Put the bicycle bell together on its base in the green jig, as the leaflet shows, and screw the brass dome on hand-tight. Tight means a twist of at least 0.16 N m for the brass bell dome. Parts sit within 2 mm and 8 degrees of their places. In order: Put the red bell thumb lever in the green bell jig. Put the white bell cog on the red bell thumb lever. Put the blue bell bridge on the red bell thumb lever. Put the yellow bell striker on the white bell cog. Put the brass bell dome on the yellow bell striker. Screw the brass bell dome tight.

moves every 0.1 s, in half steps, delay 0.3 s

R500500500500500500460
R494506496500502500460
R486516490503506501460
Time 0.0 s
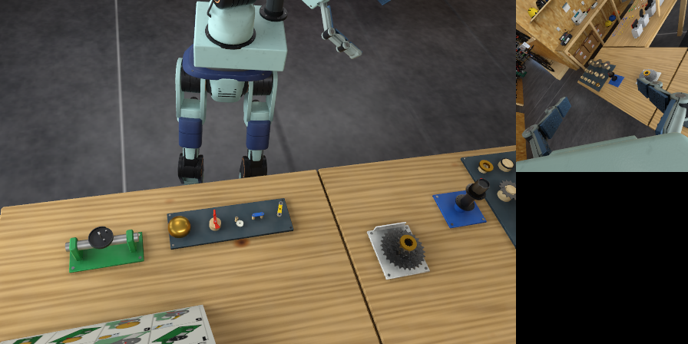C554 R573621440583550475455533417138e488562537

R471534478505510502460
R455552467508516504460
R443564458510520505460
R440568455510522505460
R440574455509522507460
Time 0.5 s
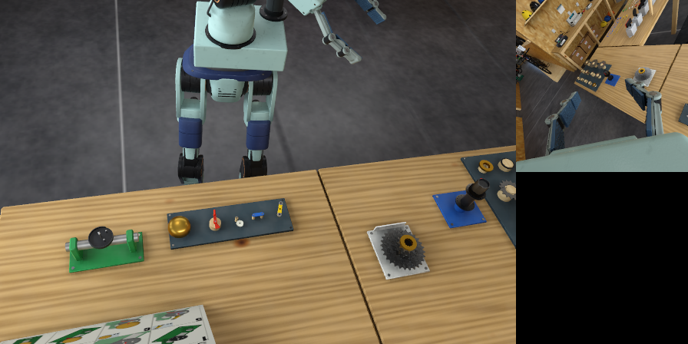C554 R568626437581552472450534420094e488562537

R440574455507522508463e506494462
R437574454508522510500e500494458
R438576456506522511500e503494453
R441576457504522511500e508496449
R441576457502522512500e517496445
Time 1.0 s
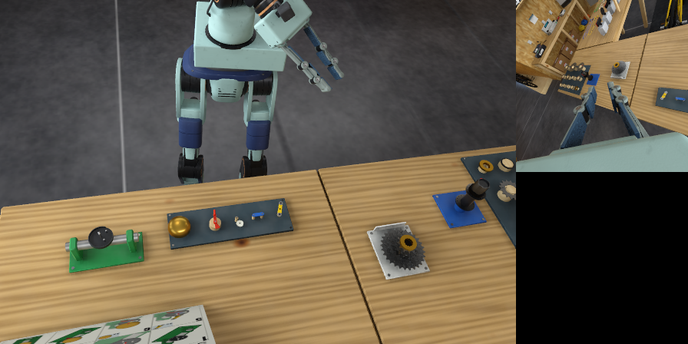C554 R552645425571559461434538435022e492560528

R441578457500522513500
R441580459499520515500
R443578458499520515500
R443576458496522514500
R444578460495520515500
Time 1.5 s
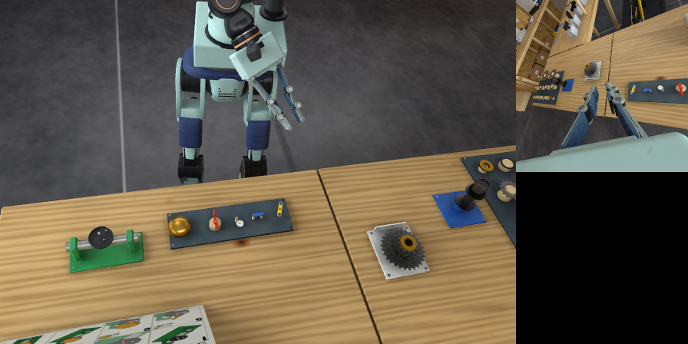C554 R535667413556566451419532451020e496559512

R444580460493520515500
R445580458491522516500
R446580460490520514500e573552400
R444580460488520515500e587568396
R445580458486520515500
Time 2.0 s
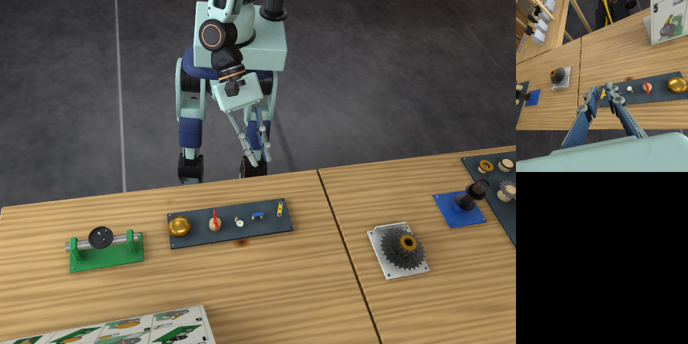C554 R520688402537570439408519465020e509563490

R451574462488520515500
R460570470491516512500
R474556479492512507500
R488540489
R499522496498502501500
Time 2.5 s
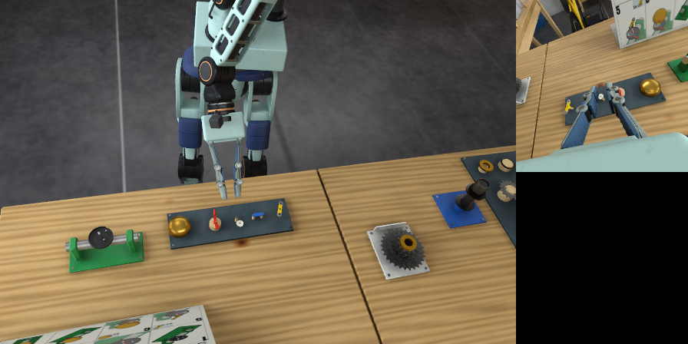C554 R505710392516568428402503481020e528582462

R502508499
hold
hold
R500500500
hold
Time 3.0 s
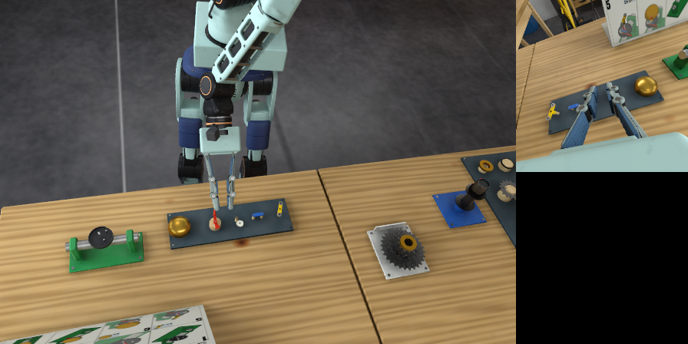C554 R502717390512566426401500485020e533593453

hold
R498500501
R493502505
R484506508
R476514510
R474520511
R482522508503500501500
R491520505
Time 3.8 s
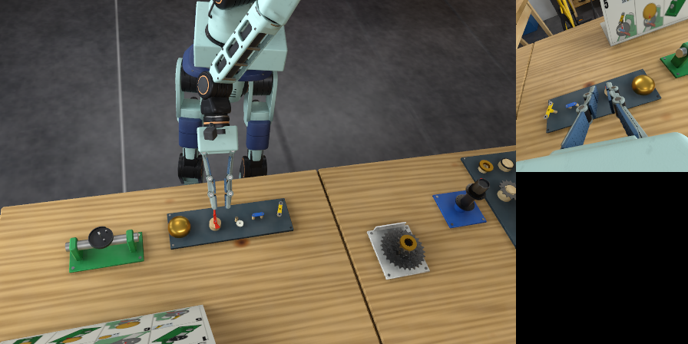C554 R500718391512566426401500485020e532594452

R499512503500500500500
R500506500
hold
hold
hold
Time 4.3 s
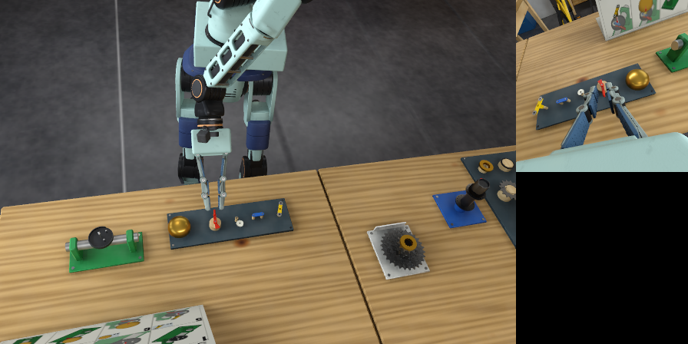C554 R497723393511566426401500485020e531599447

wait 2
R502508499
R502516499500502500500e513518494
R500522500e515524488
R500524500503500501500
R500520500
R500512500
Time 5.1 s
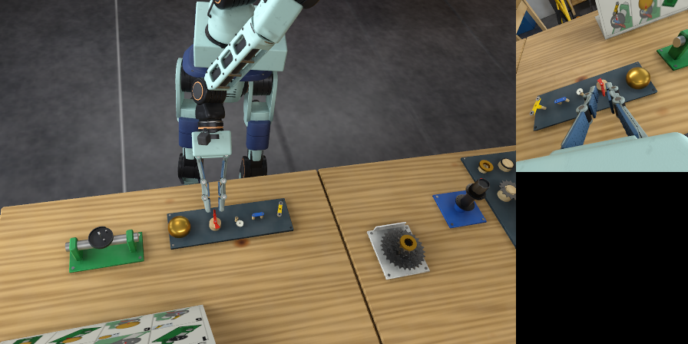C554 R497725393511567426401500486020e532601446

hold
R500502500
R500502500500500500480
hold
hold
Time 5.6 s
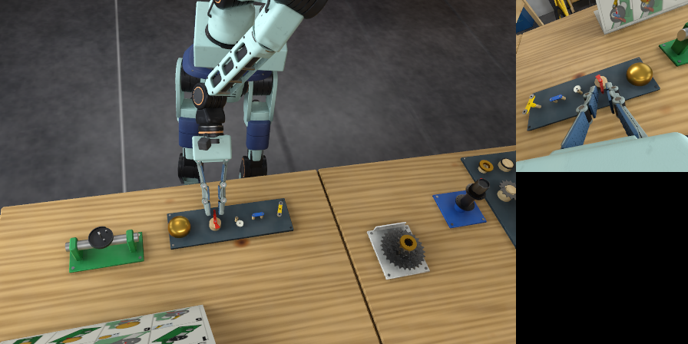C554 R497729393510567427401500486020e533605444

hold
hold
hold
hold
hold
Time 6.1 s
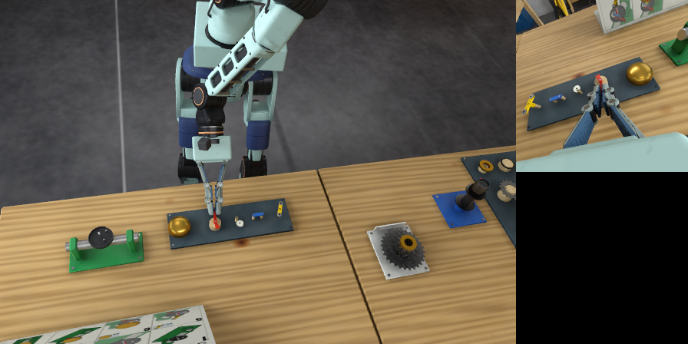C554 R497729393510567427401500486004e533605444

R500494500
R500486500
R490474497500502500500
R478462493500504500500
R455456486500508500500
R433454479500512500500
R417458474500514500500
R410460472498516501500e457476504
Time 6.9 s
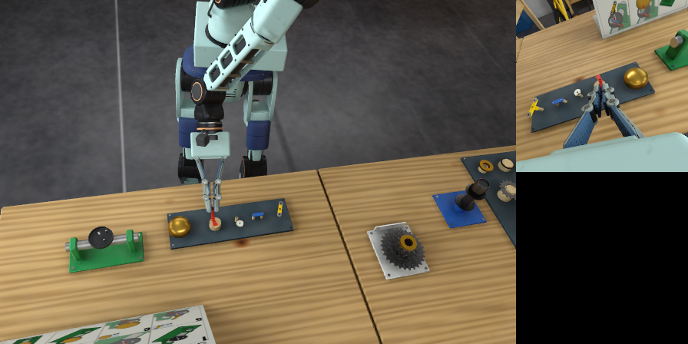C554 R495724392509567427401500487004e531600447

R410464472498516501500e461482503
R412466471500516500500e462486501
R409470470500516500500
R407474471500516500500
R405478472498518501500
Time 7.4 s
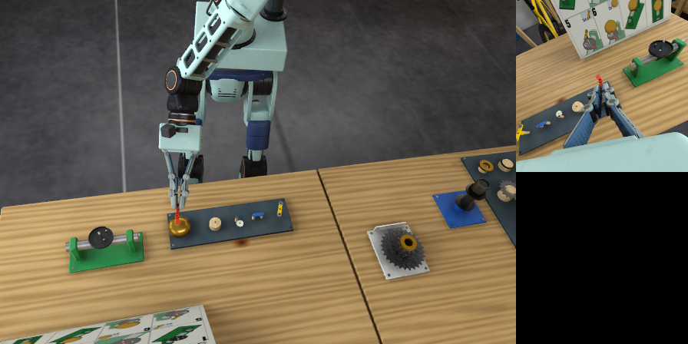C554 R473713385500567426400500500004e519592449

R405480472498518501500
R422490476500514500500
R441502482500510500500
R466512488
R487514494498504501500e503522484
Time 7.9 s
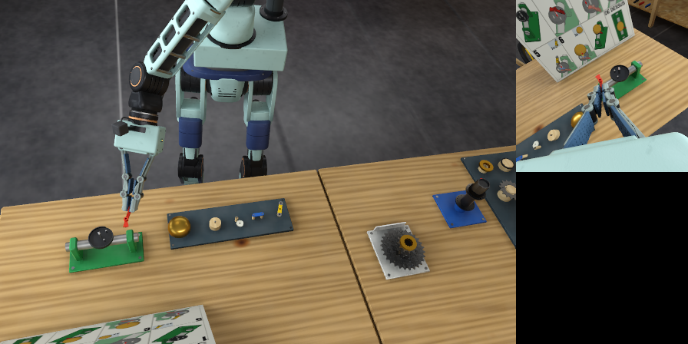C554 R447706378489567426401500516004e507590447

R497510499
hold
hold
hold
hold
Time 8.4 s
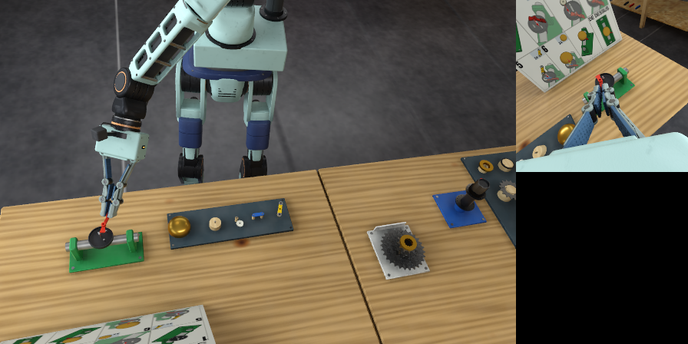C554 R439708375485566427402500521004e504594444

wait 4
R500504500
R500510500502498499500
R500518500
R500524500
R500522500
R498518501
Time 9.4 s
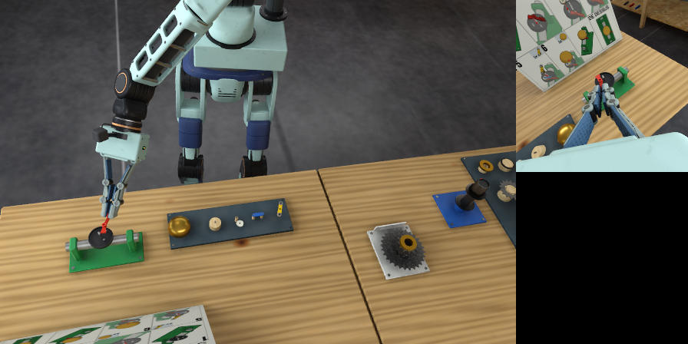C554 R439709375485567427402500521004e504595443

R499514503
R500512500
R500510500
R500508500
hold
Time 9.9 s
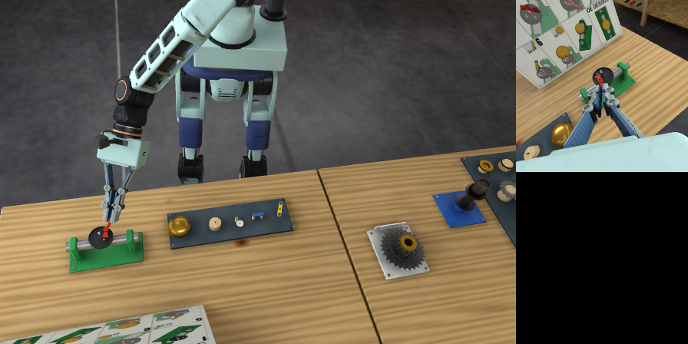C554 R439714375485567427402501520004e503599440

hold
hold
R500500500500500500510
R500500500500500500509
hold
hold
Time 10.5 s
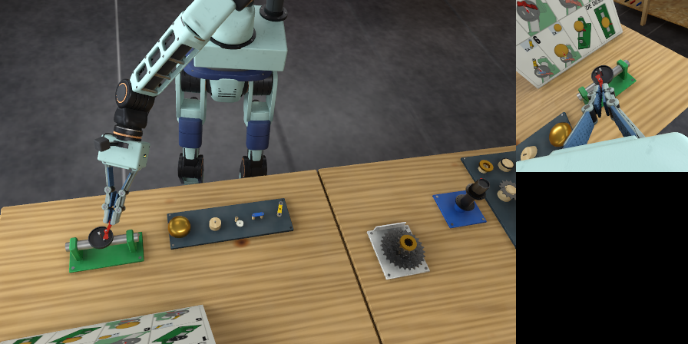C554 R439716375485567427402500520004e503601439

hold
hold
R502496499
R500488500
R500472500
R503458501500500500514
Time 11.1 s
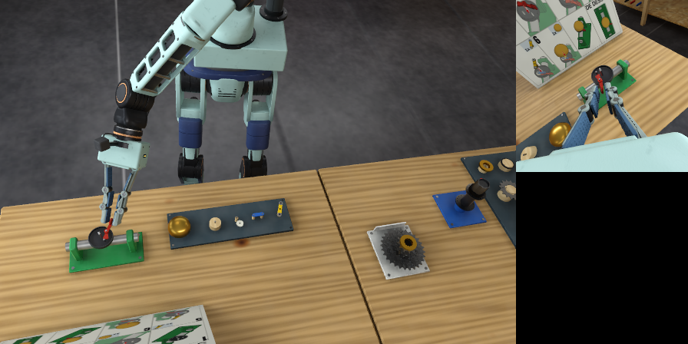C554 R439716375485567427402500520015e503601439

R516456503500496500500
R532462506500490500500
R558480509500480500500e517478519
R583500513500472500500
R596512513500466500500
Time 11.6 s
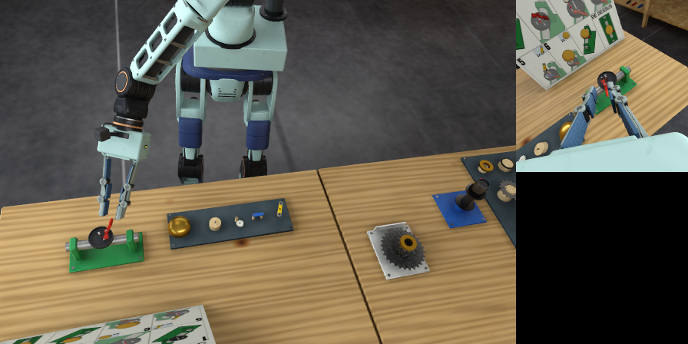C554 R441707375487567427402500518029e504594444

R598516515500464500500
R599520516500464500500
R599522516500466500500e521510495
R601526516499466498500e525514491
R599528516499466498500e520516491
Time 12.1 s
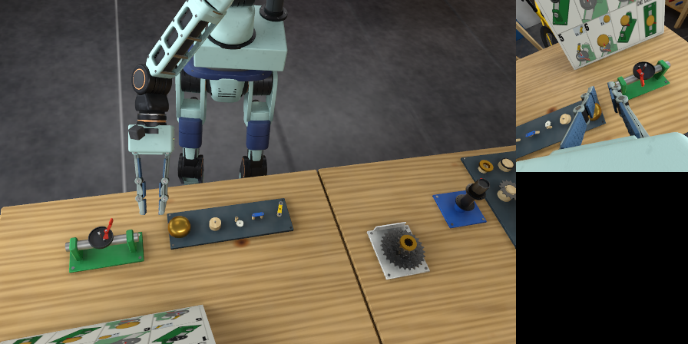C554 R464708379507567426400500490029e508590448

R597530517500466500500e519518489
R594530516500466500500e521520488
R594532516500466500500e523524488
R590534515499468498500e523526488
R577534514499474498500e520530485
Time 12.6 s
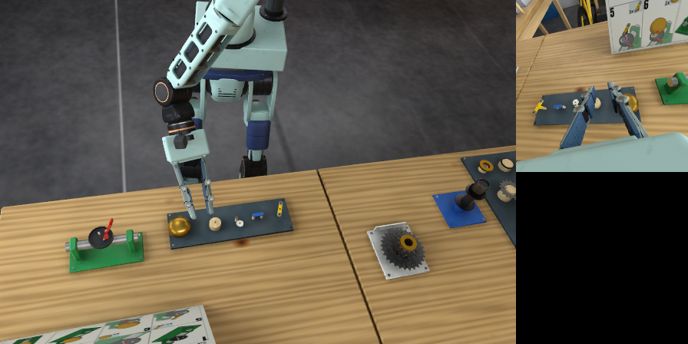C554 R492715383530567432409500459029e515593446

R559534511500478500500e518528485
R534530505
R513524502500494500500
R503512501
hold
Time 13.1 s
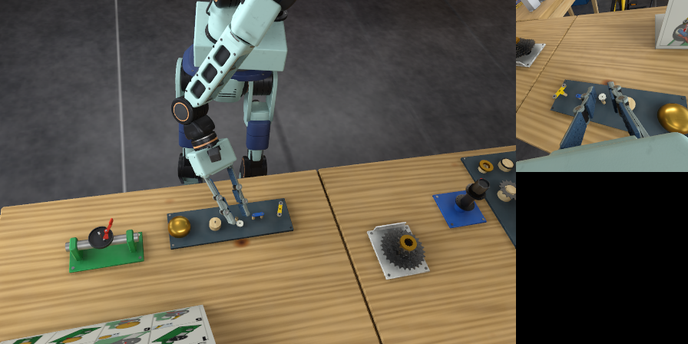C554 R512724386546567441421499438029e521601442

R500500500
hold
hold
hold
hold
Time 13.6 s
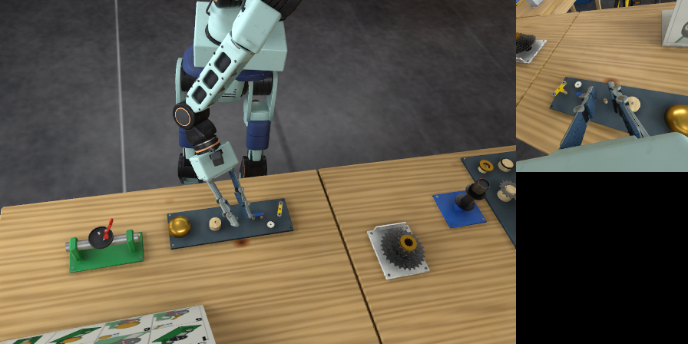C554 R513727387547567442422500437029e521604441

R500494500
R500488500502502499497
R504482501504506499500
R508478499506512500500
R514480497511520502500
R520486497515528501500
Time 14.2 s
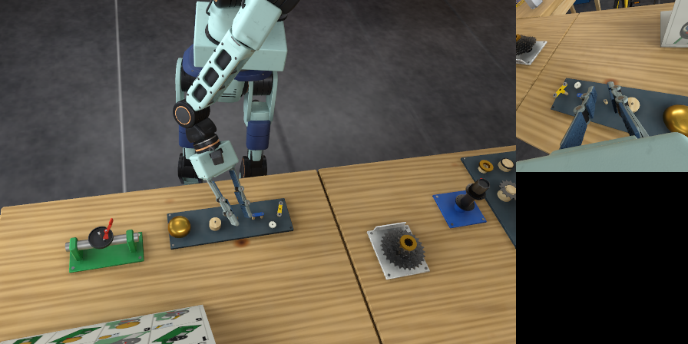C554 R513725387546567442422500438026e521602441

R523492498515532501500
R521494499516532503500
R523494498518532502500
R523494498518534502500
R523496498518534502500
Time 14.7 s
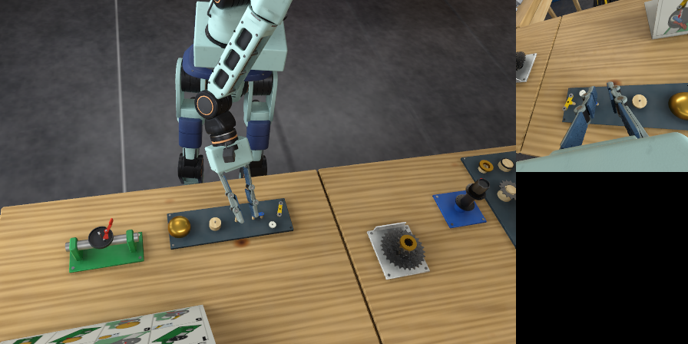C554 R517721386532574441409506458026e527592451

R525496498518534502500
R523498498518532502500
R523500498518532502500
R521500499518532502500
R521500499515532501500
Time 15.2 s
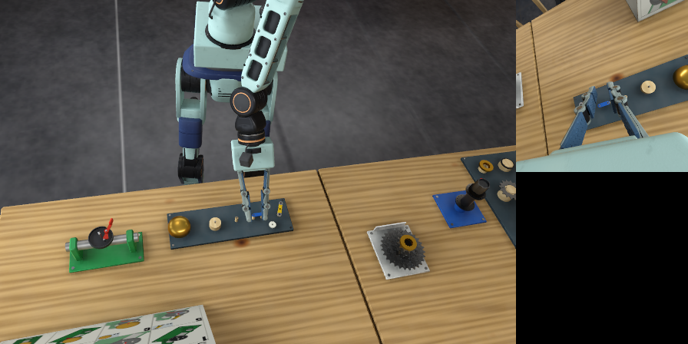C554 R524720386513584447401509490026e531585461

R520500497515532501500
R523502498518532502500
R522502497518532502500
R521504499517532500500
R520508502515530501500
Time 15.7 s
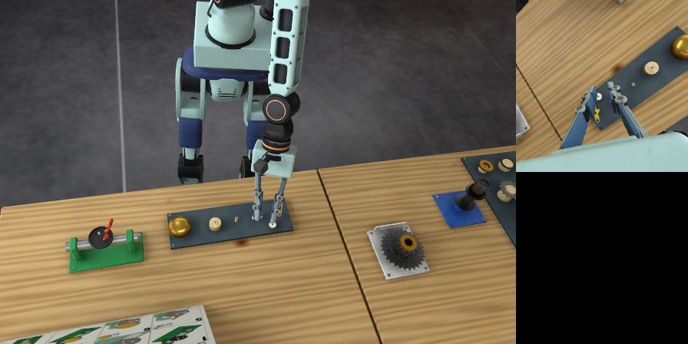C554 R530720385497591459403506522026e525582461

R517512500513524500500e490524472
R513518500508514499500e489522474
R504520499504508501500
R503516501
hold
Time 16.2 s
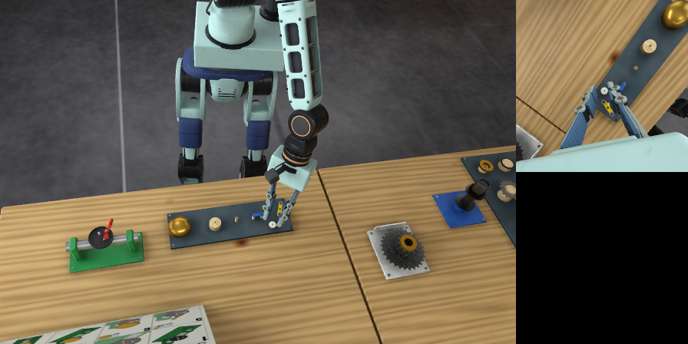C554 R535722385487596475412501547026e521586454

hold
R499500498
hold
hold
hold
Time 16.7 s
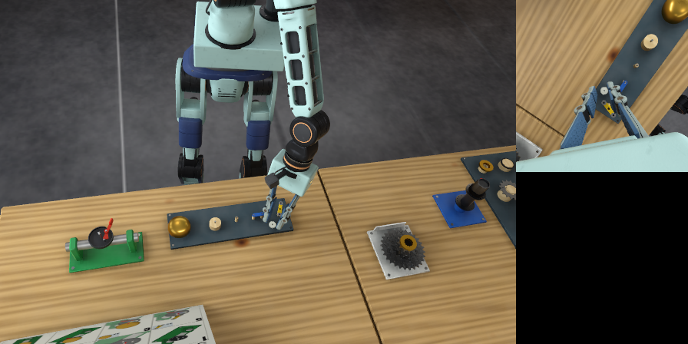C554 R535725385486596476413500549026e521589452

R500506500
R498514501
R498524501
R498528501
R498522501
R500510500
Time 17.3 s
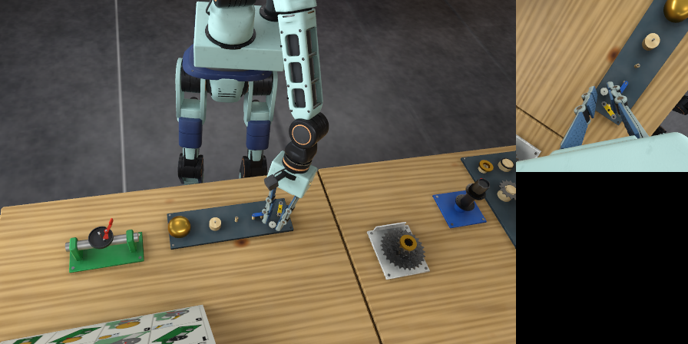C554 R535727385486596476413500549026e521590451

R500504500
hold
hold
R499500503500500500487
hold
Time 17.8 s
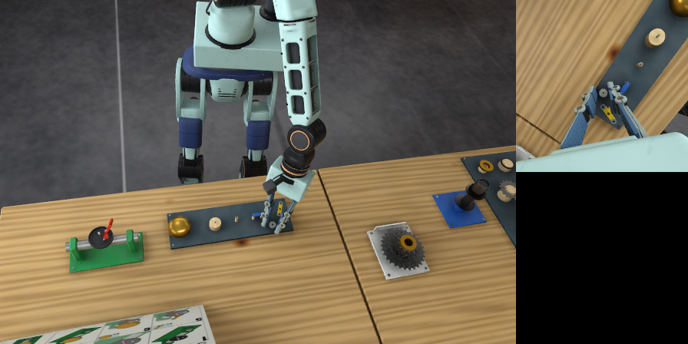C554 R535731385486596476413500549026e523593449

R500500500
hold
hold
hold
R500500500500500500495
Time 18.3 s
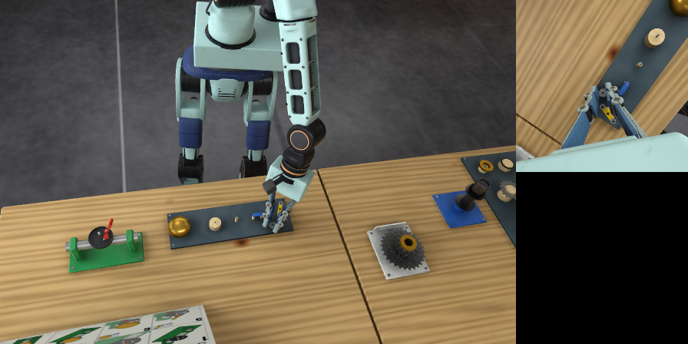C554 R535731385486596476413500549017e523593449

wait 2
R500494500
R500486500
R498472501
R493458498500498500500
R477452493500492500500
R456456488502486499500
R430462480502480499500
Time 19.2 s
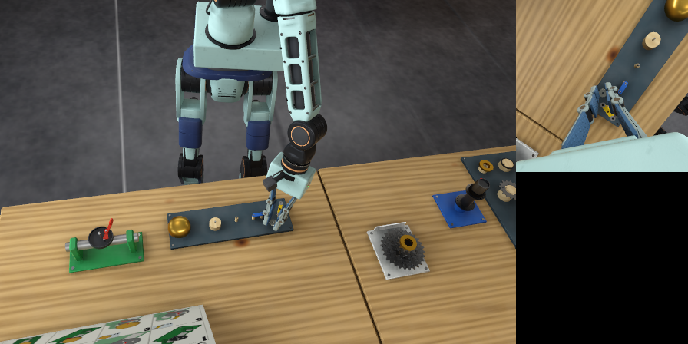C554 R535726385486596476413500549017e522591450

R413470475500474500500
R405472472500470500500
R404474474500470500500
R402474473500470500500
R402476475499470498500
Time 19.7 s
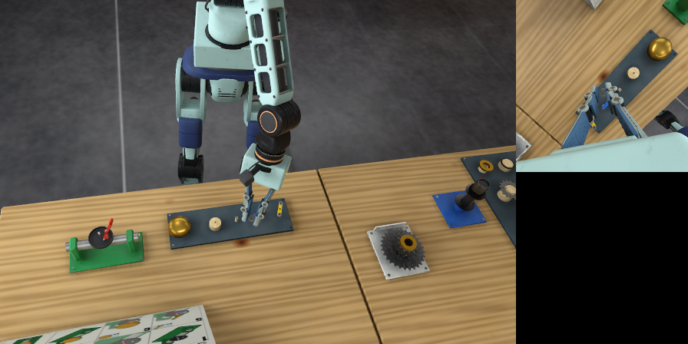C554 R518716380491596474405499532017e506584454

R402478473500470500500
R402480473498470501500e400518516
R403482472498470501500
R400482474500470500500
R402482473500470500500
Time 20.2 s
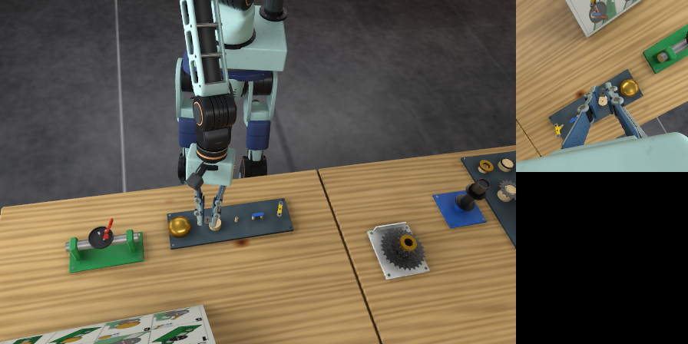C554 R491709373498596473400500504017e480584457

R404486474500470500500
R402486475498470501500e414556515
R402488475497472499500e422560512
R400488474498470501500
R406492473500470500500
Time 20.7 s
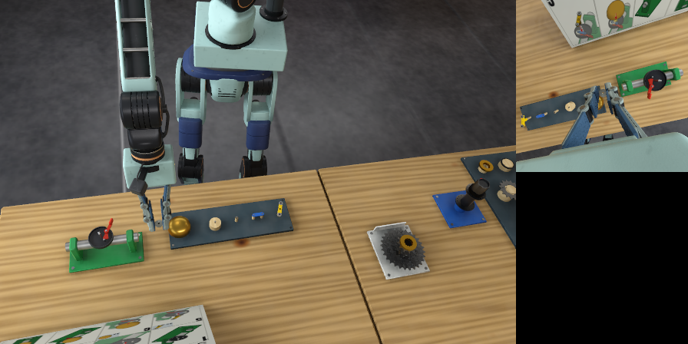C554 R465704367506596474403500476017e455593461

R420500477500476500500
R437508484498482501500
R465514491499490503500
R486516496499496503500
R497510497
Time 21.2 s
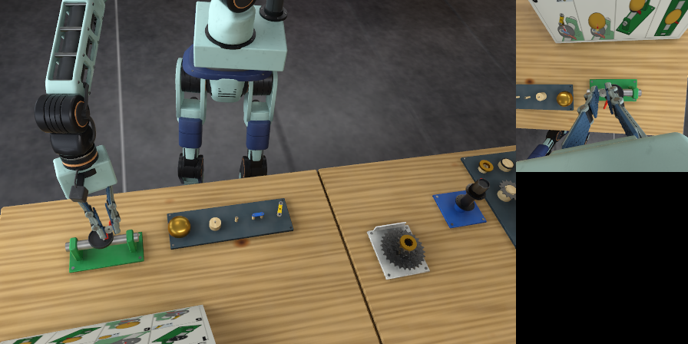C554 R440703360514596476412501452017e439610461

R499504498
hold
hold
hold
hold
hold
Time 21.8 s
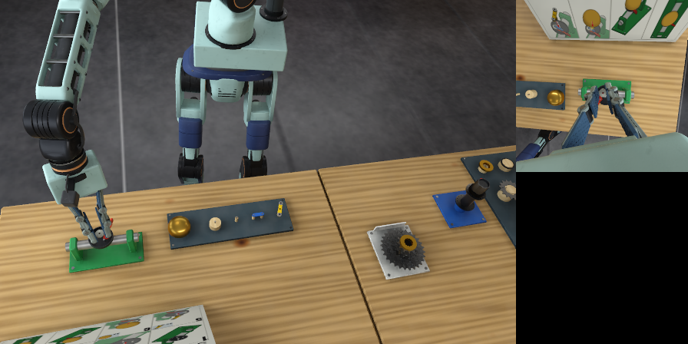C554 R437705359514596476414500449017e438614460

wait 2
R501502502
R503506501502500499500
R503510501
R504516501503498501500
R503520501
R500522500
R498520501
R500514500
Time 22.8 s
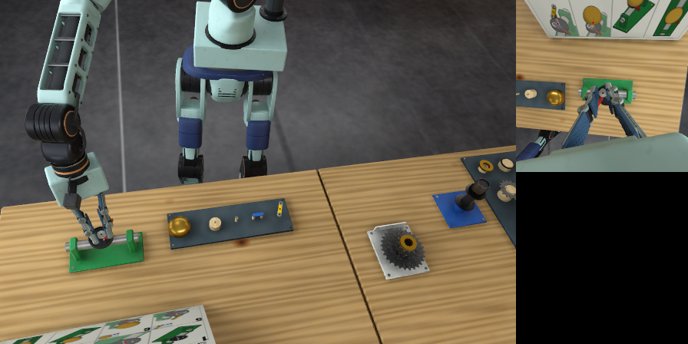C554 R438707360514596477414500449017e438615459

R500510500
R500510500
R500510500
R500506500
hold
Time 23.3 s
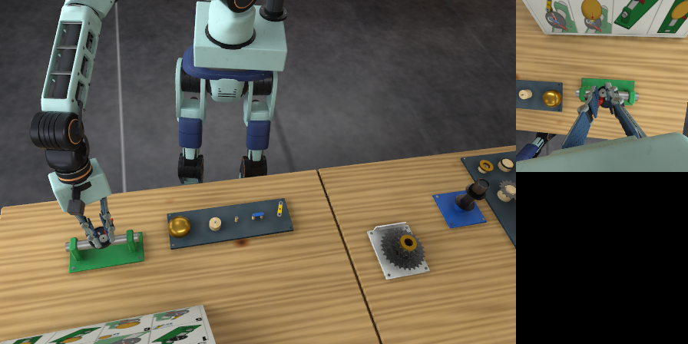C554 R438712360514597478414500449017e437618458

hold
R500500500500500500510
R500500500500500500507
hold
hold
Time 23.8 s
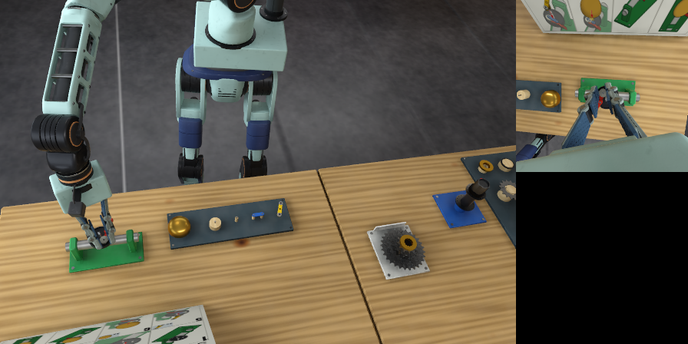C554 R438713360514597478414500449017e437618458

hold
hold
R500496500
R500488500
R503472501
R508460504500498500497
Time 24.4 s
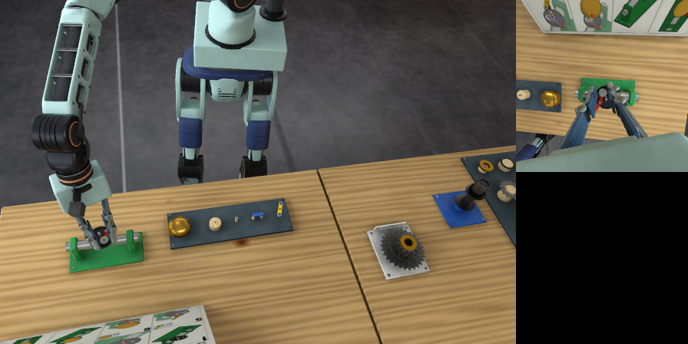C554 R438713360514597478414500449024e437618458

R524464509501490502497
R543474515501482504500
R563490523502474506500
R576502529505468507500
R583510531505464507500
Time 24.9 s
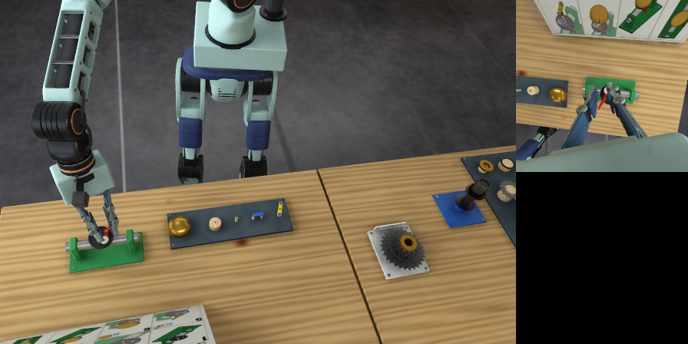C554 R441706361514597478417499444021e438614460

R584510528505464507500
R582510529503464508500
R580510529503466508500e526480489
R581512531505466507500e527482486
R581514531505466507500e526488484
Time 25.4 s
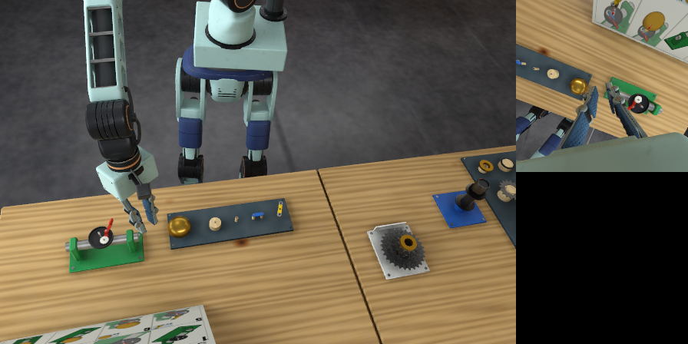C554 R462707368513598486438496421021e442607460

R583516531504464505500
R583518531504464505500
R580518529503466508500
R585518530503466508500
R583520531505466507500
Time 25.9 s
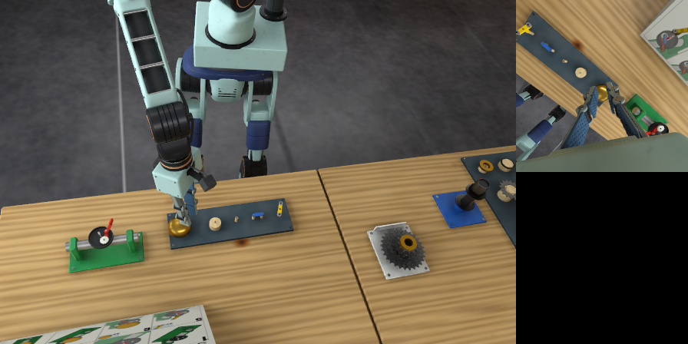C554 R485710377510599492468496405021e449603457

R580522529505466507500
R582524529503466508500
R580524529502466506500
R571526528504470505500
R556528521504476505500
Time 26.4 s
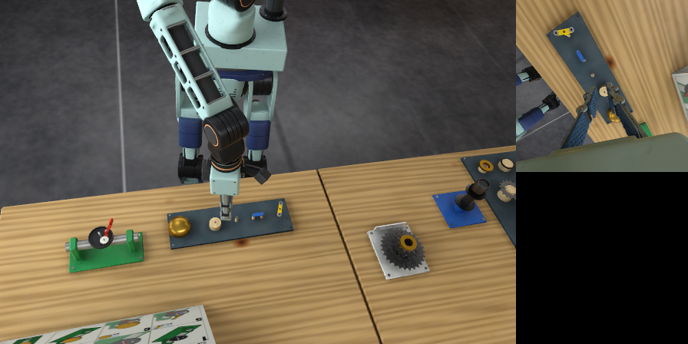C554 R507716384504600497500497400021e459603450

R534528513501484504500
R515524505
R503514501499498498500
hold
hold
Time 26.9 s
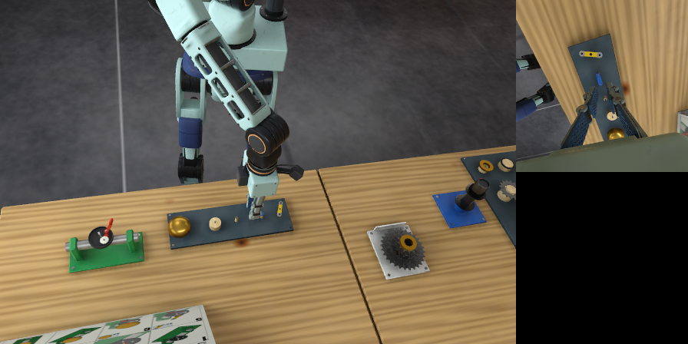C554 R522723390499600500522500402021e469606442

hold
R500500500
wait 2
R500506500501500502500
R501512502
R503518501
R503520501
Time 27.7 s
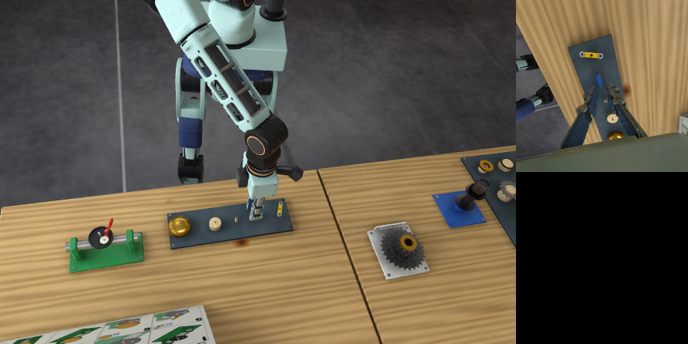C554 R522724390500600500523500403021e468607442

R501516502501500502500
R498510501
hold
R500500500
R500500500500500500486
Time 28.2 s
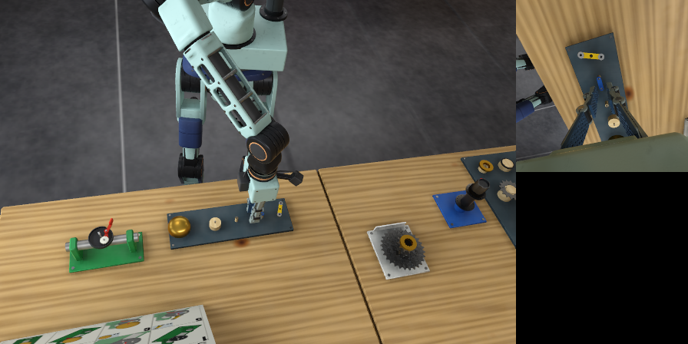C554 R522729390499600501523501403021e470610440

hold
R500500500
hold
hold
hold
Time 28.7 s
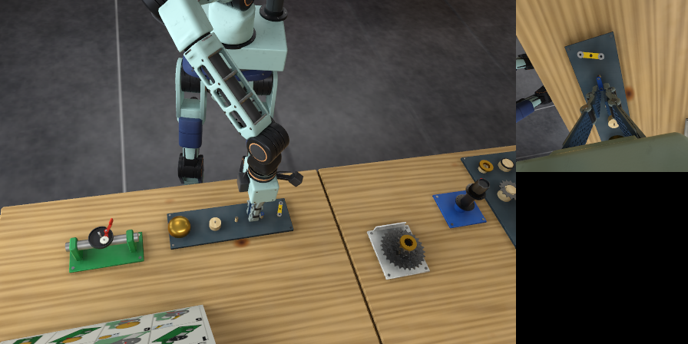C554 R522729390499600501523501403009e470610440

R500494500
R500486500
R493474498500504500500
R486468496500510500500
R470468492500518500500
R456472488500526500500
R446478485502532499500
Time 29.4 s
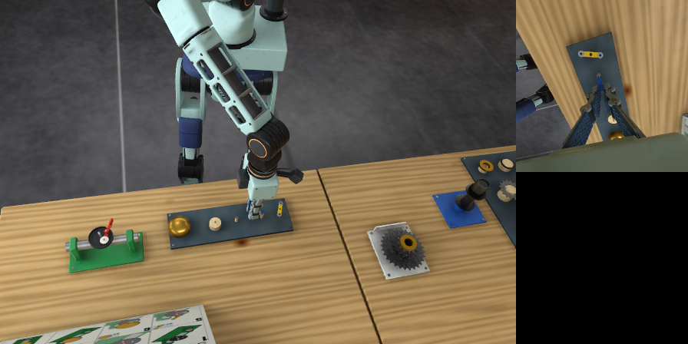C554 R521725390498600500520501402009e470608441

R441480482500536500500
R440482481500536500500
R439482483500536500500
R439482483500536500500
R439482483500538500500
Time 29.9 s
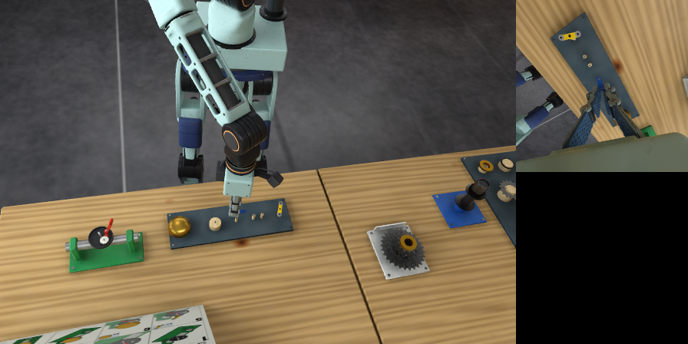C554 R508718386499600501493500400009e464603446

R441482482500536500500
R441484482500536500500
R439486483500536500500
R439486483501536502500
R441486482499536503500
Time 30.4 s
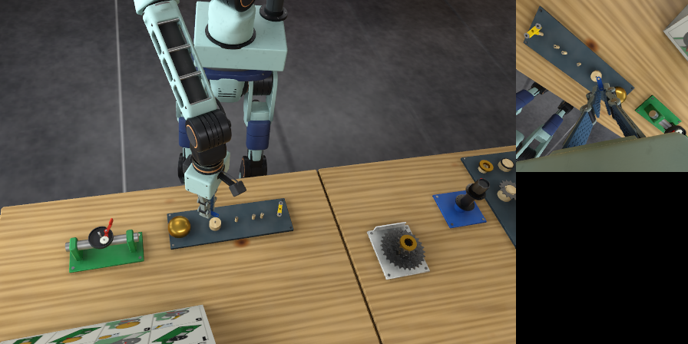C554 R492713382500600501459501409009e459601451

R441486482498536501500
R439488483500536500500
R439488483500536500500
R441490482500536500500
R441490482500536500500
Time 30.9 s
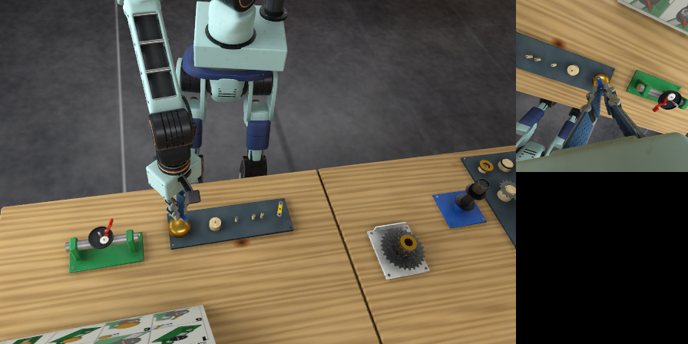C554 R475709377499600501431500428009e456601453

R439492483500536500500
R441492482498536501500
R441490482498536501500
R439492483501536502500
R439494483500536500500
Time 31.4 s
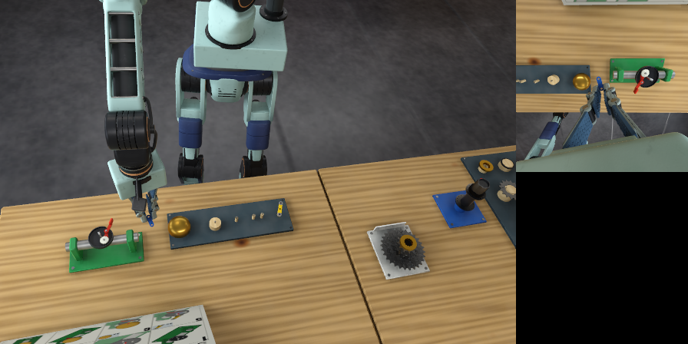C554 R458707373500600501410501456009e453603453

R443494482498534501500
R446498485499532503500
R457506487500526500500
R474514492500516500500
R487518498501508502500
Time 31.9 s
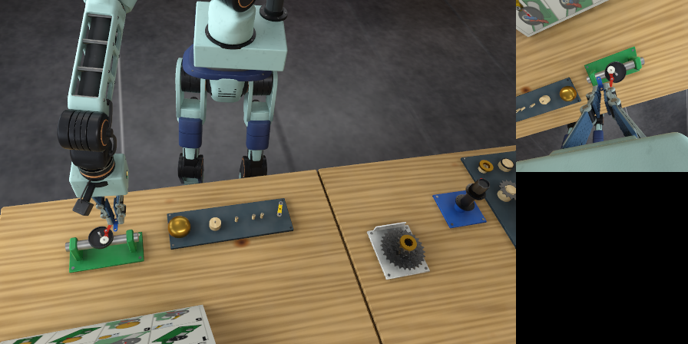C554 R442704368500600500401500488009e450608452

R495512498
R499506498
hold
hold
hold
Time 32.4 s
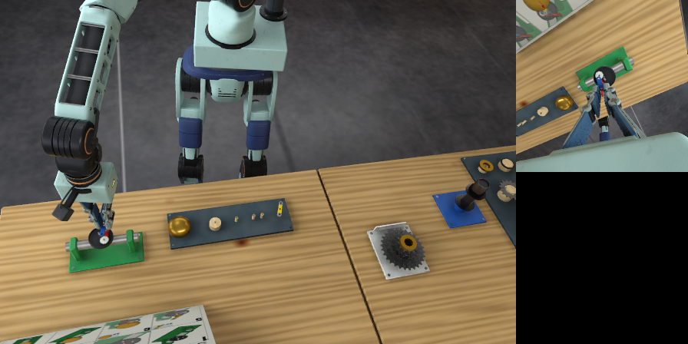C554 R437708367500600501400500499009e450613450

hold
R500500500499500498500
hold
hold
R500504500
R500510500503500501500
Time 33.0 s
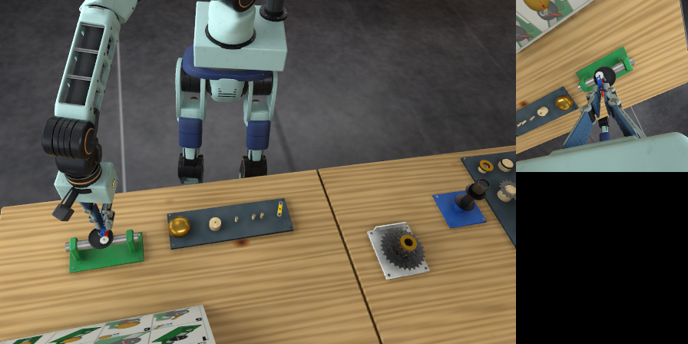C554 R437708367500600500400500499009e450613450

R500518500
R500524500502500499500
R498522501
R500516500
R502510499
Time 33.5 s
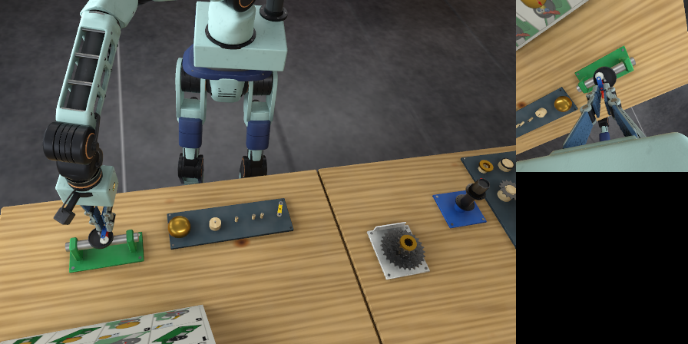C554 R437711367500600502400500499009e450614449

R500506500
hold
R500504500
hold
hold
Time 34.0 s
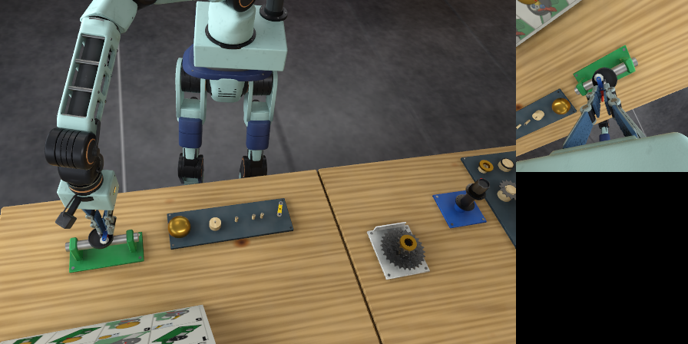C554 R437714367500600502400500499009e449616448

R500504500500500500507
hold
hold
hold
hold
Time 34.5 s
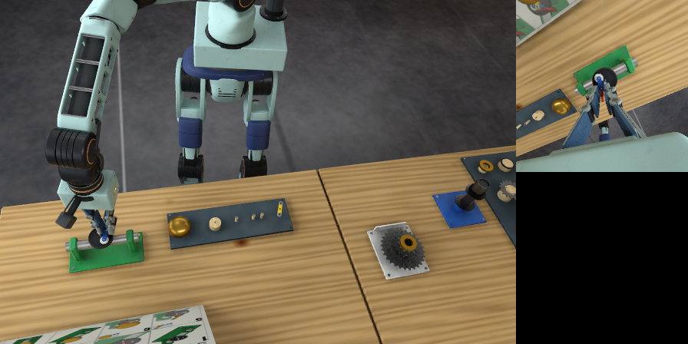C554 R437714367500600502400500499015e449616448

hold
R500496500
R500488500
R503472501
R510460503499502503508
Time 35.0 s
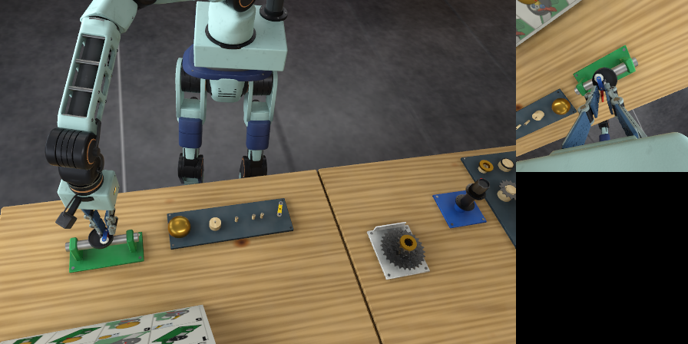C554 R437714367500600502400500499015e449616448

R530462507493502511500
R551470514487500517500
R574482523480500522500e550402535
R588492527477500525500
R597498530477500525500
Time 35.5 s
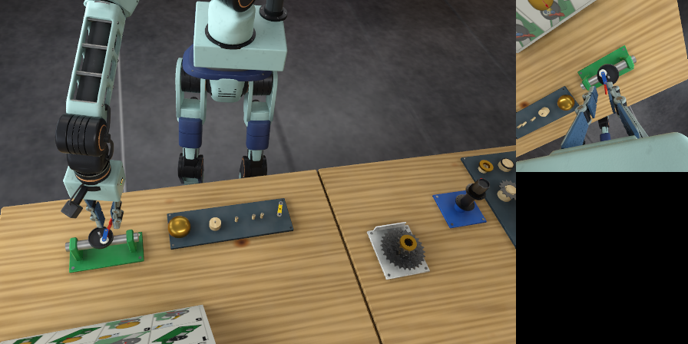C554 R442706368495600498400495500024e451609451

R600500533476498523500
R600502533477498519500
R602504532476498515500
R602506530477498512500
R600508531477496508500
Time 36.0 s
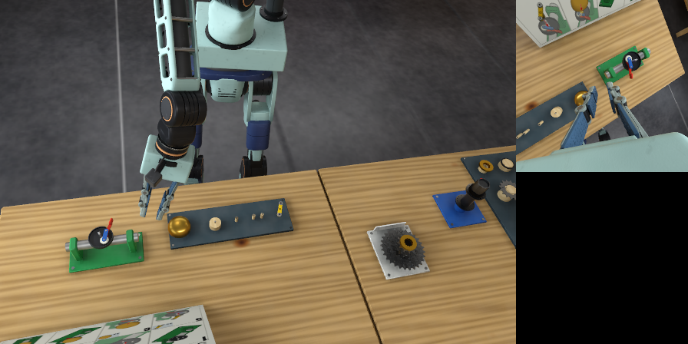C554 R466704375473593476404473503024e471585459

R600512531477496502500
R600516531478498497500e556494502
R600518531478498493500e540502494
R601520528477498489500e533508491
R599522529477498483500
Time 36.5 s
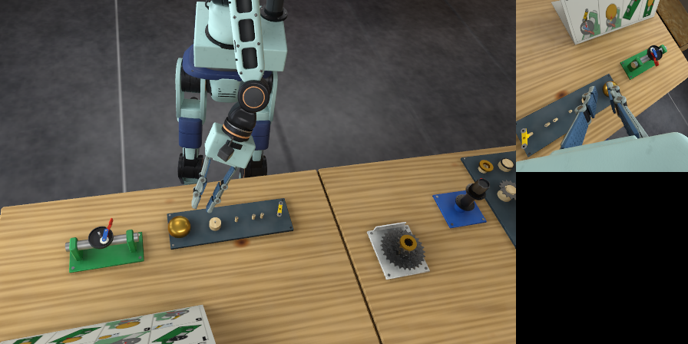C554 R494706383467583454406466506024e497576462

R600524531478498480500
R597526530479500478500
R597528528479500476500
R585530525481500475500
R571530522484500478500
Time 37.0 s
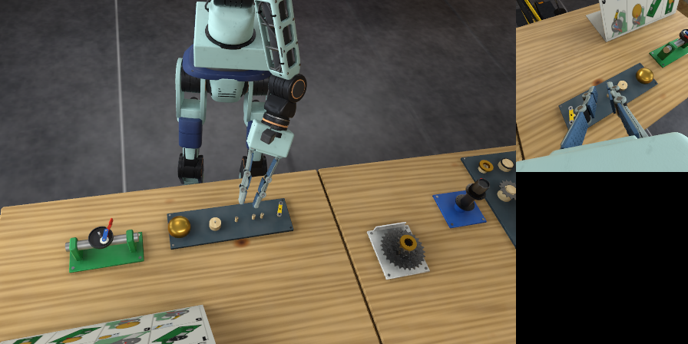C554 R521712391479574437402481510024e506579459

R544528512491500486500
R523524507495500493500
R505516502
R500508500
hold
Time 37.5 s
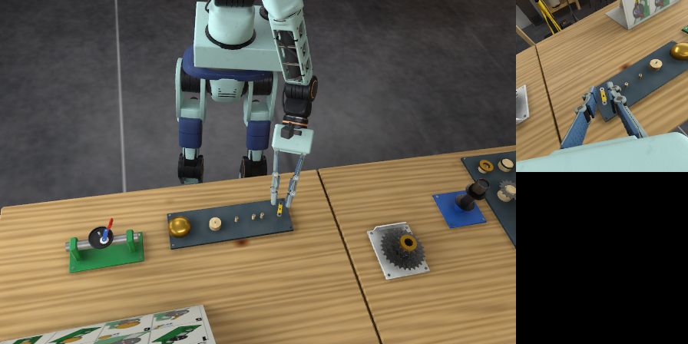C554 R540720396491567427401500512024e513590448

hold
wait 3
R499504498
R499510496
R499516496
R499518498501500502500
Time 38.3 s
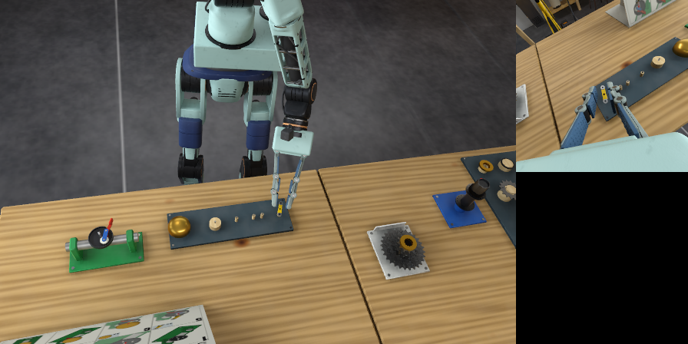C554 R540721397491567426401500512024e514593447

R499514498
R499508498
R500504500
hold
hold
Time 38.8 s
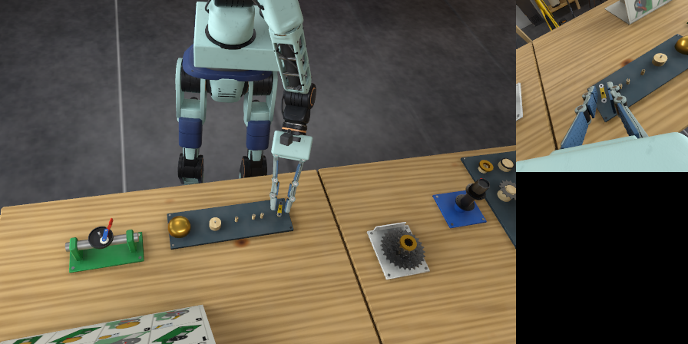C554 R540725396491567427401499512024e515596444

R500500500502500499476
hold
hold
hold
hold
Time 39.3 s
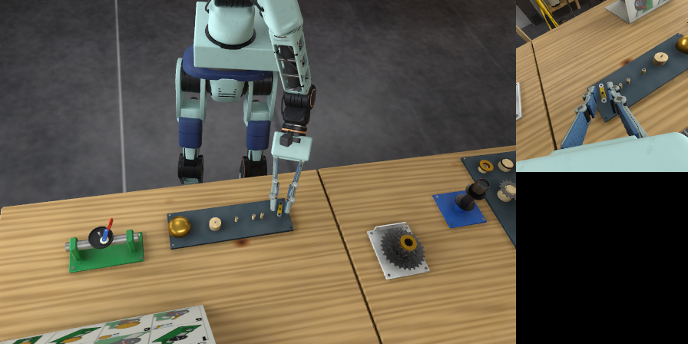C554 R540725396491568427401499512021e514596444

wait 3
R500494500
R500488500
R491476499500504500500
R479466495500508500500
R455466486500516500500
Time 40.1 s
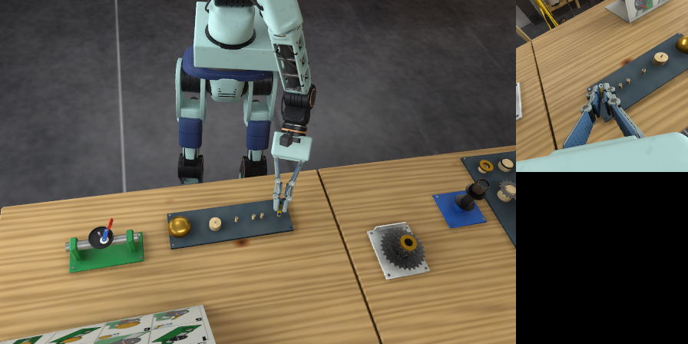C554 R540725396491568427401499512008e514596444

R432468475500524500500
R415472470500528500500
R408474468498530501500
R404476468498532501500
R404476468500534500500
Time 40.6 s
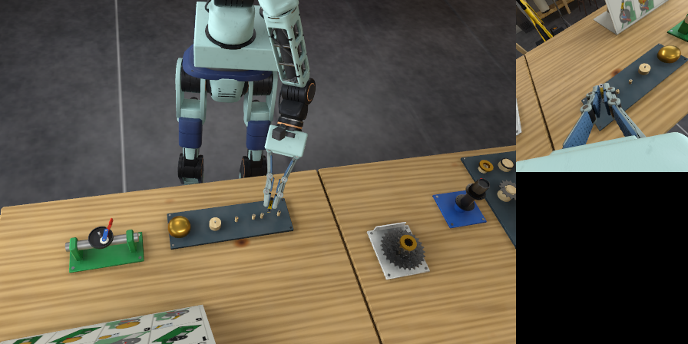C554 R531717393483568429403500523008e510588450

R405478470500534500500
R402478468501534502500
R404480468500532500500
R402482468500532500500
R402482468500534500500
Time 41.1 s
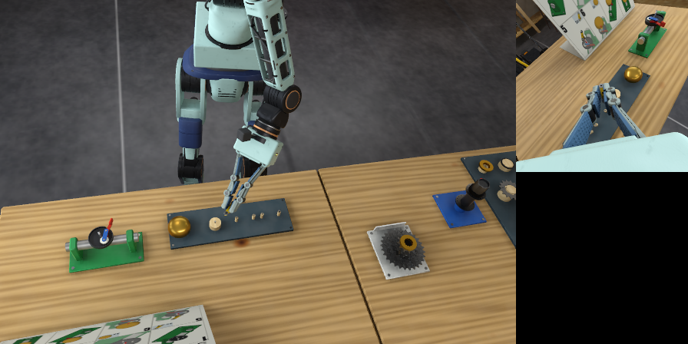C554 R504710384462568437414500551008e502584453

R402484468500534500500
R402484468498534501500
R402486468498532501500
R402488468501532502500
R402490468500534500500e464530476
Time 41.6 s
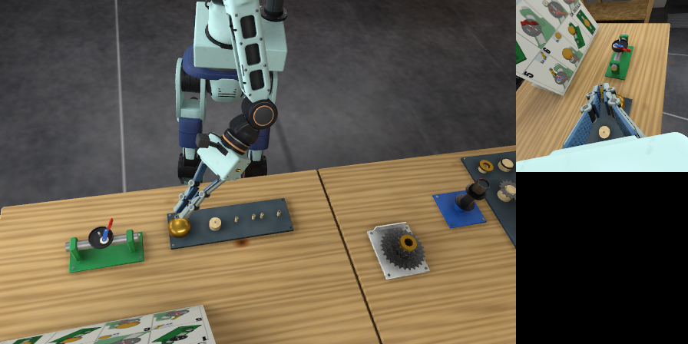C554 R478705376445568452434500576008e495584453

R402488468498534501500e462534475
R405490470498532501500
R419498473498526501500
R440508479498520501500
R464514489499512503500
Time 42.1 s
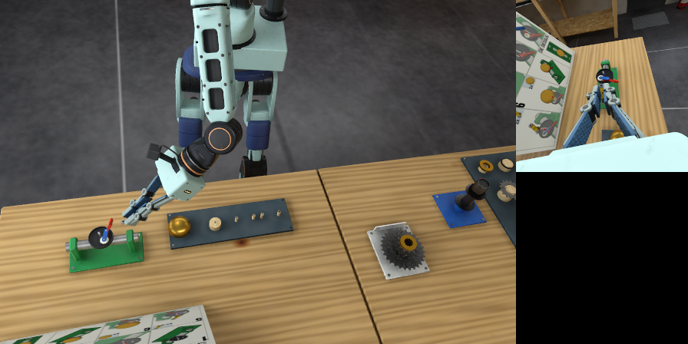C554 R451702368432568472462500592008e486591447

R486516496
R497510499
hold
hold
hold
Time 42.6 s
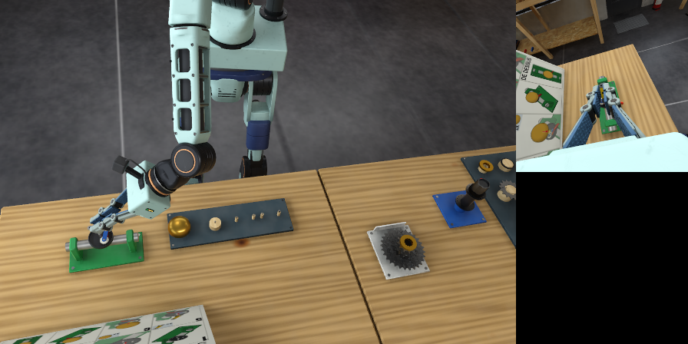C554 R437704363428567483477500597008e482600442

hold
R500500500
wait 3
R499502498502502499500
R497502499
R497504497
R497508499500502500500
R497512499
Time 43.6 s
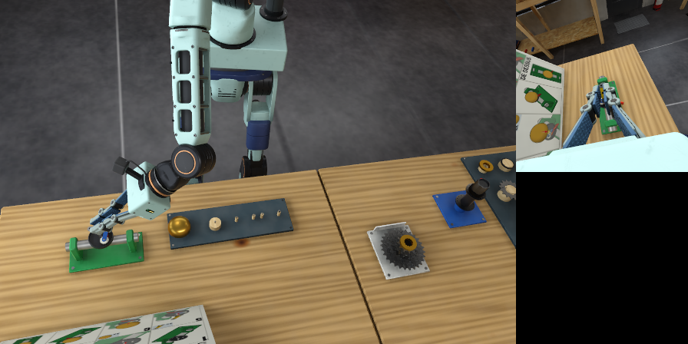C554 R437705363428567484477500597008e482601441

R500514500
R500516500
R500518500
R500520500
R500520500
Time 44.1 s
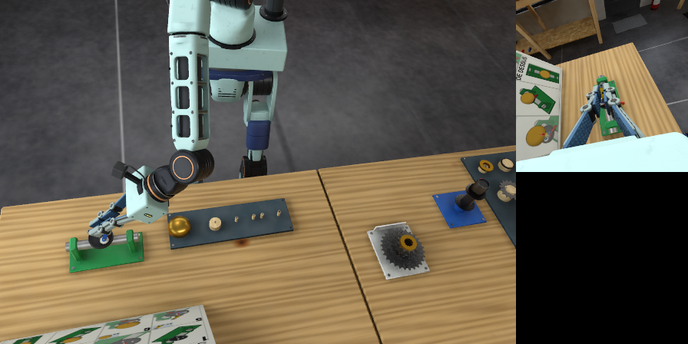C554 R436707363428568485479499598008e482603440

R500514500
R500508500
hold
hold
R500502500500500500510
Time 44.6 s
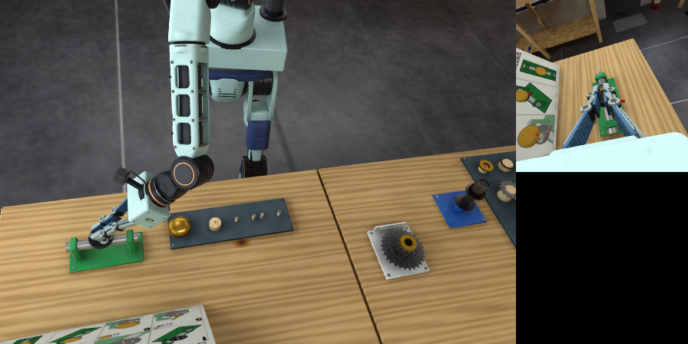C554 R436712363428567485479499598008e482606438

R500502500500500500509
hold
hold
hold
hold
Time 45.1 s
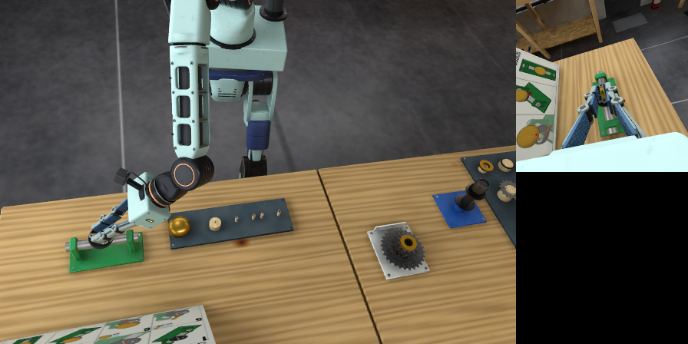C554 R436712363428567485479499598017e482606438

R500494500
R500488500
R503474501
R505464502501500497540
R517468507502500489540
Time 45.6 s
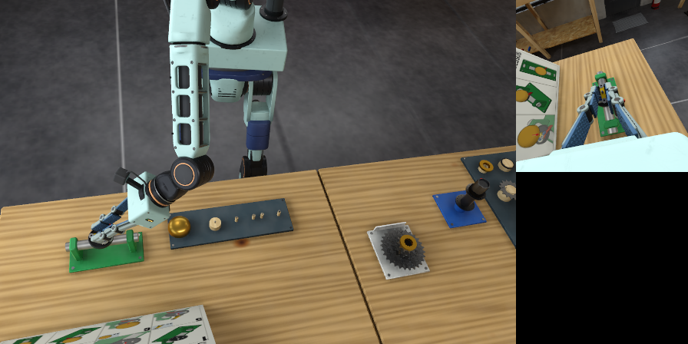C554 R436712363428567485479499598017e482606438

R530480513504500482540
R543496519506500475540
R553508524508500468533
R555514525507500466500
R555518525507500466500
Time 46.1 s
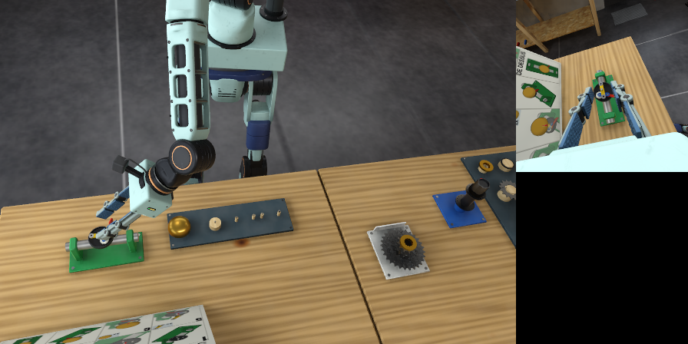C554 R441705365435574486478499598048e480599443

R557522525509500465500
R557524523509500465500
R557528525509500465500
R557530525507500466500
R555532525507500466500
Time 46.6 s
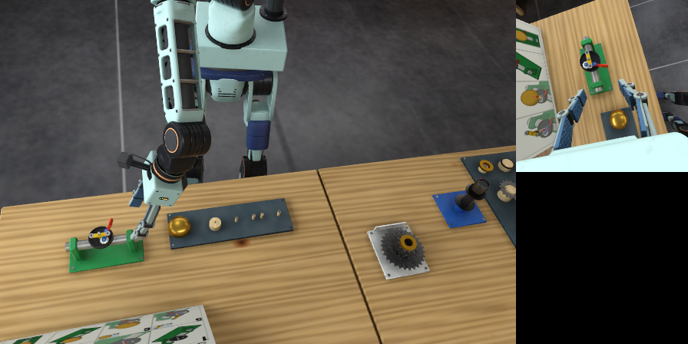C554 R456709372461592492478500598074e473595448

R555534525507500466500
R547536520507500470500
R535536515505500477500
R520532510504500486500
R510524505502500493500
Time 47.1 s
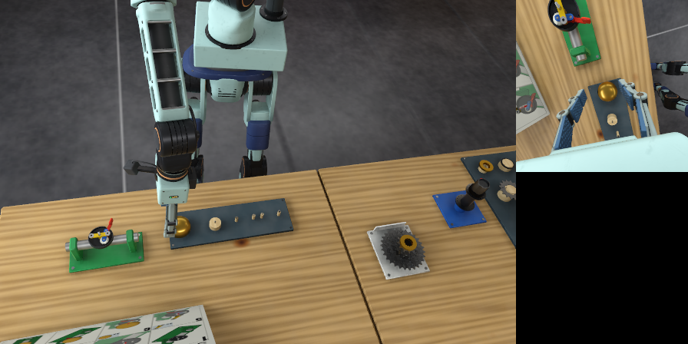C554 R472718378491600498478500597074e463598451

R502512499
R498506501
R498502501
hold
hold
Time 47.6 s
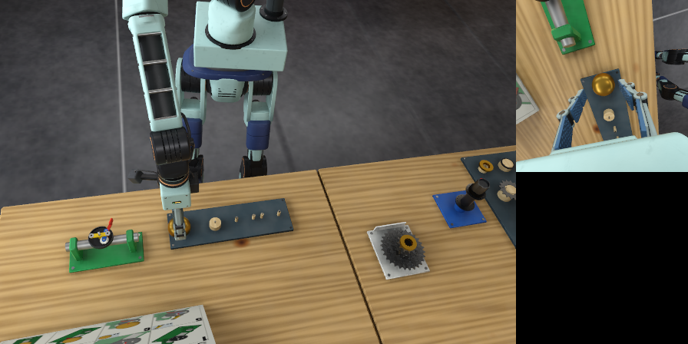C554 R476724380500600500478500598074e459603449

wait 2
R501506502
R501514504502500499500
R501524504
R501526502
R501522502
R502512499
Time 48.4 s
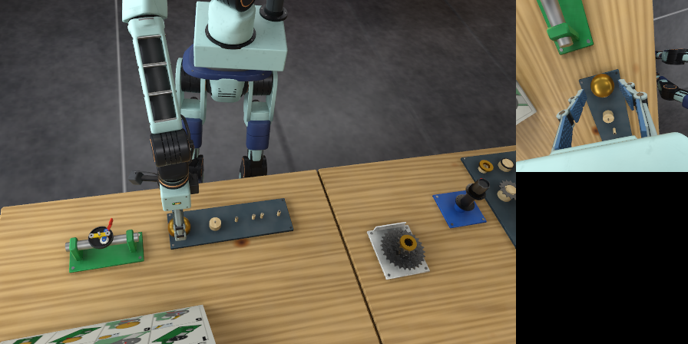C554 R476726380500600501478499598074e458604449

hold
R500502500
R498500501500500500476
R500500500
hold
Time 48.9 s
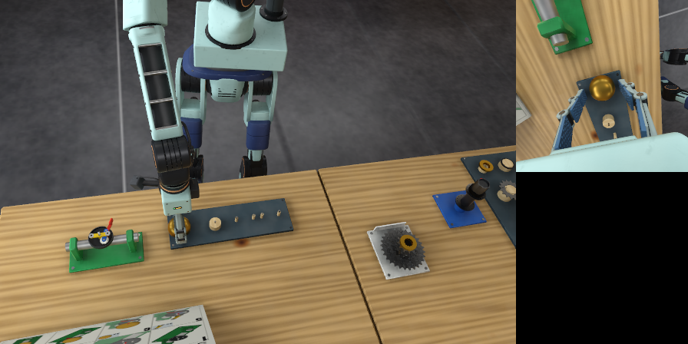C554 R476730380500600501478499598074e458607447

hold
hold
hold
R500500500500500500492
hold
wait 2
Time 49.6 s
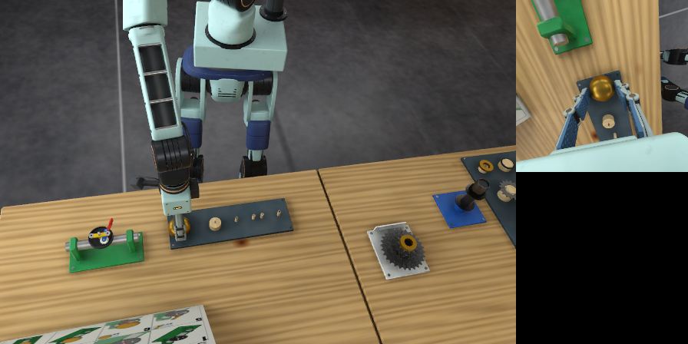C554 R476730380500600501478499597056e458607447

hold
R500494500
R500488500
R498472501
R496458499500498500500
R483448493500492500500
R467444484500486500500
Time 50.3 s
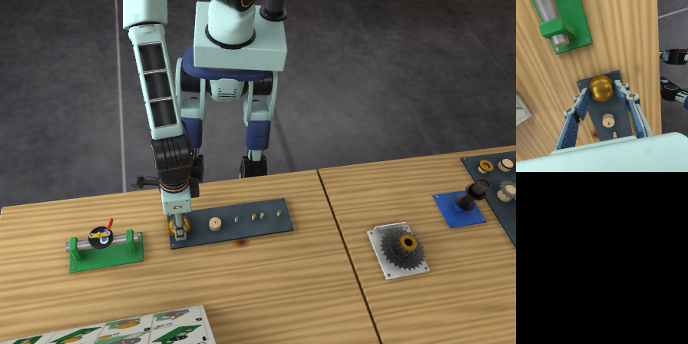C554 R476729380500600501478499598056e458606448

R447444476500478500500
R430450469500472500500
R420454466500468500500
R420458464500466500500
R419462462498466501500
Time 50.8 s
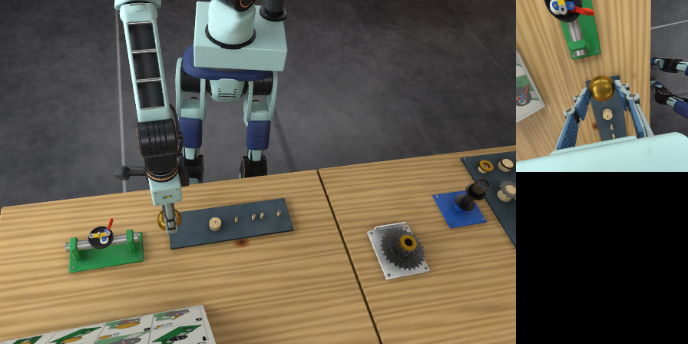C554 R469716377500600500468500595056e456602452

R419468462498466501500
R422474464498468501500
R426480469499470503500
R445486477499476503500
R467492484499480503500
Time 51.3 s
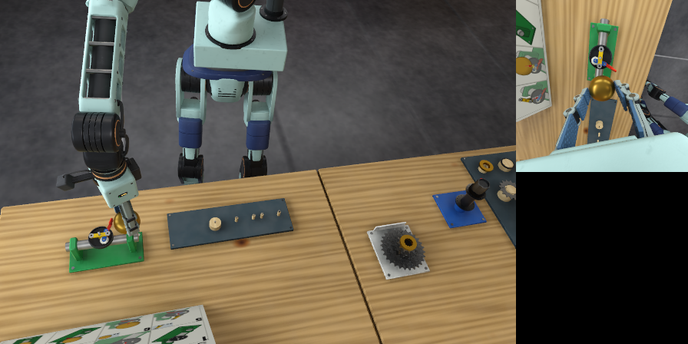C554 R447704368501600501440500580056e449610452

R487496492499466503500
R495498498498444501500
R497500499498420501500
R500500500500402500500
R500500500501394502500
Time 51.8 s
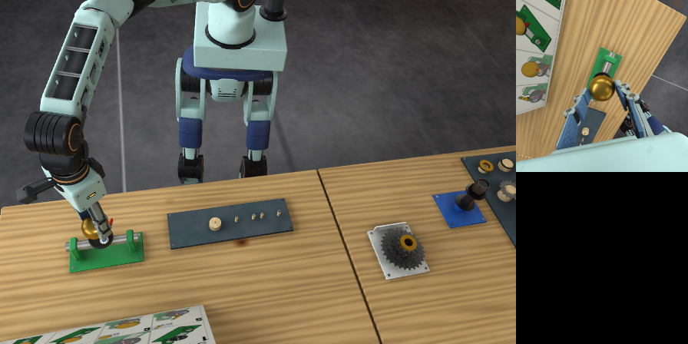C554 R435701362500600500420500560056e449618448

R500500500500394500500
R500500500498394501500
R500500500498394501500
R500500500500394500500
R500500500500394500500
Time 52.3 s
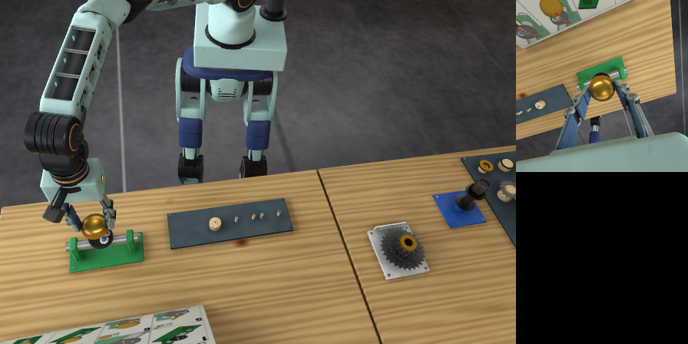C554 R434701362500600500403500476056e446621448

R500500500498392501500
R501500502498392501500
R500500500500392500500
R500500500501392502500
R500500500501394502500
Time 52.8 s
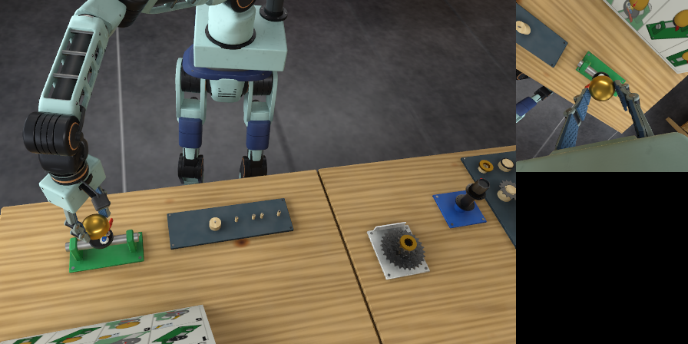C554 R434701362500600500469500405056e444623449

R500500500498394501500
R500500500500392500500
R500500500500398500500
R500500500500424500500
R498502501498456501500
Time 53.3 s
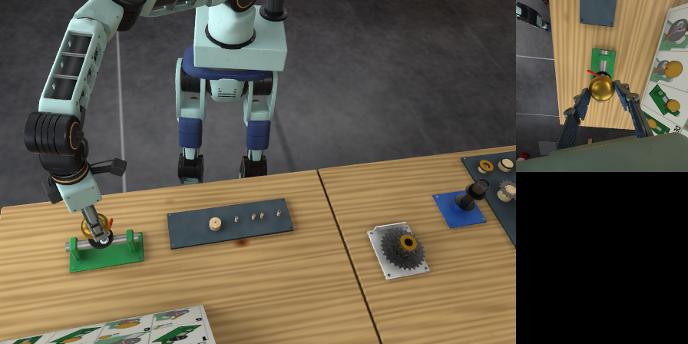C554 R434701362500600500564500423056e442626450

R500512500498480501500
R500522500500494500500
R502520499
R502512499
hold
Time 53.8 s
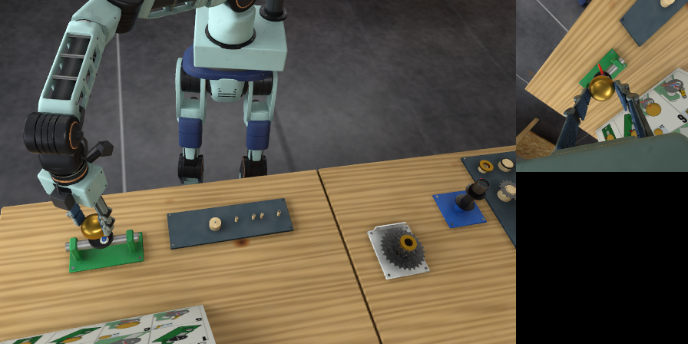C554 R434702362500600500596499473056e441628450

hold
hold
R498500501500498500500
hold
R500500500
hold
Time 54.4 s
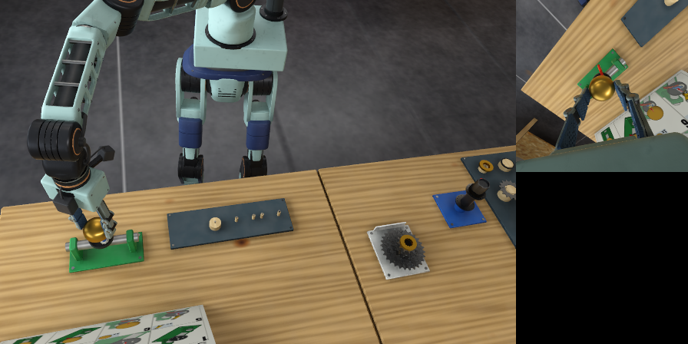C554 R434705362501600500596499473056e441629450

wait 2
R502504499
R502512499499500503500
R503518501
R502518499
R500518500
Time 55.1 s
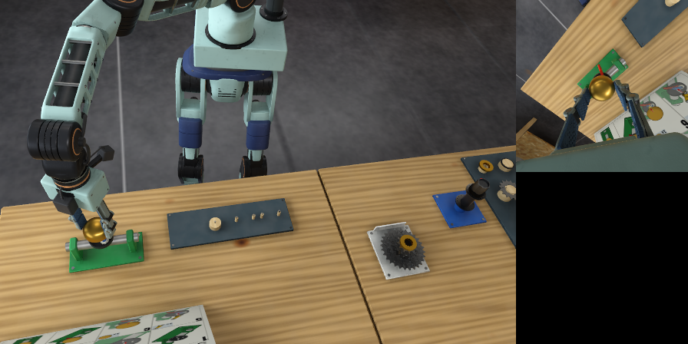C554 R434705362501600500597499474056e441630450

R500516500
R500512500
R500508500
R500506500
hold
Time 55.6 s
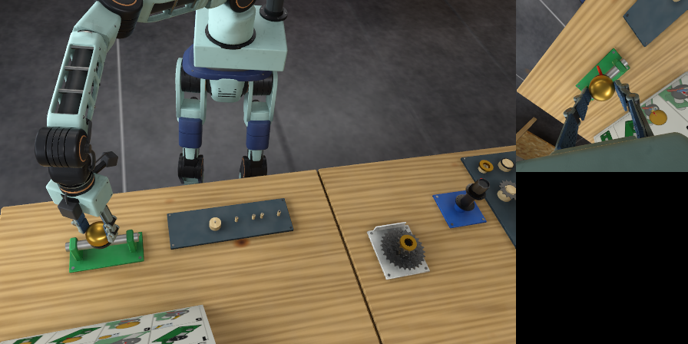C554 R435710362499600499597500474056e440631450

hold
R500500500500526500500
R500500500500556500500
R500500500499582498500
R500500500499598498500
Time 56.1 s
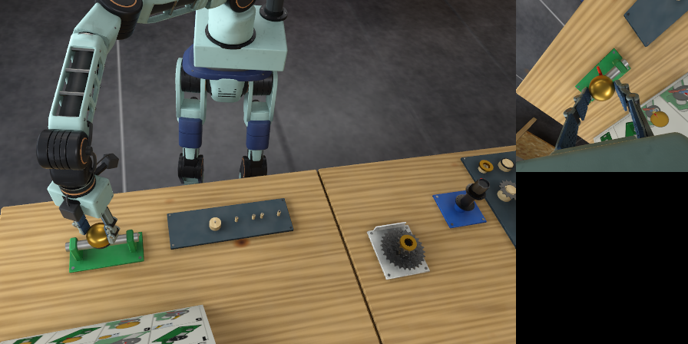C554 R435711362499600499597500474056e440632450

R500500500499604498500
R500500500499606498500
R500500500499606498500
R500500500499608498500
R500500500497606499500
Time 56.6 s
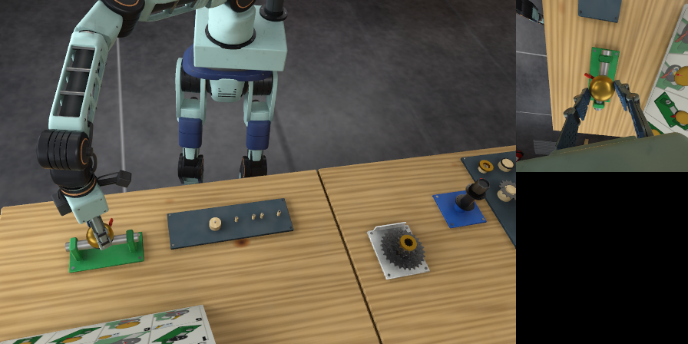C554 R435711362499600500551500414056e441630449

R500500500497604499500
R500500500497606499500
R499502498500606500500
R499502498500606500500
R499502498499606498500
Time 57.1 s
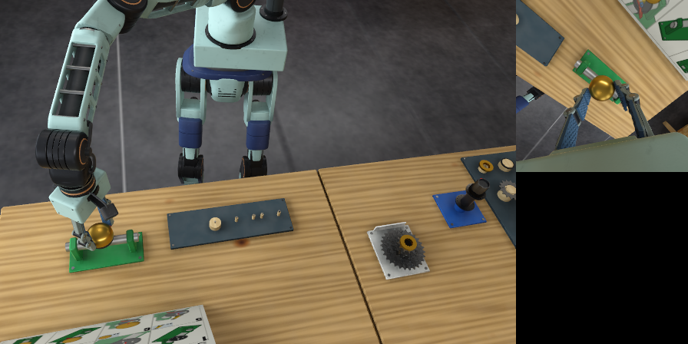C554 R435711362500600499455499411056e443627449

R499502498499606498500
R499502498499606498500
R499502498499606498500
R499502498499606498500
R499502498499608498500
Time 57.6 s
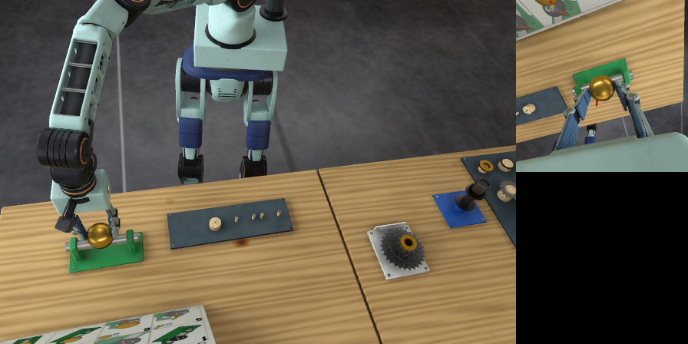C554 R435711363499600499400499490056e445624448

R499502498499606498500
R499502498499604498500
R499502498499606498500
R499504498499606498500
R499504498499608498500
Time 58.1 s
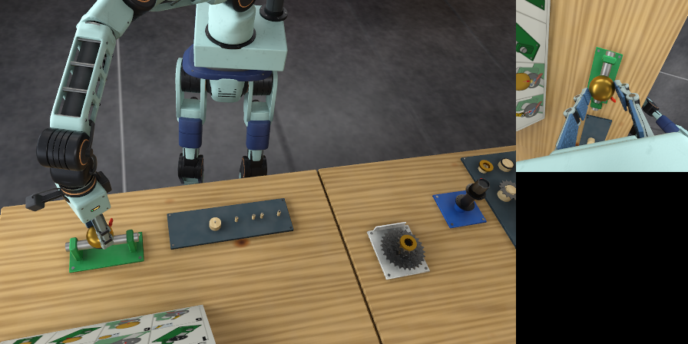C554 R435711362499600500439500579056e448621447

R499504498500606500500
R499504498500606500500e504498499
R499504498500606500500
R499504498499604498500
R499504498499606498500
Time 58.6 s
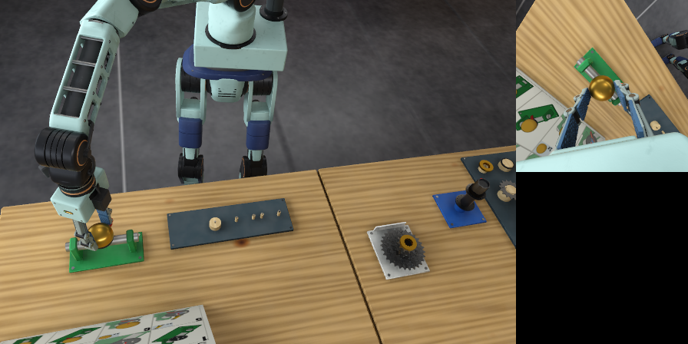C554 R435711362500600500534501594056e451619446

R499504498499602498500
R499504498500576500500
R499504498500544500500
R499504498500520500500
hold
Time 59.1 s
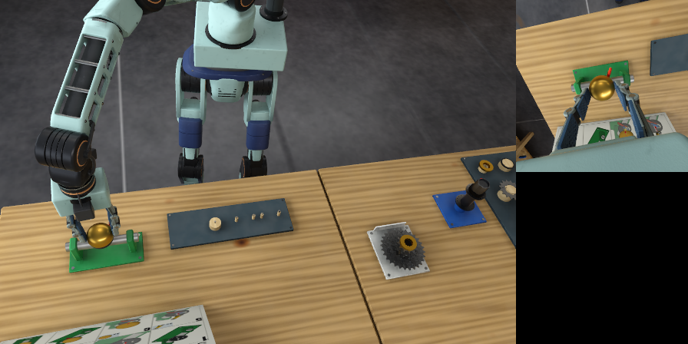C554 R435711362500600499597501522056e453617445

hold
R499504498500500500510
R499504498500500500509
hold
hold
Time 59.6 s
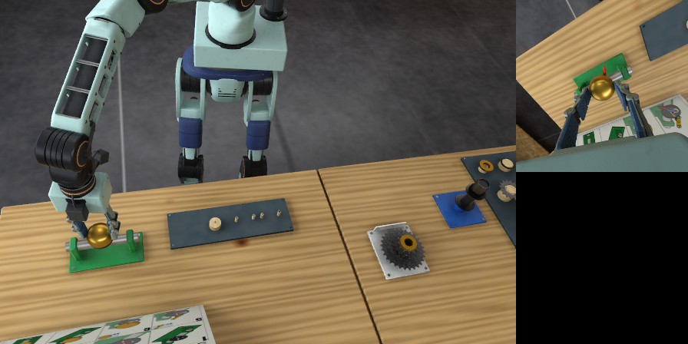C554 R435711362499600500600501502056e454616445

R501500502500496500500
R501500502500472500500
R500500500500444500500
R500500500501418502500
R500500500501402502500
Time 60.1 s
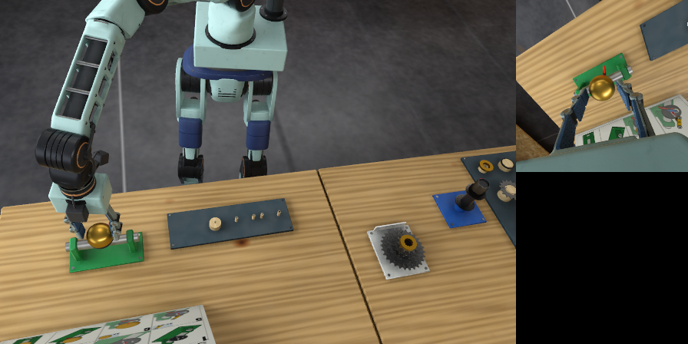C554 R435712362499600500600501503065e454617445

R500500500500396500500
R498500501500394500500
R500500500501392502500
R500500500501392502500
R500500500500392500500
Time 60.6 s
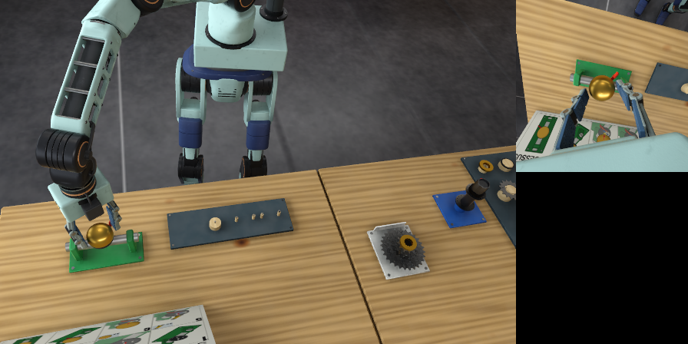C554 R435711362500600500570501572065e451619446

R500500500500394500500
R500500500501392502500
R500500500501392502500
R500502500500392500500
R500502500500392500500
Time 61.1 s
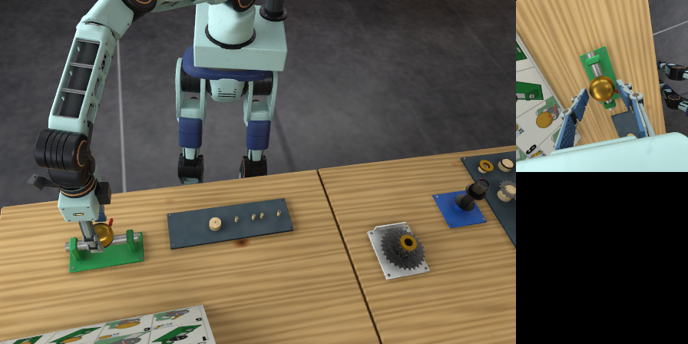C554 R434711362500600500476500597065e447622447

R500500500499392503500
R500500500501394502500
R500500500500392500500
R500500500500392500500
R500500500501392502500
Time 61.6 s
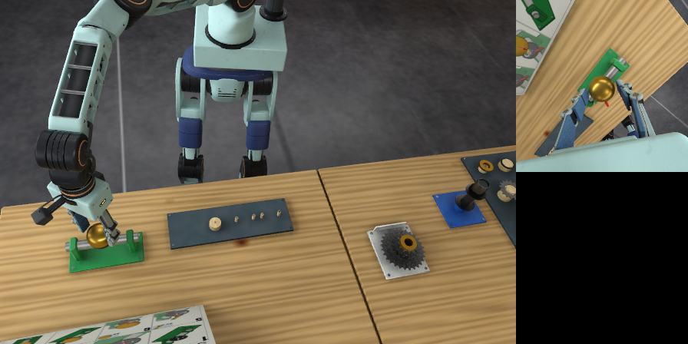C554 R435712362499600500404499529065e445625448

R500500500501394502500
R500500500500394500500
R500500500500392500500
R500500500501390502500
R500500500501392502500
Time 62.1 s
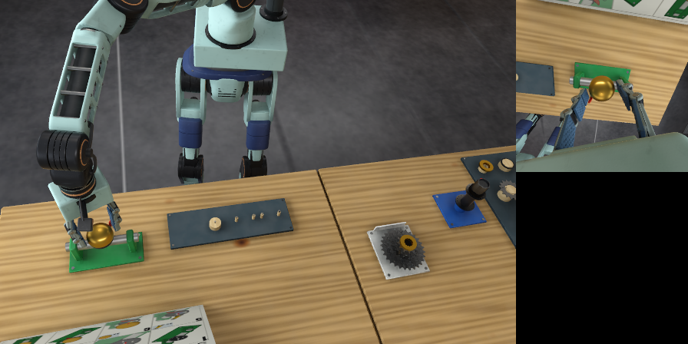C554 R435712362499600500425499434065e443628449

R500500500500394500500
R500500500500392500500
R498500501501392502500
R500500500501392502500
R500502500501392502500
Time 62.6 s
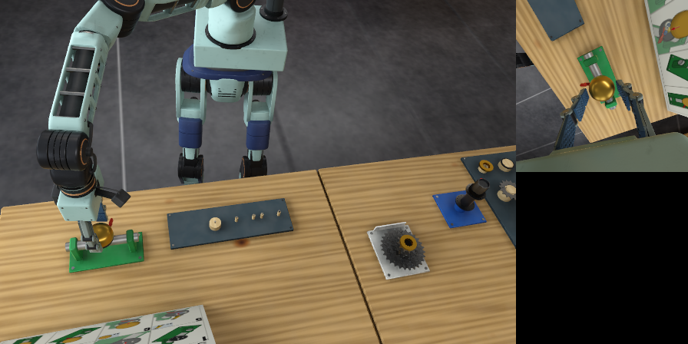C554 R435711362499600500517500402065e441630450

R500500500500398500500
R500500500500424500500
R500500500500454500500
R500500500501480502500
R500500500501494502500
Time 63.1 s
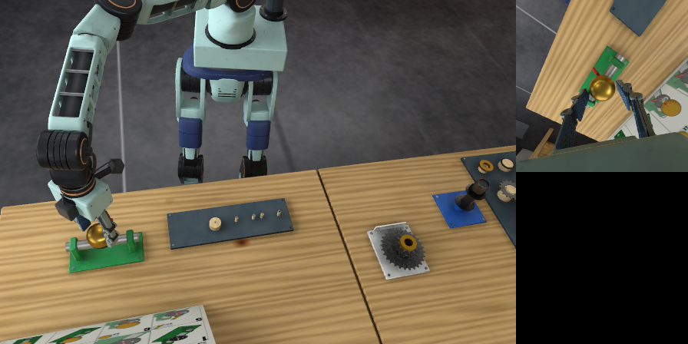C554 R435711362500600499592500461065e440633450

hold
R500500500500500500486
hold
hold
hold
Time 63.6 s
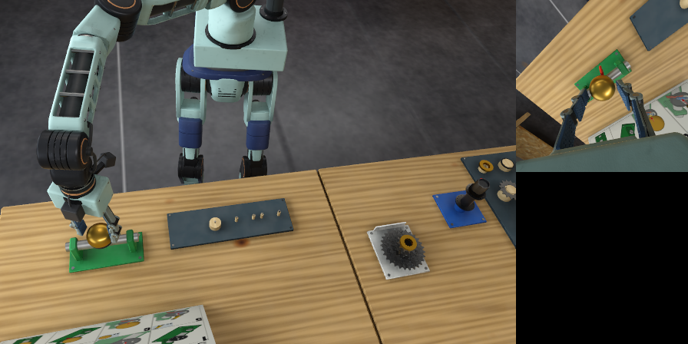C554 R435711362499600500598501482065e440633450

R498500501500506500500
R498500501500528500500
R498500501500554500494
R498500501499580498500
R500500500499598498500
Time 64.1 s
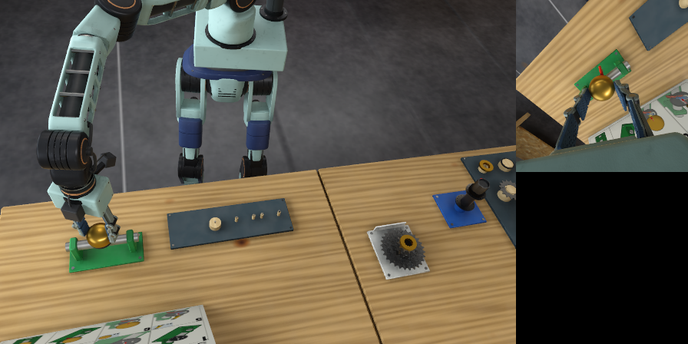C554 R435711362499600499598501481056e440633450

R500500500499608498500
R500500500499608498500
R500500500499606498500
R500500500499608498500
R500500500497608499500
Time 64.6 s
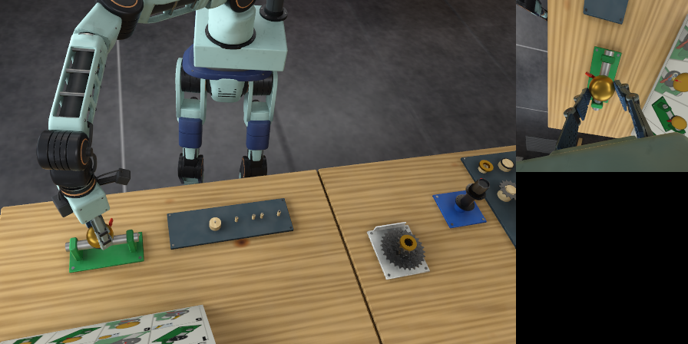C554 R435711362499600500557500418056e441631449

R500500500498606501500
R500500500500606500500
R500500500499608498500
R499500498499608498500
R499500498500608500500
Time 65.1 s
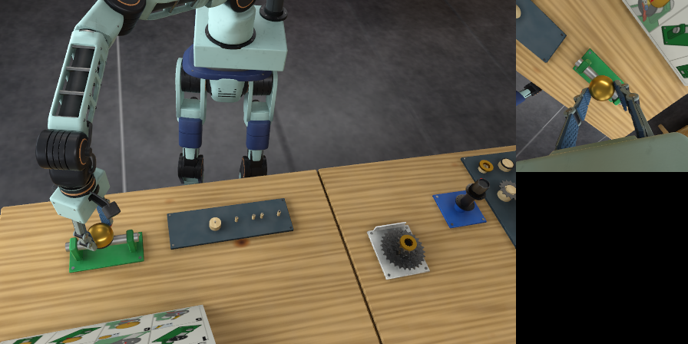C554 R435711362499600500461500408056e442629449

R499500498500608500500
R499500498499608498500
R499500498499606498500
R499500498499606498500
R499500498499608498500
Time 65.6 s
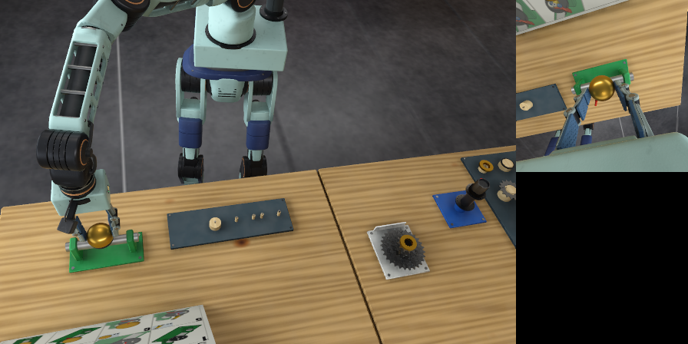C554 R435711363499600500401499486056e444626448

R499500498499608498500
R499500498499608498500
R499500498498606501500
R499500498498608501500
R499500498497608499500
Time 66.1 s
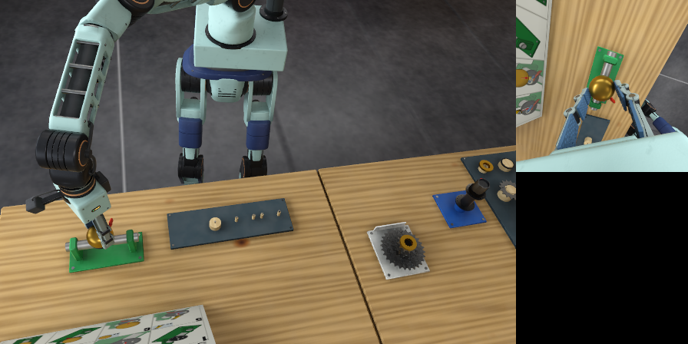C554 R435711362500600500436500577056e447623447

R497500499499608498500
R499500498500608500500
R499500498500608500500
R500500500500606500500
R500500500500608500500
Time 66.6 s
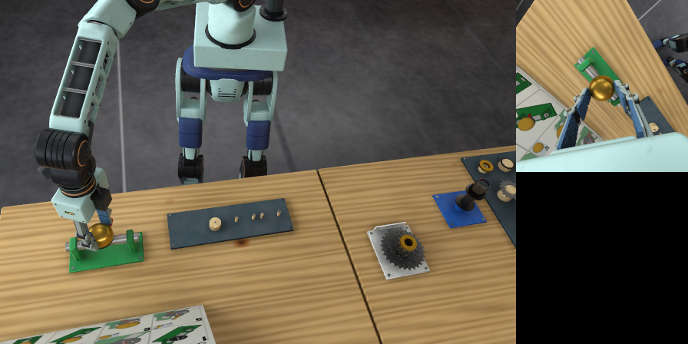C554 R435711362500600500531500595056e449620446

R500500500499600498500
R500502500499576498500
R500502500500546500500
R500502500500522500500
hold
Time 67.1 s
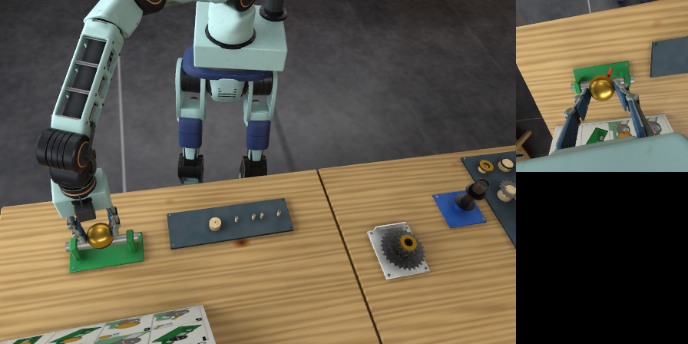C554 R435711362499600499597501525056e453617445

hold
hold
hold
R500502500500500500510
hold
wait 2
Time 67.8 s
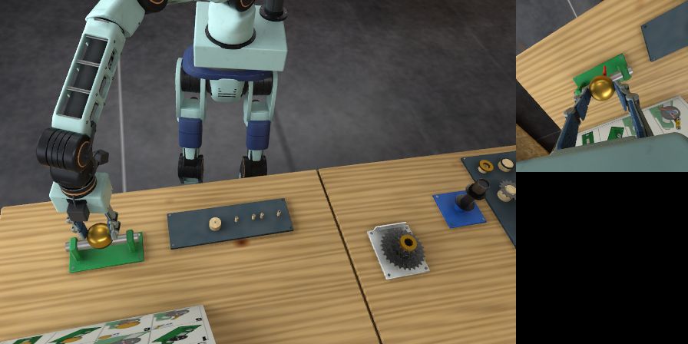C554 R435711362499600499600501504056e454616445

R500498500500484500500
R500498500500458500500
R500500500500432500500
R500500500500410500500
R499500498501398502500
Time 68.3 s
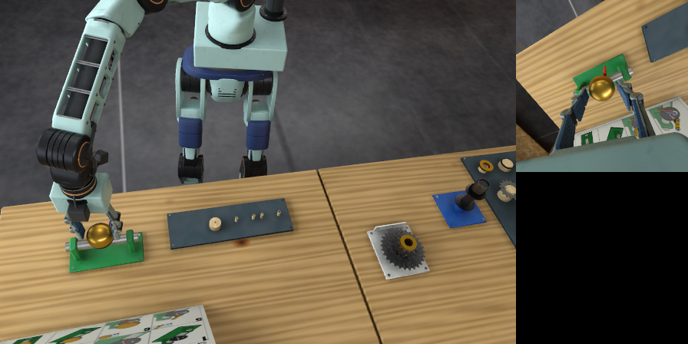C554 R435712362499600499600501508066e454616445

R497500499501392502500
R500500500501392502500
R500500500501394502500
R500500500500394500500
R500500500500392500500
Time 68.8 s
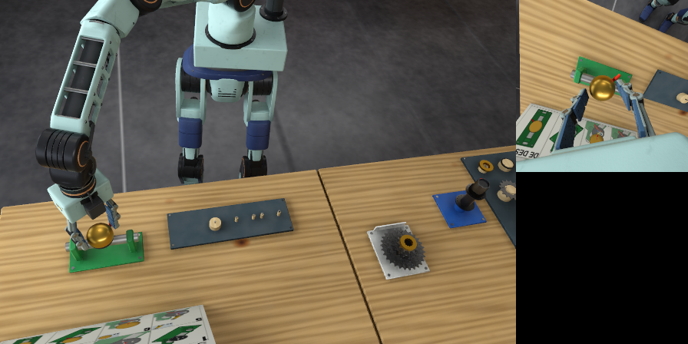C554 R435712362499600500560501580066e450619446

R500500500501392502500
R502500499501392502500
R502500499501392502500
R498500501500394500500
R498500501500392500500
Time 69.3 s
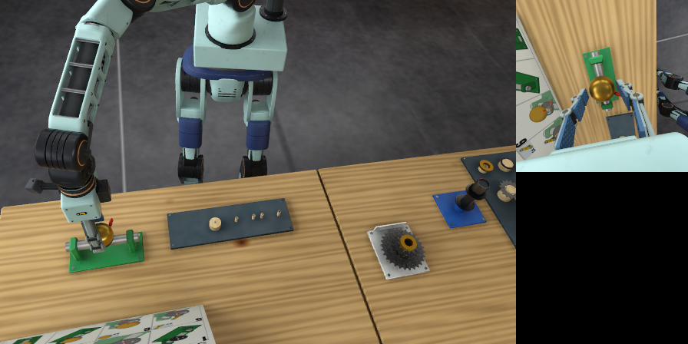C554 R434711362499600500464500593066e447622447

R500500500501394502500
R502502499501392502500
R500500500500392500500
R498500501500392500500
R500500500500392500500
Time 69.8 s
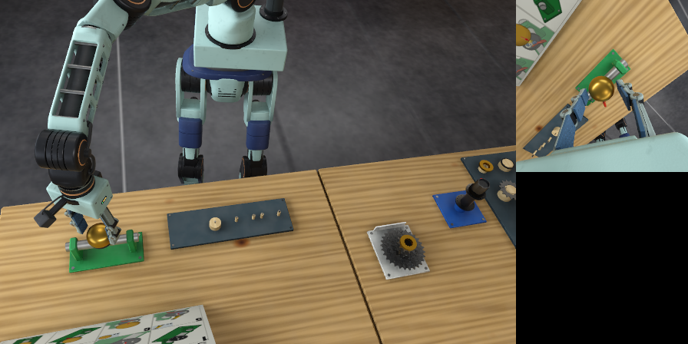C554 R434711362499600500402499518066e445625448

R500500500501392502500
R500500500499394503500
R500500500500394500500
R500500500500394500500
R500502500501394502500
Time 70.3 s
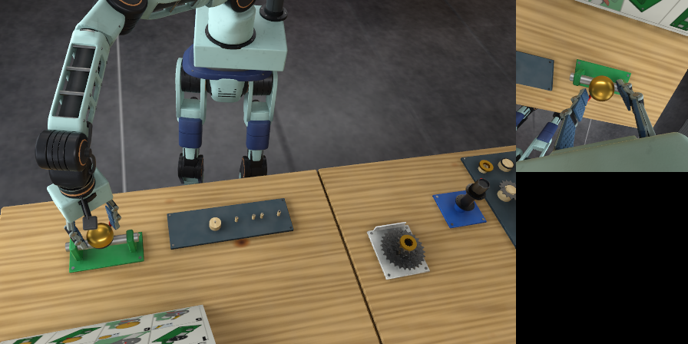C554 R434711362499600500434499425066e443628449

R500500500501392502500
R500498500501392502500
R500500500500392500500
R500502500500390500500
R500500500501392502500
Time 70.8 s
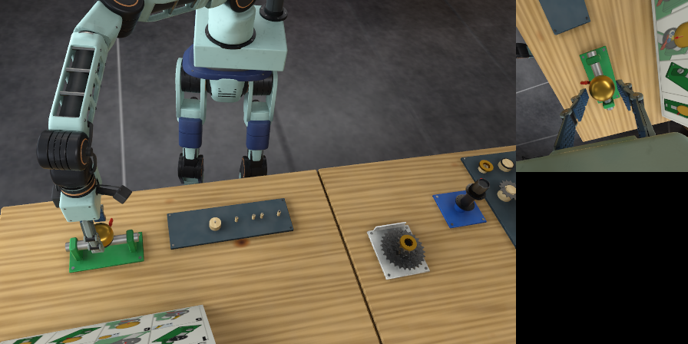C554 R435711362499600500528500404066e441631450

R500500500501410502500
R500500500500440500500
R500500500500468500500
R500500500501488502500
hold
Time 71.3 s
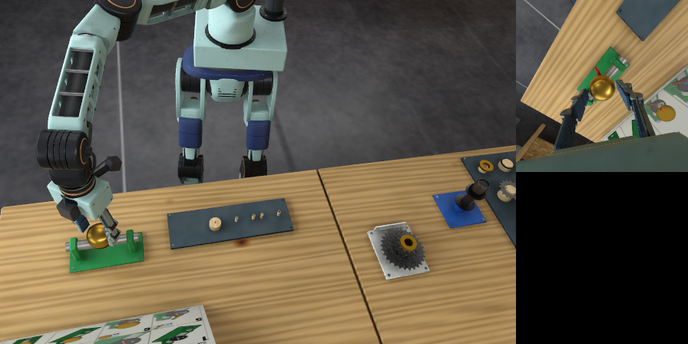C554 R435711362499600499595500469066e440633450

R500500500500500500500
R500500500500500500486
hold
hold
hold
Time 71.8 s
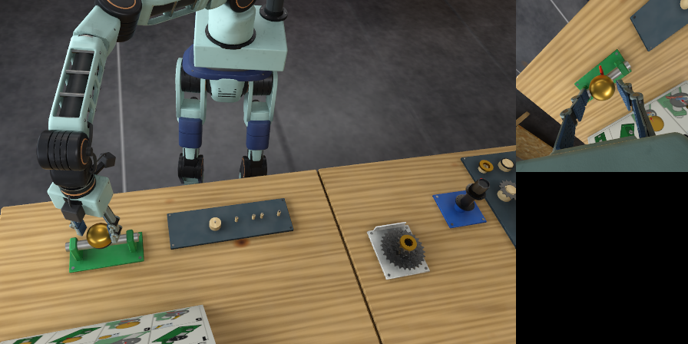C554 R435711362499600500599501483066e440633450

hold
hold
R498500501500514500494
R498500501499540498500
R498500501499568498500
R498502501500592500500
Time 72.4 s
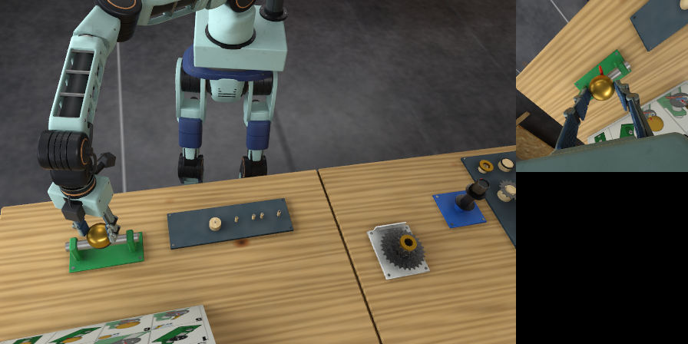C554 R435711362499600500599501483056e440633450

R500502500500604500500
R500502500500608500500
R500502500499608498500
R500502500499608498500
R500502500499608498500
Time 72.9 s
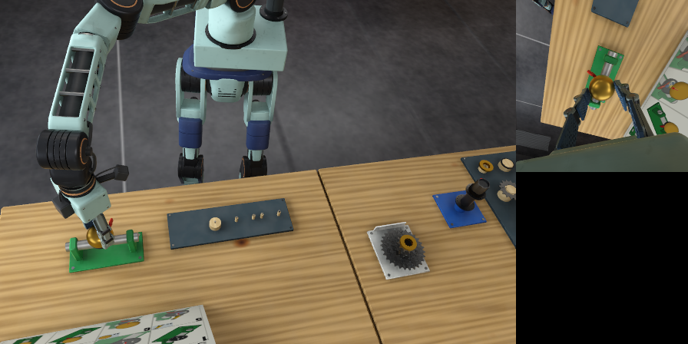C554 R435711362499600499567500426056e440632450

R500502500499608498500
R500502500499608498500
R499502498500606500500
R501502497500606500500
R499502498500608500500
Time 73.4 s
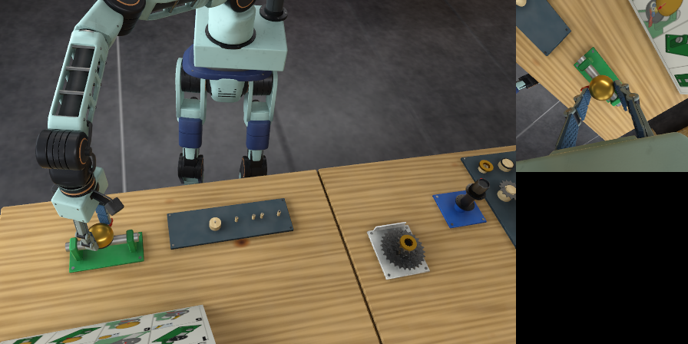C554 R434711362500600500471499404056e442629449

R499502498499608498500
R499502498499608498500
R499502498500608500500
R499502498500608500500
R499502498500608500500
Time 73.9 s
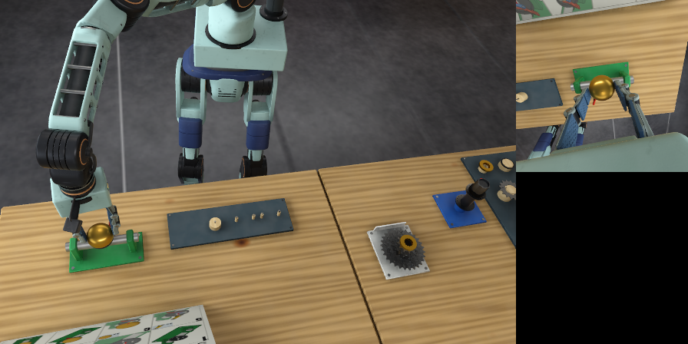C554 R435711363500600500403500474056e444626449

R499502498500608500500
R499502498499608498500
R499502498499606498500
R499502498500606500500
R499504498500608500500
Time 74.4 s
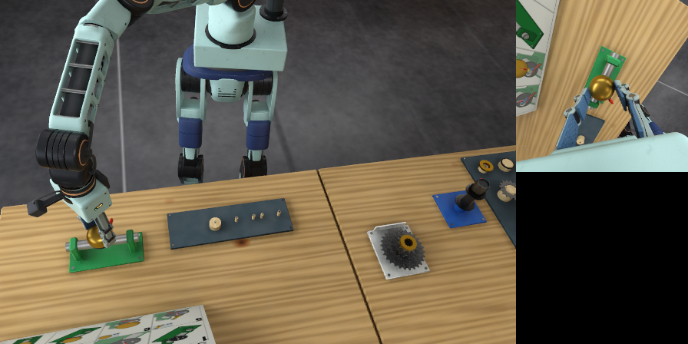C554 R435711363499600500428500569056e446623448

R499504498500608500500
R499504498500608500500
R499504498500608500500
R499504498499608498500
R499504498499608498500
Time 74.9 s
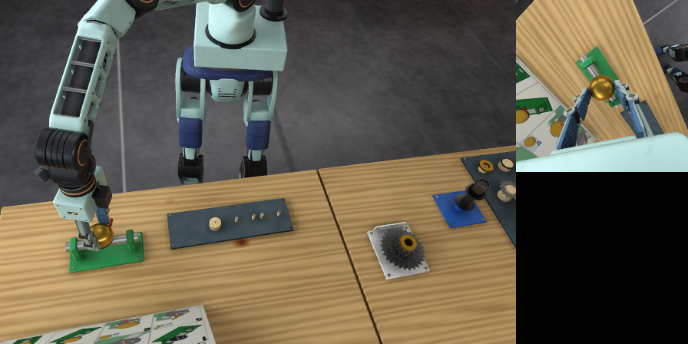C554 R435711362500600500520500598055e449620447

R499504498500606500500
R499504498500590500500
R500504500500562500500
R500504500500532500500
hold
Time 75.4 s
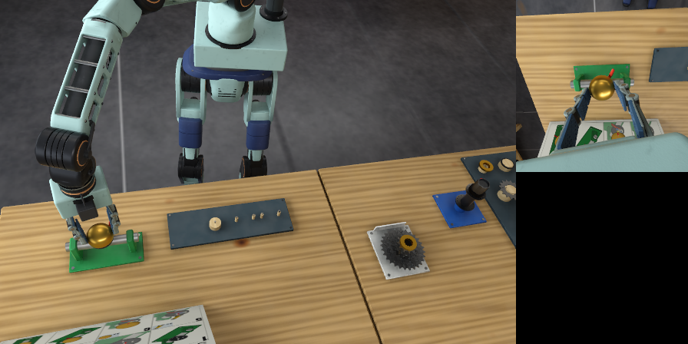C554 R435711362499600499594501535055e453617445

hold
hold
R500504500500500500510
hold
hold
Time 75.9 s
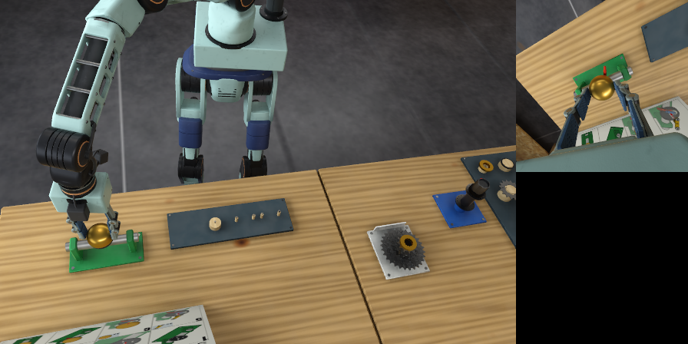C554 R435711362499600499600501505055e454616445

hold
R500498500500484500500
R500500500500458500500
R500500500500432500500
R500500500500410500500
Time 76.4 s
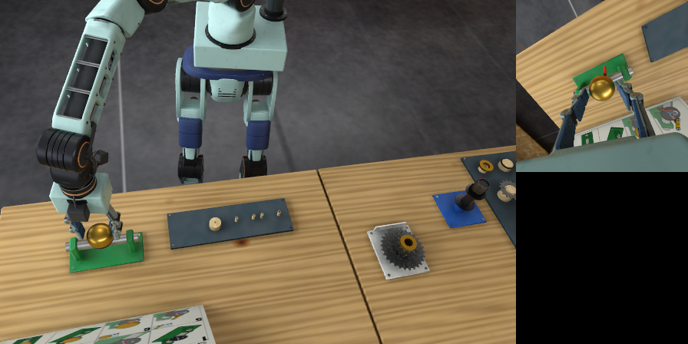C554 R435712362499600499600501506066e454616445

R499498498501396502500
R500500500501392502500
R502500499501392502500
R500500500501392502500
R498500501500392500500
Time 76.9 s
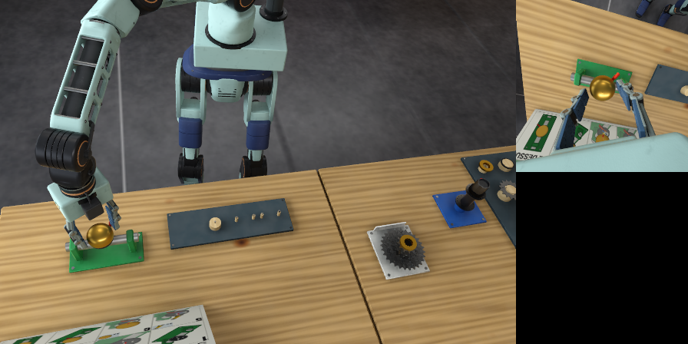C554 R435711362499600499567501574066e451618446

R500500500500394500500
R500500500501392502500
R500500500501392502500
R500500500501394502500
R500502500500392500500
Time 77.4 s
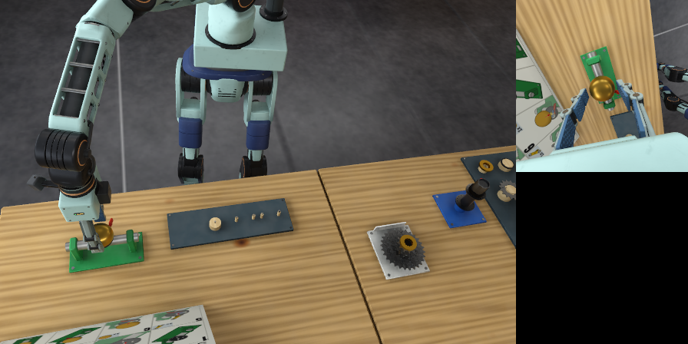C554 R434711362500600499473500596066e447621447

R500500500500392500500
R500500500501392502500
R500500500501394502500
R500502500500392500500
R498500501500392500500
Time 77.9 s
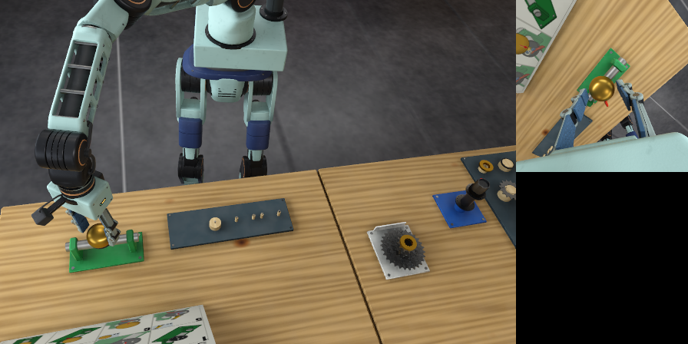C554 R434711362499600500404500527066e445625448

R500500500501394502500
R502500499501394502500
R502500499500392500500
R498500501500392500500
R498500501501392502500
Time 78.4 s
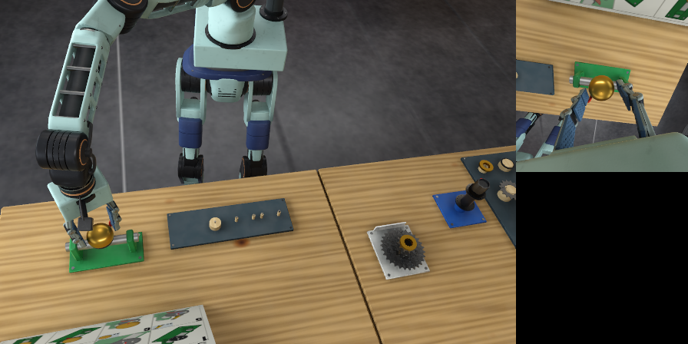C554 R435711362499600500426499433066e443628449

R500500500501394502500
R500500500500394500500
R500500500500394500500
R500500500501392502500
R500502500501392502500
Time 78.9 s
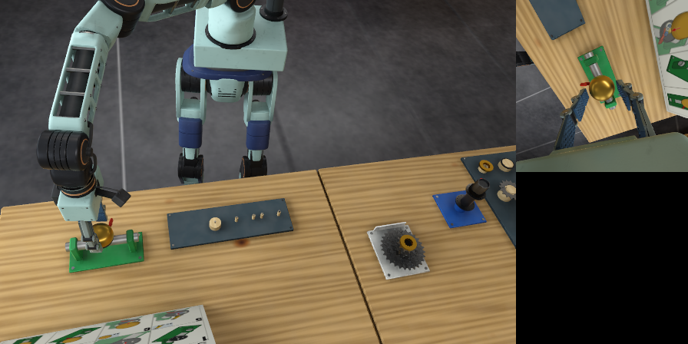C554 R435711362499600500518500402066e441630449

R500500500500392500500
R500500500500410500500
R500500500501440502500
R500500500501468502500
R500500500500488500500
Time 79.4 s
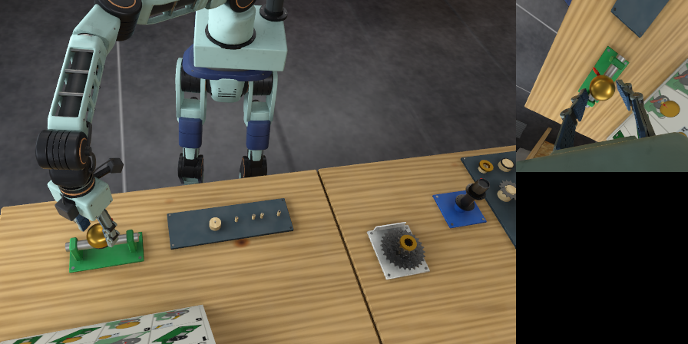C554 R434711362500600499593500463066e440633450

hold
hold
R500500500500502500486
hold
R500500500500500500500
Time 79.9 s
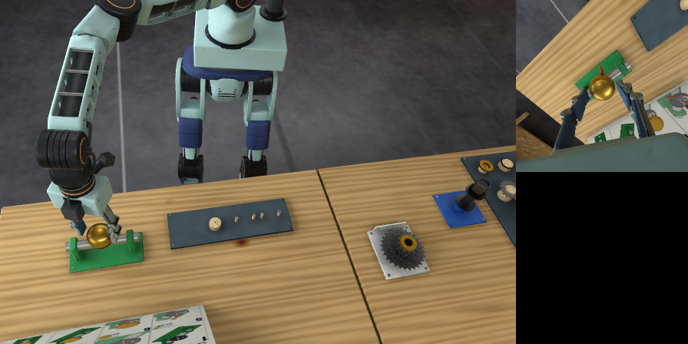C554 R434711362499600499599500484066e440633450

hold
hold
hold
R498502501500514500495
R498502501500540500500
R500502500500568500500
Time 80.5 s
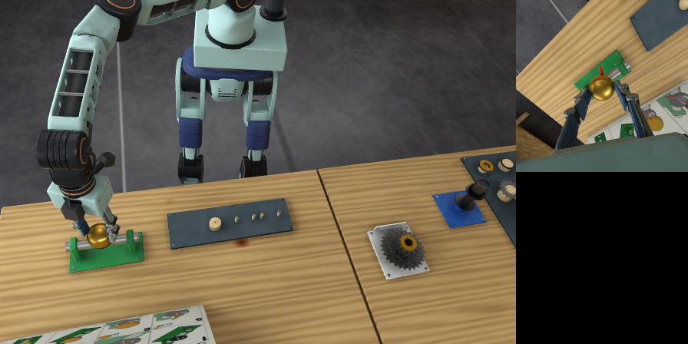C554 R435711362500600499599500483056e440633450

R500502500500592500500
R500502500499604498500
R500502500499608498500
R500502500499608498500
R500502500500606500500
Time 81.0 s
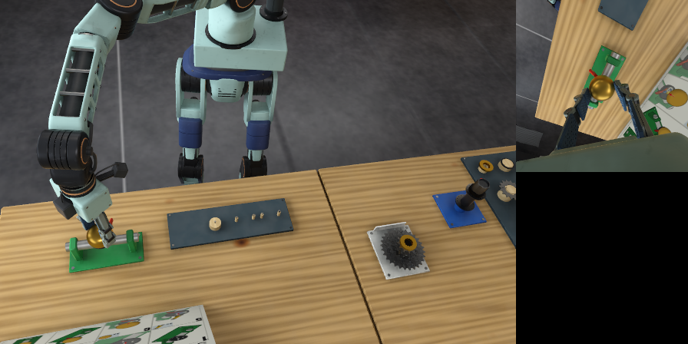C554 R435711362499600499573500432055e440632450

R500502500499606498500
R500502500499606498500
R499502498499608498500
R499502498500610500500
R499502498500608500500
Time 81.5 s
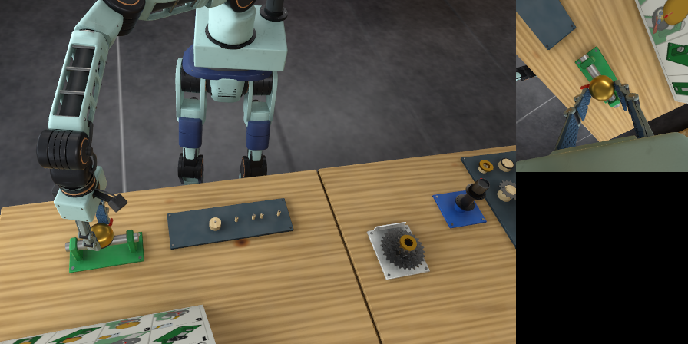C554 R435711362500600499482499402055e441629450

R499502498499608498500
R499502498499608498500
R499502498499608498500
R499502498500606500500e504496499
R499502498500606500500
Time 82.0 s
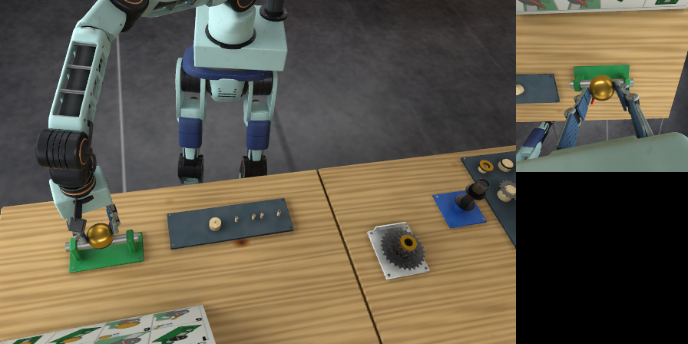C554 R435711363500600500406500465055e443626449

R499502498499608498500
R499502498499606498500
R499502498500608500500
R499504498500608500500
R499504498500608500500
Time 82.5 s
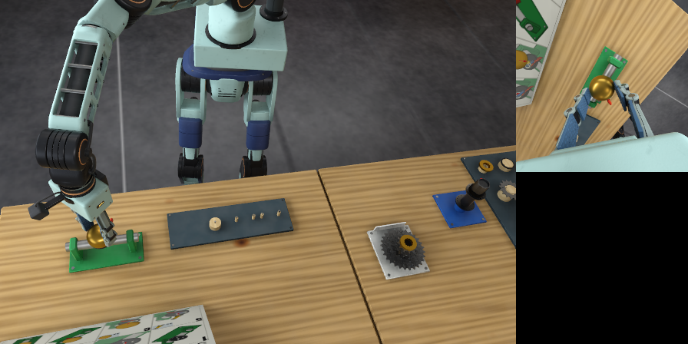C554 R435711362500600500421500561055e445624448

R499504498499606498500
R499504498499608498500
R499504498500608500500
R499504498500606500500
R499504498500606500500
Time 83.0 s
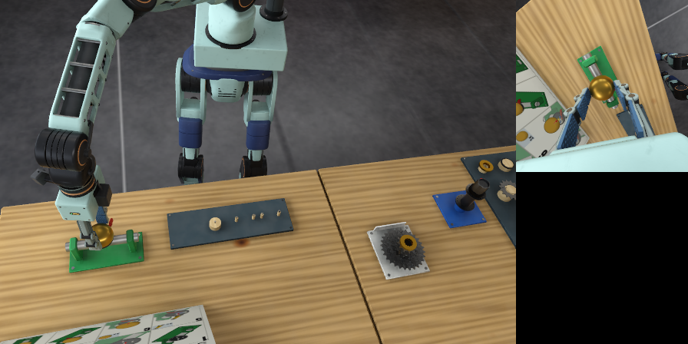C554 R435711362500600500510500599055e448622447

R499504498500608500500
R499504498499608498500
R499504498499592498500
R499504498500560500500
R500504500500532500500
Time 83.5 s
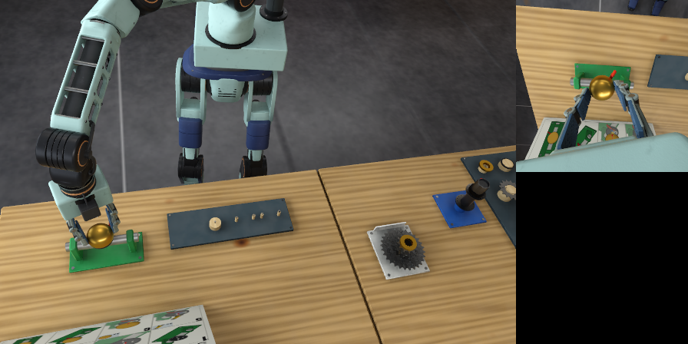C554 R435711362499600500590501544055e451619446

R500504500500512500500
hold
hold
R500504500500500500510
hold
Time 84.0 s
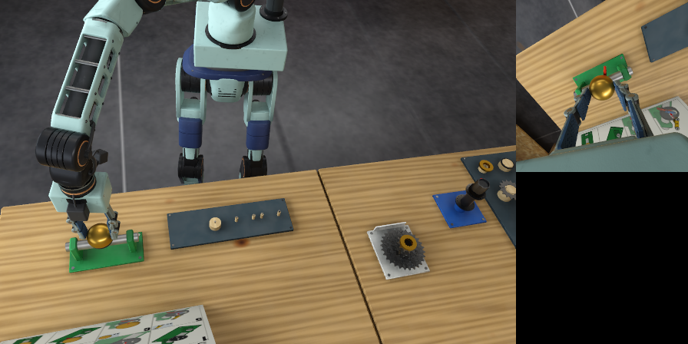C554 R435711362499600499600501505055e453617445

R499502498
R499498498500498500500
R502498499500484500500
R502500499500460500500
R500500500500432500500
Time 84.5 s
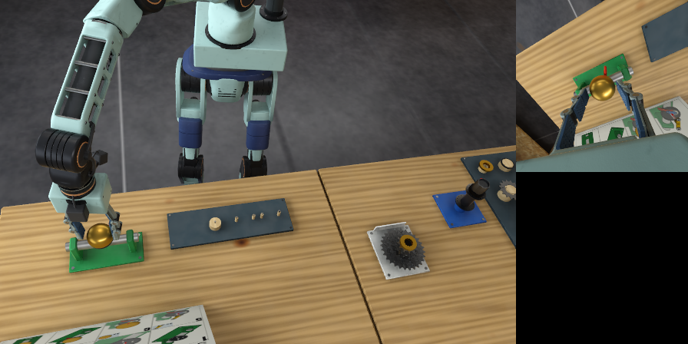C554 R434712362499600499600501504065e453617445

R498500501501410502500
R499500503501400502500
R503502501501394502500
R500500500500394500500
R499500498500396500500
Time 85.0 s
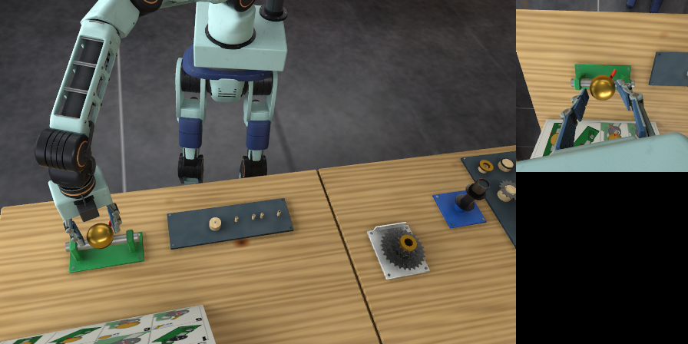C554 R434711362499600500581501558065e451618446

R500500500501396502500
R500500500501394502500
R500500500500394500500
R500500500500394500500
R500500500501394502500
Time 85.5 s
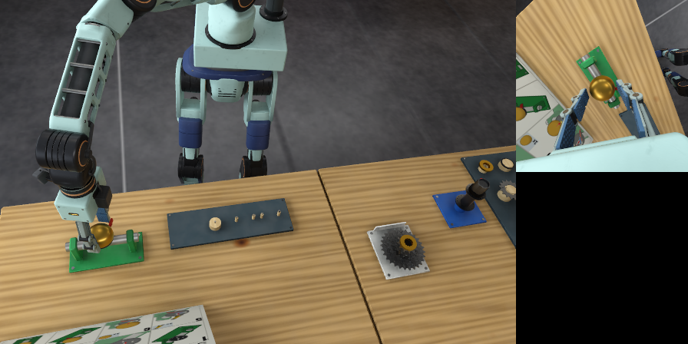C554 R435712362499600500495500600065e448621447

R500500500501396502500
R500500500500394500500
R500502500500394500500
R500500500499394503500
R500500500499396503500
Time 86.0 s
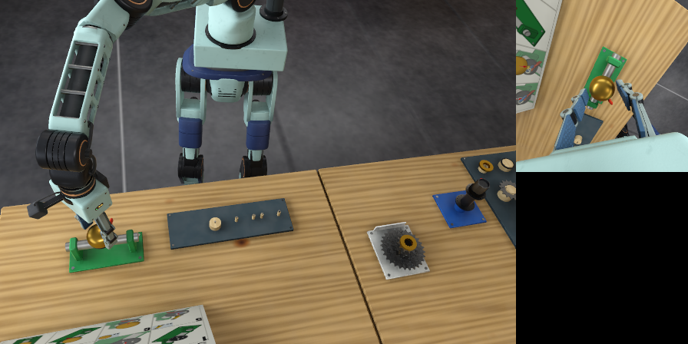C554 R435711362499600500413499550065e445625448

R498500501500410500500
R500500500502440499500
R500502500500468500500
R502508499
R500510500
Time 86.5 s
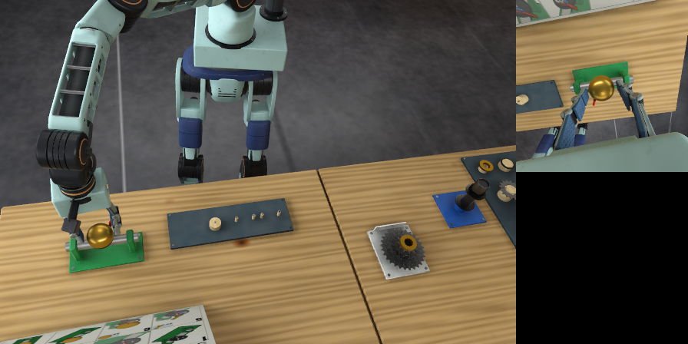C554 R434711362500600500407499462065e443627449

hold
R500500500
R500498500500500500483
hold
R500500500
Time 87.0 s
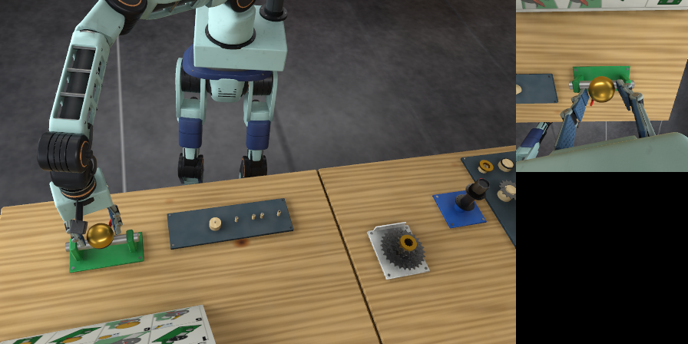C554 R435713362499600499411499454065e442628449

hold
R500500500500504500500
R500500500500524500500
R500500500500546500500
R500500500500570500500
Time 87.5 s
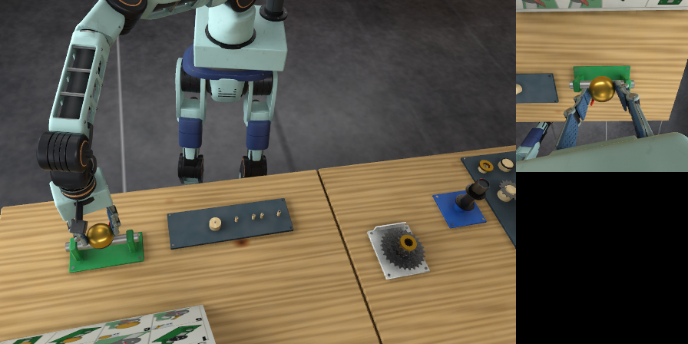C554 R435713362500600500411500454056e442628449

R500500500500584500500
R500500500499590498500
R500500500499592498500
R500500500499594498500
R500500500499590498500
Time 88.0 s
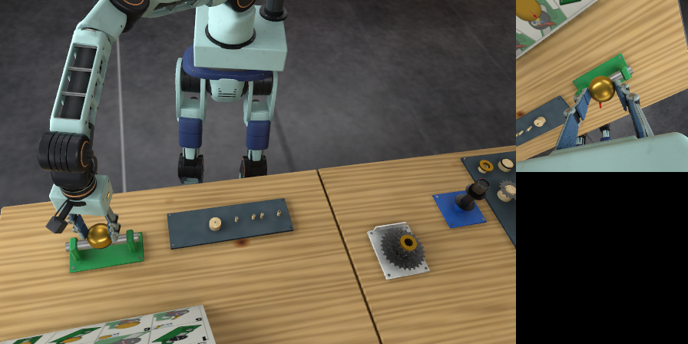C554 R435713362499600500400499510056e444627449

R499500498499582498500
R500502500501572497500
R500502500501554502500
R500502500501542502500
R500502500500532500500
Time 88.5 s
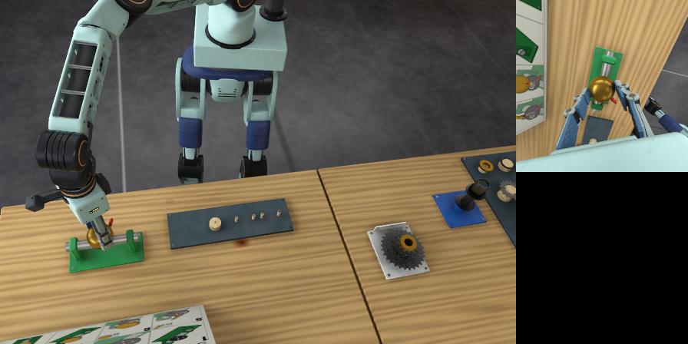C554 R435713362501600499438501579056e445624448

R499502498500522500500
R500502500500512500500
R500500500500508500500
hold
hold
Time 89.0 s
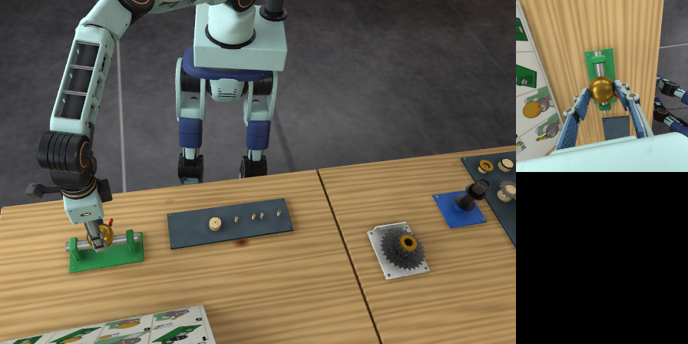C554 R434713362499600500465500594056e446623447

R500500500500502500519
hold
hold
hold
hold
R500490500
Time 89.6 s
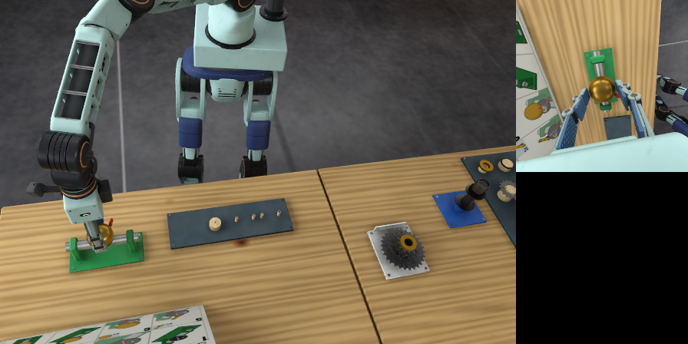C554 R435713362499600500467500595066e446623448

R500474500
R500450500
R500434500
R500424500
R502430499
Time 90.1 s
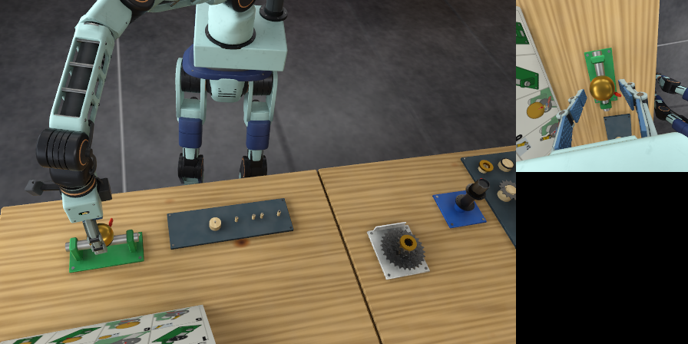C554 R435710362499600500468500595075e447621448

R500446500
R500466500
R500484500
R502496499
hold
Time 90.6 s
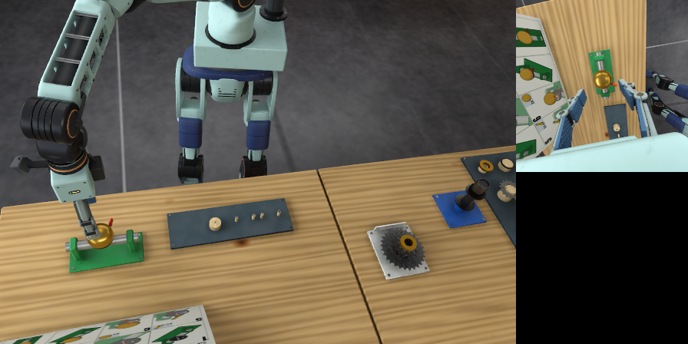C554 R435692362499600499468500595075e449615449

hold
hold
hold
hold
hold
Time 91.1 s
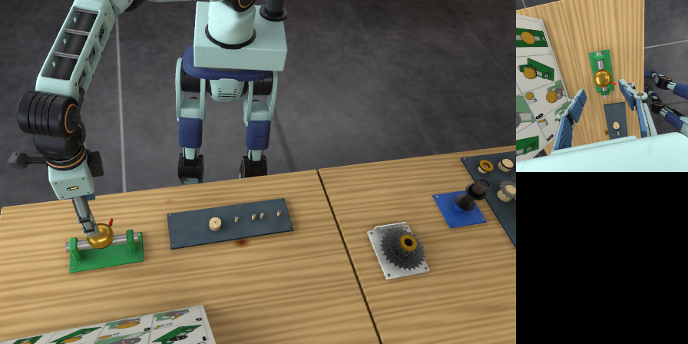C554 R435690362499600500468500595075e450614449

hold
hold
hold
hold
hold
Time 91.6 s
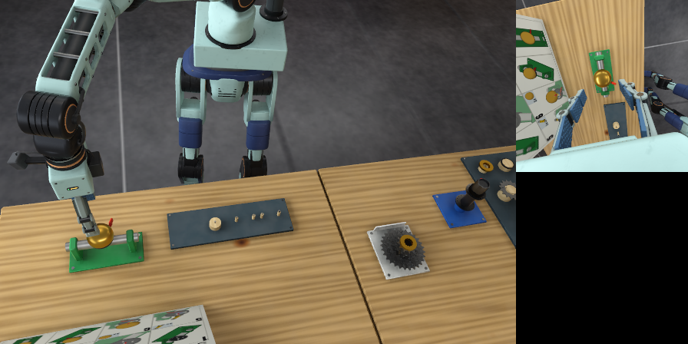C554 R435690362499600500468500595075e450614449

done
